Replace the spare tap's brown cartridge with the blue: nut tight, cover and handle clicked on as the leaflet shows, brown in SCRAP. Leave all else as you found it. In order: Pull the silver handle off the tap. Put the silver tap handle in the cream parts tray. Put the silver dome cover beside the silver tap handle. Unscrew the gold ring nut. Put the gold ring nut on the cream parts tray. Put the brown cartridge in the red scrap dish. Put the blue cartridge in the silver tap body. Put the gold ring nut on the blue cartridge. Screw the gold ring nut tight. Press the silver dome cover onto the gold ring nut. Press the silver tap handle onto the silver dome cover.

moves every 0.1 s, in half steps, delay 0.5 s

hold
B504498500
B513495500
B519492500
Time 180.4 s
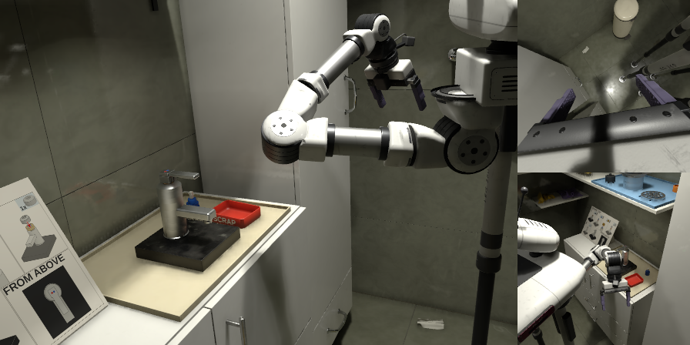C520 R587571558539588527565494424110e507566490

B517493500
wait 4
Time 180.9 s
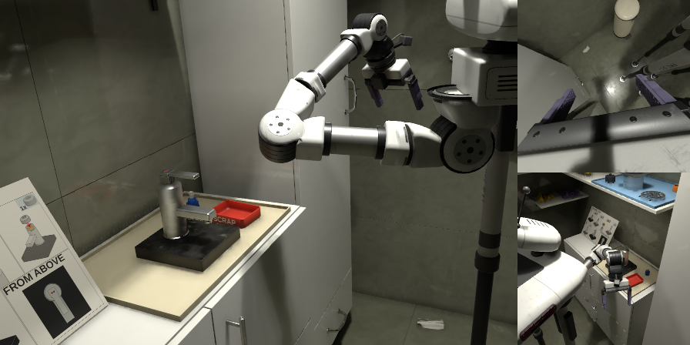C520 R584571559539588527565495424110e505566491

hold
hold
hold
hold
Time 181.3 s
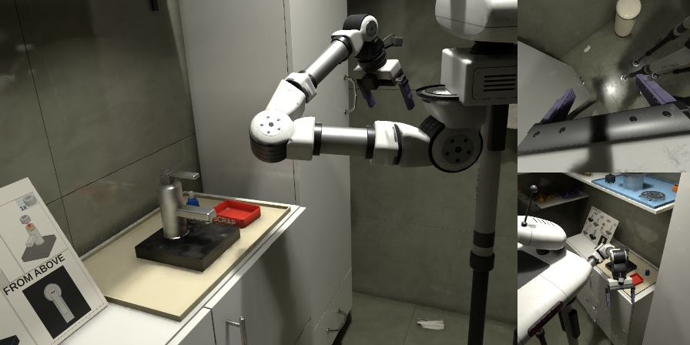C520 R581571561539588527565494424110e501566493

R483500494500492500460
R462500487503484499460
R437498477504472497460
R416498471504464496500
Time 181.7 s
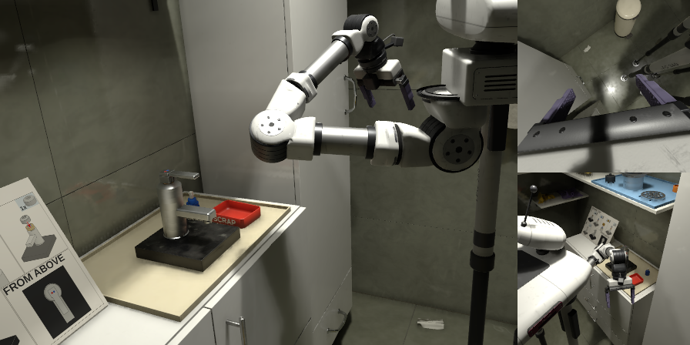C520 R581571561539588527565495424110e501566493

R404498467506458496500
R401498466508456497460
R399498465508456497463e525540401
R397498464507456499500e527542415
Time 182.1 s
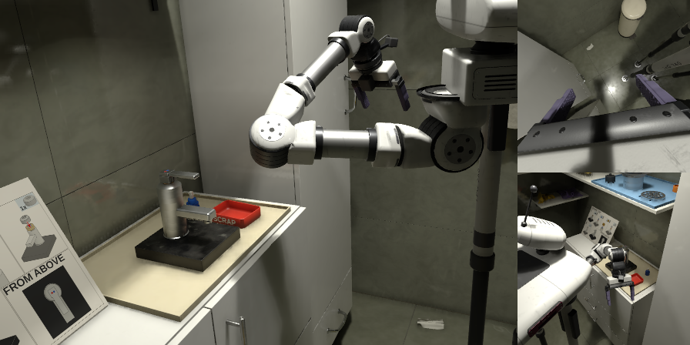C520 R575571559537587531571495430110e501568488

R395498463507456499500e532532422
R395498463507456499500e534528428
R395498463506456501500
R395498463508456502500
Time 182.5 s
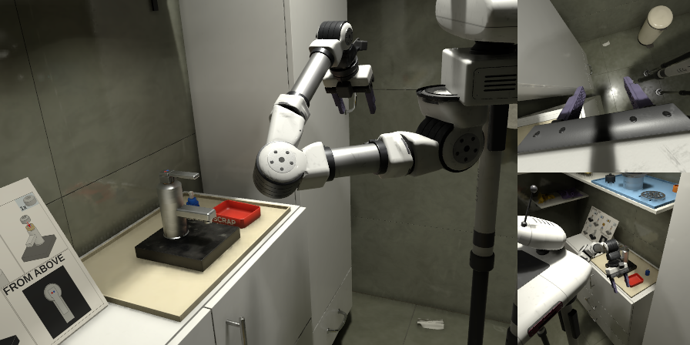C520 R557571553529585544587495451070e503575466

R395498463508456502500
R395498460507454504500
R395498460507454504500
R393498459507456504500e523512471
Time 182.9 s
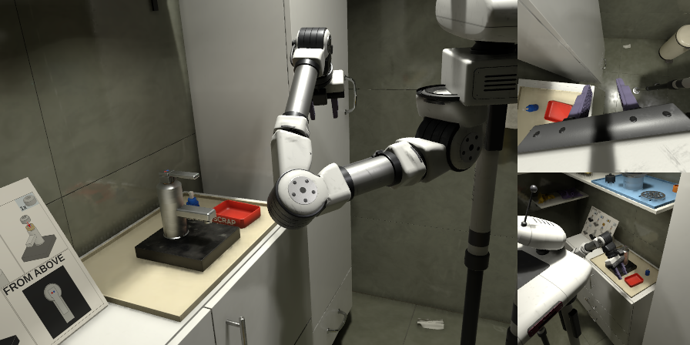C520 R532570544512581557599496486043e510584448

R393498459506456505500e519512476
R393498459505454507500
R395496458505454507500
R395496458505456507500
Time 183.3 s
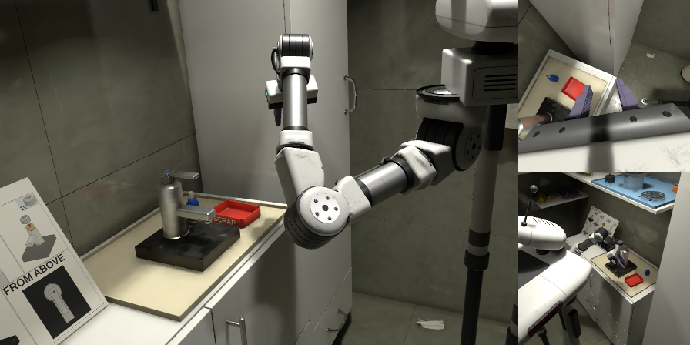C520 R509570536490578562598497520043e517588436

R394496458505456507500
R395498456505454507500
R398496458504456509500
R407496462503460508500e492494507
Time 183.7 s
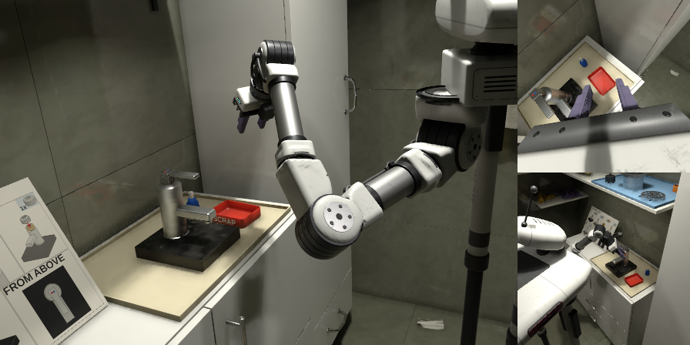C520 R486570527467574559586498551043e521590431

R429496471503470508500e494496508
R454498484502480505500e496496504
R477498493500490504500
hold
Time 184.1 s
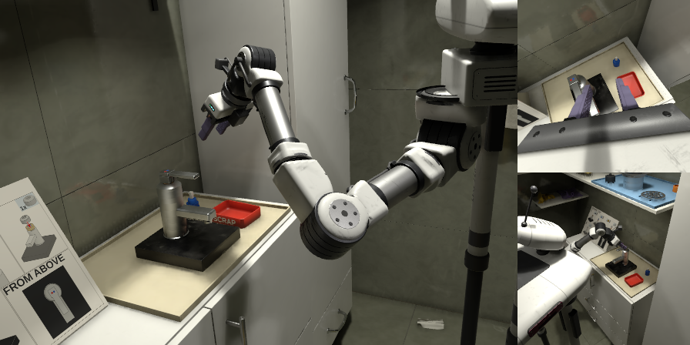C520 R463569517446570547565499576043e523588428

hold
hold
hold
hold
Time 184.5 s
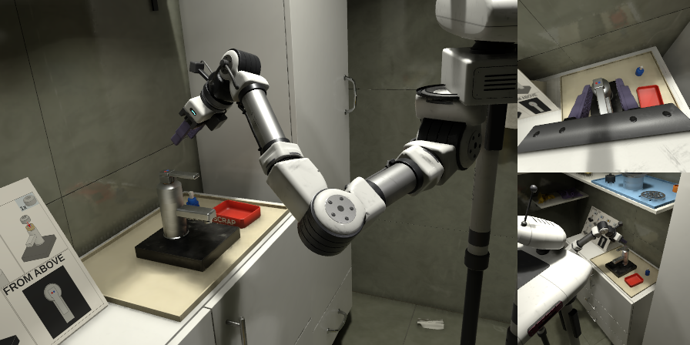C520 R449569511435567536549500587043e522587429

R492516498500498500500
R483534494500496500500
R472552493500494500500
R467560495
R469556500500498500500
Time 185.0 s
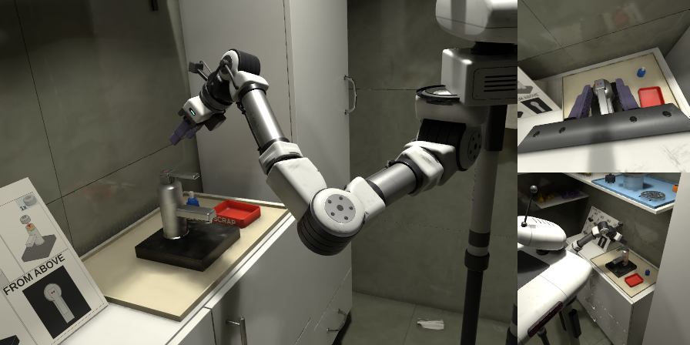C520 R449569511434566536548500588043e522587429

R474544507500498500500
R478534509
R479532510
R482530509
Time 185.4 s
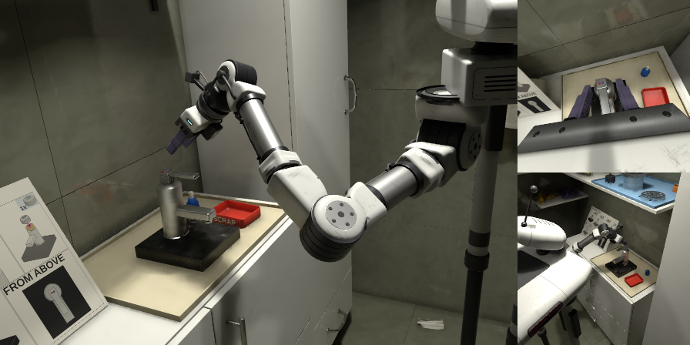C520 R445575510433566534546500589043e523590429

R485526508
R492514503
hold
hold
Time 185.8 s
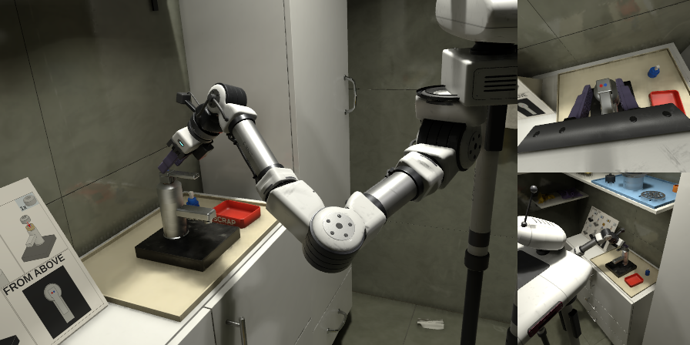C520 R439586511433567533545500589043e523596430

R500500500502500501473
hold
hold
hold
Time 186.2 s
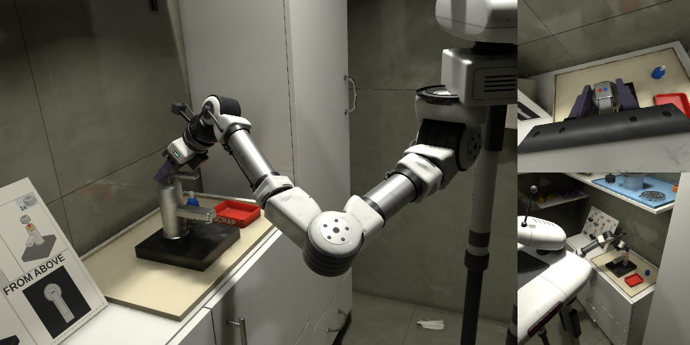C520 R436591512433567533545500589043e523598432

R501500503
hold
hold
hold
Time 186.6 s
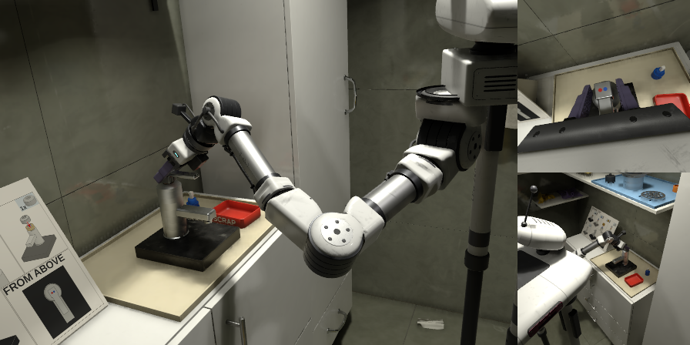C520 R436591512433566534545500589038e523599432

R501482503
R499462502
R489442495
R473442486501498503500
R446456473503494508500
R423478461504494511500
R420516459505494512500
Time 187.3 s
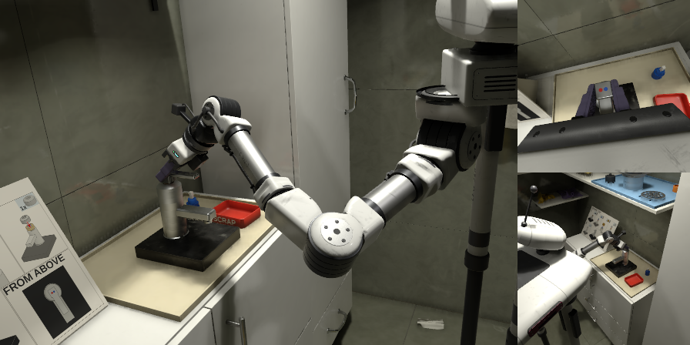C520 R436590512433566534545500589027e523598432

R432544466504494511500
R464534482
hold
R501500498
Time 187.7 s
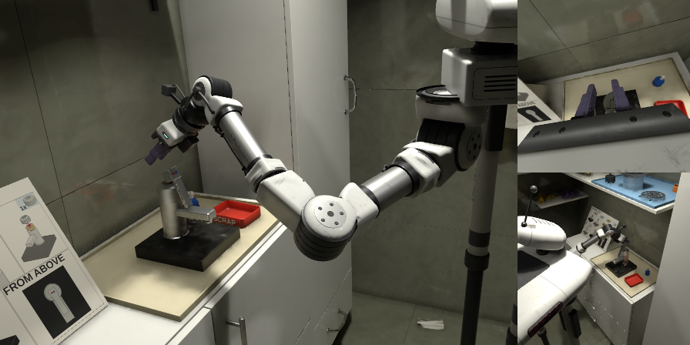C520 R430579510431564533543500590025e520591433

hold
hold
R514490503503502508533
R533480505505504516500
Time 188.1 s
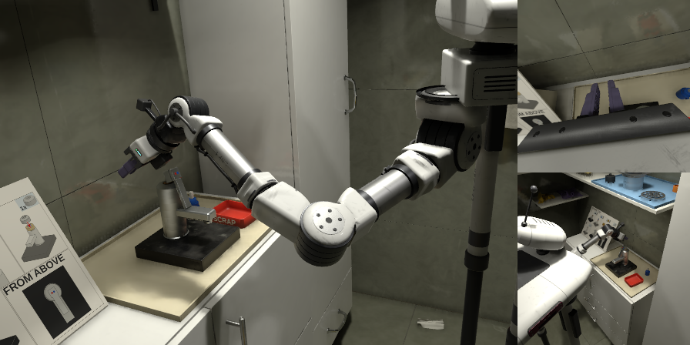C520 R417584503426559532540501592016e520595434

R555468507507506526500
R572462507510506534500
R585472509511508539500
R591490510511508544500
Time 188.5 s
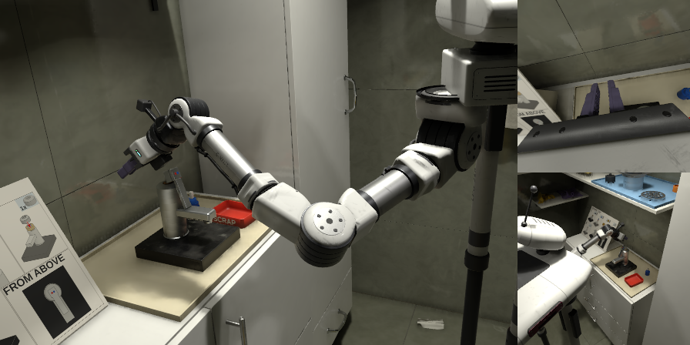C520 R417584503426559532540501592016e520595434

R582516510511506539500
R567538509511504532500
R544540506506504523500
R525532504503502513500
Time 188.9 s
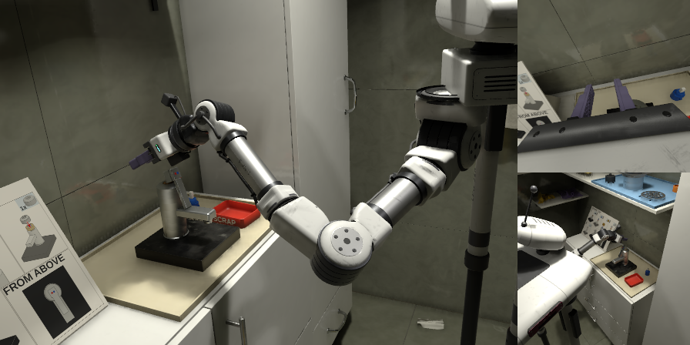C520 R428578504418543537543504590045e528604428

R511518501502502505500
hold
R500502500500500500500
hold
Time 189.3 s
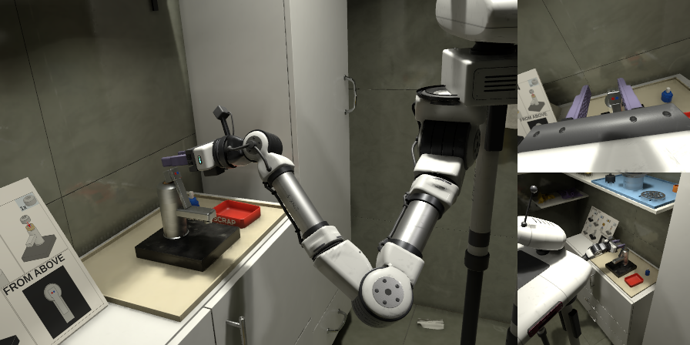C520 R444579505411518543545509589049e546628429

hold
hold
R491506504
R484514510
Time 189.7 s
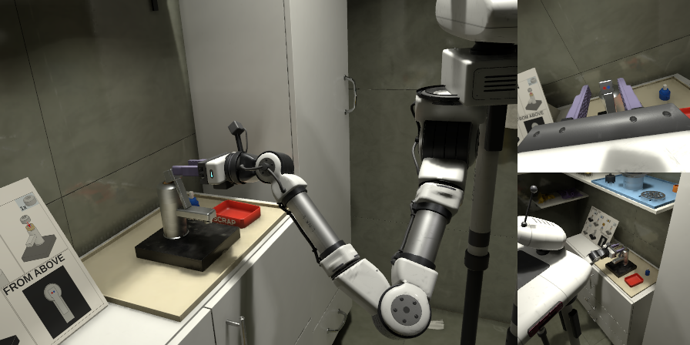C520 R449584506411508545545511589049e553635431

R475520514497500501500
R470520516
R473514513
R481508511
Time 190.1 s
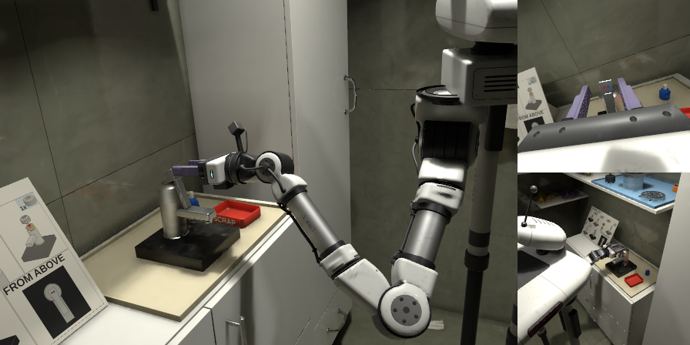C520 R448585506411509544545511589049e553636431

R489504504
hold
hold
R500500500500500500467
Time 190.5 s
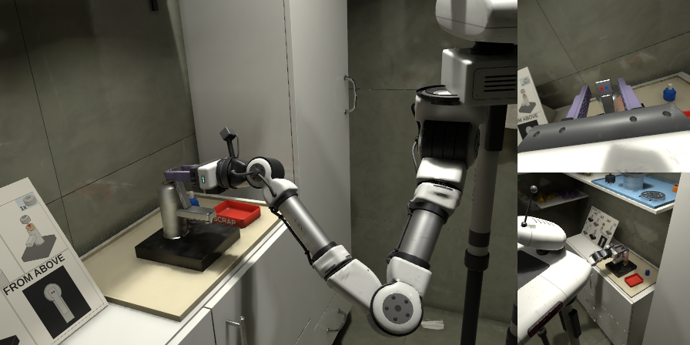C520 R443589509411509544545512588049e550636434

hold
hold
hold
hold
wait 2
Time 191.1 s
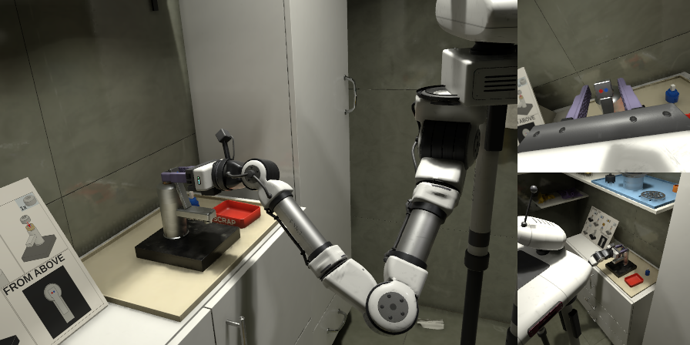C520 R441589510411509544545512589049e549636435

hold
R506486496e498490490
R513472493e495482484
R506462487498498495500e480466478
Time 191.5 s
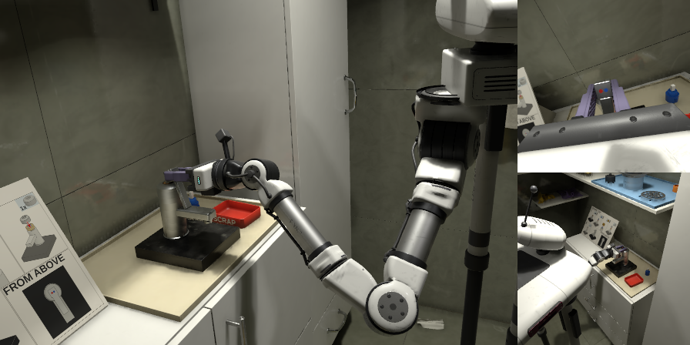C520 R441589510411509544545512589027e549636435

R489462486496498489500e463448475
R459468479494498477500
R431480472491496464500
R418508468489496459500
R417542465488494458500
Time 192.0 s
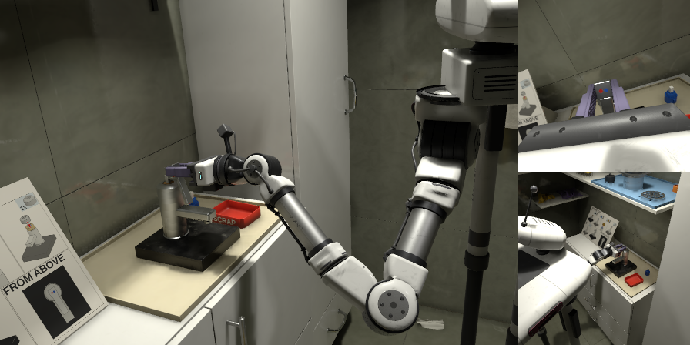C520 R442587509411509544545512589027e548634433

R423568466489494461500
R432582470488494465500
R437590473489492468500
R437590473489492468500
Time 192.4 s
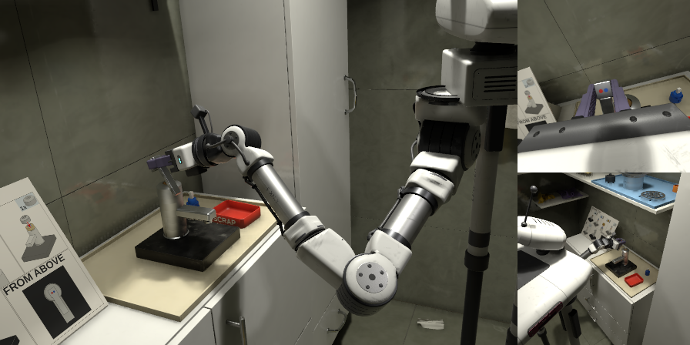C520 R432580504414529541545507589027e537617428

R437590473489492468500
R438590471488492470500
R438588471488492470500
R442586473488492471500
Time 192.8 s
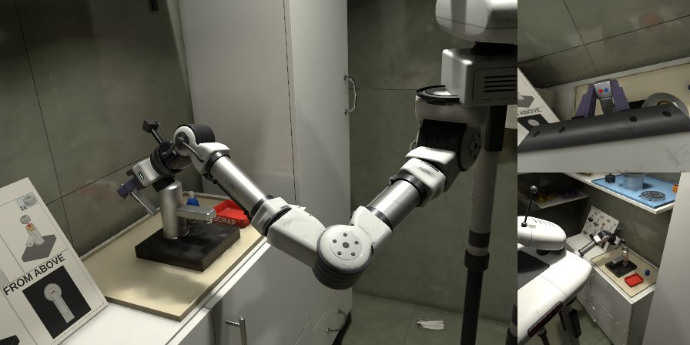C520 R416595497424556534543502590027e526604430

R454578479491494478500
R470566485494494486500
R484552492
R495538497496500498514
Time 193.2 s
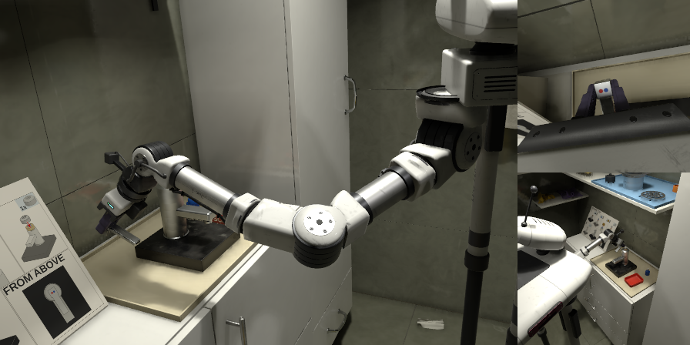C520 R402614492439575525538500593027e518598439

R500522500498500499500
hold
hold
hold
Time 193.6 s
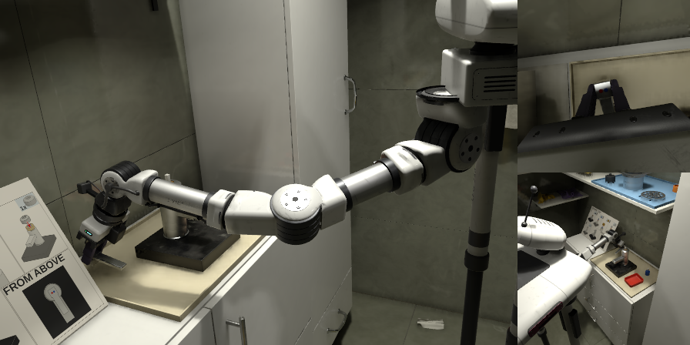C520 R394628488449584519534499594027e509593452

hold
R505486498
R511468496500500500532
R516452495
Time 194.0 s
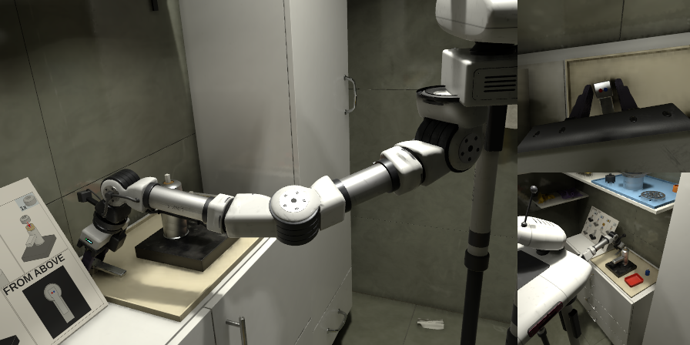C520 R393633488450585518533500594041e509594454

R521442497
R534434508502498505500
R549428518502496510500
R557426524501494512500
R560424528503494513500
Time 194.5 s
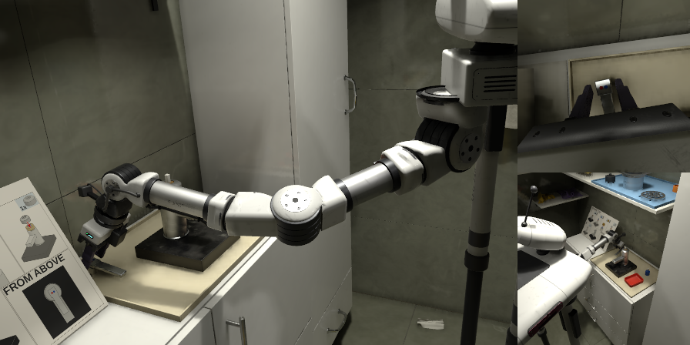C520 R394630487450585518533500594041e509593452

R560426528504494511500e521500468
R561426526504494511500
R560426528503494513500
R560426528503494513500
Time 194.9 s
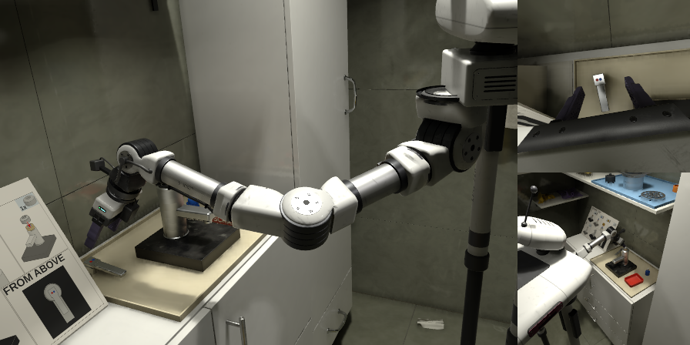C520 R401616489446582517532501595073e513591444

R565430531504494513500
R570436531504494513500
R577460534505494516500
R579486538505492516500
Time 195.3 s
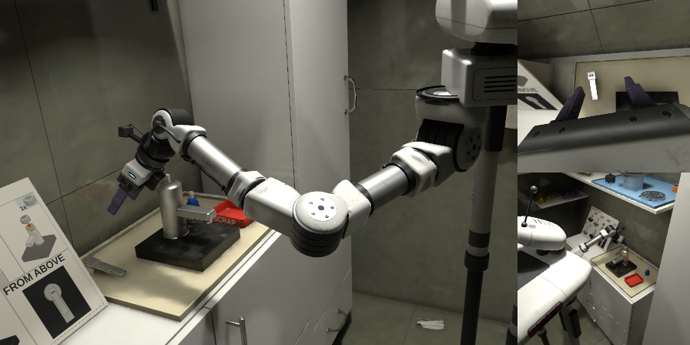C520 R416597495437576516526502596073e517591436

R574516535505494516500
R563536530504496513500
R546540521503496508500
R527530514502498505500
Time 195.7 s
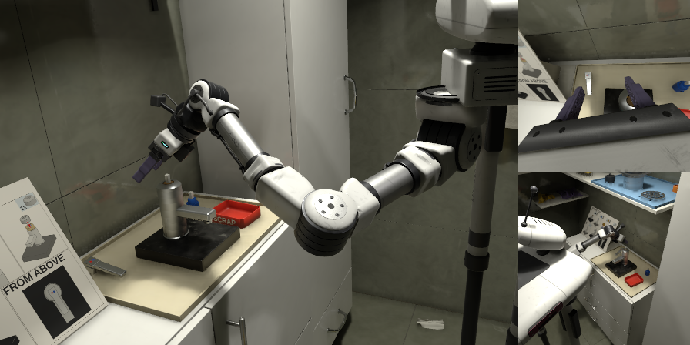C520 R431583502428568515522502598073e520588431

R513516506
hold
hold
hold
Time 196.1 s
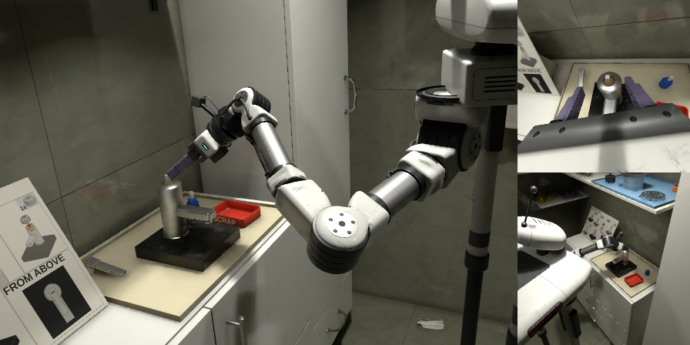C520 R445586508421559514518500598073e525595428

hold
R485512504
R470524505
R458532508
R454534506
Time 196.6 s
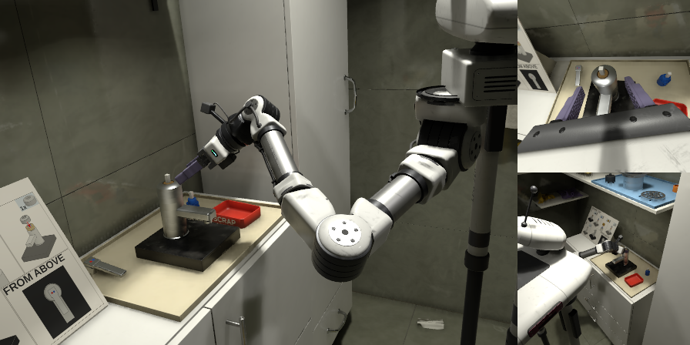C520 R448590509419557514517500599073e526598428

R462530505
R471520503
R485510504
hold
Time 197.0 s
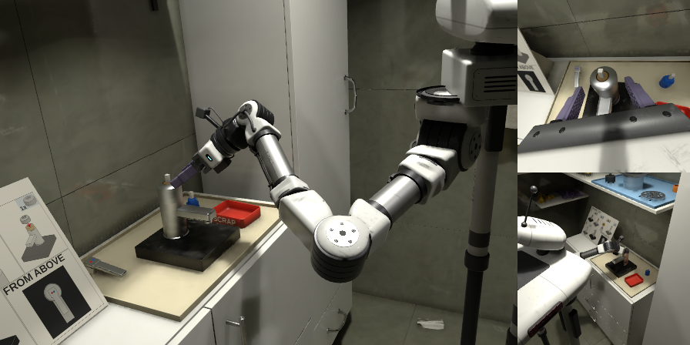C520 R444593510419558514517500599073e526599429

hold
R500500500500498500474
R500500500
hold
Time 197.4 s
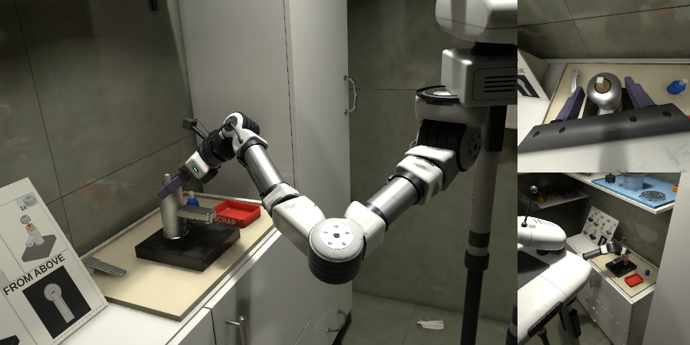C520 R437598511419558514517500599073e524602431

hold
hold
hold
hold
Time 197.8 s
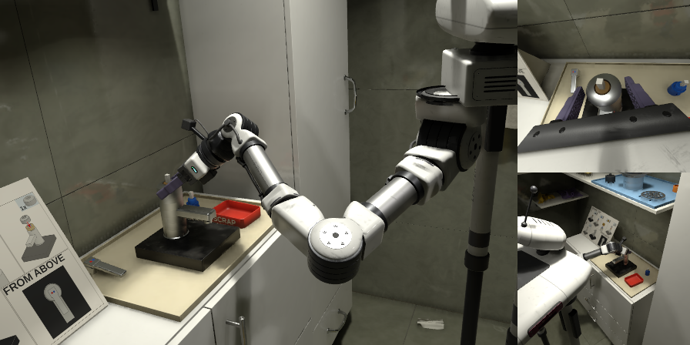C520 R436599512419558513516500599073e524602432

hold
R500480500
R500460500
R503444499
R500440496
R492438480500504500500
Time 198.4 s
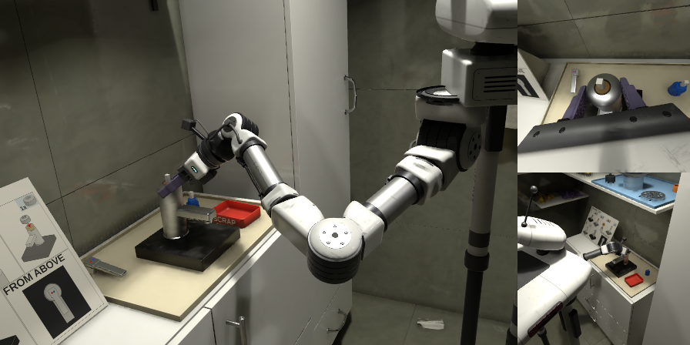C520 R436599512419558513516500599057e524602432

R484446461500506500500
R480476443500508500500
R474512436500508500500
R474552436500508500500
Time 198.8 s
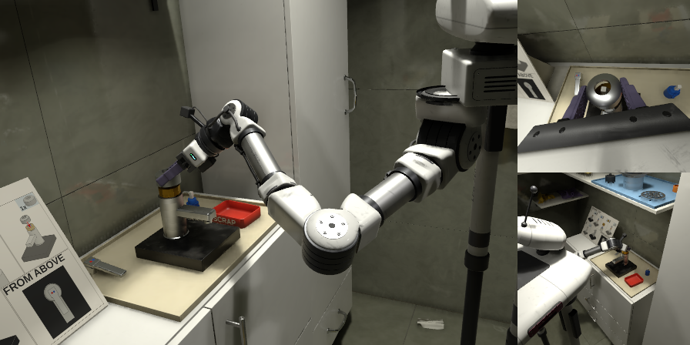C520 R436590511419558513516500599057e522598432

R478580442500508500500
R479590444502508501500
R479592444500506500500
R480592443500506500500
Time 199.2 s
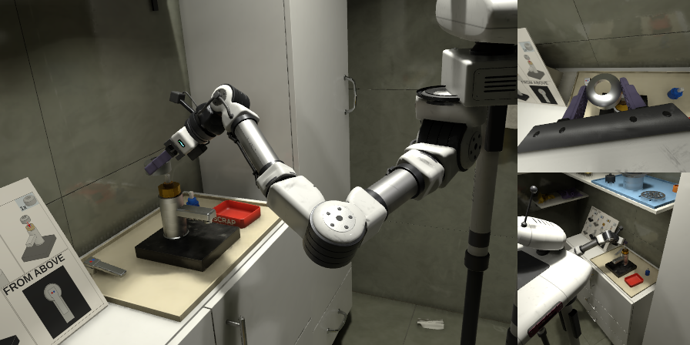C520 R433582502420558517521500598057e523592429

R480592443500508500500
R480590443500508500500
R480588447500506500500
R483580458500506500500
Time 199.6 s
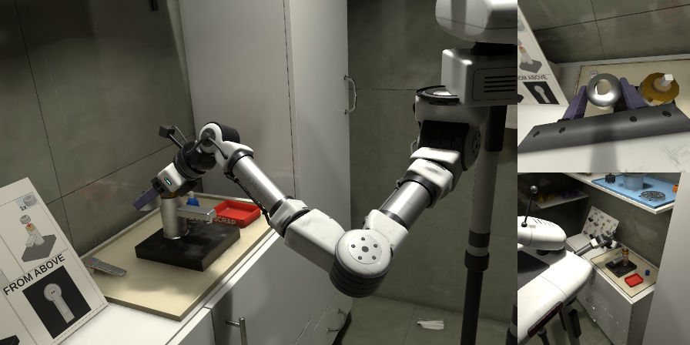C520 R428599489421558522526500596057e533604423

R490568470
R495550484
R498536495500500500514
R500520500
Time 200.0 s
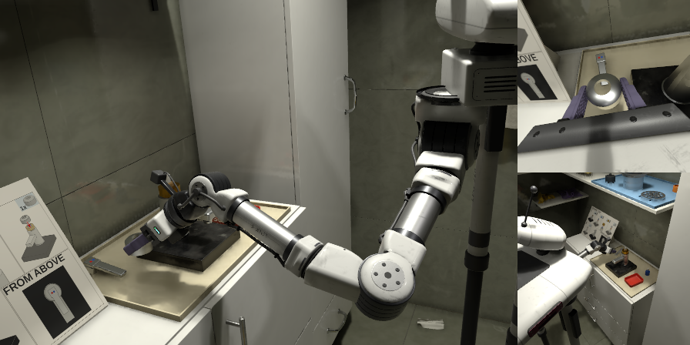C520 R423619477423558526532500595057e542614421

hold
hold
hold
hold
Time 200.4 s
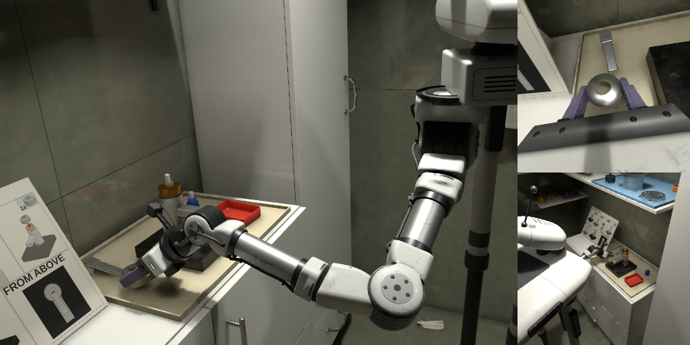C520 R421632472423558528534500594057e547621422

R508484497
R519466494500500500495
R525452495494506499500
R525448504483512498500
R519450516465526498500
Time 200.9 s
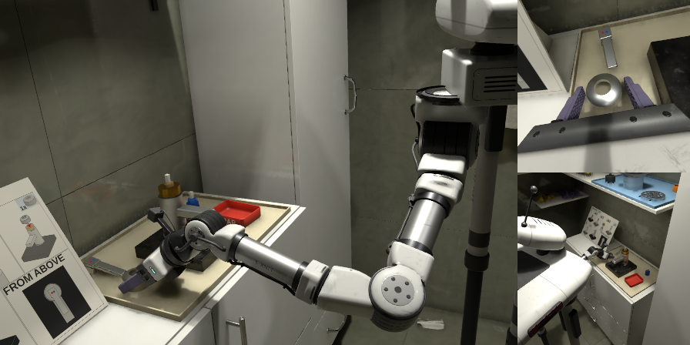C520 R421634472423558528534500594071e547622422

R512454529447540498500
R511452537437550495500
R511448541436558494500
R511446541438562494500
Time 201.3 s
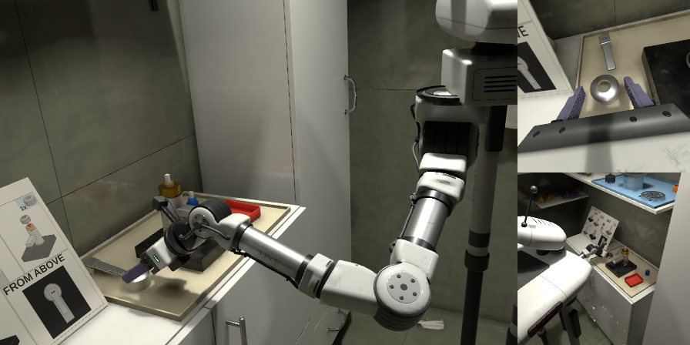C520 R425626471424559528536503593071e548619420

R512448542440564494500
R513446540441568493500
R511446539445570490500
R511446541450572488500
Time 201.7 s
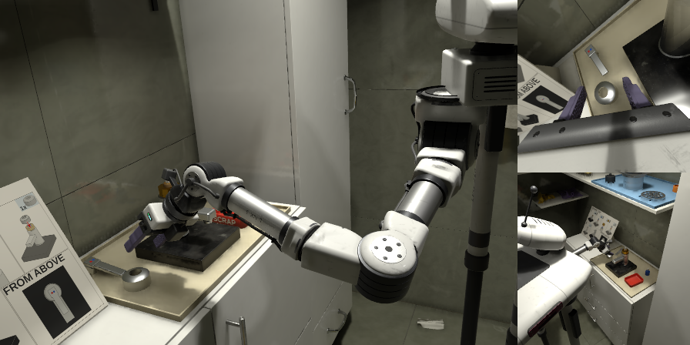C520 R428615477433571524563536569066e541601415

R512448542454574488500
R513450540457578487500
R511456539460580486500
R511466539463580484500
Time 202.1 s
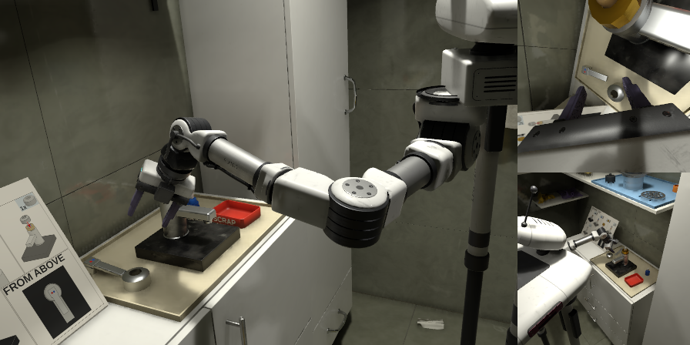C520 R430603486448583519585551511066e531578419

R513474540468580484500
R513482540471582481500
R513490540476584481500
R511498539480582481500
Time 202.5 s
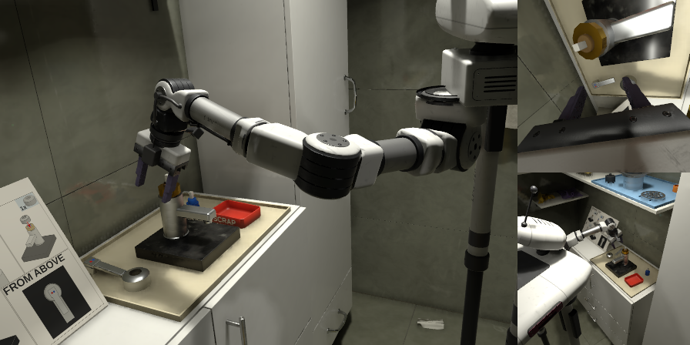C520 R433592495465593513577536447066e522562430

R510506534485574481500
R509508527490558484500
R504506518495538488500
R503504508496520494500
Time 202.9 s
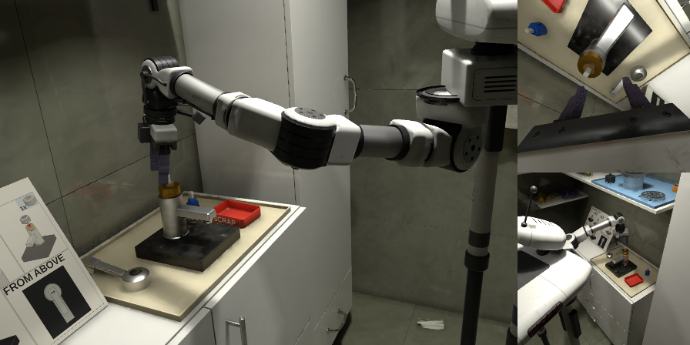C520 R436587504484599506533511406066e514554444

hold
hold
hold
hold
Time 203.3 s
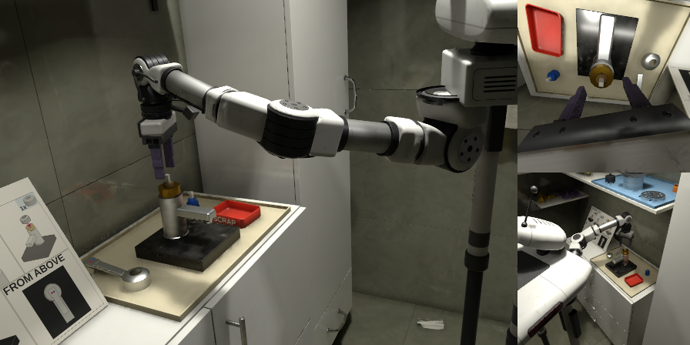C520 R438588510497600501488501401066e509553456

R500514500
R500528500
R500540500
R500544500
R502538501
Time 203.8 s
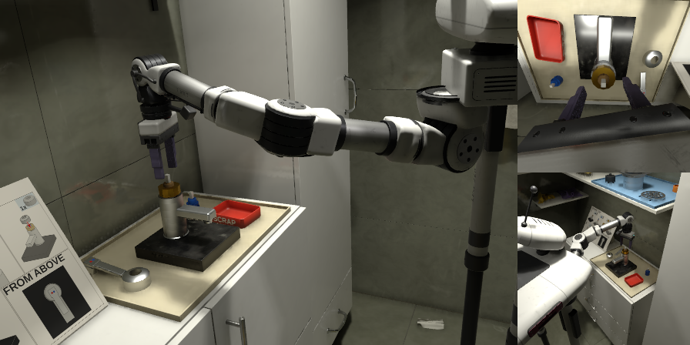C520 R439588511500600500480500402066e508553459

R503530499
R500516500
hold
hold
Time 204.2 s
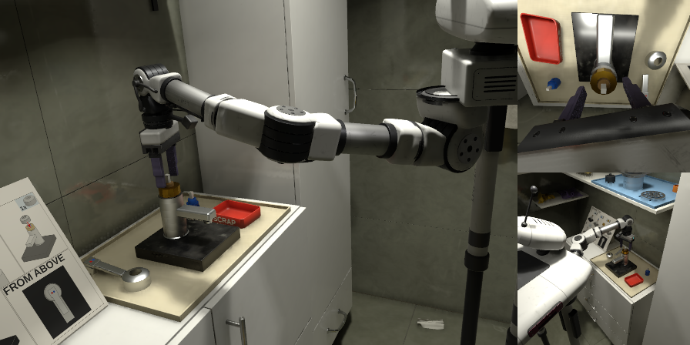C520 R439595511500600500480500402066e508556457

R500500500500502500474
hold
hold
hold
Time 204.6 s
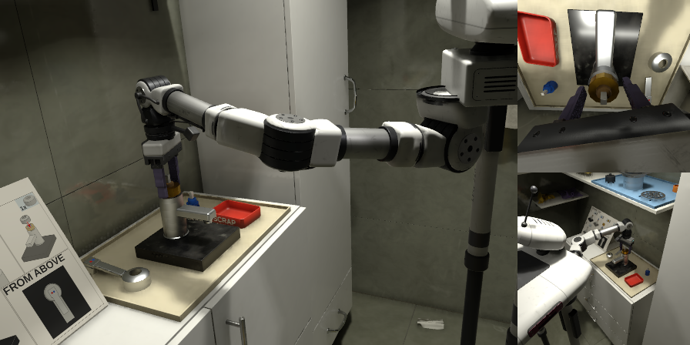C520 R439600511500600500480500402066e507559456

hold
hold
hold
hold
hold
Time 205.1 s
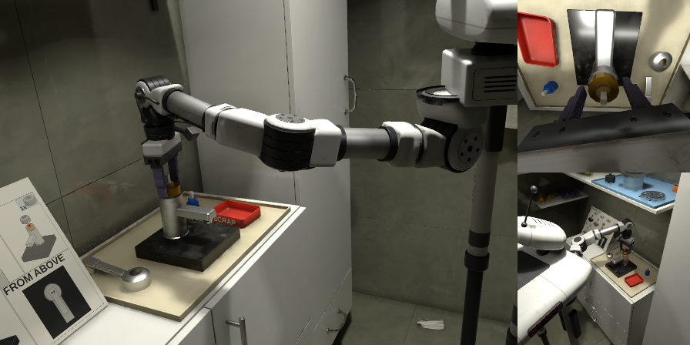C520 R439600511500600500479500402066e507559456

hold
R500500500500470500500
R500498500500438500500e501504498
R500498500500416500500
R500498500500402500500
R501498498500394500500
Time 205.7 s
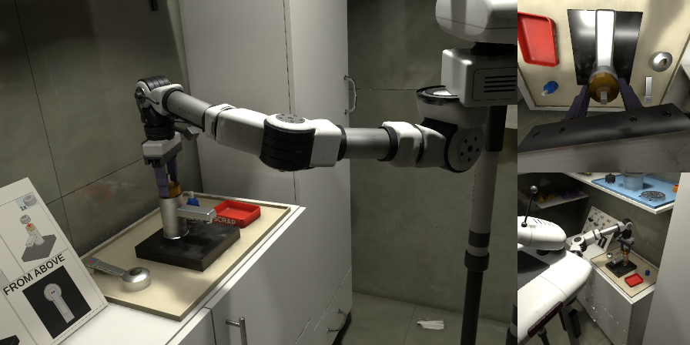C520 R439600511500600500479500402051e507559456

R501498498500392500500
R501498498500392500500
R501498498500394500500
R501498498500394500500
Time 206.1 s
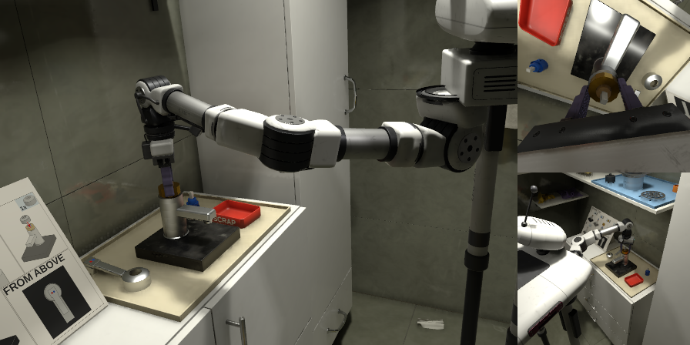C520 R439600511500600500527500404051e507559456

R501498498498392499500
R501500498498392499500
R501500498498394499500
R501500498500394500500e501498498
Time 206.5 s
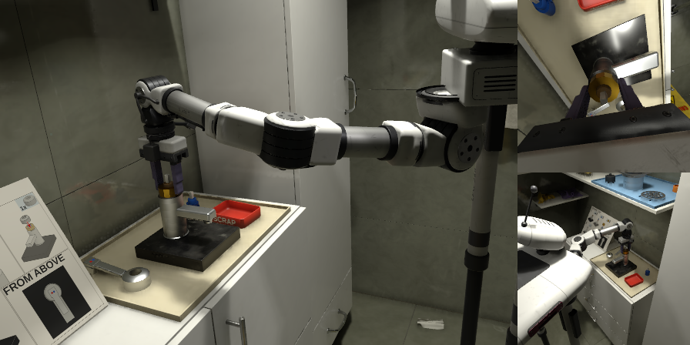C520 R439600511500600500583500444051e508558456

R501500498500392500500
R501500498498392499500
R503500499498392499500
R503500499500392500500
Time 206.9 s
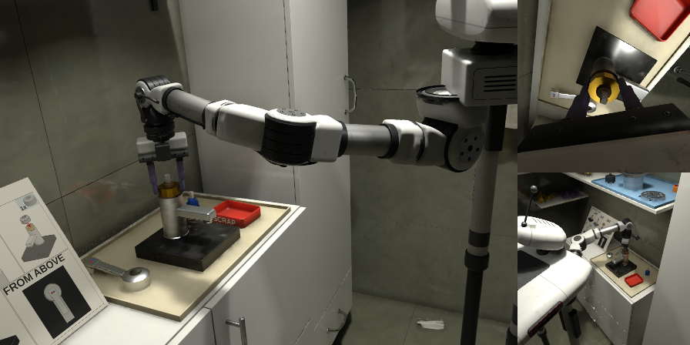C520 R438600511500600500595500530051e508556456

R503500499500394500500
R503500499498394499500
R503500499498394499500
R503500499498392499500
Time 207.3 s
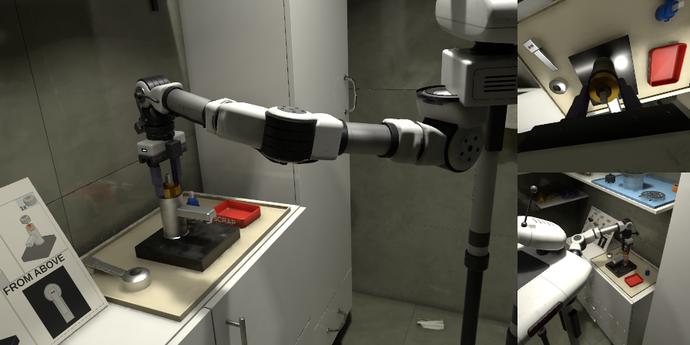C520 R438600511500600500544500590051e508555456

R503500499500392500500
R503500499500394500500e500496500
R503500499500394500500
R503500499501392498500
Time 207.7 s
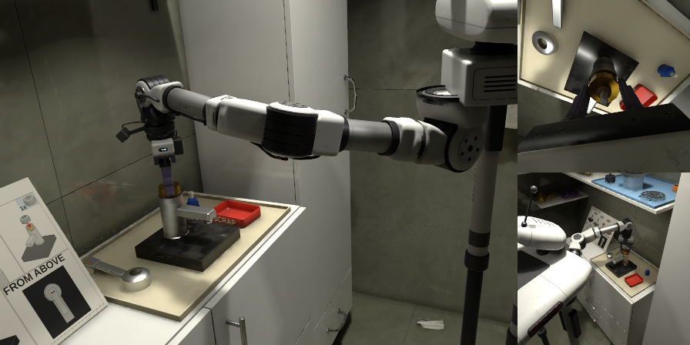C520 R438600511500600500467500594051e509553455

R502500501501396498500
R502500501498408499500
R502500501498428499510
R503500499500458500508
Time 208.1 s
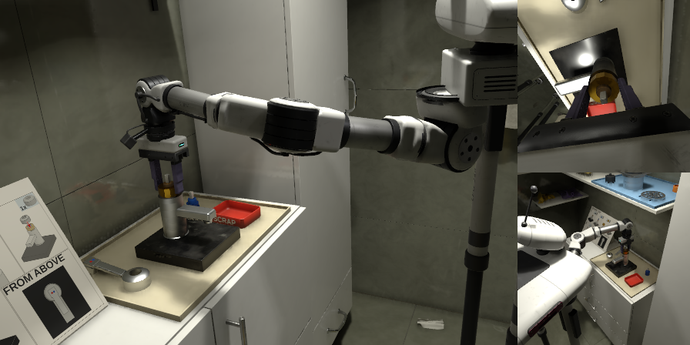C520 R438600511499600500409499542051e509551456

hold
R500500500
hold
hold
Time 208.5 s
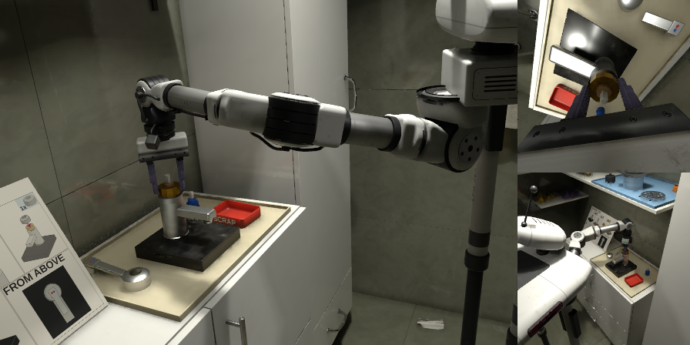C520 R439600511499600500404499471051e510549456

hold
hold
hold
R500500500500528500500
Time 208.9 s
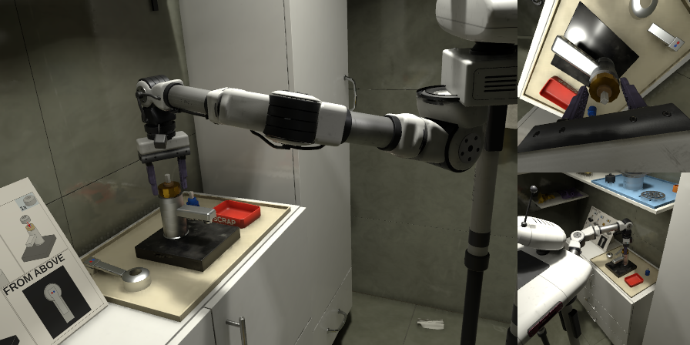C520 R439600511499600500408499460059e510548456

R500500500500558500500
R500500500501582498500
R500500500500598500500
R500500500500604500500
R500500500500604500500
R500500500500604500500
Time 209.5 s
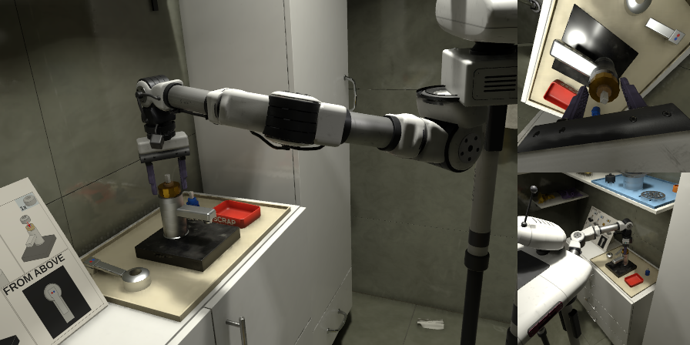C520 R439600511499600500404499474059e510548456

R500500500500606500500
R500500500500606500500
R500500500500604500500
R500500500500604500500
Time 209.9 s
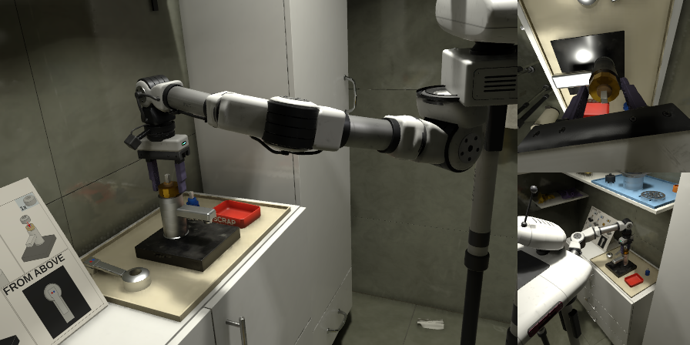C520 R439600511500600500410500544059e509551456

R500500500500606500500
R500500500500606500500
R500500500500604500500
R500500500500604500500
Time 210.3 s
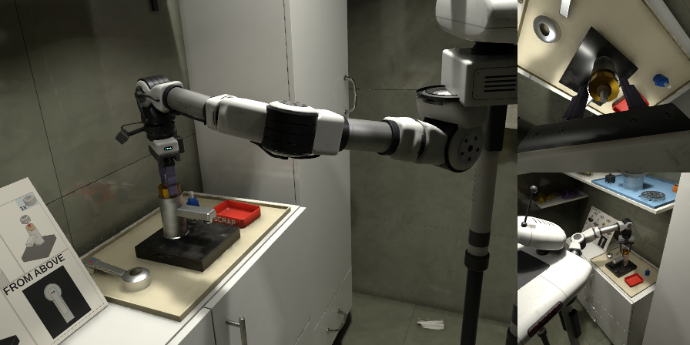C520 R439600511500600500468500595059e509553456

R500500500500604500500
R500500500501606498500
R500500500501606498500
R500500500500604500500
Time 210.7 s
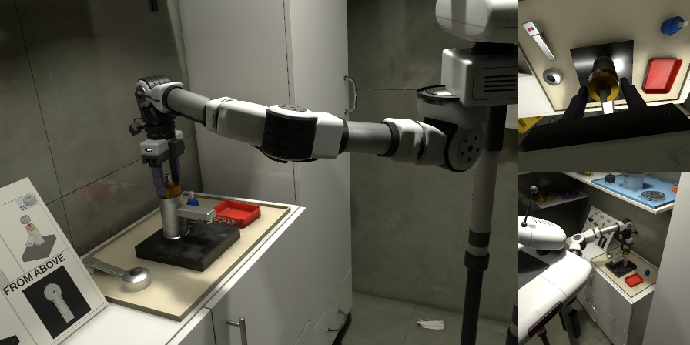C520 R439600511500600500536500593059e508554456

R500500500500604500500
R500500500500604500500
R500500500500606500500
R500500500500606500500
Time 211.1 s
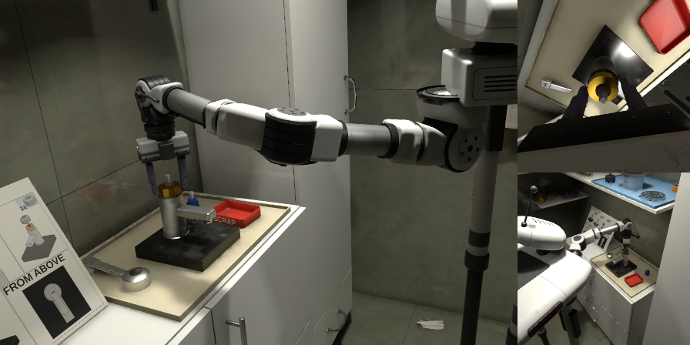C520 R439600511500600500595500531059e508556456

R500500500500604500500
R500500500500604500500
R500500500500602500500
R500500500500590500500
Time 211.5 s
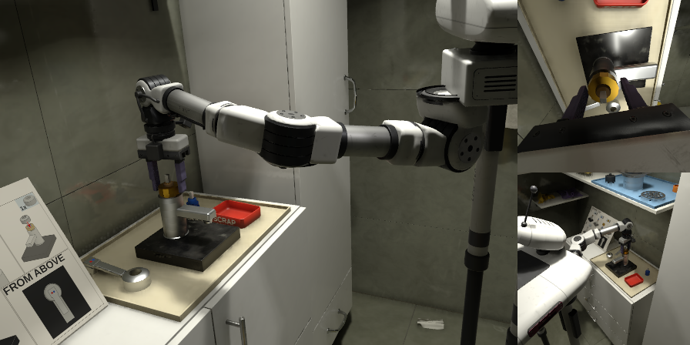C520 R439600511500600500593500465059e508557456

R500500500500572500500
R500500500500542500500
hold
hold
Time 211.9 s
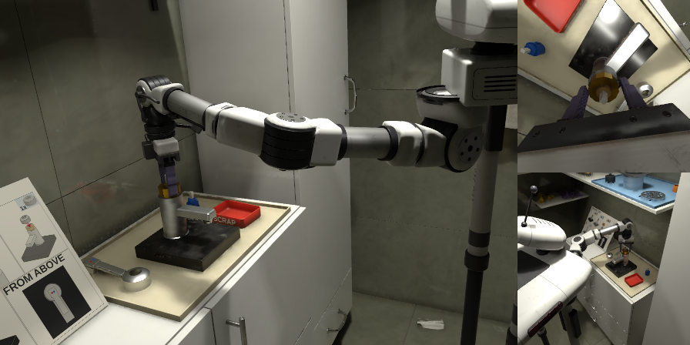C520 R439600511500600500532500405059e508558455

R500500500498498499481
hold
R500500500500500500500
hold
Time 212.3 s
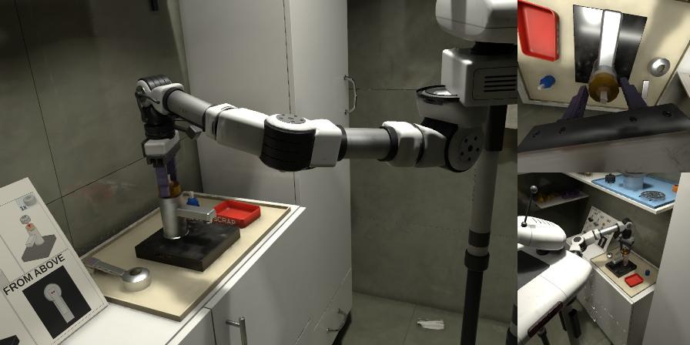C520 R439600511500600500488500401059e508559455

R500500500500496500500
R500500500500472500500
R500500500500444500500
R500500500500418500500
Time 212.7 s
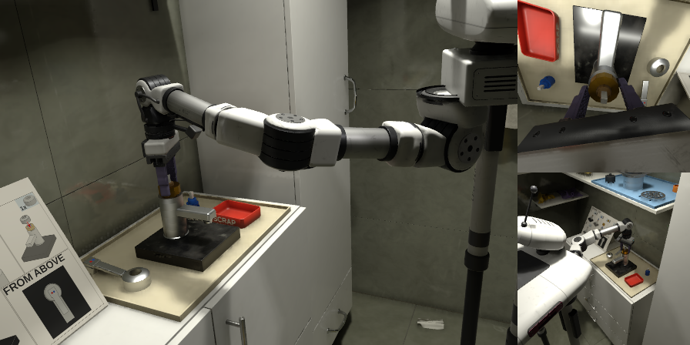C520 R439600511500600499489499401051e507559456

R500500500500402500500e501504498
R500500500500396500500
R501500498500396500500
R501500498500396500500
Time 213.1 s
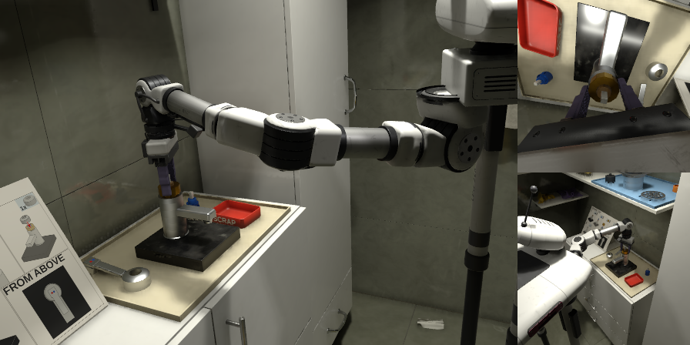C520 R439600511500600500497500400051e507559456

R501500498500394500500
R501500498499394502500
R501500498499394502500
R501500498500396500500
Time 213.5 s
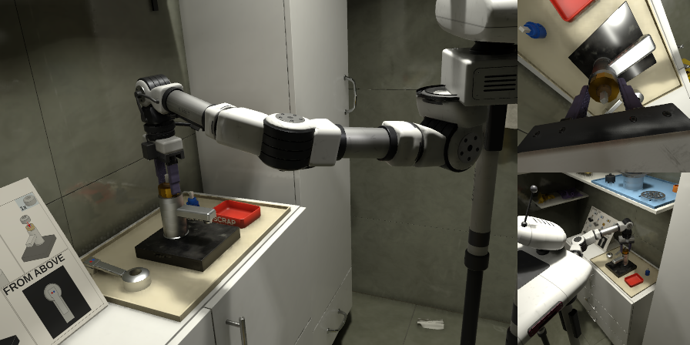C520 R439600511500600500569500427051e507559456

R501500498500396500500
R502500496500394500500
R502500496500394500500
R504500497498394499500
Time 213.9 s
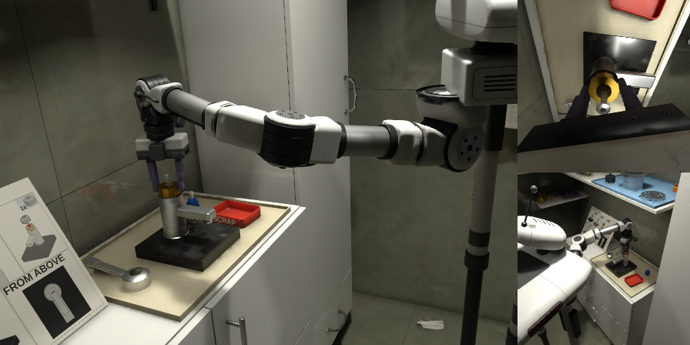C520 R439600512500600500600500497051e508557456

R504500497498394499500
R503500499498396499500
R503500499498396499500e503498499
R503500499498394499500
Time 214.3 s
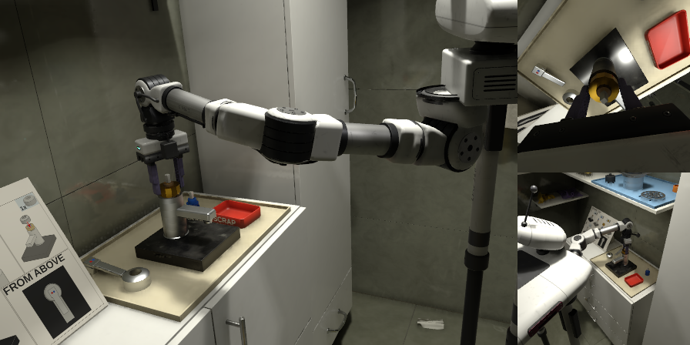C520 R438600512500600501579500561051e508556456

R503500499498394499500
R503500499498396499500
R503500499498396499500
R503500499499396497500
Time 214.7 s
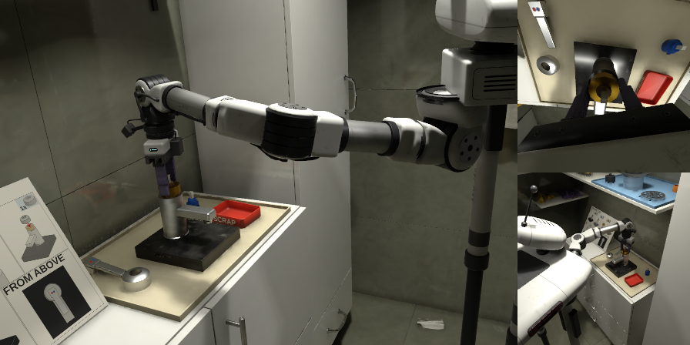C520 R438599511500600501512499599051e509554455

R503500499499394497500
R502500501498394499500
R502500501498398499500
R502500501501410498500
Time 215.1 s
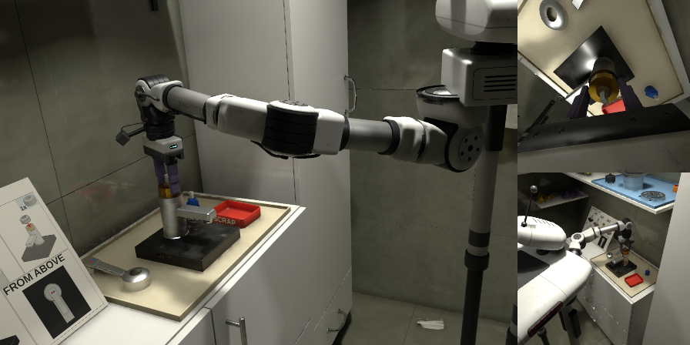C520 R438599511499600500431499572051e509552455

R502500501501428498510
R502500501501460498508
R502500501501486498500
R500500500
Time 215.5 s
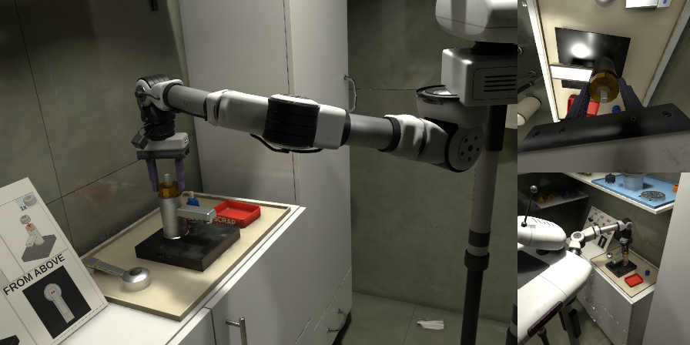C520 R438599511499600500400499502051e510550456

hold
hold
hold
hold
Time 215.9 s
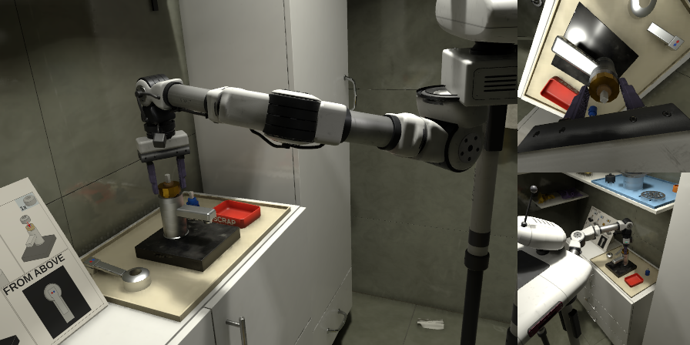C520 R439599511500600500408500460060e510548456

hold
R500500500500530500500
R500500500500564500500
R500500500500588500500
R500500500500602500500
R500500500500610500500
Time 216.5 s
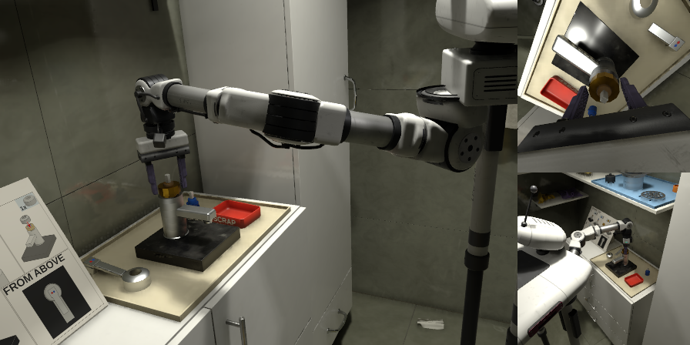C520 R439599511500600500408500460059e510548456

R500500500500612500500
R500500500500610500500
R500500500502610501500
R500500500502612501500
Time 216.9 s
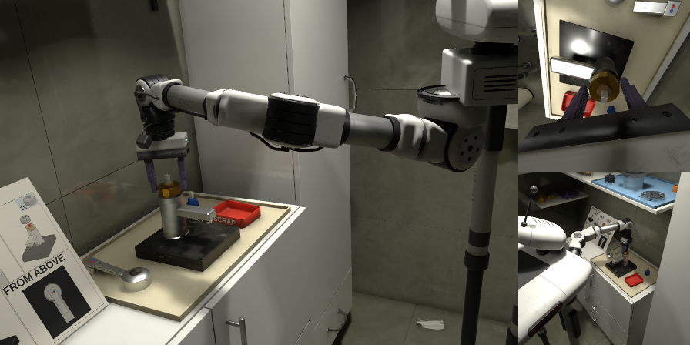C520 R439599511500600500400500509059e510549456

R500502500500612500500
R500500500500610500500
R500500500500610500500
R500500500500612500500
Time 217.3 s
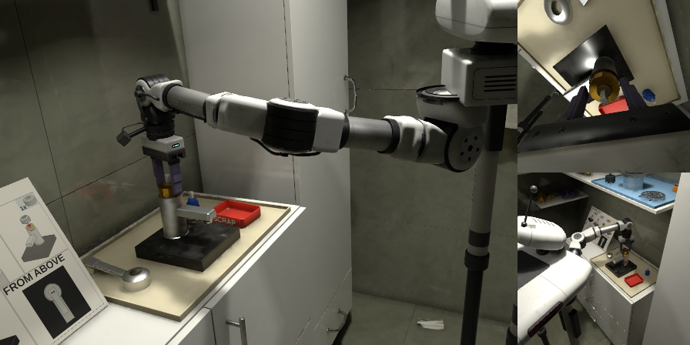C520 R439599511500600500440500580059e509551456

R500500500500612500500
R500500500500612500500
R500500500500610500500
R500500500500610500500
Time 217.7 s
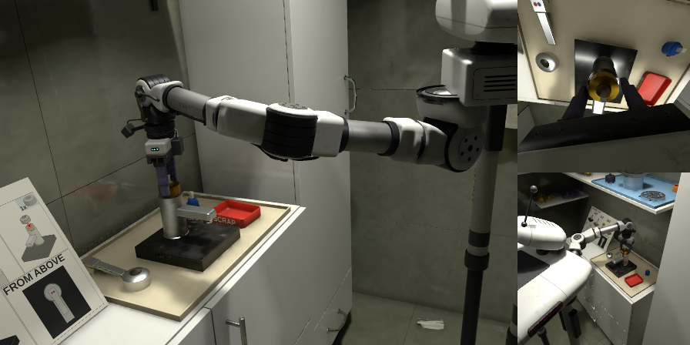C520 R439599511500600500518500598059e509554455

R500500500500612500500
R500500500500612500500
R500500500500610500500
R500500500500610500500
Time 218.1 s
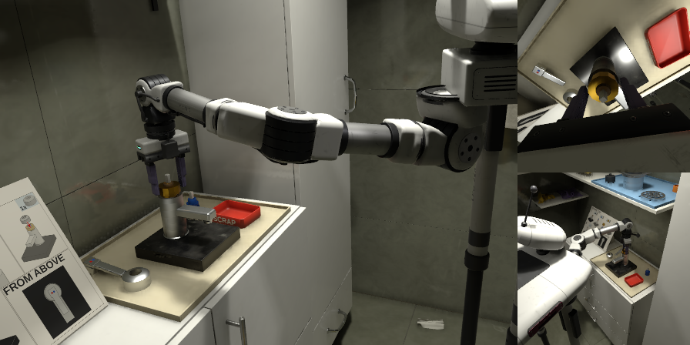C520 R439599511500600500585500552059e508555455

R500500500500608500500
R500500500498596499500
R500500500498576499500
R500500500500544500500
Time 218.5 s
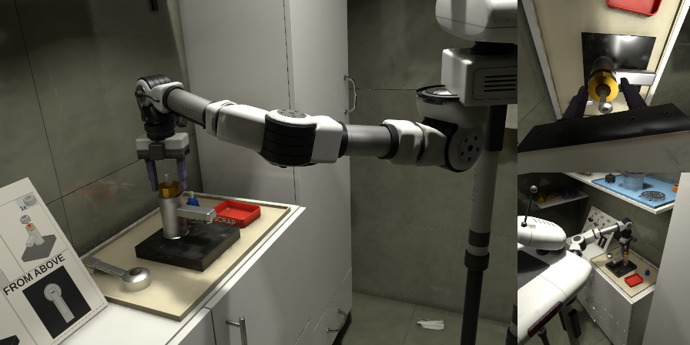C520 R439599511500600500596500472059e508557455

hold
hold
R500500500500500500481
hold
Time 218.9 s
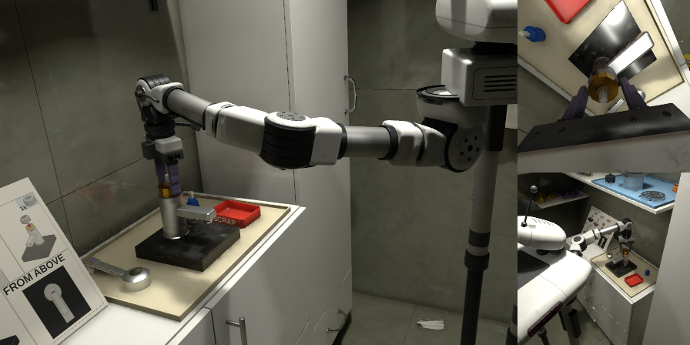C520 R439599511500600500551500414059e508558455

hold
hold
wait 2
R500500500500494500500
R500500500500468500500
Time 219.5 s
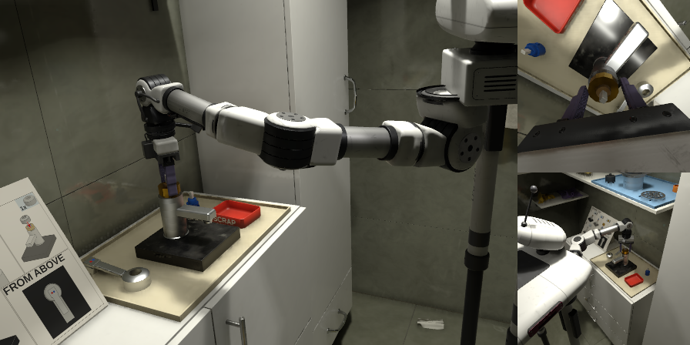C520 R439599511500600500540500408059e508558455

R501500498500440500500e497506501
R501500498500414500500
R501500498500398500500
R501500498500390500500
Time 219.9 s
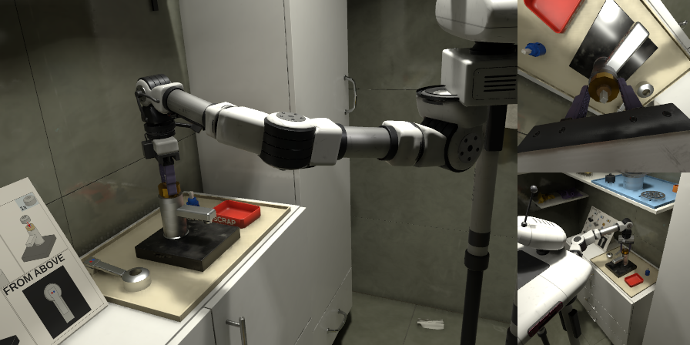C520 R439599511500600500540500408051e508558455

R501500498500388500500
R501500498500388500500
R501500498500388500500
R501500498500388500500
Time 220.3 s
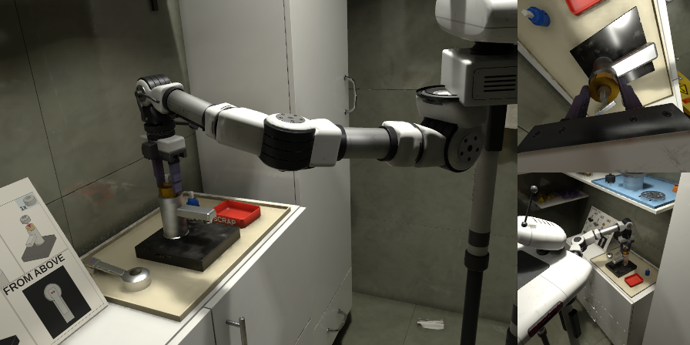C520 R439599511500600500579500439051e508559455

R501500498500388500500
R501500498500388500500
R503500499500388500500
R503500499500388500500
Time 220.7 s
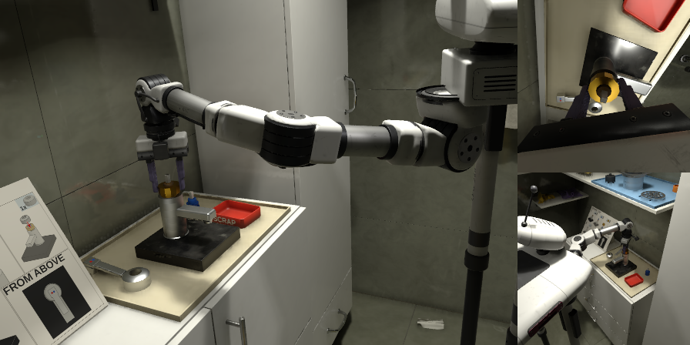C520 R439599511500600500600500507051e508557456

R503500499500388500500
R503500499500390500500
R503500499500390500500
R503500499500388500500
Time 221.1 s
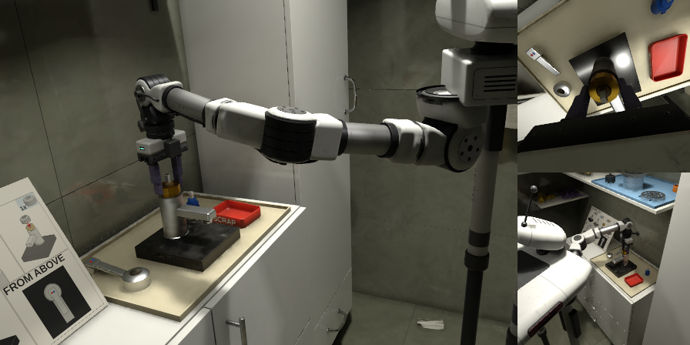C520 R438599511500600500562500579051e508555456

R503500499500388500500
R503500499500388500500e500496500
R503500499500388500500
R502500501500388500500
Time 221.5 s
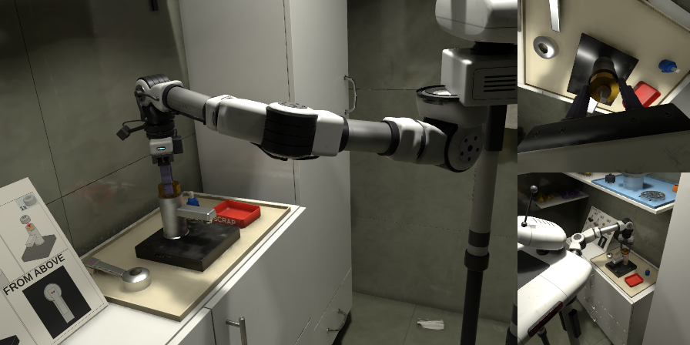C520 R438599511500600500483500599051e509553456

R502500501500392500500
R502500501500404500500
R502500501500424500510
R502500501500456500508
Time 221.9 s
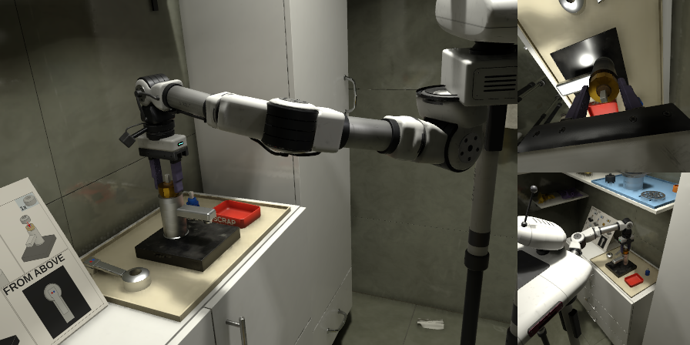C520 R438599511500600500416500554051e509551456

hold
hold
hold
hold
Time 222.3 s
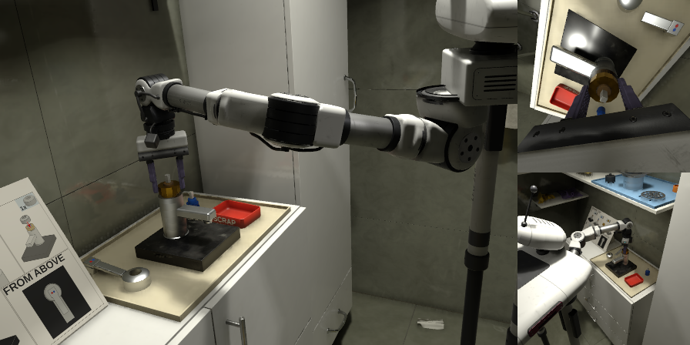C520 R439599511500600500404500471051e510549456

hold
hold
R498500499500530500500
R498500499500562500500
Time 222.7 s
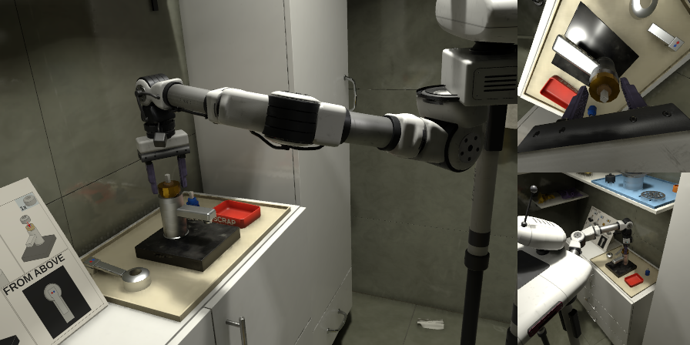C520 R439599511500600500409500460059e510548456

R500500500500588500500
R500500500500604500500
R500500500500610500500
R500500500500610500500
R500500500500610500500
R500500500500612500500
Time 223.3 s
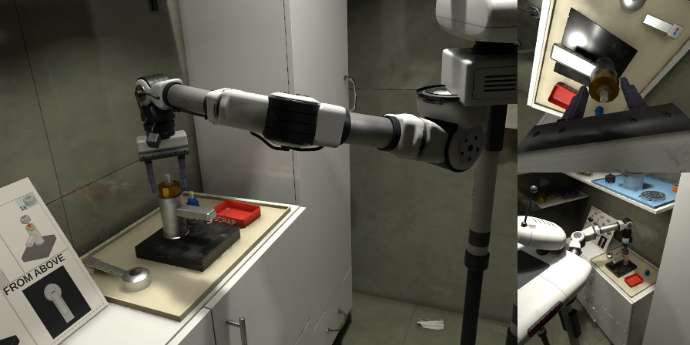C520 R439599511500600500402500481059e510549456

R500502500500612500500
R500500500500612500500
R500500500500610500500
R500500500500610500500
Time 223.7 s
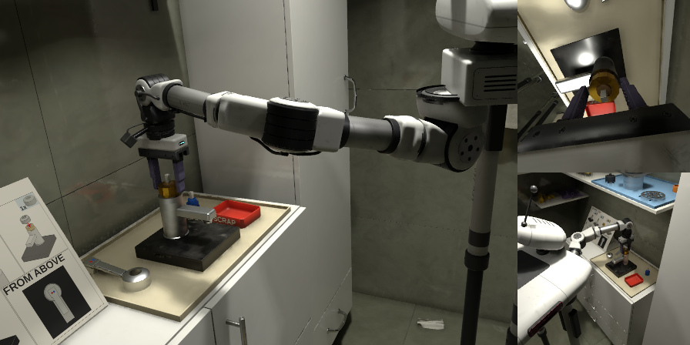C520 R439599511500600500418500557059e509551456

R500500500500612500500
R500500500501612498500
R500500500501612498500
R500500500500610500500
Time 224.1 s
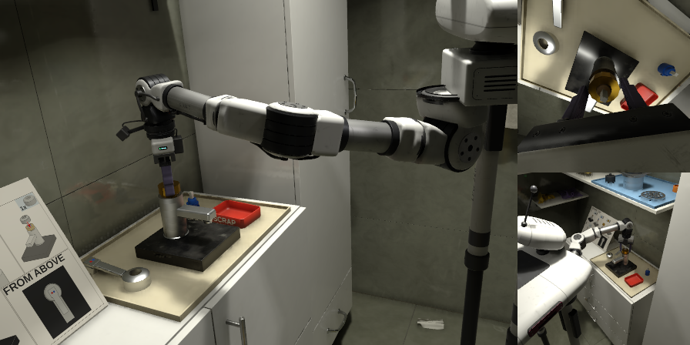C520 R439599511500600500488500599059e509553456

R500500500500610500500
R500500500500612500500
R500500500500612500500
R500500500500610500500
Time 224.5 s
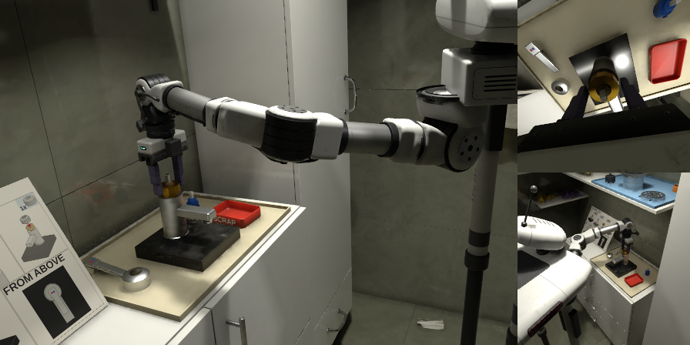C520 R439599511500600500557500582059e508555456

R500500500500610500500
R500500500500608500500
R500500500500596500500
R500500500500576500481
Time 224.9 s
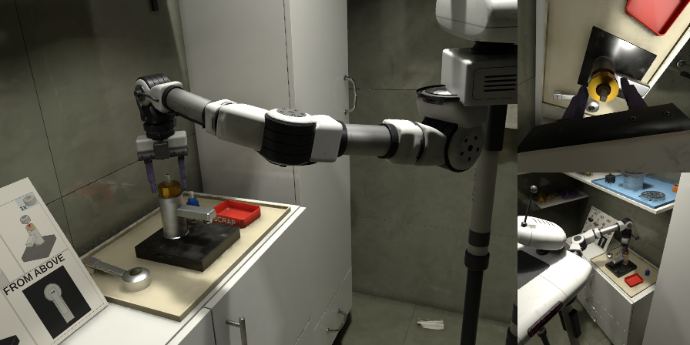C520 R439599511500600500600500503059e508557456

R500500500500544500500
hold
hold
R501500498500494500500
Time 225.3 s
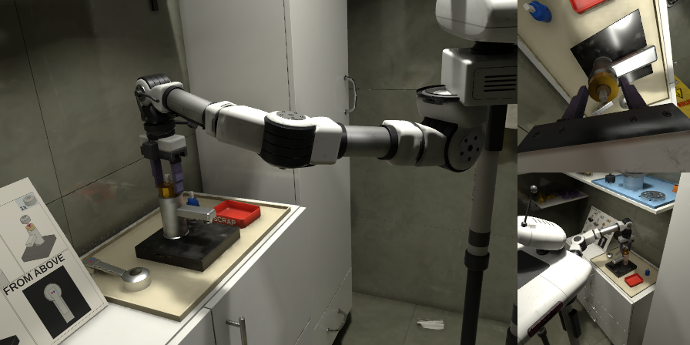C520 R439599511500600500570500429059e508558456

R501500498500472500500
R501500498498444499500
R501500498500418500500
R501500498500402500500e501502498
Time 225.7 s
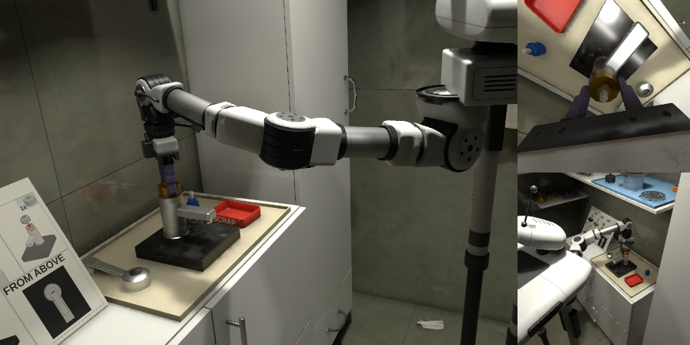C520 R439599511500600500540500408051e508558456

R501500498500396500500
R501500498500394500500
R501500498500394500500
R501500498500394500500
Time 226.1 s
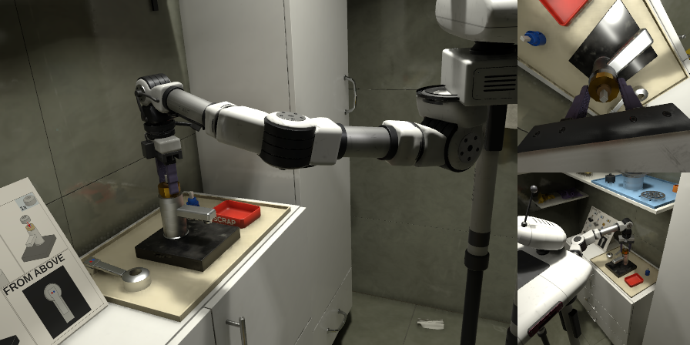C520 R439599511500600500558500419051e508558456

R501500498500394500500
R501500498500394500500
R501500498500394500500
R501500498500394500500
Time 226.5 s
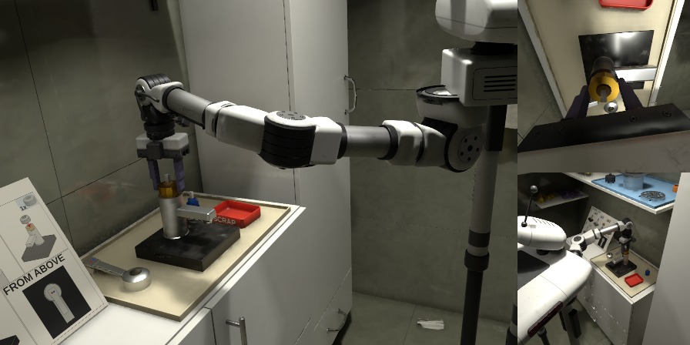C520 R439599511500600500598500480051e508557456

R501500498500394500500
R501500498500392500500
R503500499500392500500
R503500499500394500500e501498498
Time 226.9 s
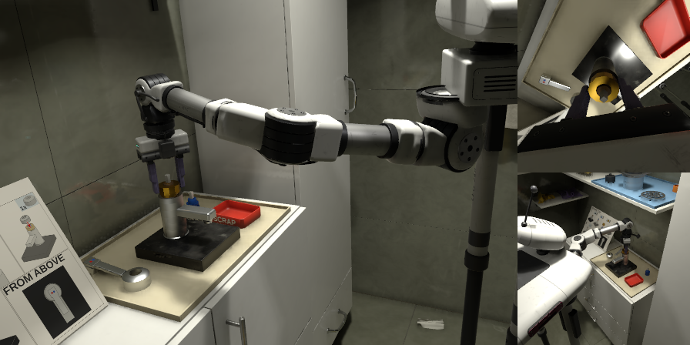C520 R439599511500600500583500555051e508556456

R503500499500396500500
R503500499500394500500
R503500499500394500500
R503500499500394500500
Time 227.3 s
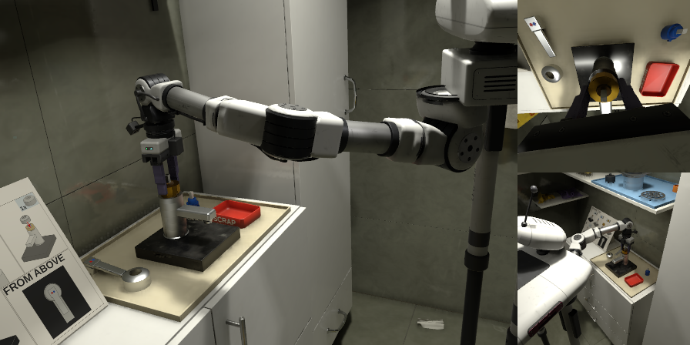C520 R438599511500600500529500596051e508554456

R503500499500394500500
R500498500500396500500
R500494500501410498500
R500492500500430500500
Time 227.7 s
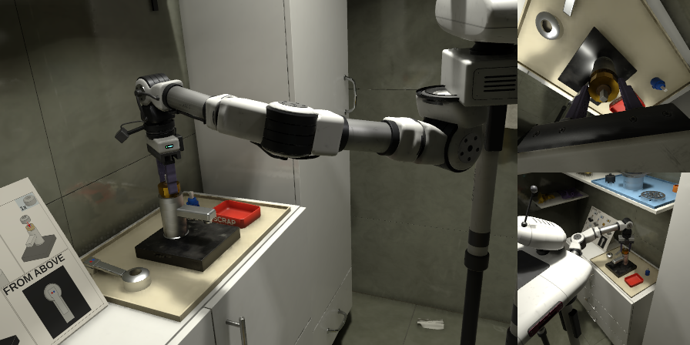C520 R438599511500600500444500583051e509553456

R500496500500460500500
R500498500500486500500
hold
hold
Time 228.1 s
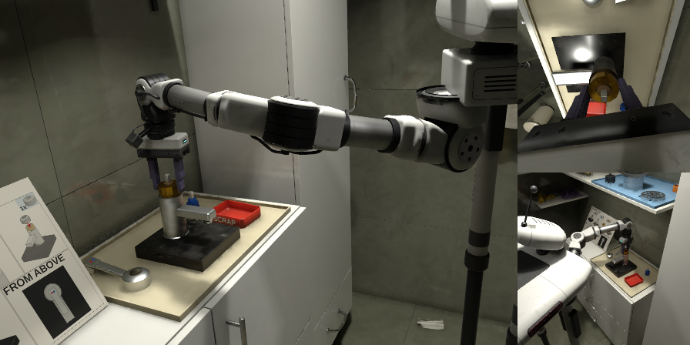C520 R439599511500600500402500520051e509550456

R500482500
R500462500
R502446496500502500500
R503442490500506500500
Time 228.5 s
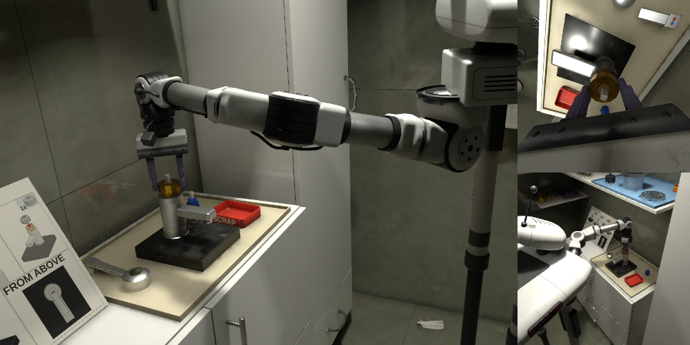C520 R439598511500600500401500486051e510549456

R507450463498524499500
R514470437498540499500
R517506421500548500500
R516540419500552500500
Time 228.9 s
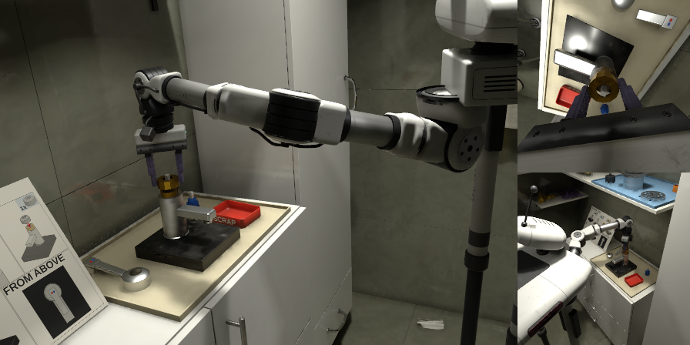C520 R439594511500600500401500486051e510547457

R515566425501548498500
R515578431501544498500e522550435
R513584435500542500500
R514584437500540500500
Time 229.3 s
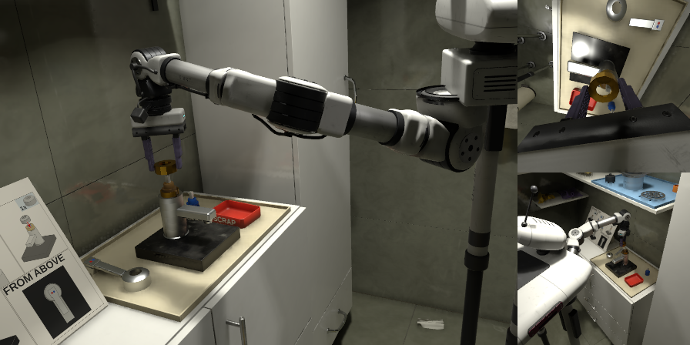C520 R440584504500600500400500503051e513542453

R514584437500540500500
R515584436500542500500
R513584435500542500500
R513580439500538500500
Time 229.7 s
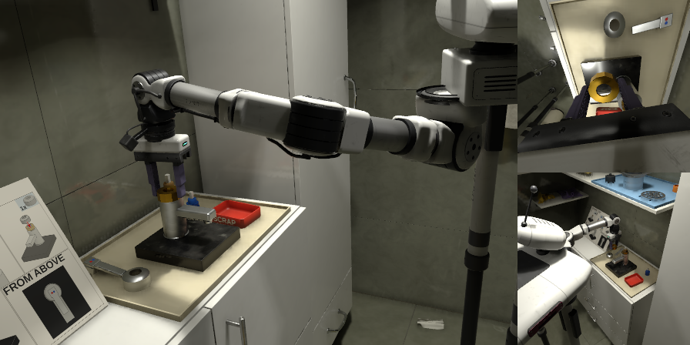C520 R443594489500600500406500534051e518550438

R510572454500530500500
R506562470500520500500
R503546486500510500500
R501534494500504500514
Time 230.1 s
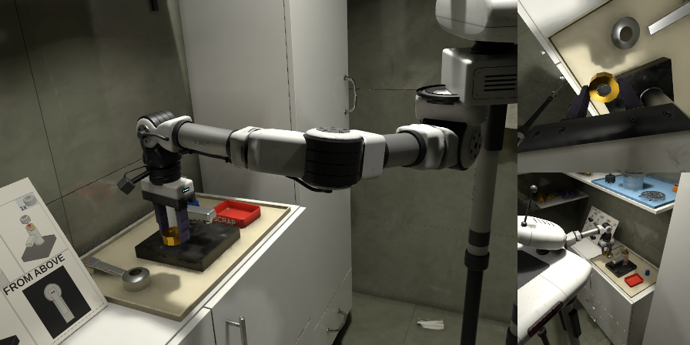C520 R446615473500600500424500565051e524560427

R500518500
R500506500
hold
hold
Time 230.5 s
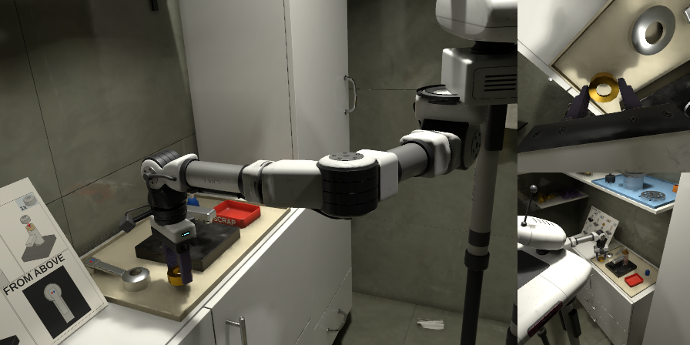C520 R448631463500600500441500580051e528568421

hold
hold
hold
R500482500
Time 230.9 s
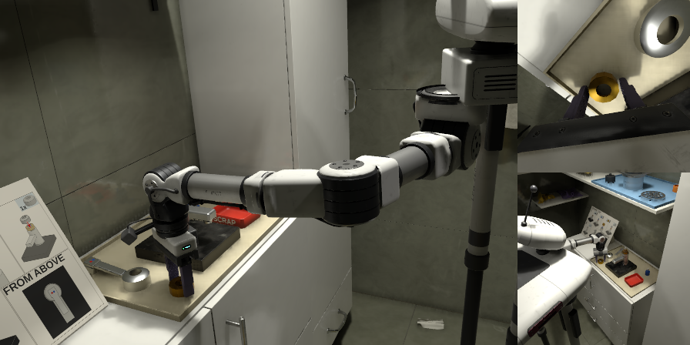C520 R448635462500600500442500582063e529571421

R499464502501500503460
R500450513503508508500
R498444530507520517500
R497440550511534528500
R495438563511544537500
R493436571510548543500
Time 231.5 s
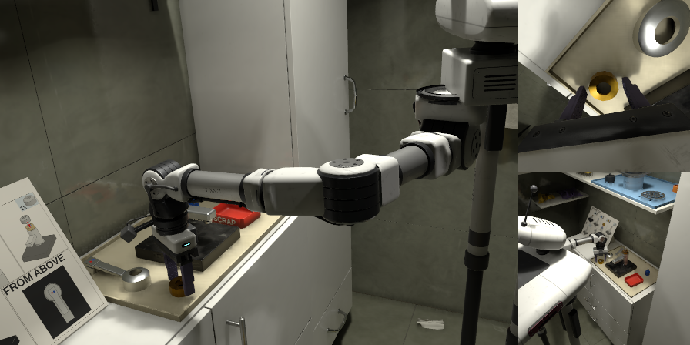C520 R448633462500600500442500582065e529570421

R493432575508548547500
R496432574503548547500
R496430574500546549500e519512485
R494430573496544552500
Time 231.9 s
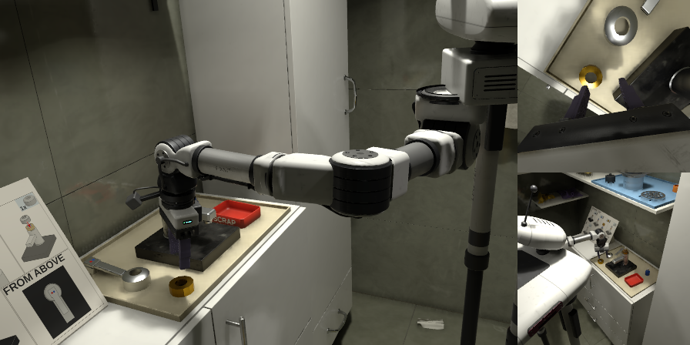C520 R448620470484599507459487590047e532566418

R495430572494540553500
R497432568492536552500
R497438563491532549500
R498452548492522538500
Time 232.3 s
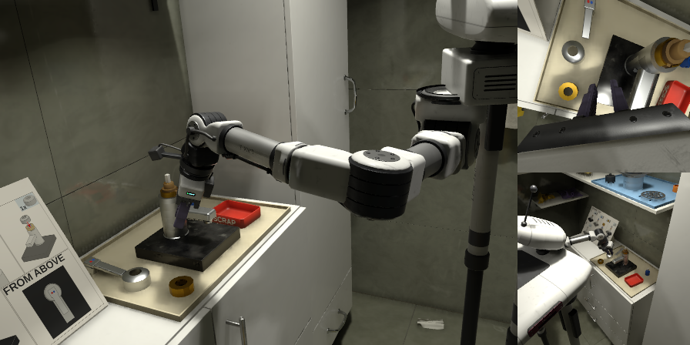C520 R447605486457588521501477597025e538565414

R499468533494514526500
R500482518498508513500
R500494504
R500500500500500500500
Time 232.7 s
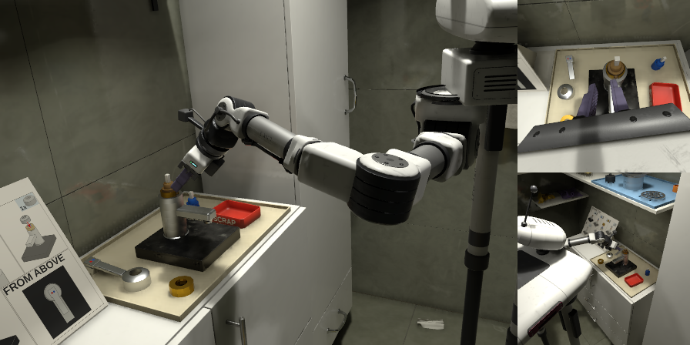C520 R446592500436570532532487594025e540566412

hold
hold
R489508504
R476518508
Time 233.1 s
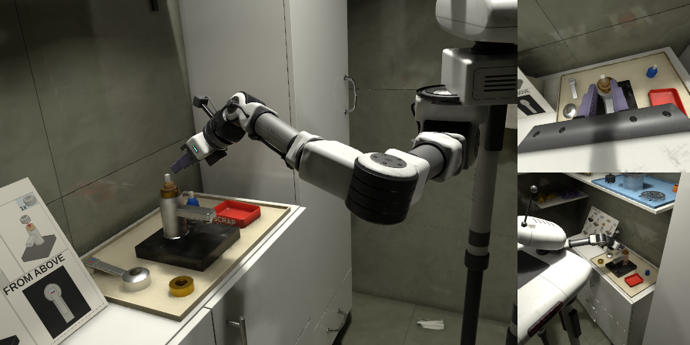C520 R446584508427557537545500589025e539566413

R466526514
R461528519
R468522515
R477518511
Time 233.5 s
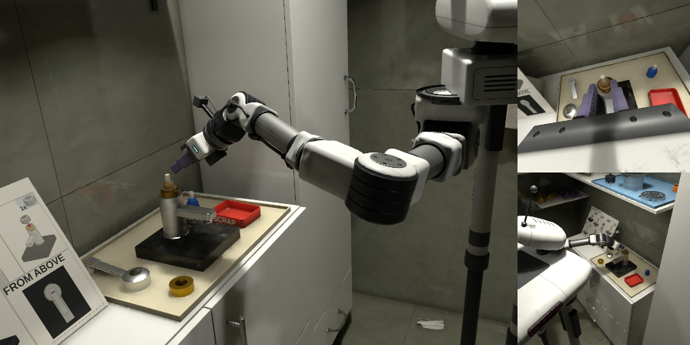C520 R446584508427558537545500589025e539566413

hold
R497502501
hold
R500500500500500500475
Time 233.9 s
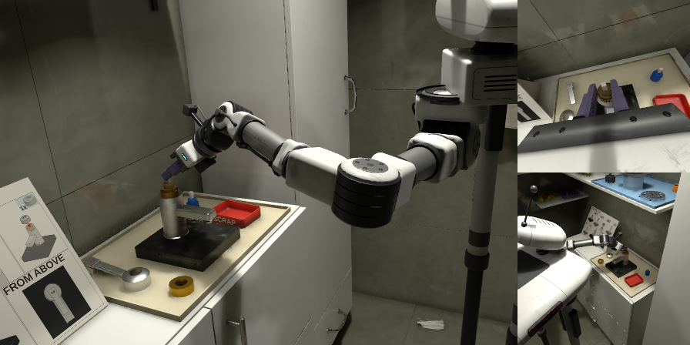C520 R438590511427558537545500589025e534569416

hold
hold
hold
hold
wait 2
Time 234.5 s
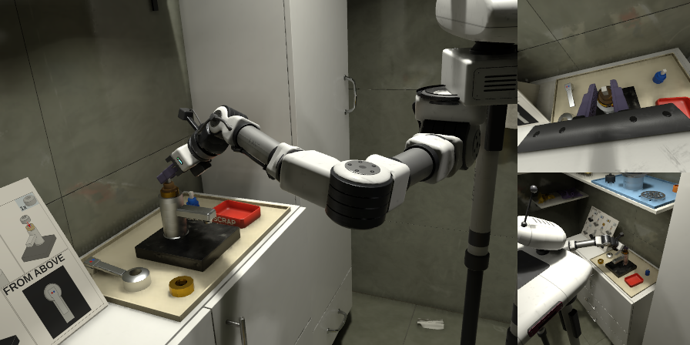C520 R436591512427558537545500589025e532570418

hold
hold
hold
R500482500
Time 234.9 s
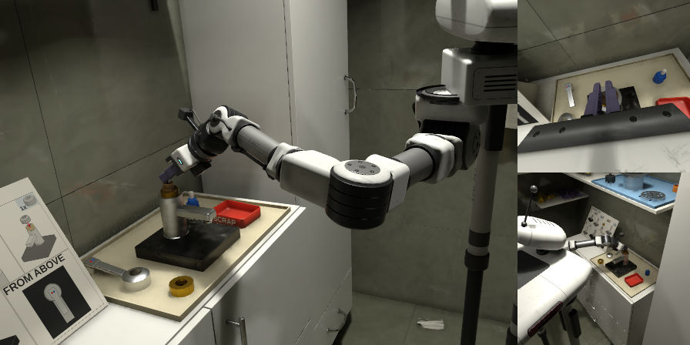C520 R436591512427558537545500589008e532570418

R502464501
R504450504
R511446510
R533458528
R555478546e495474509
R566508556e493486510
R568534557500498500500
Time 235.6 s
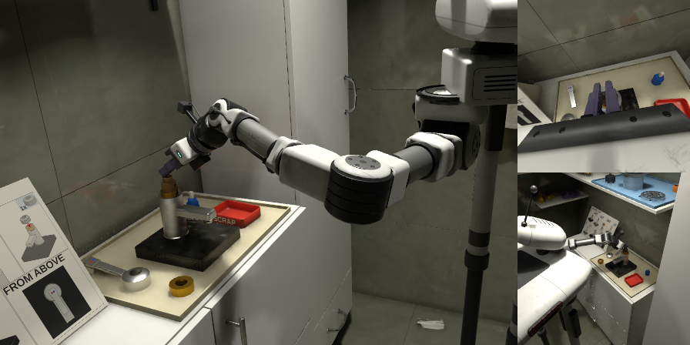C520 R437586512427558537545500589008e532568418

R566554556
R564564555
R563566552
R562566551
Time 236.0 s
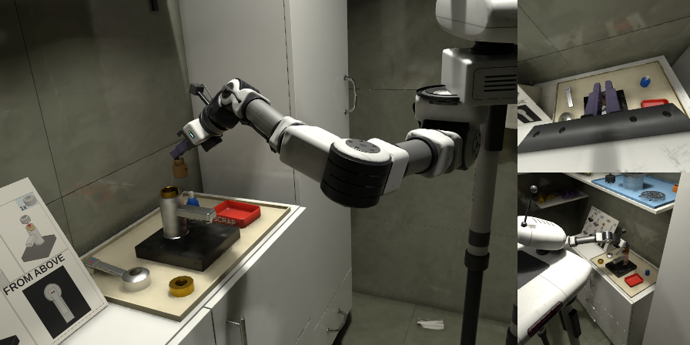C520 R445579519427558537545500589008e531562420

R560562550
R555558546
R541544534e476516530
R527528522
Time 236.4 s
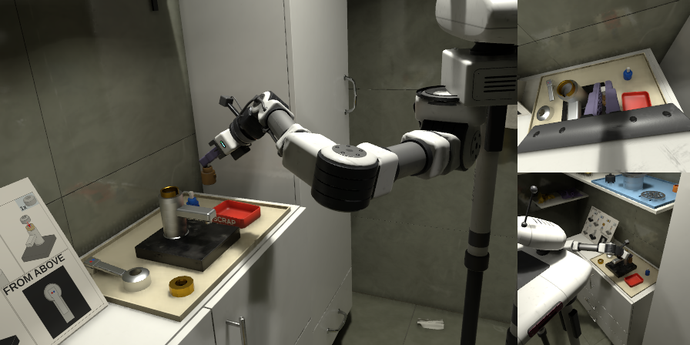C520 R460591531427557536544500590008e527565423

R515514510
hold
R500500500
hold
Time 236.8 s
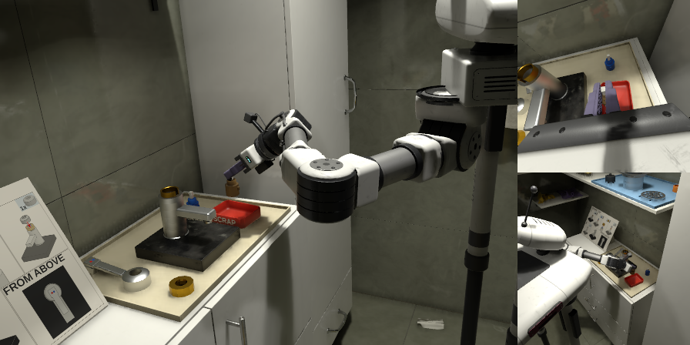C520 R471603540427557536544500590008e521572429

hold
hold
R492510503
R487522504
R481538506
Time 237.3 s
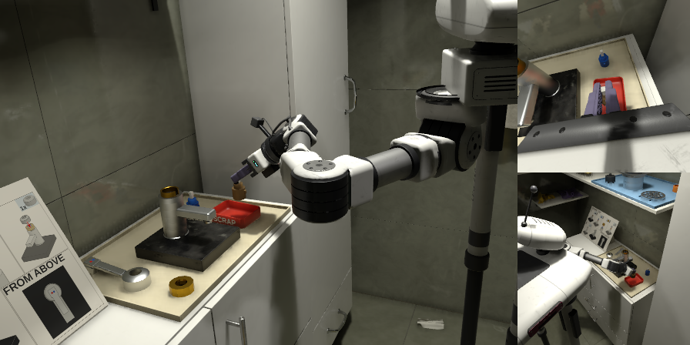C520 R475607544427558536544500590008e519574432

R479548505
R487548504
R496542503
R500532500e500514504
R500522500500500500514
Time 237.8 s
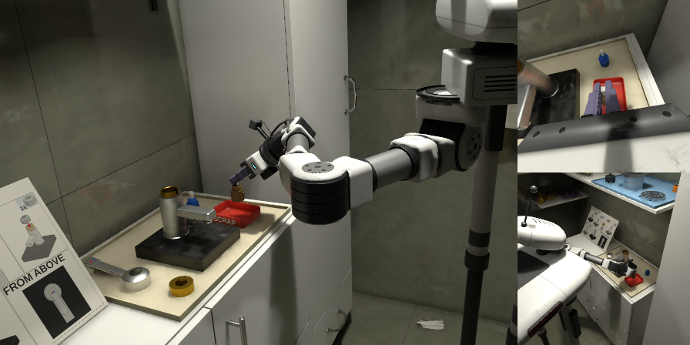C520 R473609544427558536544500590008e518575432

R500510500
hold
hold
hold
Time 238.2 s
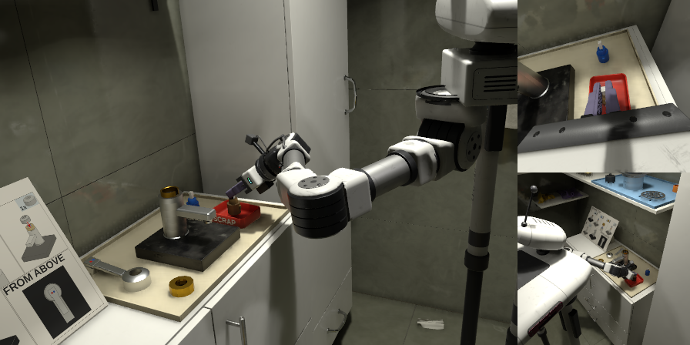C520 R470618545427558536544500590008e518582434

hold
R504484497
R506468496
R504460497497500496503
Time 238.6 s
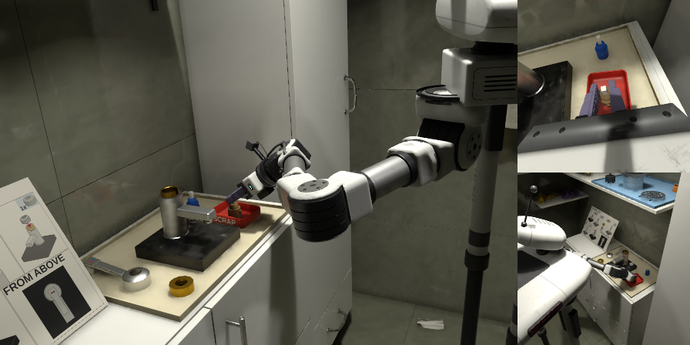C520 R470622545427558536544500590019e518583434

R497462501496500491500
R481478511491500482500
R468496520487500473500
R456504525482500464500
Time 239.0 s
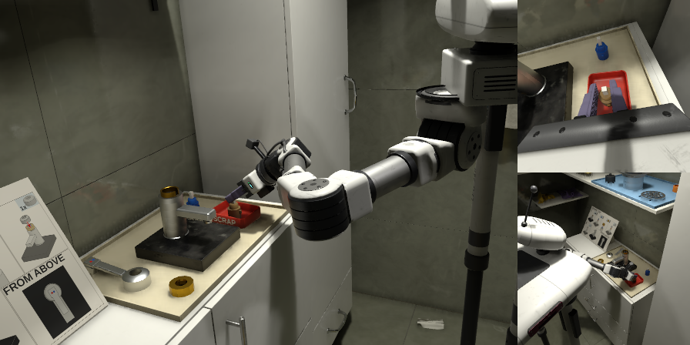C520 R471620545427558536545500590022e518582433

R450504528479500458500
R446502531477500457500
R448502532478502455500
R449502530478502455500
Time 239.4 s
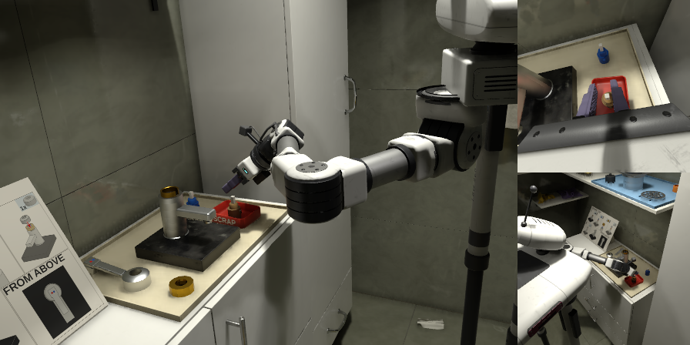C520 R468614546433566533544500590025e516575435

R449500530478500455500
R452498528480500459500
R456498525482500464500
R464498518485500472500
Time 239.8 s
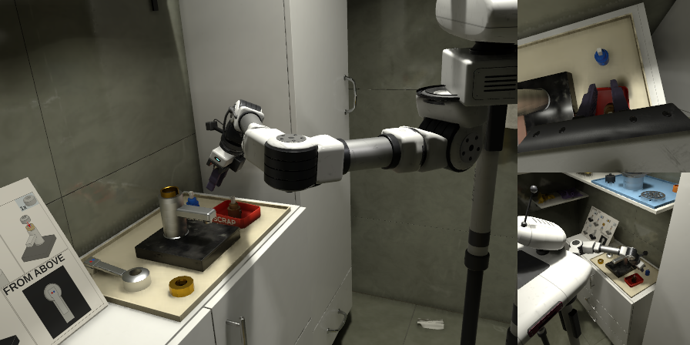C520 R457615552457588521545501589025e508567451

R477498511491500482500
R487500503495500493500
R496500500
hold
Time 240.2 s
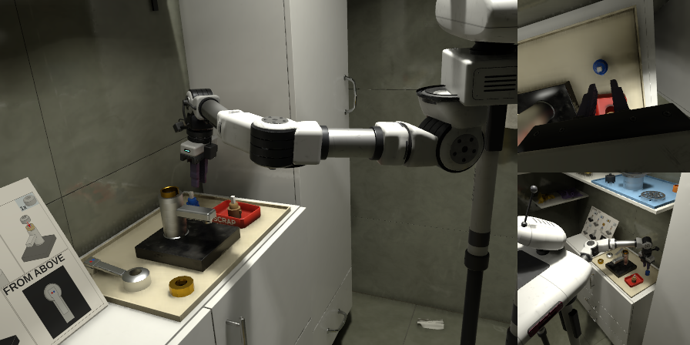C520 R447615559488599506546500589025e502564475

hold
hold
R496512498
R494524499
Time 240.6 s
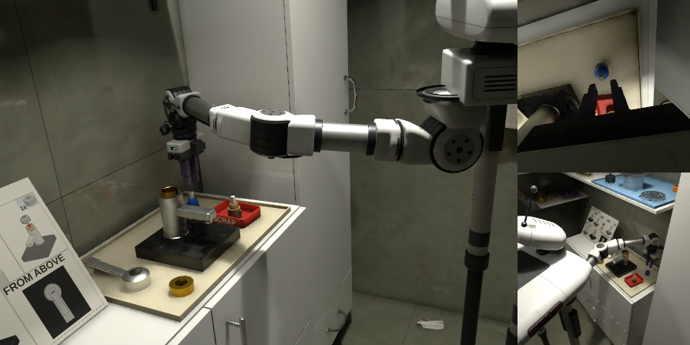C520 R443615561500600500547500589025e502564492

R494534499
R494540499
R496536498
R498526499
hold
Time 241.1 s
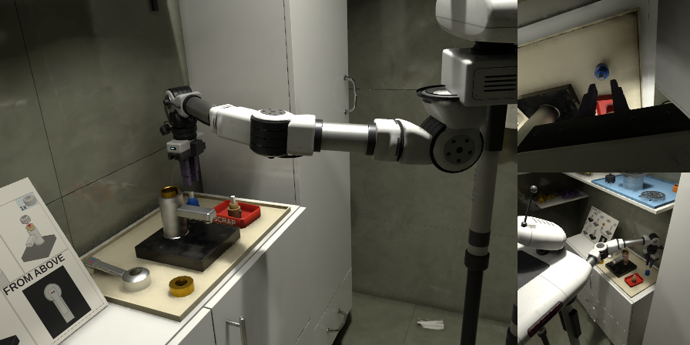C520 R443615561500600500546500589025e501564493

R500504500
R500500500500500500475
hold
hold
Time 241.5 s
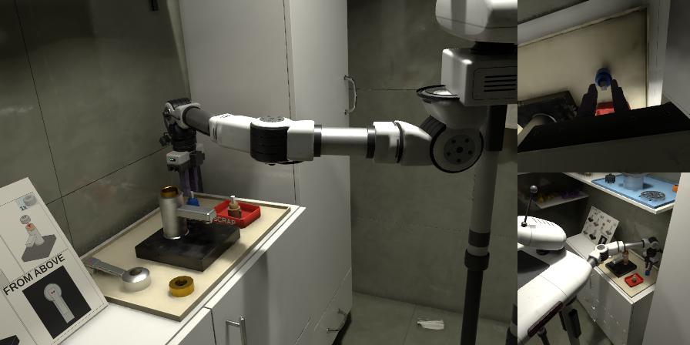C520 R442623561500600500546500589025e501568493

hold
hold
hold
hold
hold
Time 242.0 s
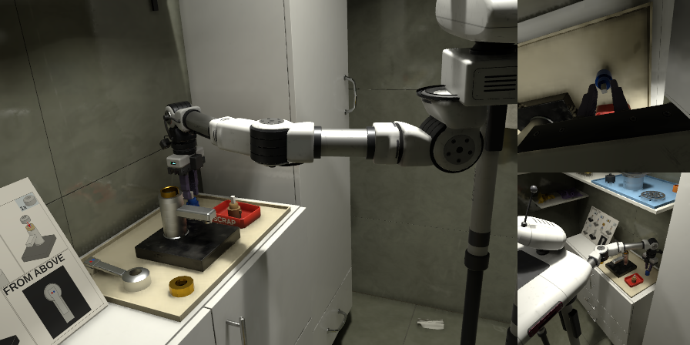C520 R442625560500600500546500589025e501569493

R500484500
R499468497
R498452486
R498444468
R498436450
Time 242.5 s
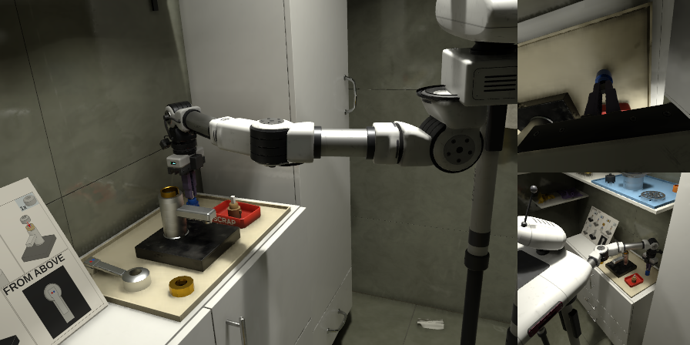C520 R442625561500600500546500589008e501569493

R497432436501498498500
R497430431
R497430431
R497430431
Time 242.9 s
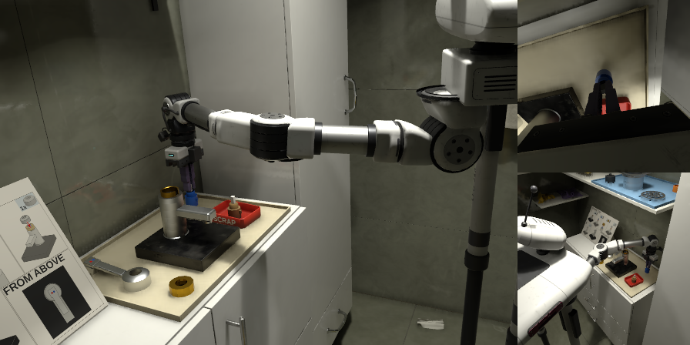C520 R441619559500600500546500589008e501566492

R495430430
R496432428
R497436427
R498450420497498501500
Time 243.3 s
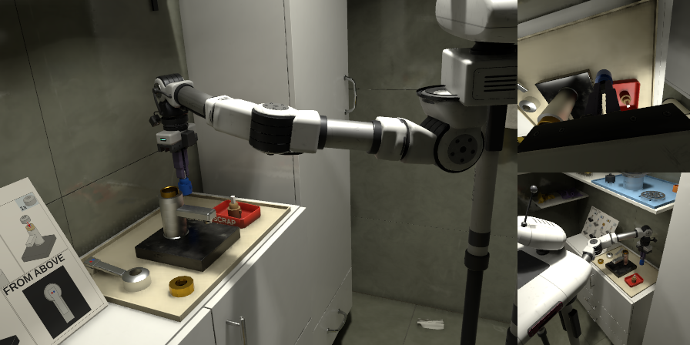C520 R441603545500600500546500589008e502559482

R497468418
R496490428
R495506448
R497520474
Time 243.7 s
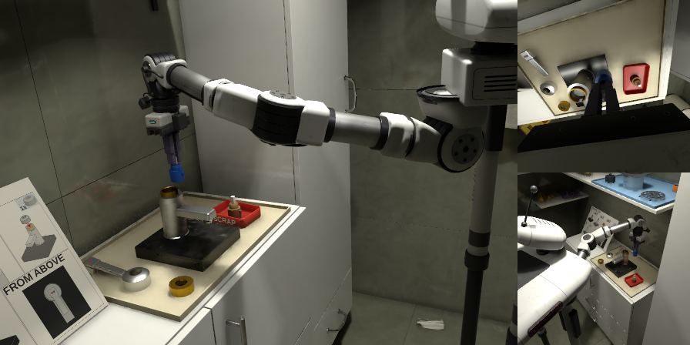C520 R440587529500600500546500589008e505551472

R500526491
R501518498
hold
R500500500
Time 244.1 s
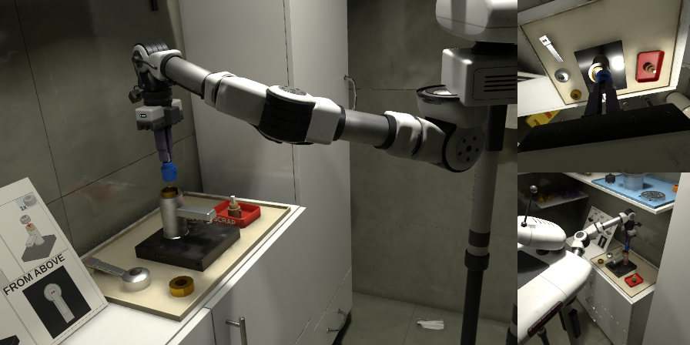C520 R439582515500600499545501589008e508548462

hold
hold
R499502502
R499506502
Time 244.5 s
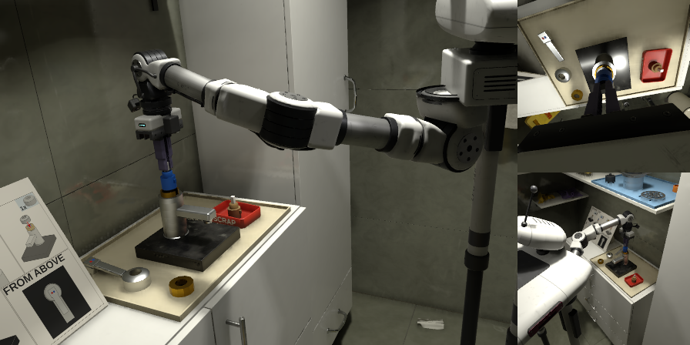C520 R439586511500600499545501589008e509550459

R497510501
R497510501
R500510500
R500510500
R500512500
R500512500
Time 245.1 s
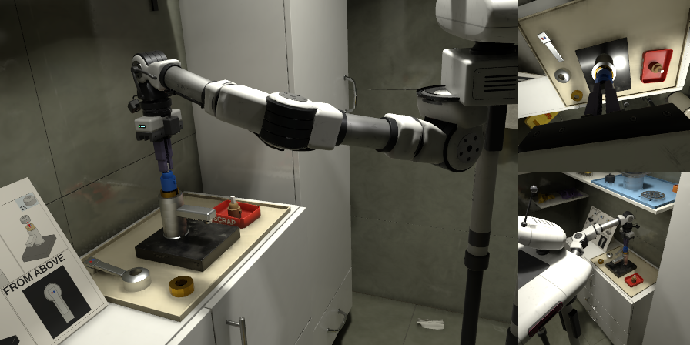C520 R439587511500600499545501589008e508550459

R500510500
R500510500
R500510500
R501510498
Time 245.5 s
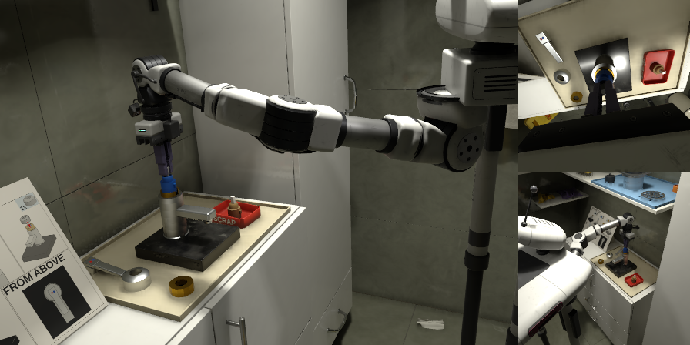C520 R438589511500600499545501589008e508551459

R500510500
R500510500
R500510500
R500510500
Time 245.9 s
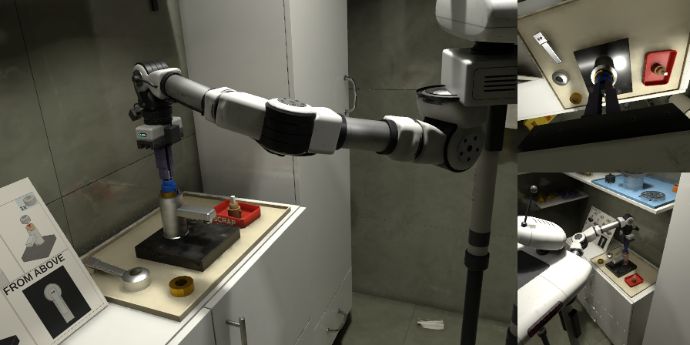C520 R438591511500600499545501589008e508552458

R500500500500500500500
hold
hold
hold
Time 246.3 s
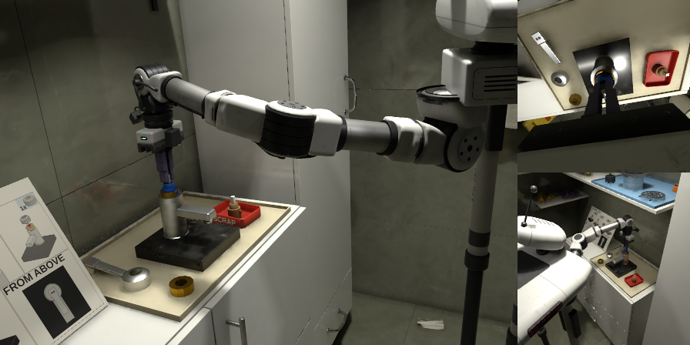C520 R438593511500600499545501589008e508553457

hold
hold
R500502500500500500514
hold
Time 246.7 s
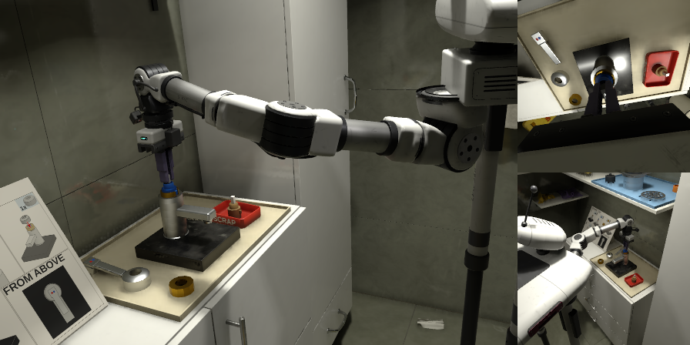C520 R438593511499600499545501589008e508553457

hold
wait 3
R500480500
R499462497501498498540
R505456482500488500540
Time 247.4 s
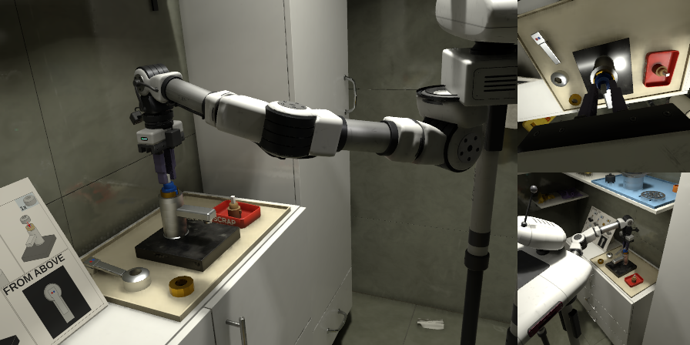C520 R438594511499600499545501589022e508553457

R510462458500474500540
R515482429500456500540
R518508411500446500539
R517542412500446500500
R517568421501450498500
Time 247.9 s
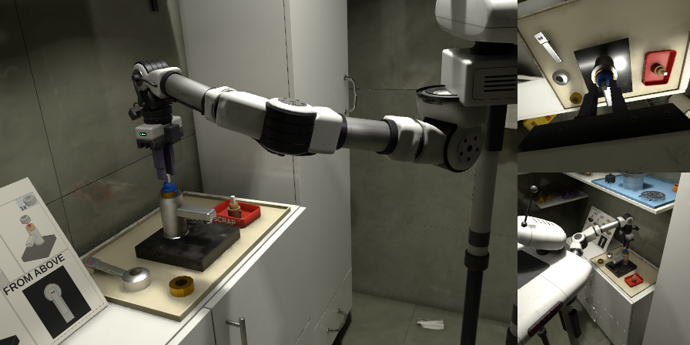C520 R438590511500600500544500590022e508551458

R516580428501454498500
R515580429500456500500
R515580429500456500500
R515580431500456500500
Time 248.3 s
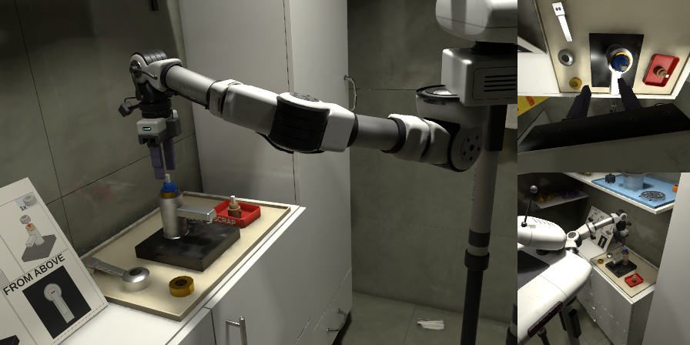C520 R441585500500600499522501598049e513549448

R514578433500458500500
R512570437500462500500
R511554452500470500500
R507536468500480500500
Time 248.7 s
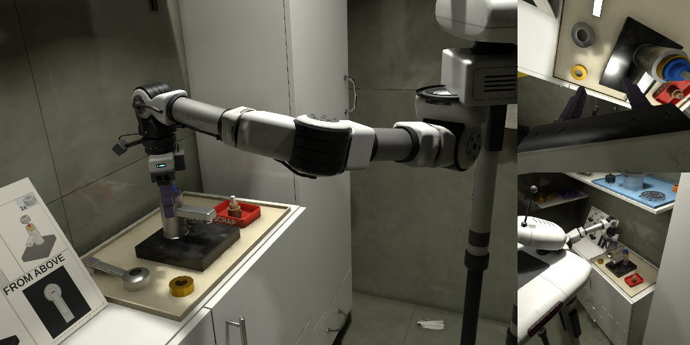C520 R445602481500600500481500598066e520556433

R503518486
R500506496500498500500
hold
hold
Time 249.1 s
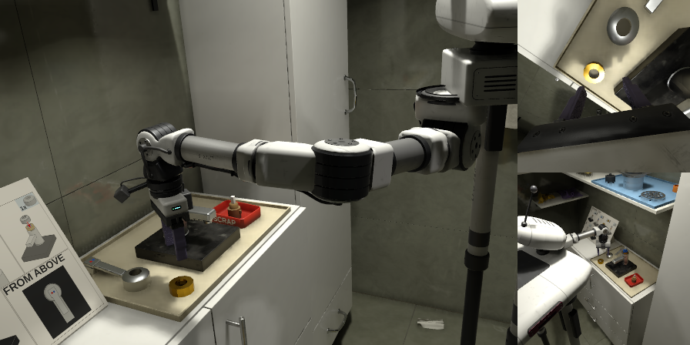C520 R447618467500600500451500587066e527563423

hold
R500512500
R500528500
R500542500
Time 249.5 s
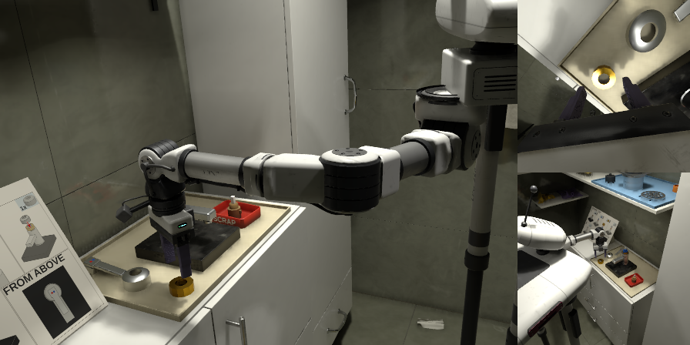C520 R448623462500600500443500582066e529566421

R500546500
R499540502e501526498
R500530500e497522496
R500514500
hold
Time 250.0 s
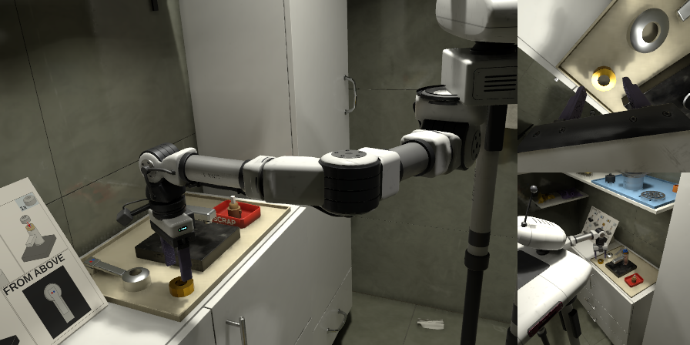C520 R448625462500600500443500582066e529567421

hold
R500500500500502500474
hold
R500500500500500500500
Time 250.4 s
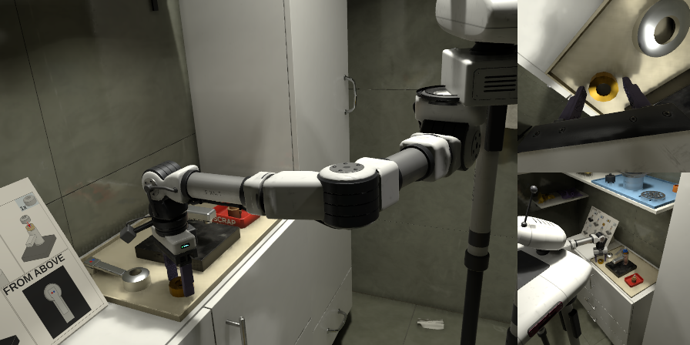C520 R448635462500600500443500582066e528572421

hold
hold
hold
hold
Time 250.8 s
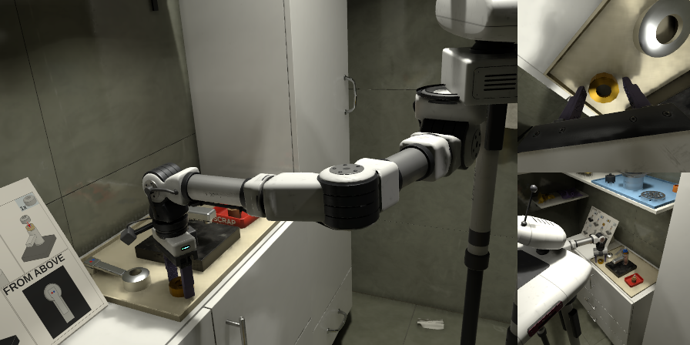C520 R448635462500600500444500583066e528572421

hold
R500482500
R498464504500498500500
R496446516500488500500
R495434533500476500500
R489424548500464500500
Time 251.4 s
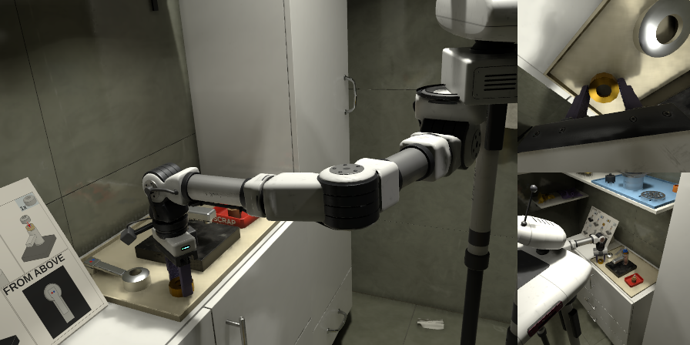C520 R448635462500600500444500583051e528572421

R488422559500458500500
R486420563500456500500
R486420563498454499500
R486418563500454500500
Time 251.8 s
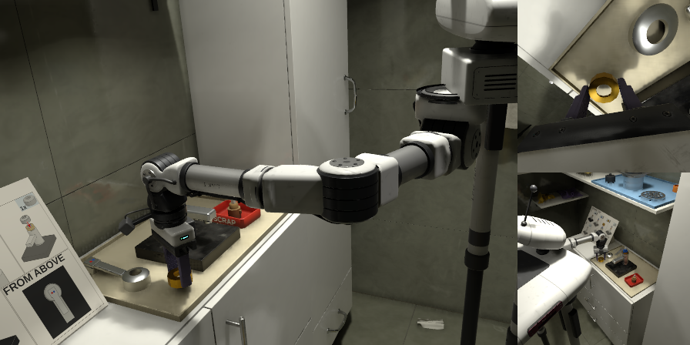C520 R448630463500600500442500582051e528569422

R487418561500454500500
R487418561500456500500
R486422563500454500500
R485434569500450500500
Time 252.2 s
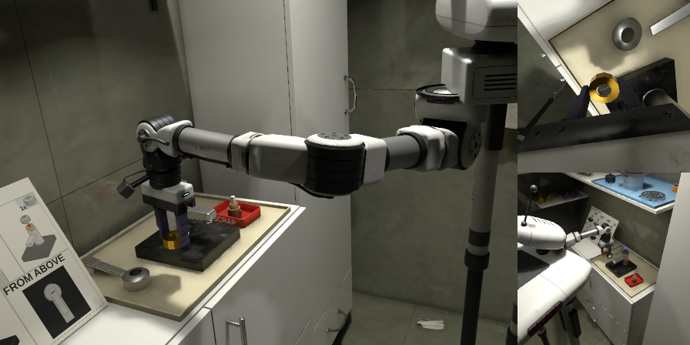C520 R446612475500600500420500560051e523560429

R485452575500446500500
R484486577500444500500
R486518572500448500500
R490542546500466500500
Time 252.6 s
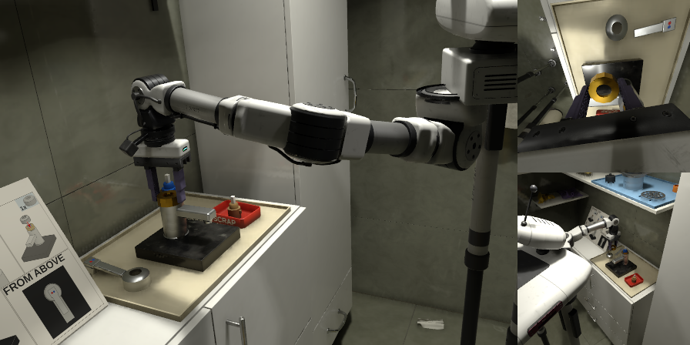C520 R443594489500600500404500529051e517550440

R495548520499484502500
R500546504
R499536502e498524490
R500520500
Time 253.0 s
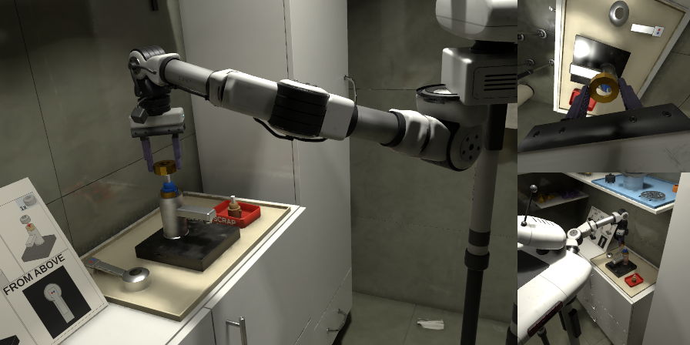C520 R440584505500600500401500489051e512544454

R500506500
hold
hold
hold
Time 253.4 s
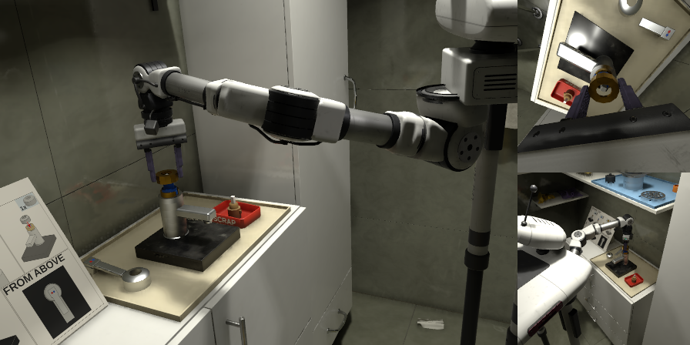C520 R438593511500600500404500473051e510547457

hold
R501504498
R501508498
R501512498
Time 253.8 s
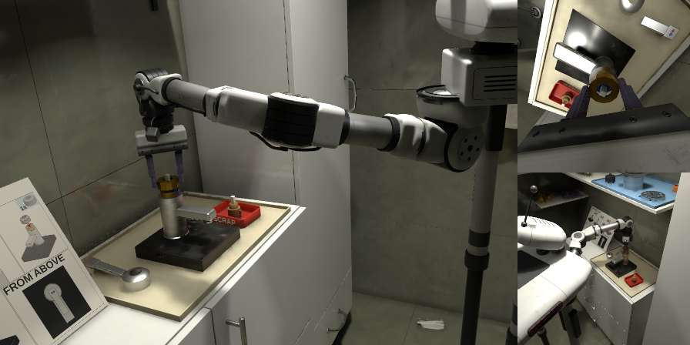C520 R438596511500600500404500473051e509549457

R501512498
R500510500
R500510500
R500508500
R500500500
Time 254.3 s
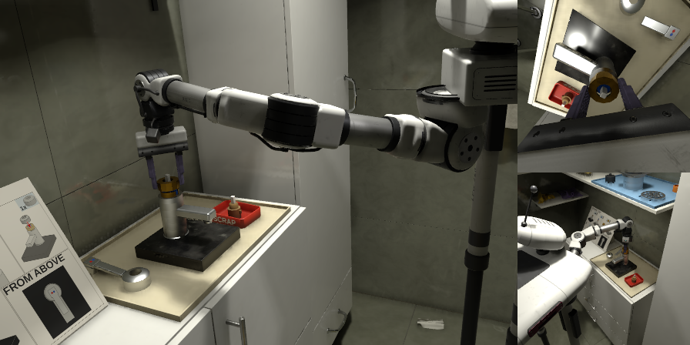C520 R438597511500600500404500473051e509550456

hold
hold
hold
hold
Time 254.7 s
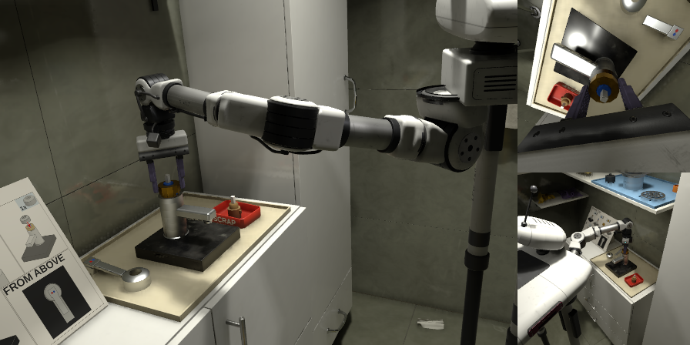C520 R439599511500600500404500473051e509551456

hold
R500500500500504500500
R500500500500528500500
R500500500500556500500
R500500500500580500500
R500500500500596500500
R500500500500604500500
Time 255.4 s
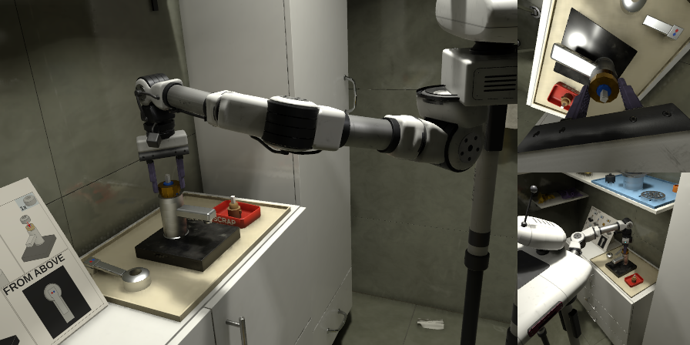C520 R439599511500600500404500473051e509551456

R501500498500606500500
R501500498500606500500
R503500499500606500500
R503500499500604500500
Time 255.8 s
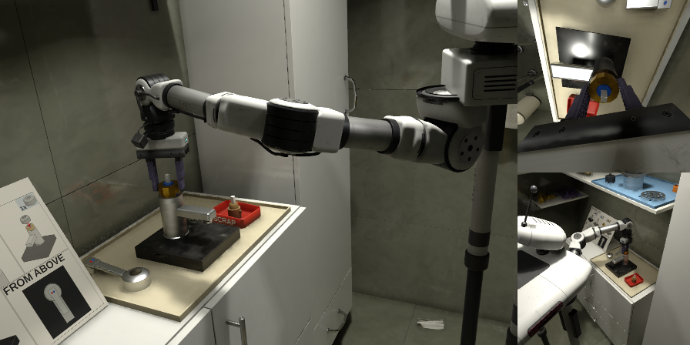C520 R438599511500600500402500520051e509552456

R503500499500604500500
R503502499500606500500
R503502499501606498500
R502502496499604497500
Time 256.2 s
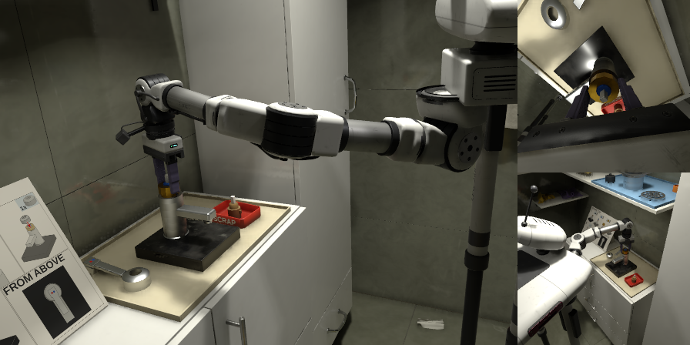C520 R438599511499600500437500578051e509553456

R502502496498604499500
R502502496500606500500
R502502496500606500500
R502502496498604499500
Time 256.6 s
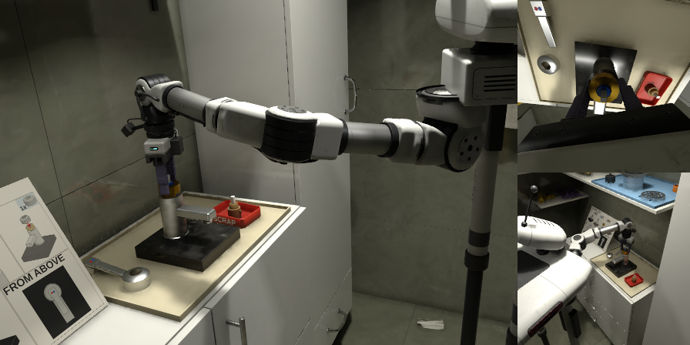C520 R438599511499600500521500598051e508555455

R502502496498604499500
R502502496498604499500
R500502496500606500500
R500502496500606500500
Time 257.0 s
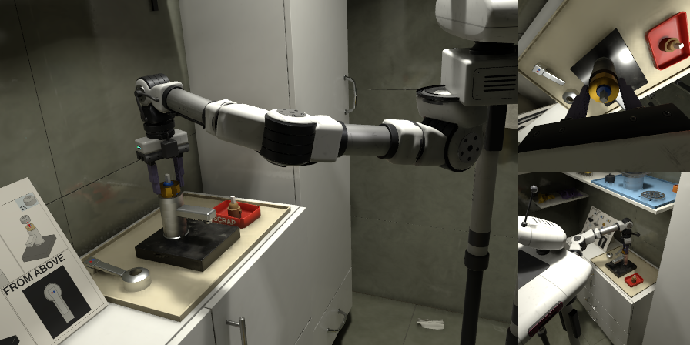C520 R438599512499600501584500554051e508556455

R500502496499604502500
R500502496499604502500
R500502496499604502500
R499502497500604500500
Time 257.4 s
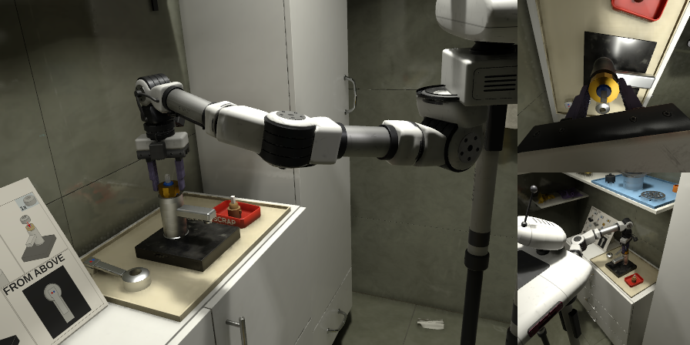C520 R439599512500600500598500479051e508558456

R499502497500602500500
R499502497500590500500
R499502497500572500510
R499502497500542500508
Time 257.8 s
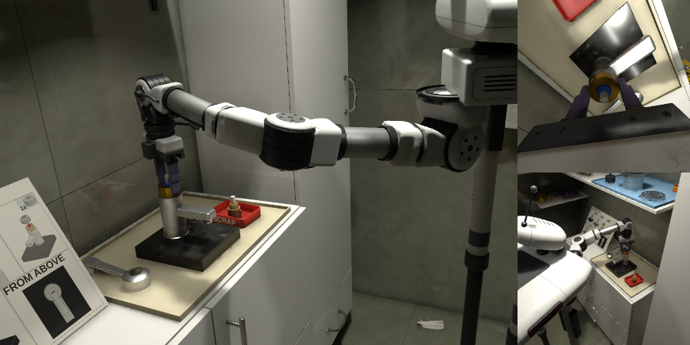C520 R439599511500600500554500416051e508559456

hold
hold
hold
hold
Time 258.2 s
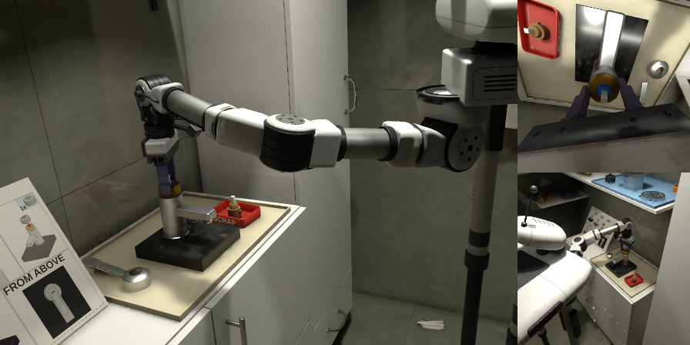C520 R439599511500600500487500401051e507559456

hold
hold
R500500500500470500500
R500500500500438500500
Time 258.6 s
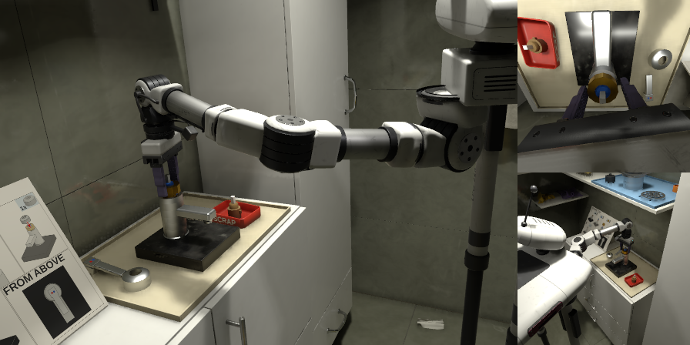C520 R439600511500600500475500403059e507559455

R500500500499412502500e497504501
R500500500500396500500
R500500500500390500500
R500500500500390500500
R500500500500390500500
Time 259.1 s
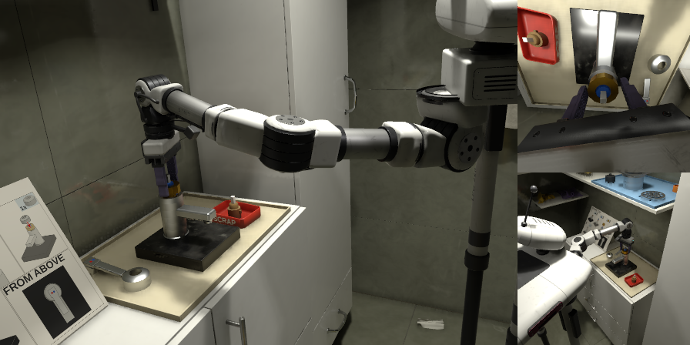C520 R439599511500600500490500400059e507559455

R500500500500388500500
R500500500500388500500
R500500500500388500500
R500500500500390500500
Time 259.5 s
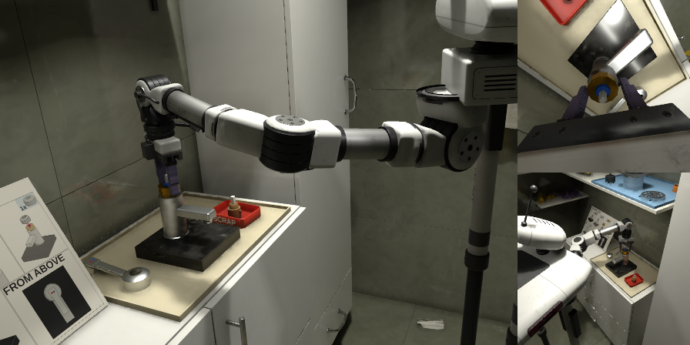C520 R439599511500600500562500422059e507560455

R500498500500390500500
R500498500500388500500
R500500500500388500500
R500502500500390500500
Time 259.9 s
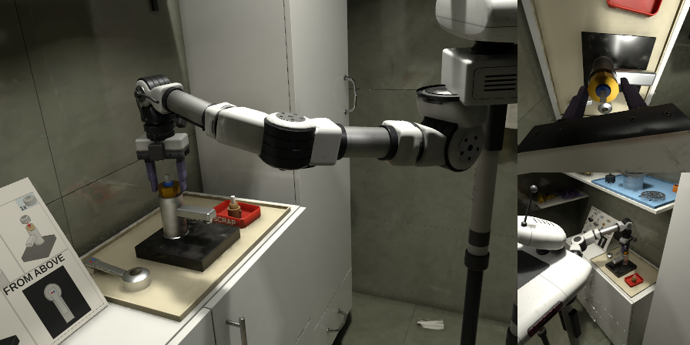C520 R439600511500600500600500493059e508558455

R500500500499390502500
R500498500499388502500e501498498
R500500500500388500500
R500502500500388500500
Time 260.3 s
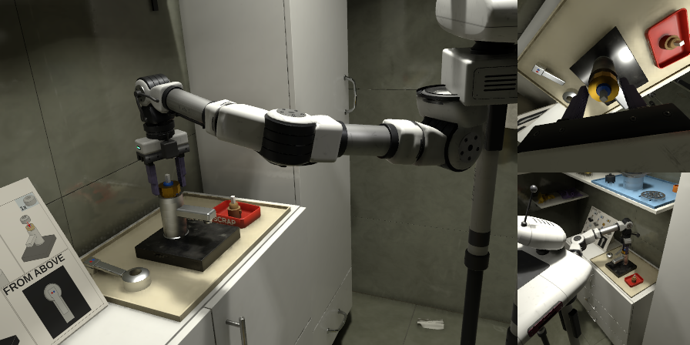C520 R439599511500600500572500569059e508557455

R500500500500390500500
R500498500500390500500
R500500500500392500500
R500500500500404500500
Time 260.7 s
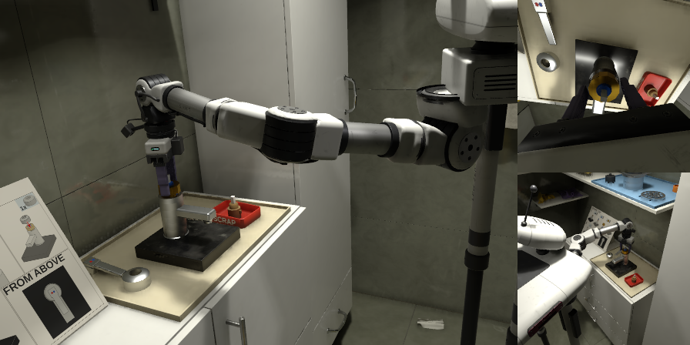C520 R439599511500600500497500600059e508555455

R500500500500424500500
R500498500500456500500
hold
hold
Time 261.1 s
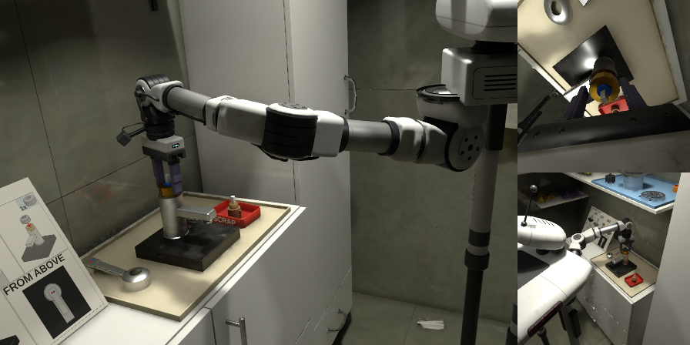C520 R439599511500600500424500565059e509554455

R500502500500500500481
hold
hold
hold
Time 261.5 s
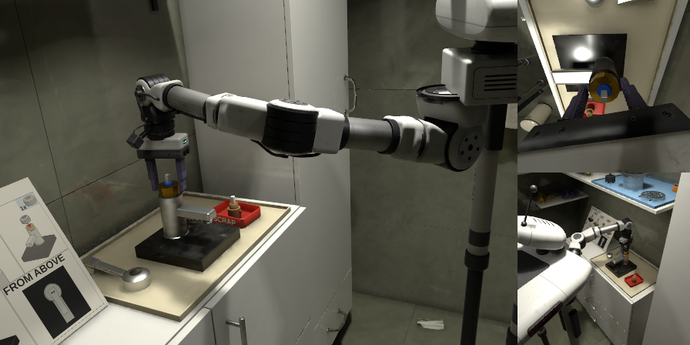C520 R439599511500600500403500525059e509552456

hold
R501500498
R501500498500506500500
R501500498500530500500
R501500498500560500500
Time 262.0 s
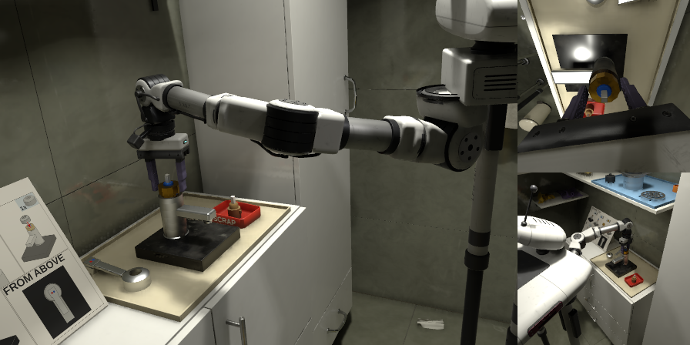C520 R439599511500600500403500525059e509552455

R501500498500586500500
R501500498500604500500
R501500498500612500500
R501500498500612500500
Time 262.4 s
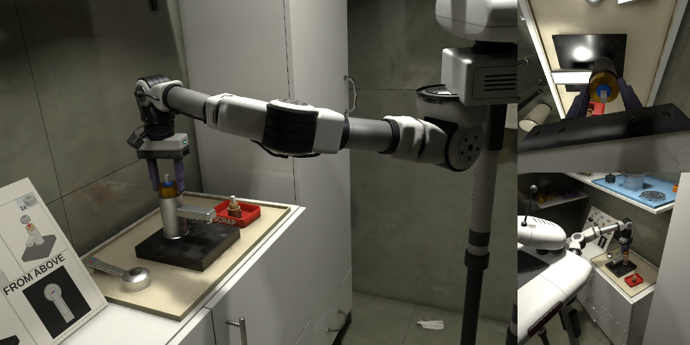C520 R438599511500600500403500526051e509552455

R501500498500612500500
R501500498500612500500
R501500498500614500500
R501500498500614500500
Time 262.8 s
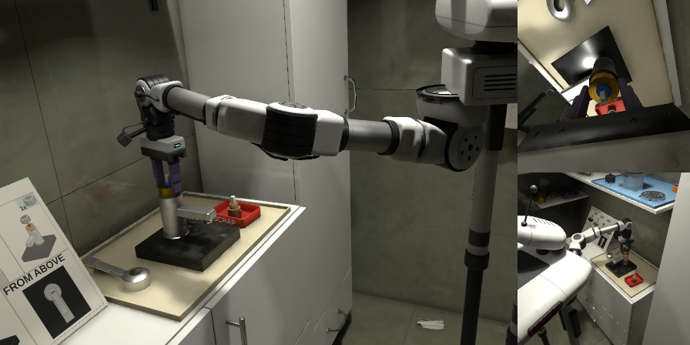C520 R438599511500600500427500568051e509553455

R502500496500612500500
R502500496500612500500
R502500496500612500500
R502500496500612500500
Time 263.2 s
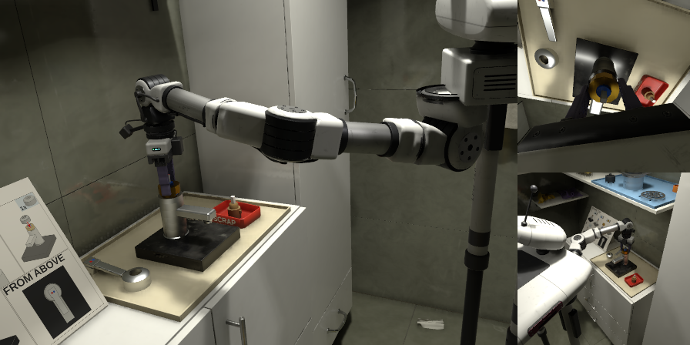C520 R438599511500600500511500599051e508555455

R502500496498612499500
R500500496498612499500
R500500496500614500500
R500500496500614500500
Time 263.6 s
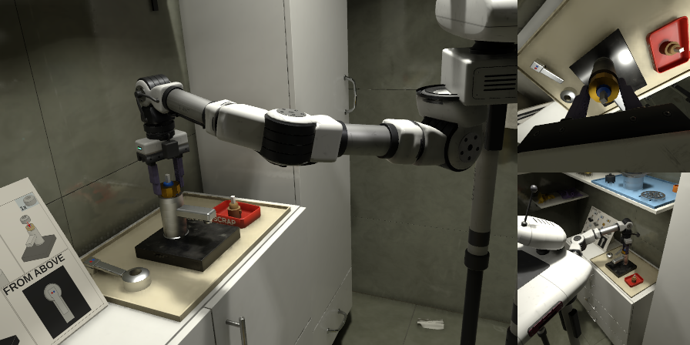C520 R438600511500600500581500558051e508557455

R500500496500612500500
R499500497499612502500
R499500497499612502500
R499502497500610500500
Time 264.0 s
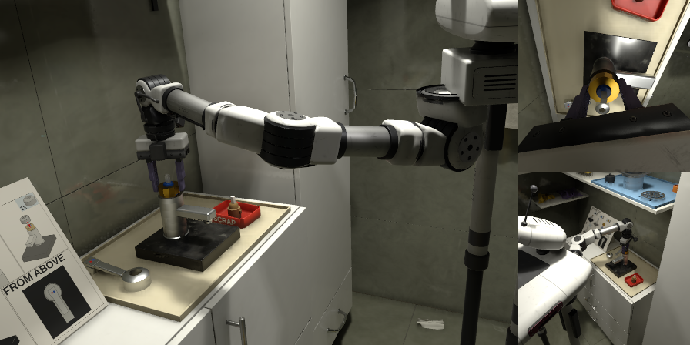C520 R439600511500600500598500479051e508558455

R499502497500596500500
R499502497500576500510e497512501
R499500497500544500508
R499500497500516500500
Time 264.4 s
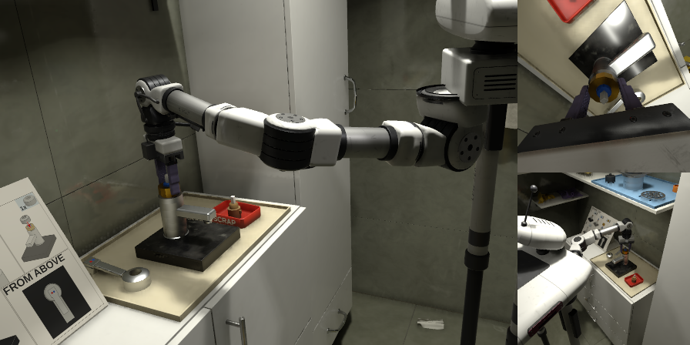C520 R439600511500600500550500413051e507559455

hold
hold
hold
hold
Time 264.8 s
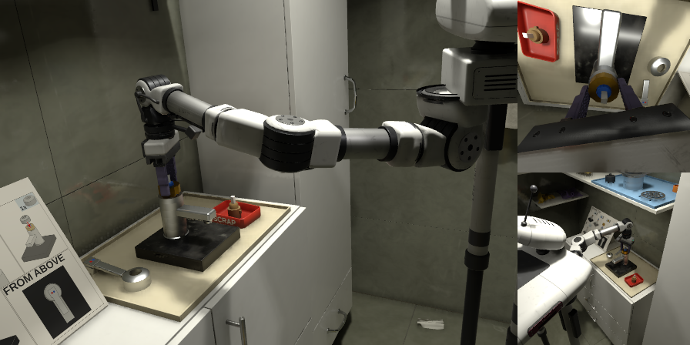C520 R439600511500600500482500402051e507560456

hold
R500500500500470500500
R500500500500438500500
R500500500500412500500
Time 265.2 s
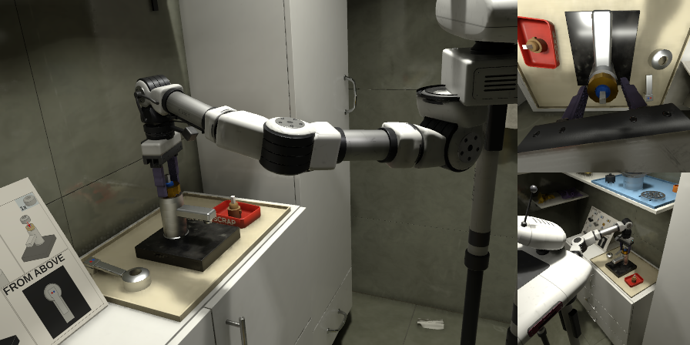C520 R439600511500600500475500403059e507561455

R500500500500398500500
R500500500500390500500
R500500500500388500500
R500500500500388500500
R500500500500390500500
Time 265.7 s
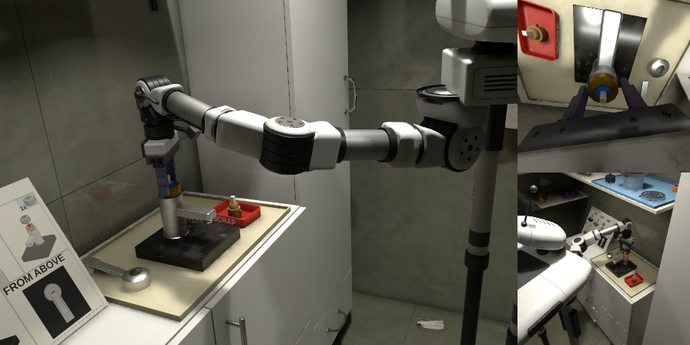C520 R439600511500600500497500400059e507560455

R500500500500390500500
R500500500500388500500
R500500500500388500500
R500498500500390500500e500500500
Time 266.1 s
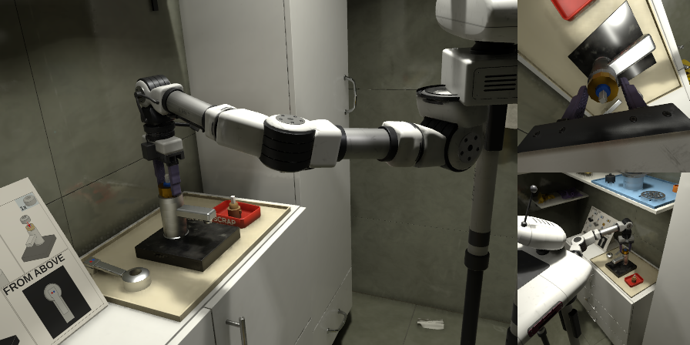C520 R439600511500600500570500428059e507559455

R500500500500390500500
R500500500500388500500
R500500500500388500500
R500500500500388500500
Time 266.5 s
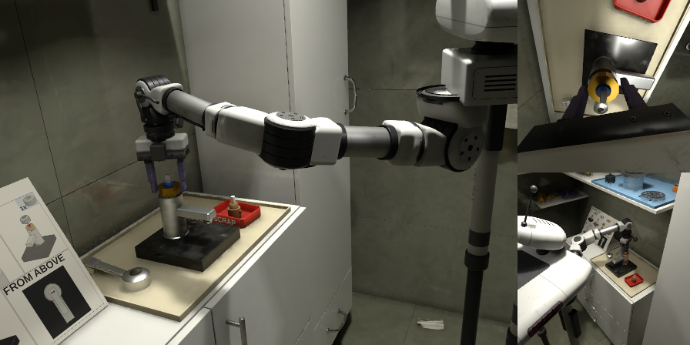C520 R439600511500600500600500504059e508558455

R500500500500390500500
R500500500500390500500
R500500500500388500500
R500500500500388500500
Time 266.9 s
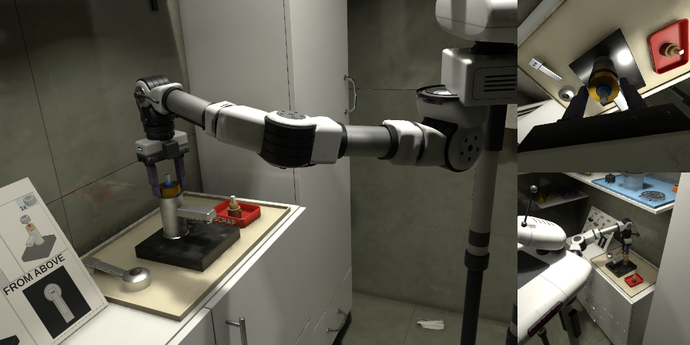C520 R439600511500600500565500576059e508557455

R500498500500390500500
R500500500498392499500
R500500500498404499500e501496503
R500500500500424500500
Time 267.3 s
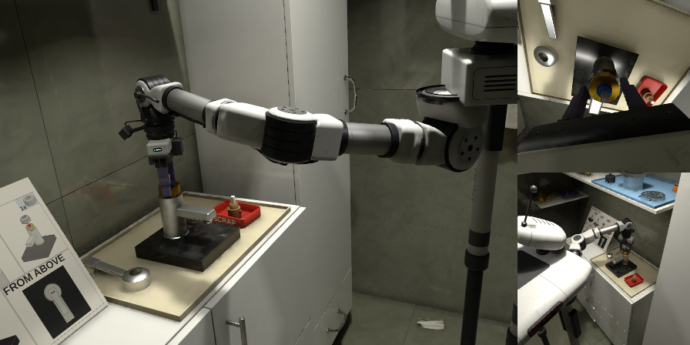C520 R439600511500600500487500599059e508555455

R500500500500456500500
hold
hold
R500500500500502500481
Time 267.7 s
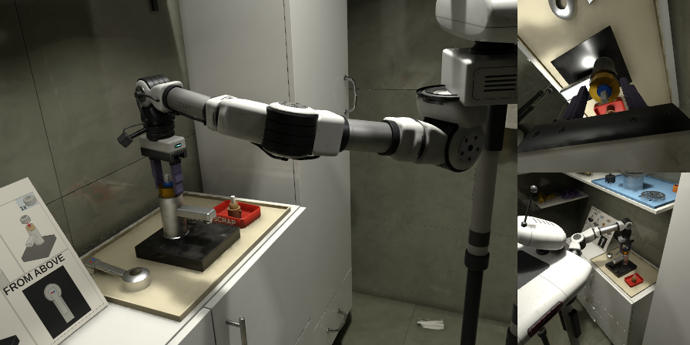C520 R439600511500600500418500558059e509553455

hold
hold
hold
hold
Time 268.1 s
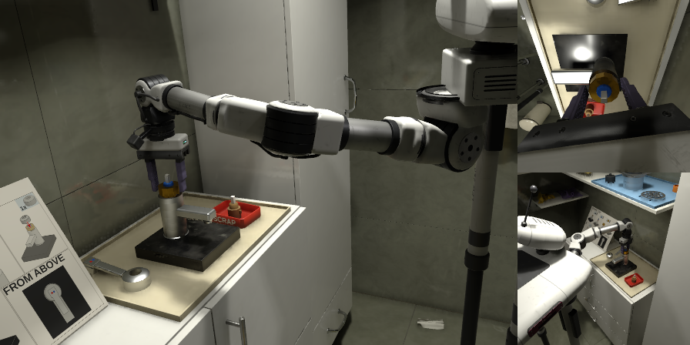C520 R439599511500600500403500525059e509553456

hold
R501500498500504500500
R501500498500530500500
R501500498500560500500
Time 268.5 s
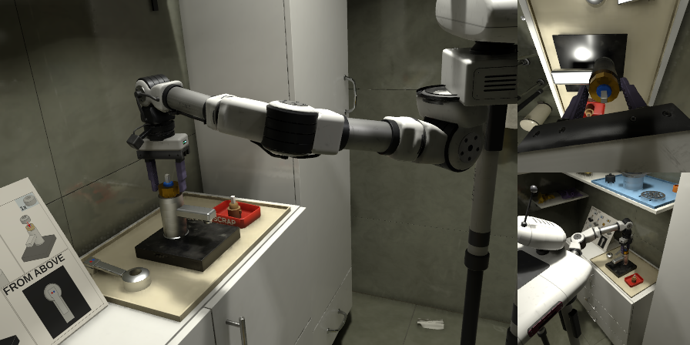C520 R439599511500600500403500525059e509553456

R501500498500586500500
R501500498500602500500
R501500498500610500500
R501500498500612500500
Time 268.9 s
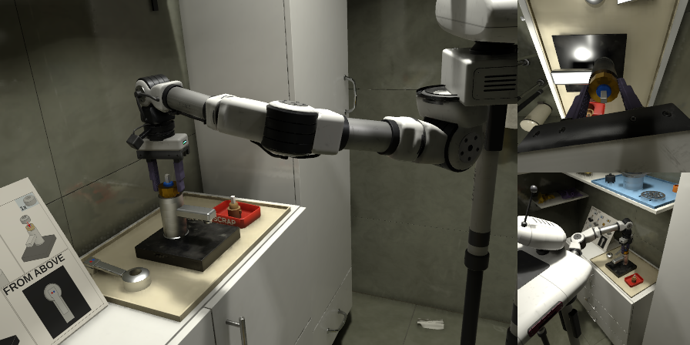C520 R438599511500600500404500526050e509553456

R501500498500612500500
R501500498500612500500
R501502498500614500500
R502502496500614500500
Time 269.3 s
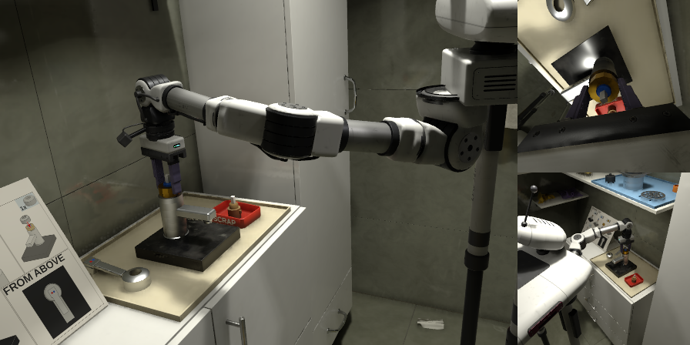C520 R438599511500600500434500575050e509554456

R502502496500612500500
R502502496500612500500
R502502496498612499500
R502502496498612499500
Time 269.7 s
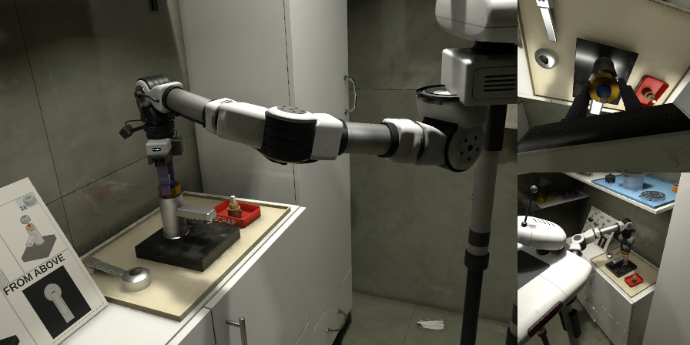C520 R438600511500600500511500599050e508555456

R502502496498612499500
R500502496498612499500
R500502496498612499500
R500502496500612500500
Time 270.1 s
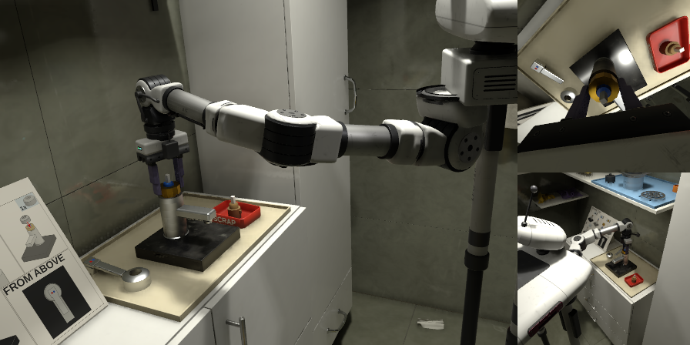C520 R438600511499600501582500558050e508557455

R500502496500612500500
R499502497500612500500
R499502497499612502500
R499502497499610502500
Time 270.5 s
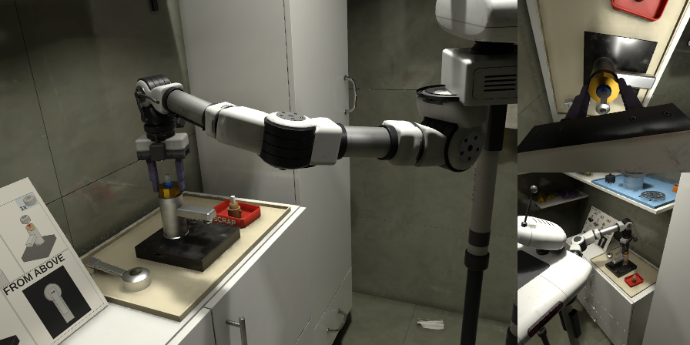C520 R439600511500600500598500479050e508558455

R499502497500596500500
R499502497500576500510
R499502497500544500508
hold
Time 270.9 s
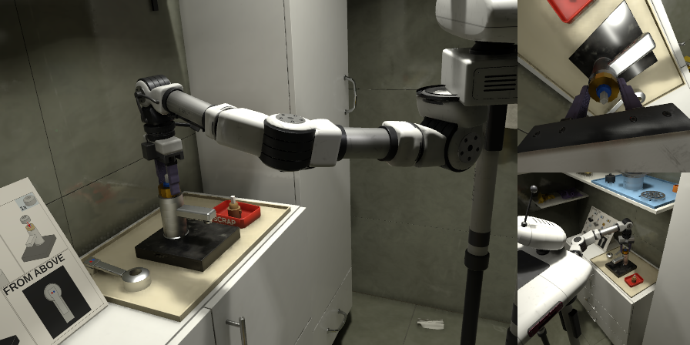C520 R439600511500600501559500419050e507559456

hold
hold
hold
hold
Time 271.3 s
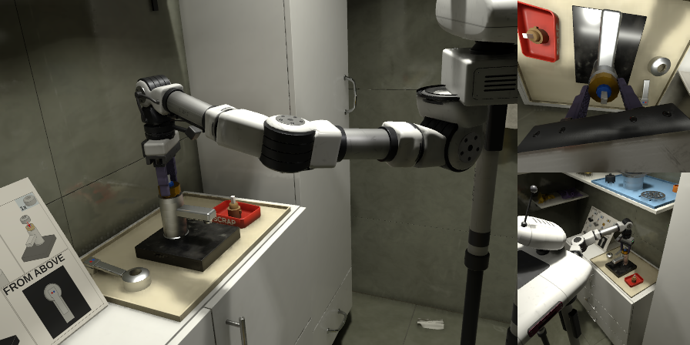C520 R439600511500600500488500401050e507560455

hold
R500500500500470500500
R500500500500438500500e500502500
R500500500500412500500
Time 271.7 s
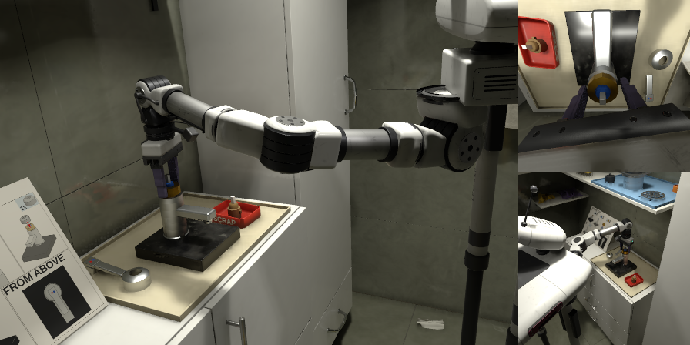C520 R439600511500600500475500403058e507560455

R500500500500398500500
R500498500500390500500
R500500500500388500500
R500500500500388500500e501502498
R500500500500390500500
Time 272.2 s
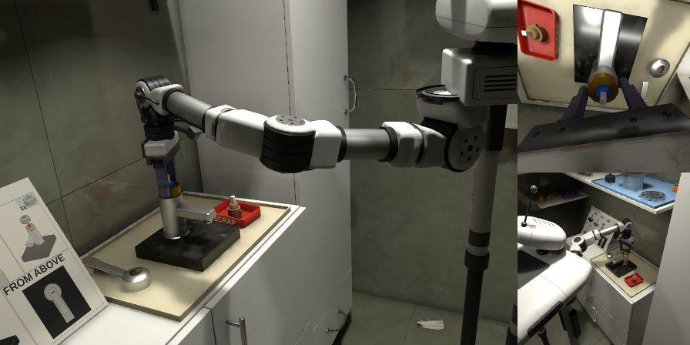C520 R439600511500600500490500400058e507560455

R500500500500390500500
R500500500500388500500
R500500500500388500500
R500500500500390500500
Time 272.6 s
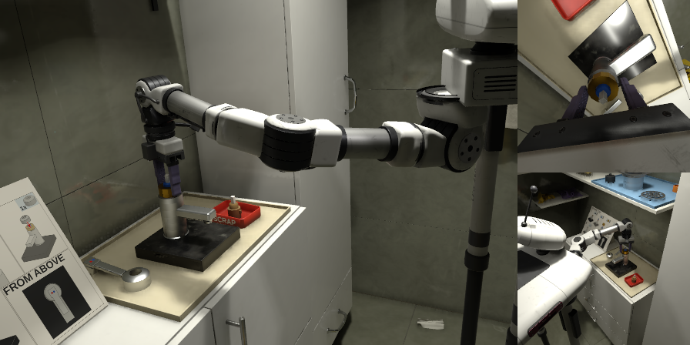C520 R439600511500600500570500429058e508559455

R500500500500390500500
R500500500500388500500
R500500500500388500500
R500500500500388500500
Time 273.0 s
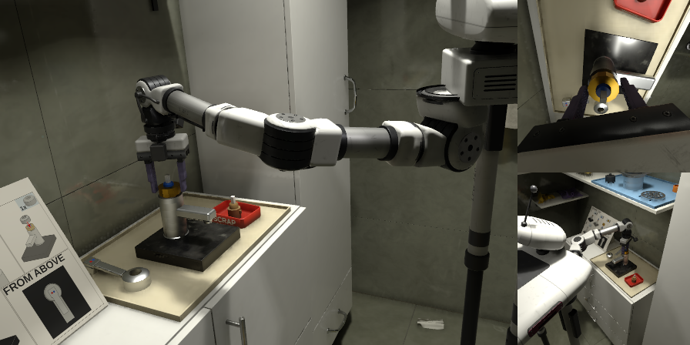C520 R439600511500600500600500504058e508558455

R500500500500390500500
R500500500500390500500e500498500
R500498500500388500500
R500500500500388500500
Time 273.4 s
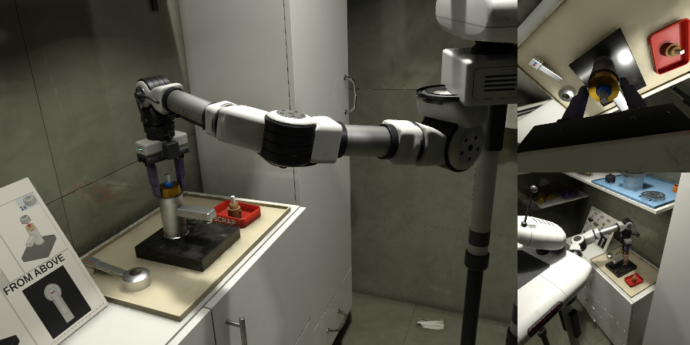C520 R439600511500600500572500569058e508557455

R500500500499390502500
R500500500500392500500
R501500498500404500500
R500500500500424500500
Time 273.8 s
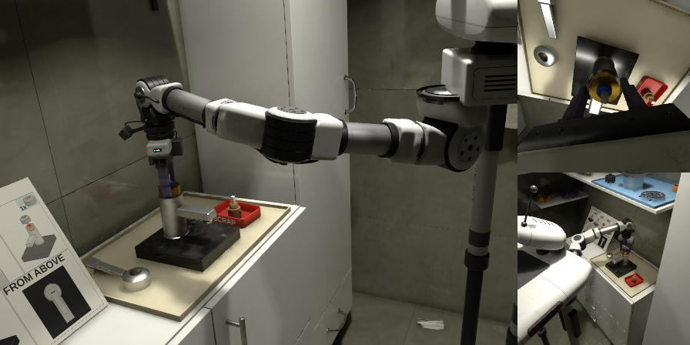C520 R439600511500600500487500599058e508555455

R500498500500458500500
R500500500500486500500
R500500500
R500500500500500500481
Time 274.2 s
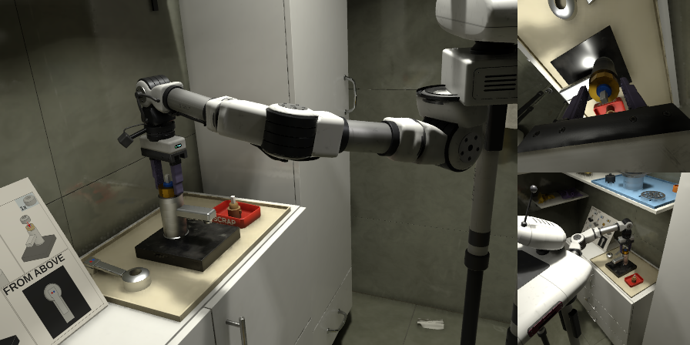C520 R439600511500600500418500558058e509554455

hold
hold
hold
hold
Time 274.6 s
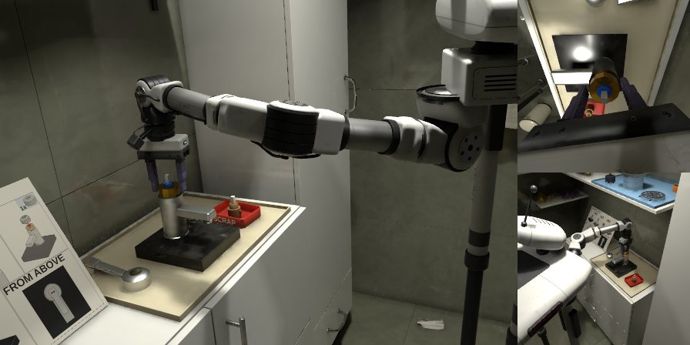C520 R439600511500600500403500525058e509552455

hold
R500500500500506500500
R500500500500528500500
R500500500500556500500
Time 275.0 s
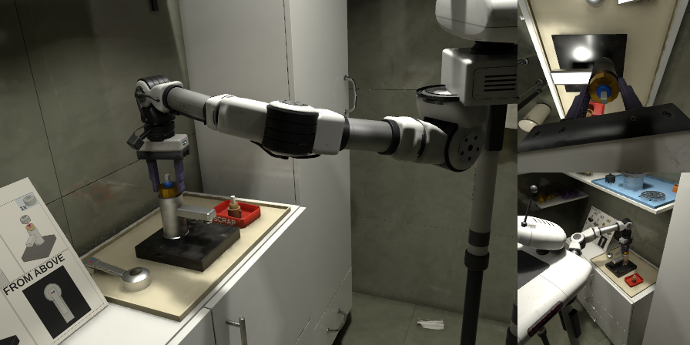C520 R438600511499600500403499525051e509552455

R502500501500582500500
R502500501500598500500
R503500499500604500500
R503500499500606500500
R503500499500606500500
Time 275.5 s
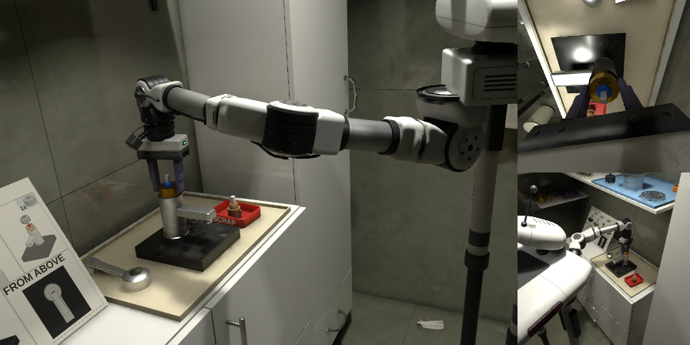C520 R438600511500600500406499533050e509553455

R503500499500606500500
R503502499500606500500
R504502497500606500500
R504502497498606499500
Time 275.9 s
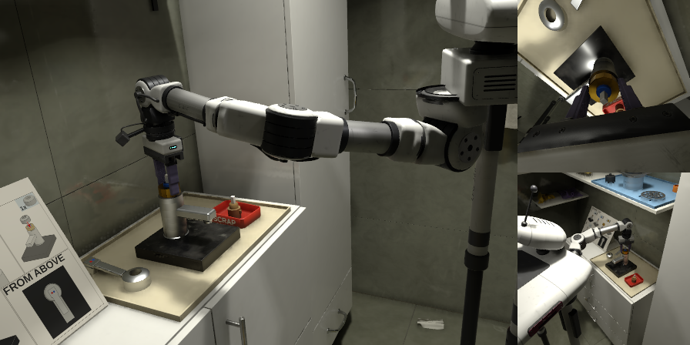C520 R438600511500600500448499585050e509554455

R502502496498606499500
R502502496498604499500
R502502496498604499500
R502502496498606499500
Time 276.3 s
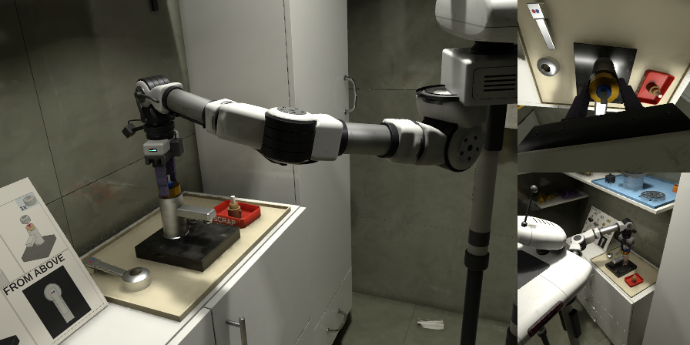C520 R438600511499600500524500597050e508556455

R502502496498606499500e497514501
R500502496498606499500
R500502496500606500500
R500502496500604500500
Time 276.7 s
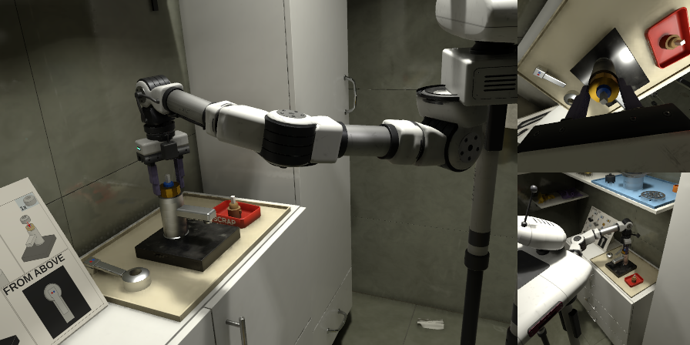C520 R438600512499600501586500551050e508557455

R500502496499604502500
R500502496499606502500
R499502497499602502500
R497502496500584500500
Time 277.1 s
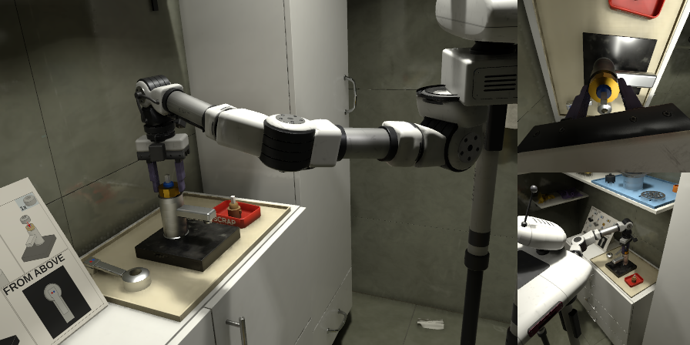C520 R439600512500600501597500475050e507559456

R497502496500564500500
R497502496499550502500
R499502497499542502500
R499502497500532500500
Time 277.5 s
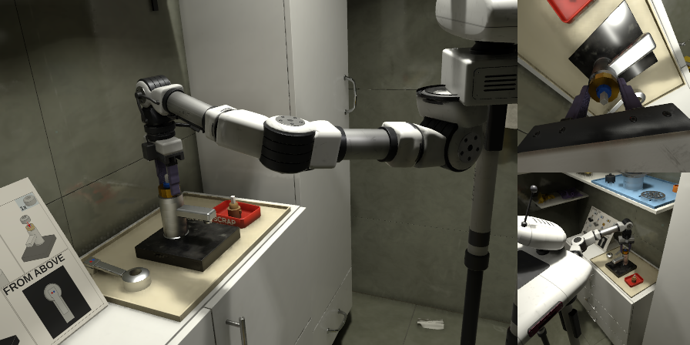C520 R439600511500600500559500419050e507560455

R501502498498526499500
R501502498498516499500
hold
hold
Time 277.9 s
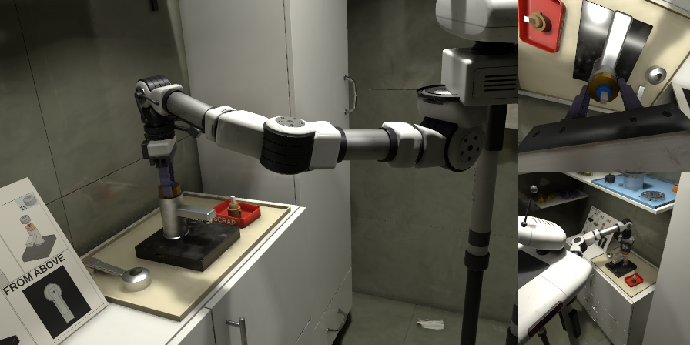C520 R439600511500600500505500400050e507560455

R501502498500504500514
hold
hold
hold
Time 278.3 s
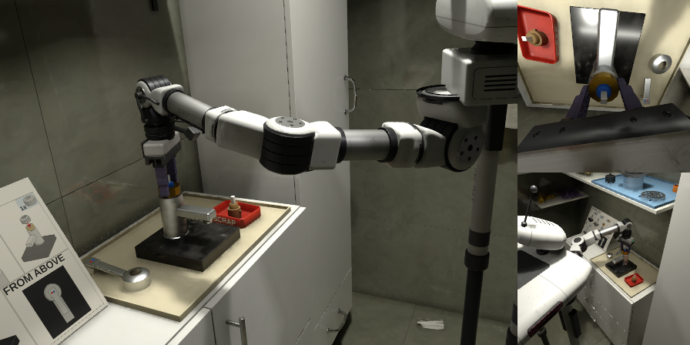C520 R439600511500600500484500401050e507560455

hold
R500500500
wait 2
R500482500
R500464500500500500509
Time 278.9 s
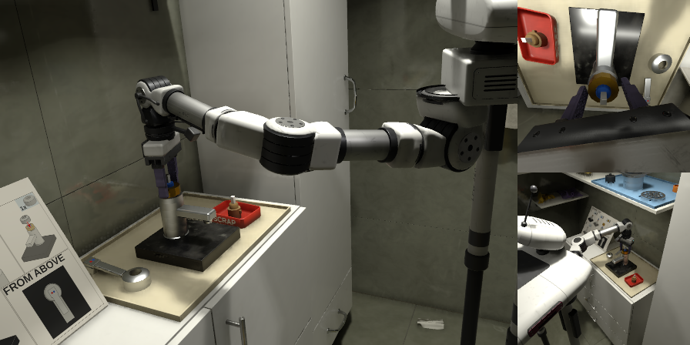C520 R439600511500600500482500402064e507560455

R501450498500496500500e504460509
R500446496501490503500e510452503
R497450487503474508500
R497462476507456513500
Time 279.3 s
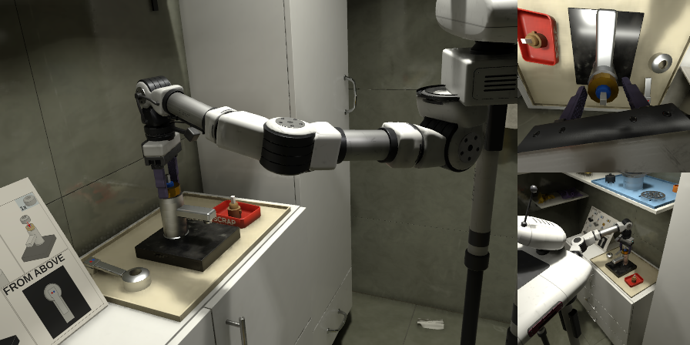C520 R439600511500600500482500402064e507560455

R494474468512438517500
R494482463515426519500
R495492462520422519500
R496502460524424519500
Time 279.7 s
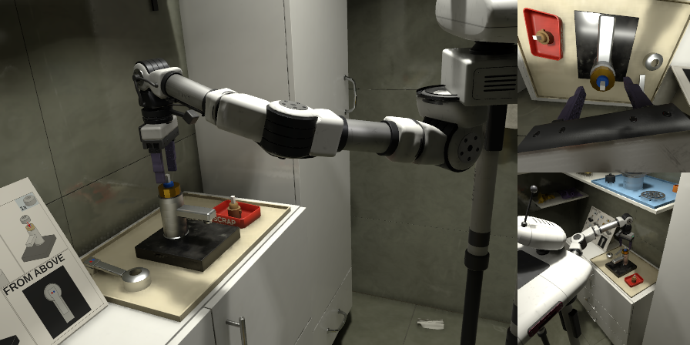C520 R439589510498600501487501401073e508553456

R494516459528424516500
R494526459530424515500
R493538461535426515500
R495546462538428513500
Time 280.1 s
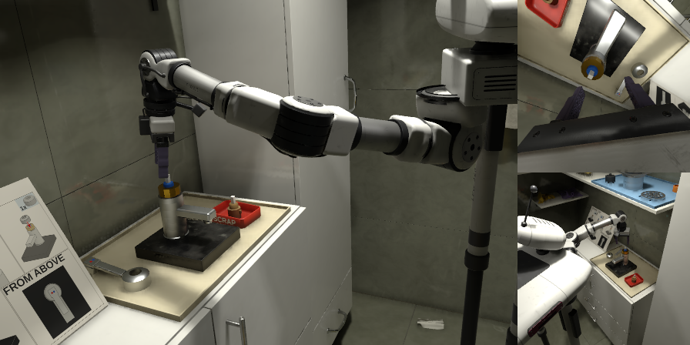C520 R437584503484598506534511407073e514550447

R496554460541428512500
R496556460544430511500e543564446
R495558462546432510500e546576449
R495558462550434507500
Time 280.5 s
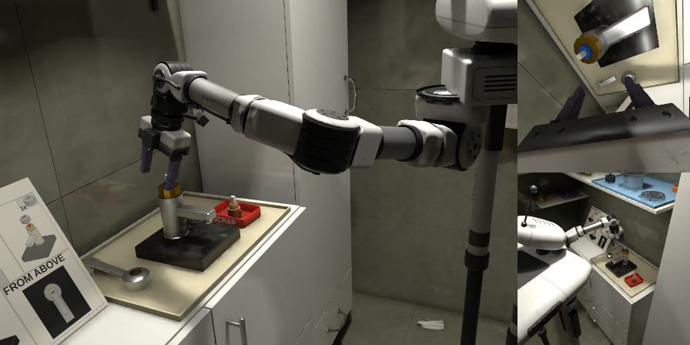C520 R436588494466593512575535444073e522553432

R496556460555436507500
R494556459556438508500
R496556460557442506500
R495556462561444504500
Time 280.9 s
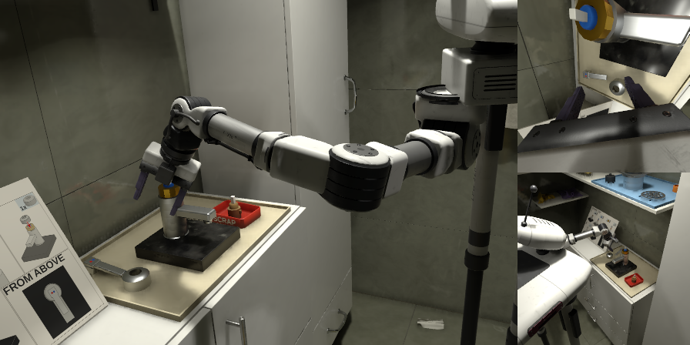C520 R435599486450585518586550503073e531564419

R497554462561450504500
R497548465556456504500
R497536474544468502500
R497524483529478501500
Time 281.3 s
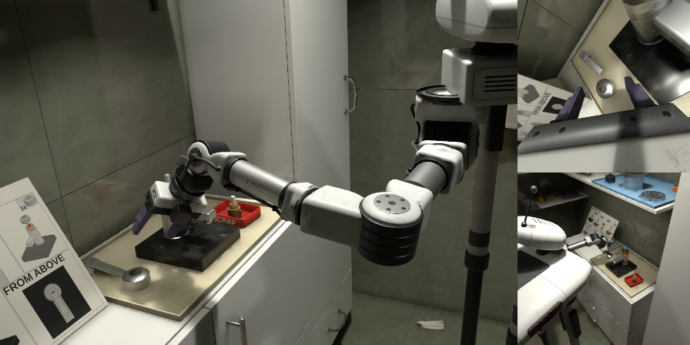C520 R434612477436573523568541560073e541582411

R498512490513488500500
hold
hold
hold
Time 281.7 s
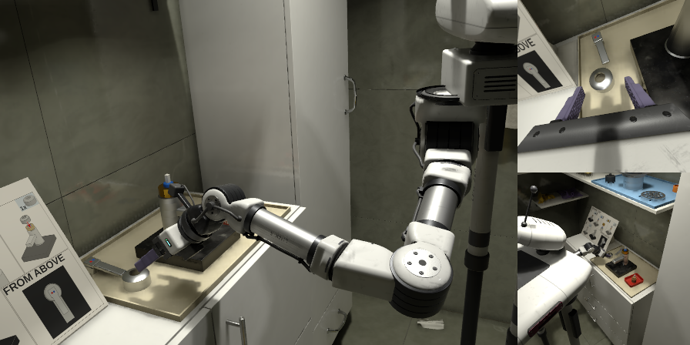C520 R433623469425560528540509591073e553605410

hold
R486510506
R470522510
R459532515
R455534513
R462528512
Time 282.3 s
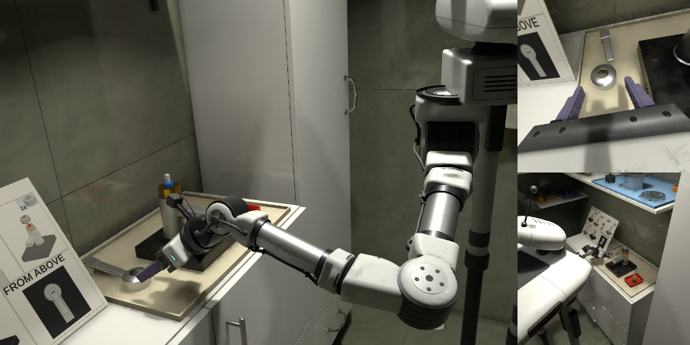C520 R433625467423558527534500594073e556612412

R473520509
R486510506
R495502502502500501500
R500500500
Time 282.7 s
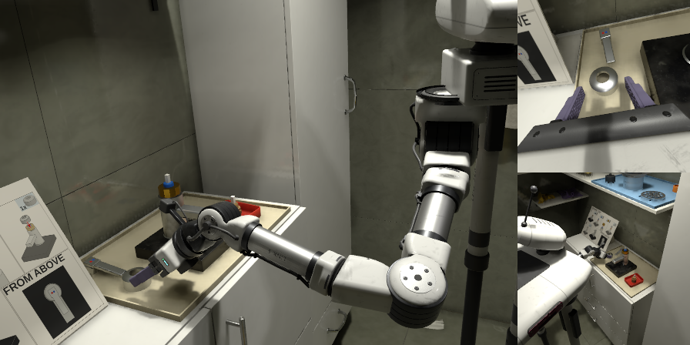C520 R428628469423558527534500594073e552613414

R500500500500500500474
R500500500
hold
hold
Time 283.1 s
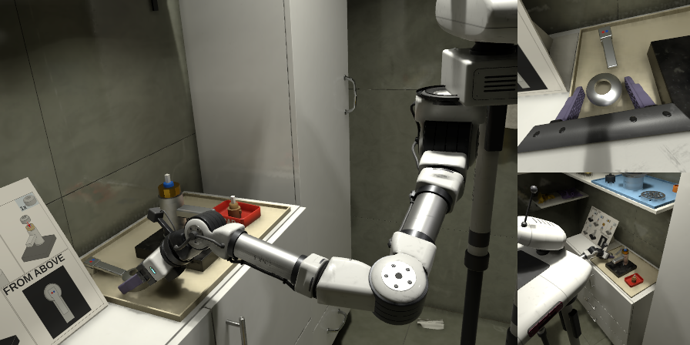C520 R421634472423558527534500594073e547614418

hold
hold
hold
hold
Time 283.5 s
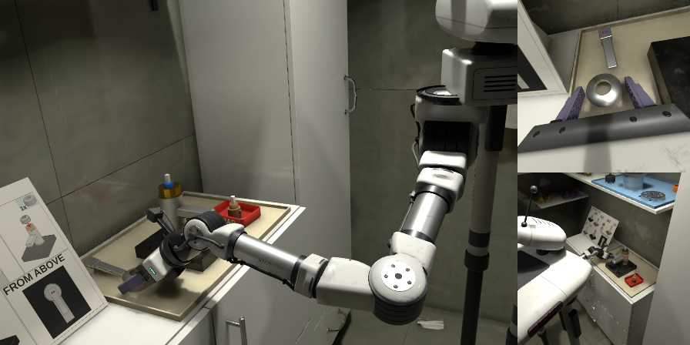C520 R421634472423558528534500594073e547614418

R500482500
R501462503
R507440517500498500500
R513426536500496500500
R519418547500494500500
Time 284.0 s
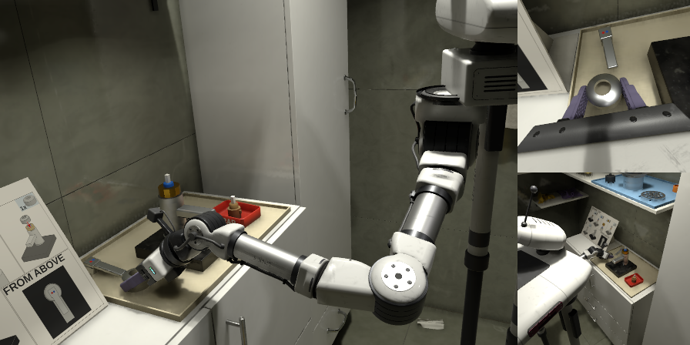C520 R421634471423558528534500594057e547614418

R520412553500492500500
R519410555498492499500
R519410555498494499500
R520412557500494500500
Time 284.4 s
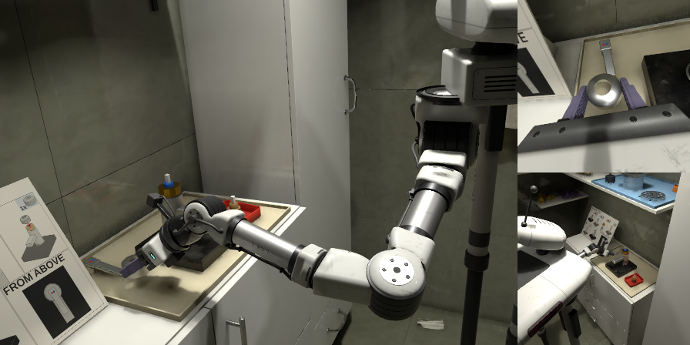C520 R422624474423558527533500594057e546611417

R520412557500492500500
R520414557500492500500
R521422560500492500500
R526454569500492500500
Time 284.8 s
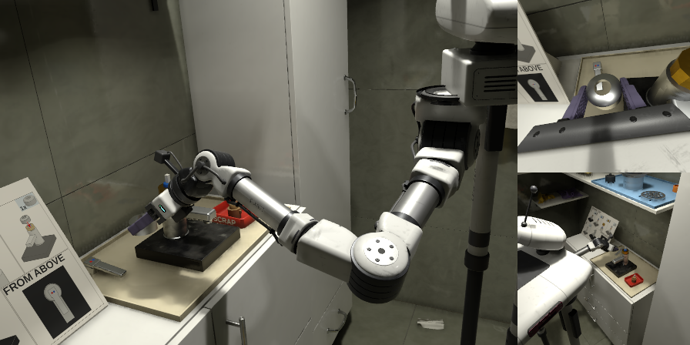C520 R426605485422558522528500596057e539603418

R527488572500492500500
R519522555499494502500
R511544532500496500500
R504548513
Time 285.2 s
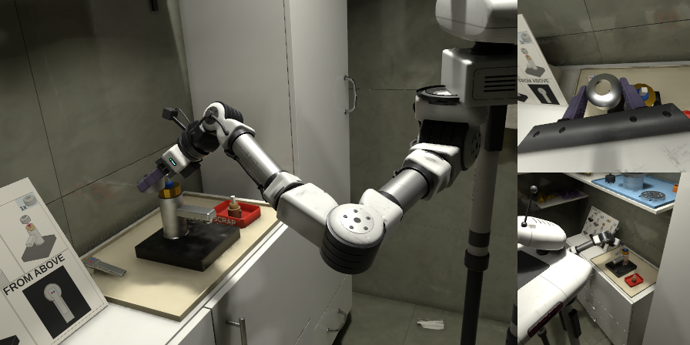C520 R431586498421558518522500597057e529591422

R503540504
R501522498
R500508500
hold
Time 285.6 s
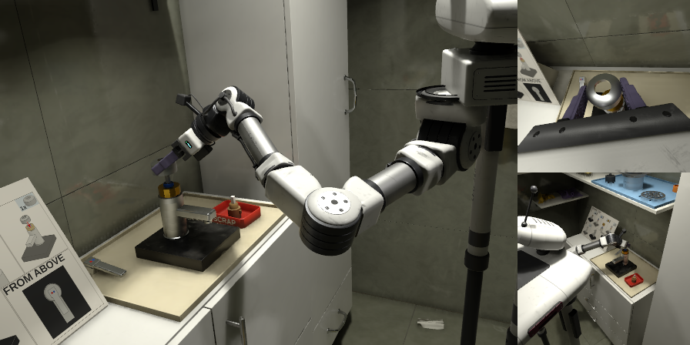C520 R436586511419558514517500599057e522586429

hold
hold
R500502500
R500506500
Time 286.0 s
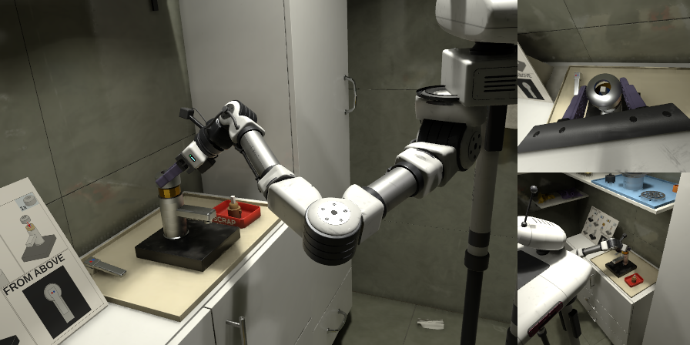C520 R436592512420558513517500599057e523591429

R501510498
R501512498
R500512500
R500512500
R500512500e504502496
R500512500e504502496
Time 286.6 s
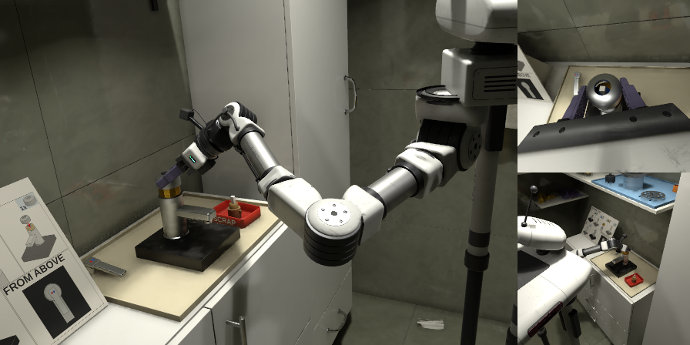C520 R436593512420558514517500599057e523592429

R500510500e503504499
R500510500e503508499
R500512500e503508499
R500512500e503508499
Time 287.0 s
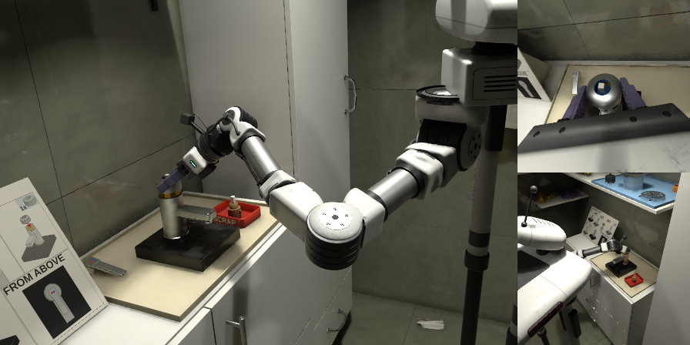C520 R436596512420558514517500599057e523593429

R500510500e503506499
R500514500e501502498
R500516500
R500518500
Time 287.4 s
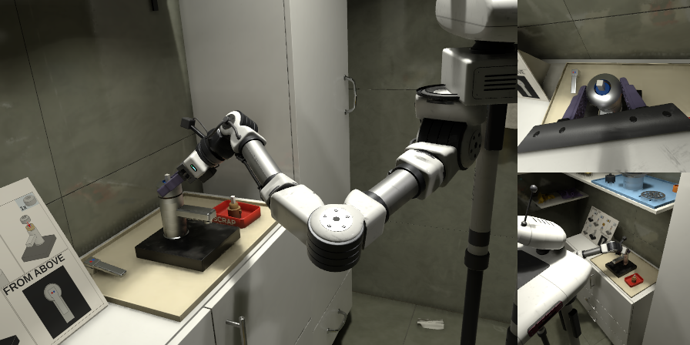C520 R436598512420558513517500599057e524594429

R500520500
R500522500
R500526500
R500526500
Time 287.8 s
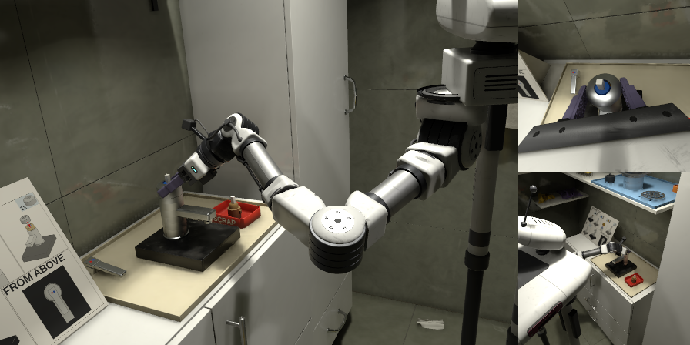C520 R436599512419557514517500599057e524595429

R500502500499500497500
hold
hold
hold
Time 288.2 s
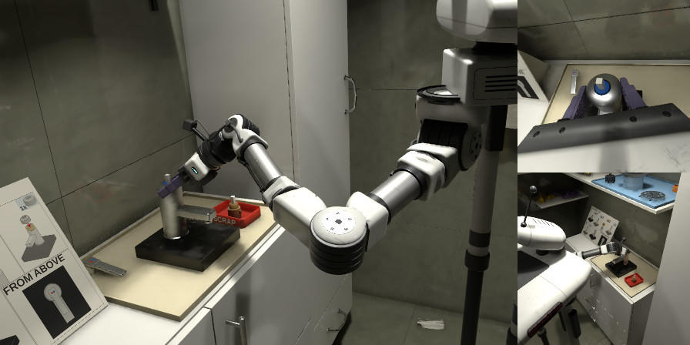C520 R436599512418556514517500599057e525595428

hold
hold
R500500500499500497500
R500498500
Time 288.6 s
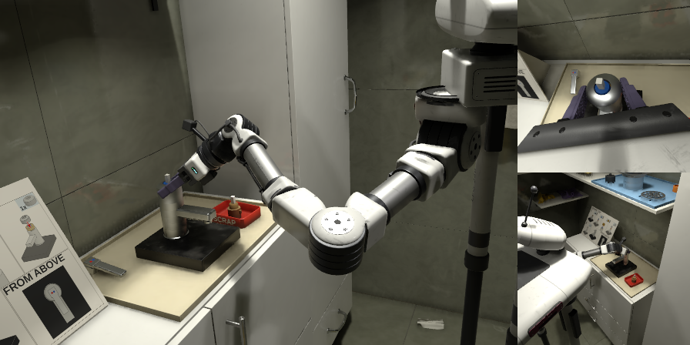C520 R436599512419556514517500599057e525595428

R500498500499500497500
hold
hold
R500496500500500500514
hold
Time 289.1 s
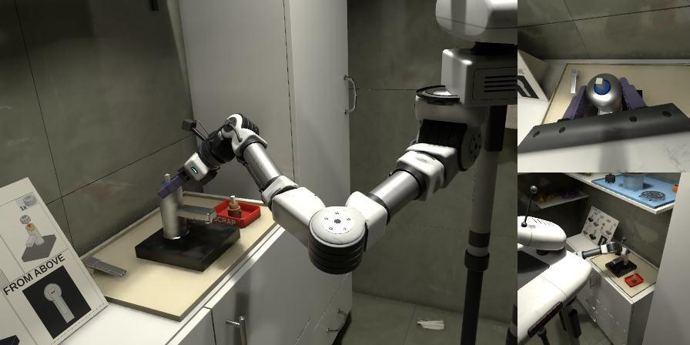C520 R436599512419557514516500599057e524595428

hold
hold
R500502500
hold
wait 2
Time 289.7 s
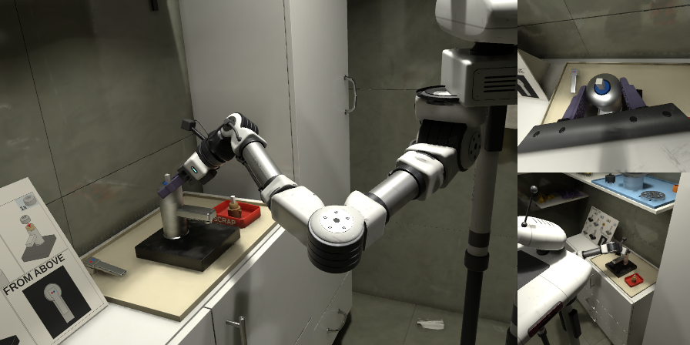C520 R436599512419558513516500599057e524594429

R510486498
R520470496500500500472
R525452495
R521440490
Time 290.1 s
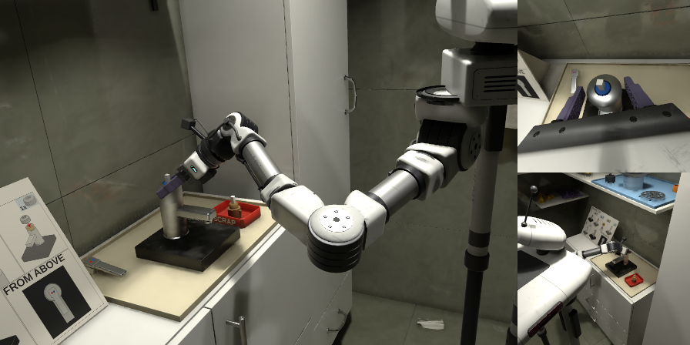C520 R436599512419558513516500599071e524594429

R498426486500502500500
R471420477501506503500
R451432469502508505500
R440456463502508505500
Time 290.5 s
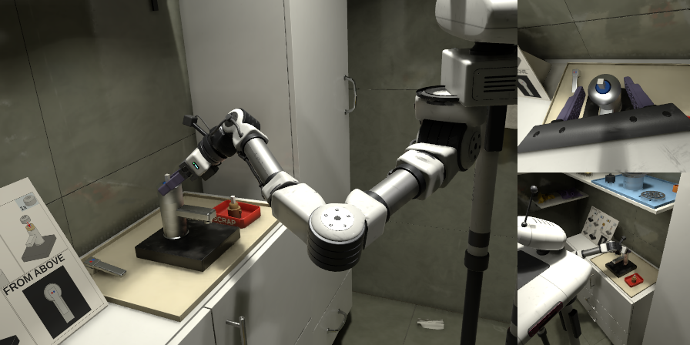C520 R438595511419558513516500599071e524593428

R435498460502508505500
R436540459502508505500
R441572461502506505500
R447586467502506505500
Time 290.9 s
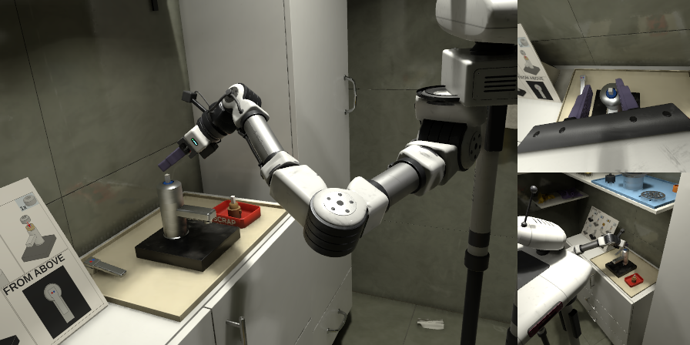C520 R438580508419557515518500598043e524585427

R452590471502506505500
R454590472500506504500
R454590470500506504500
R454588470502506505500e510540507
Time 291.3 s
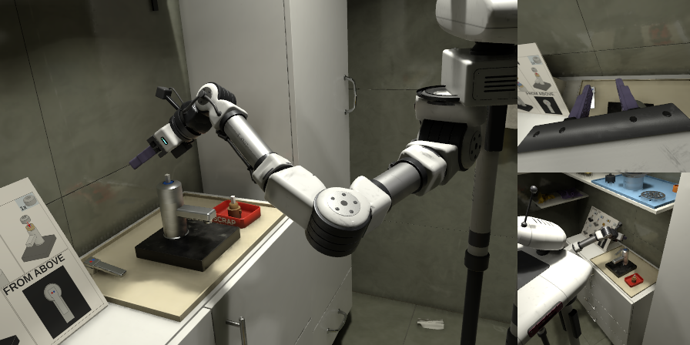C520 R424579500418554521524499597043e525587426

R456586471502504505500e510534507
R460578473500504504500
R470560480501504503500
R479540487
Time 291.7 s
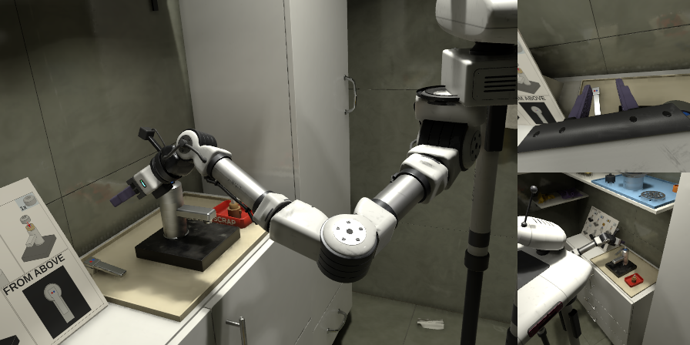C520 R413598493418551525529500596043e528599426

R490518493
hold
hold
hold
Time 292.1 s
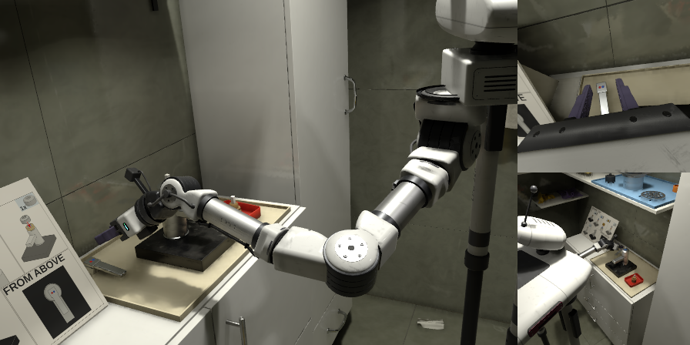C520 R404616487417548528533500595043e530606428

hold
R489512504
R479526507
R468538511
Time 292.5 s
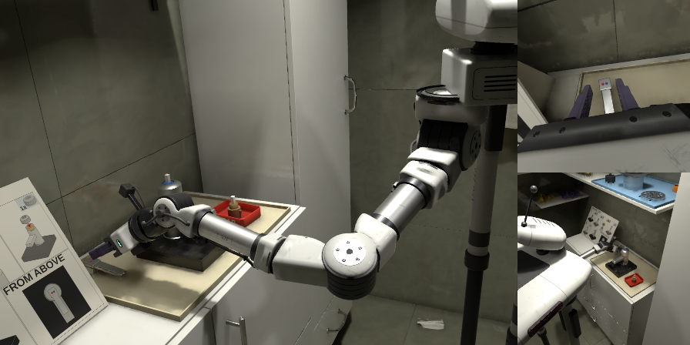C520 R401622485417547529533500594043e530608429

R463540511
R470534512
R479524507
R489512504
hold
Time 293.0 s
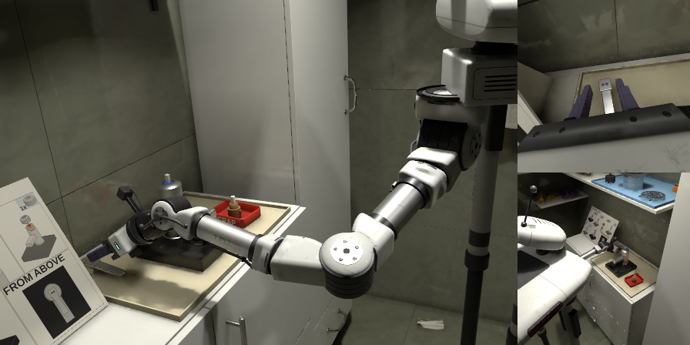C520 R399624486417548529533500594043e528609431

hold
R500500500499500502474
R498500499
hold
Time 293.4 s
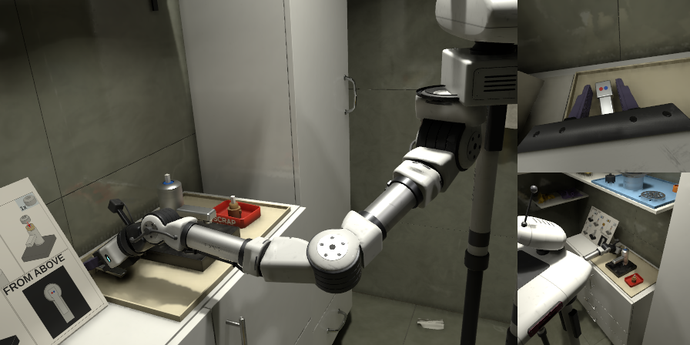C520 R393631488417548529534500594043e524609436

hold
hold
hold
hold
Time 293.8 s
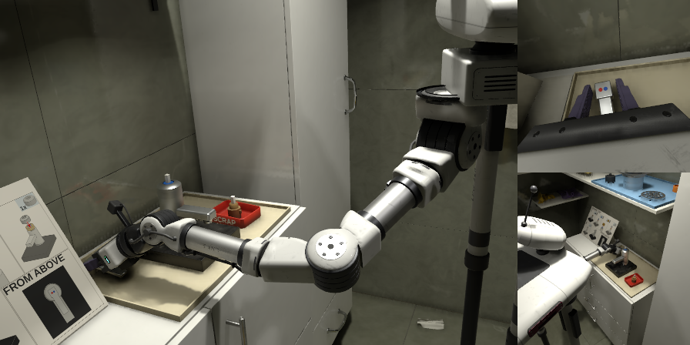C520 R392632488417547529533500594043e524610437

hold
R500482500
R504462502
R516440508499500497500
R529426514498502495500
R538416522498504495500
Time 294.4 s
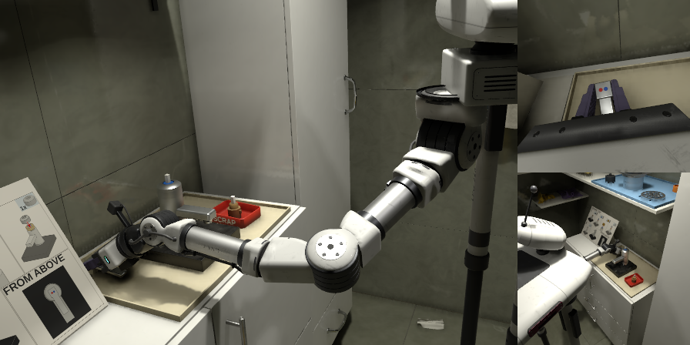C520 R392632488417547529533501594027e524610437

R546412525496504494500
R547410526497504492500e498446477
R549412527497504492500
R554418531497504492500
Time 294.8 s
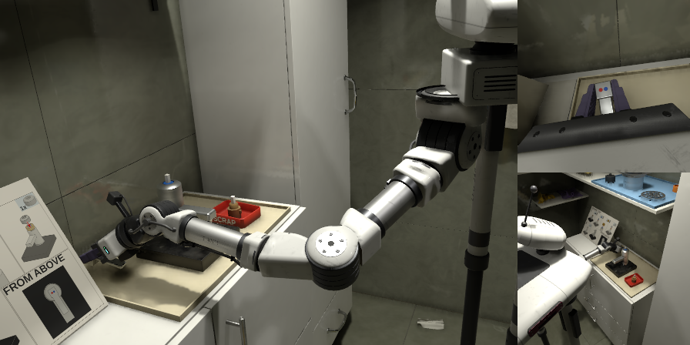C520 R393625489417548529533500594027e524607435

R561424535496506491500
R569432537494506490500
R576442541495506488500
R580456545496506487500
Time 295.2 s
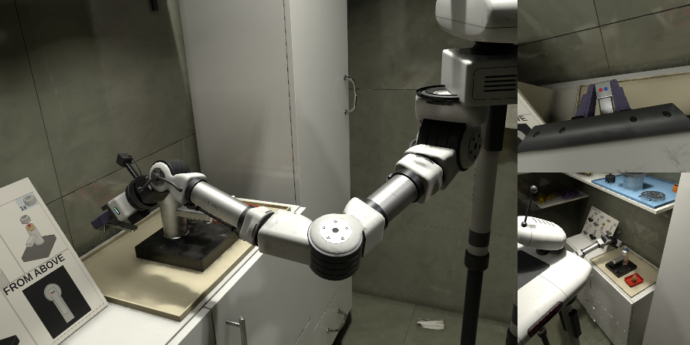C520 R401608493419551530535501594027e524598430

R581470548496508487500
R571482540496508489500
R556496531497506492500
R531514518
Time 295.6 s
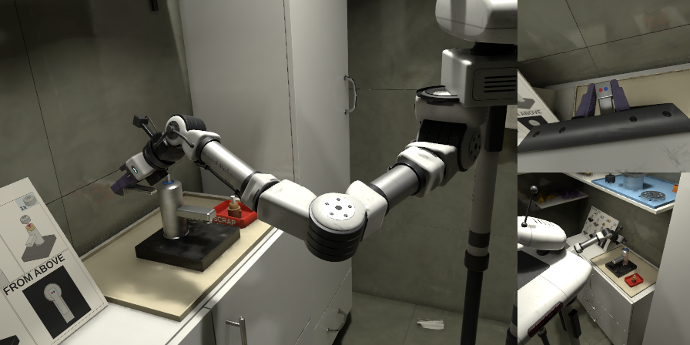C520 R415589501424558531539502592027e524587427

R512526508
R501520503
hold
hold
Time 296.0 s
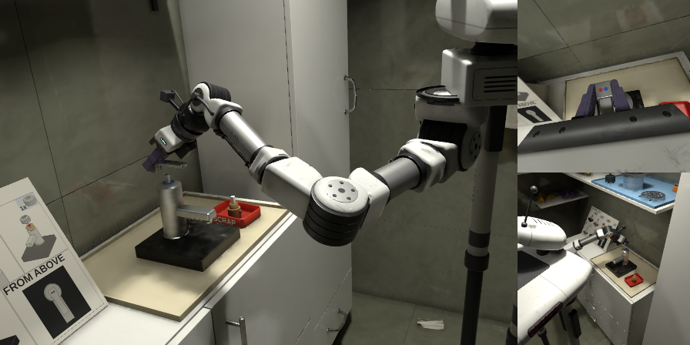C520 R432582510431565533544501590027e524580426

hold
hold
R501502498
R501504498
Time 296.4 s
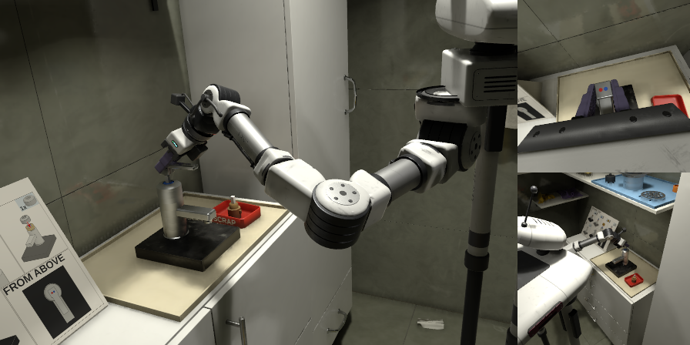C520 R436585513433566533545501589027e524582425

R501508498
R500510500
R500510500
R500510500
R500510500
R500510500
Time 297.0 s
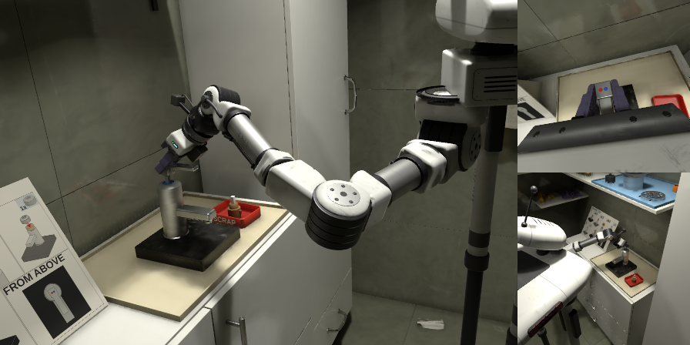C520 R436586512433566533545501589027e525582425

R500510500
R500508500
R500508500
R500508500
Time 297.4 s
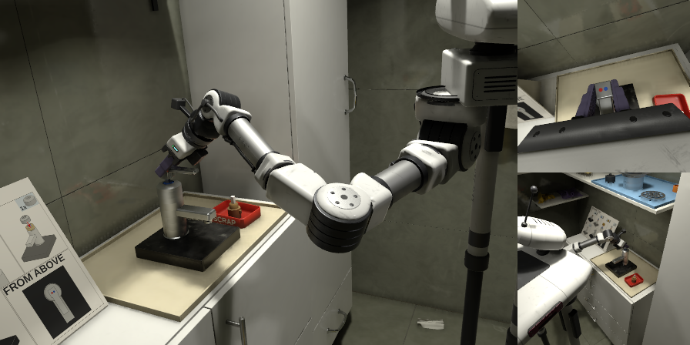C520 R436588512433566533545501589027e525583425

R500512500
R500514500499500497500
R500516500
R500520500
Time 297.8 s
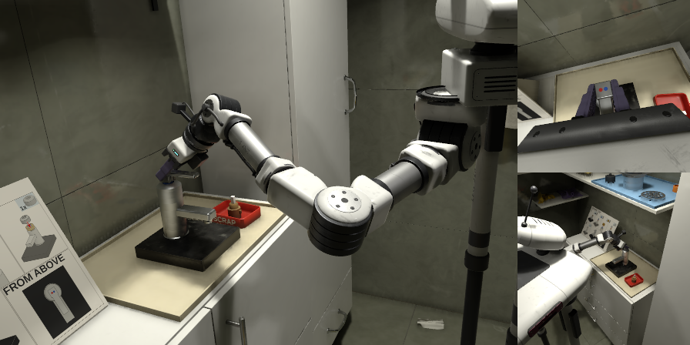C520 R436590512433566533545501589027e525584425

R500522500
R500522500
R500524500
R498502499499500497500
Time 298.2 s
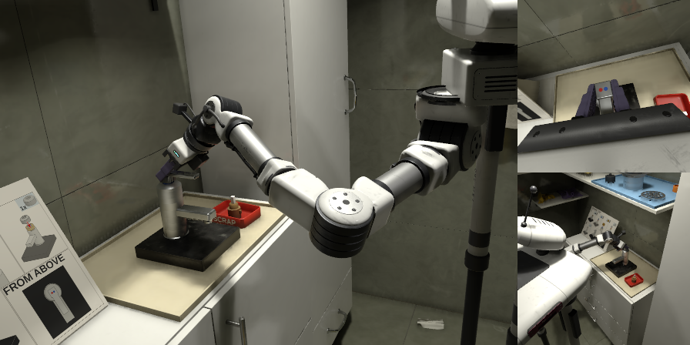C520 R436590512432565534545501589027e526585425

hold
hold
hold
hold
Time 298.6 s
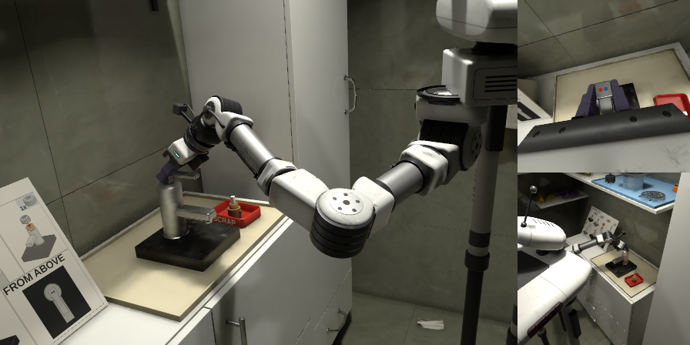C520 R436590512432565534545501589027e526585425

hold
R500500500
R500498500497500496500
R500496500
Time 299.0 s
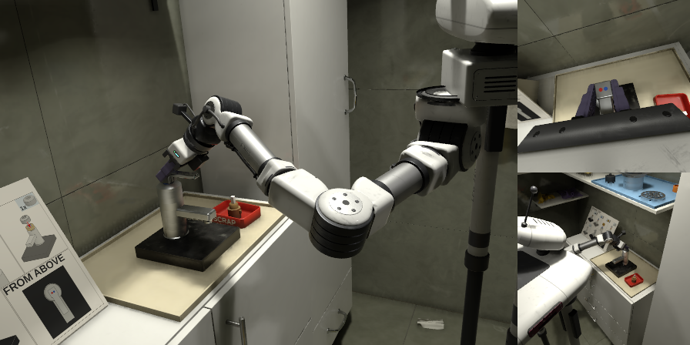C520 R436590512432565534545500589027e526585425

hold
hold
R500500500500500500500
hold
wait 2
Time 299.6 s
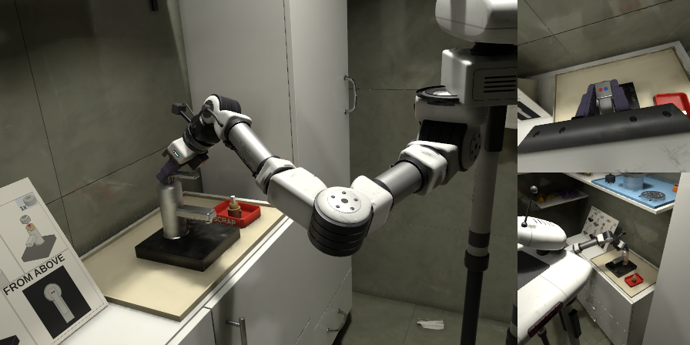C520 R436590512433566533545501589027e525585425

R500500500500500500514
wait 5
R508486497500500500540
R518470491500500500540
R530450486500500500540
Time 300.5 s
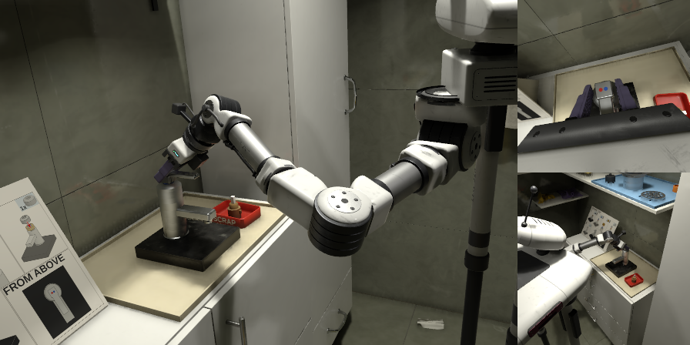C520 R436590512433566533545501589041e525585425

R539438481500500500540
R545428478
R547424477
R547428479
R541436480
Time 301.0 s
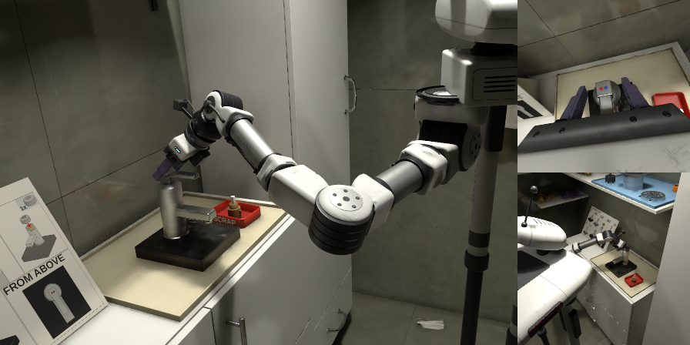C520 R438587511433566533545501589070e526583424

R530452484
R519468489
R509484496
hold
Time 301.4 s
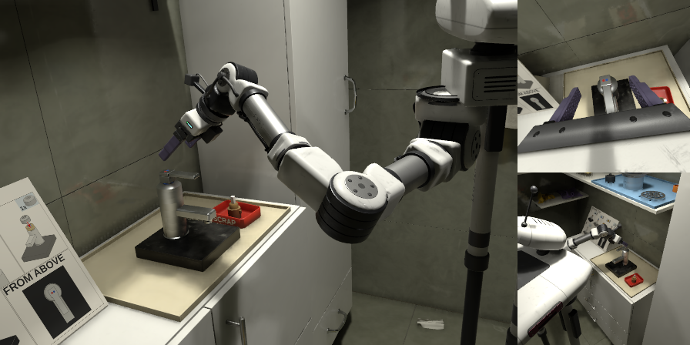C520 R447572507432566533545501589095e530575420

hold
hold
hold
hold
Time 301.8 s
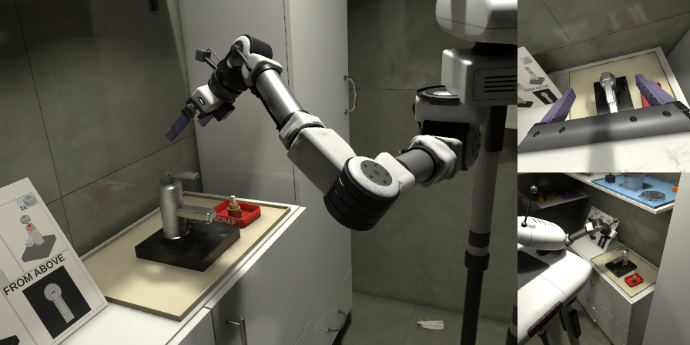C520 R455561503433566533545501589110e533570417

hold
hold
hold
hold
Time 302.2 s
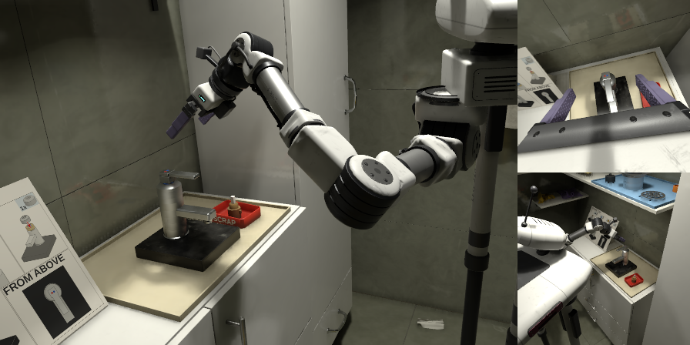C520 R455561503433566533545501589110e533569417

hold
hold
hold
hold
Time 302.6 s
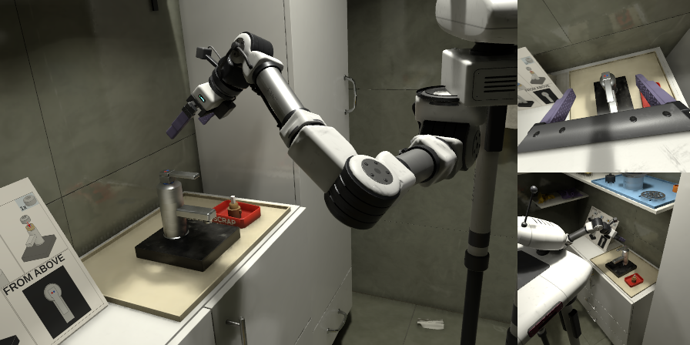C520 R455561503433566533545500589110e533569417

done
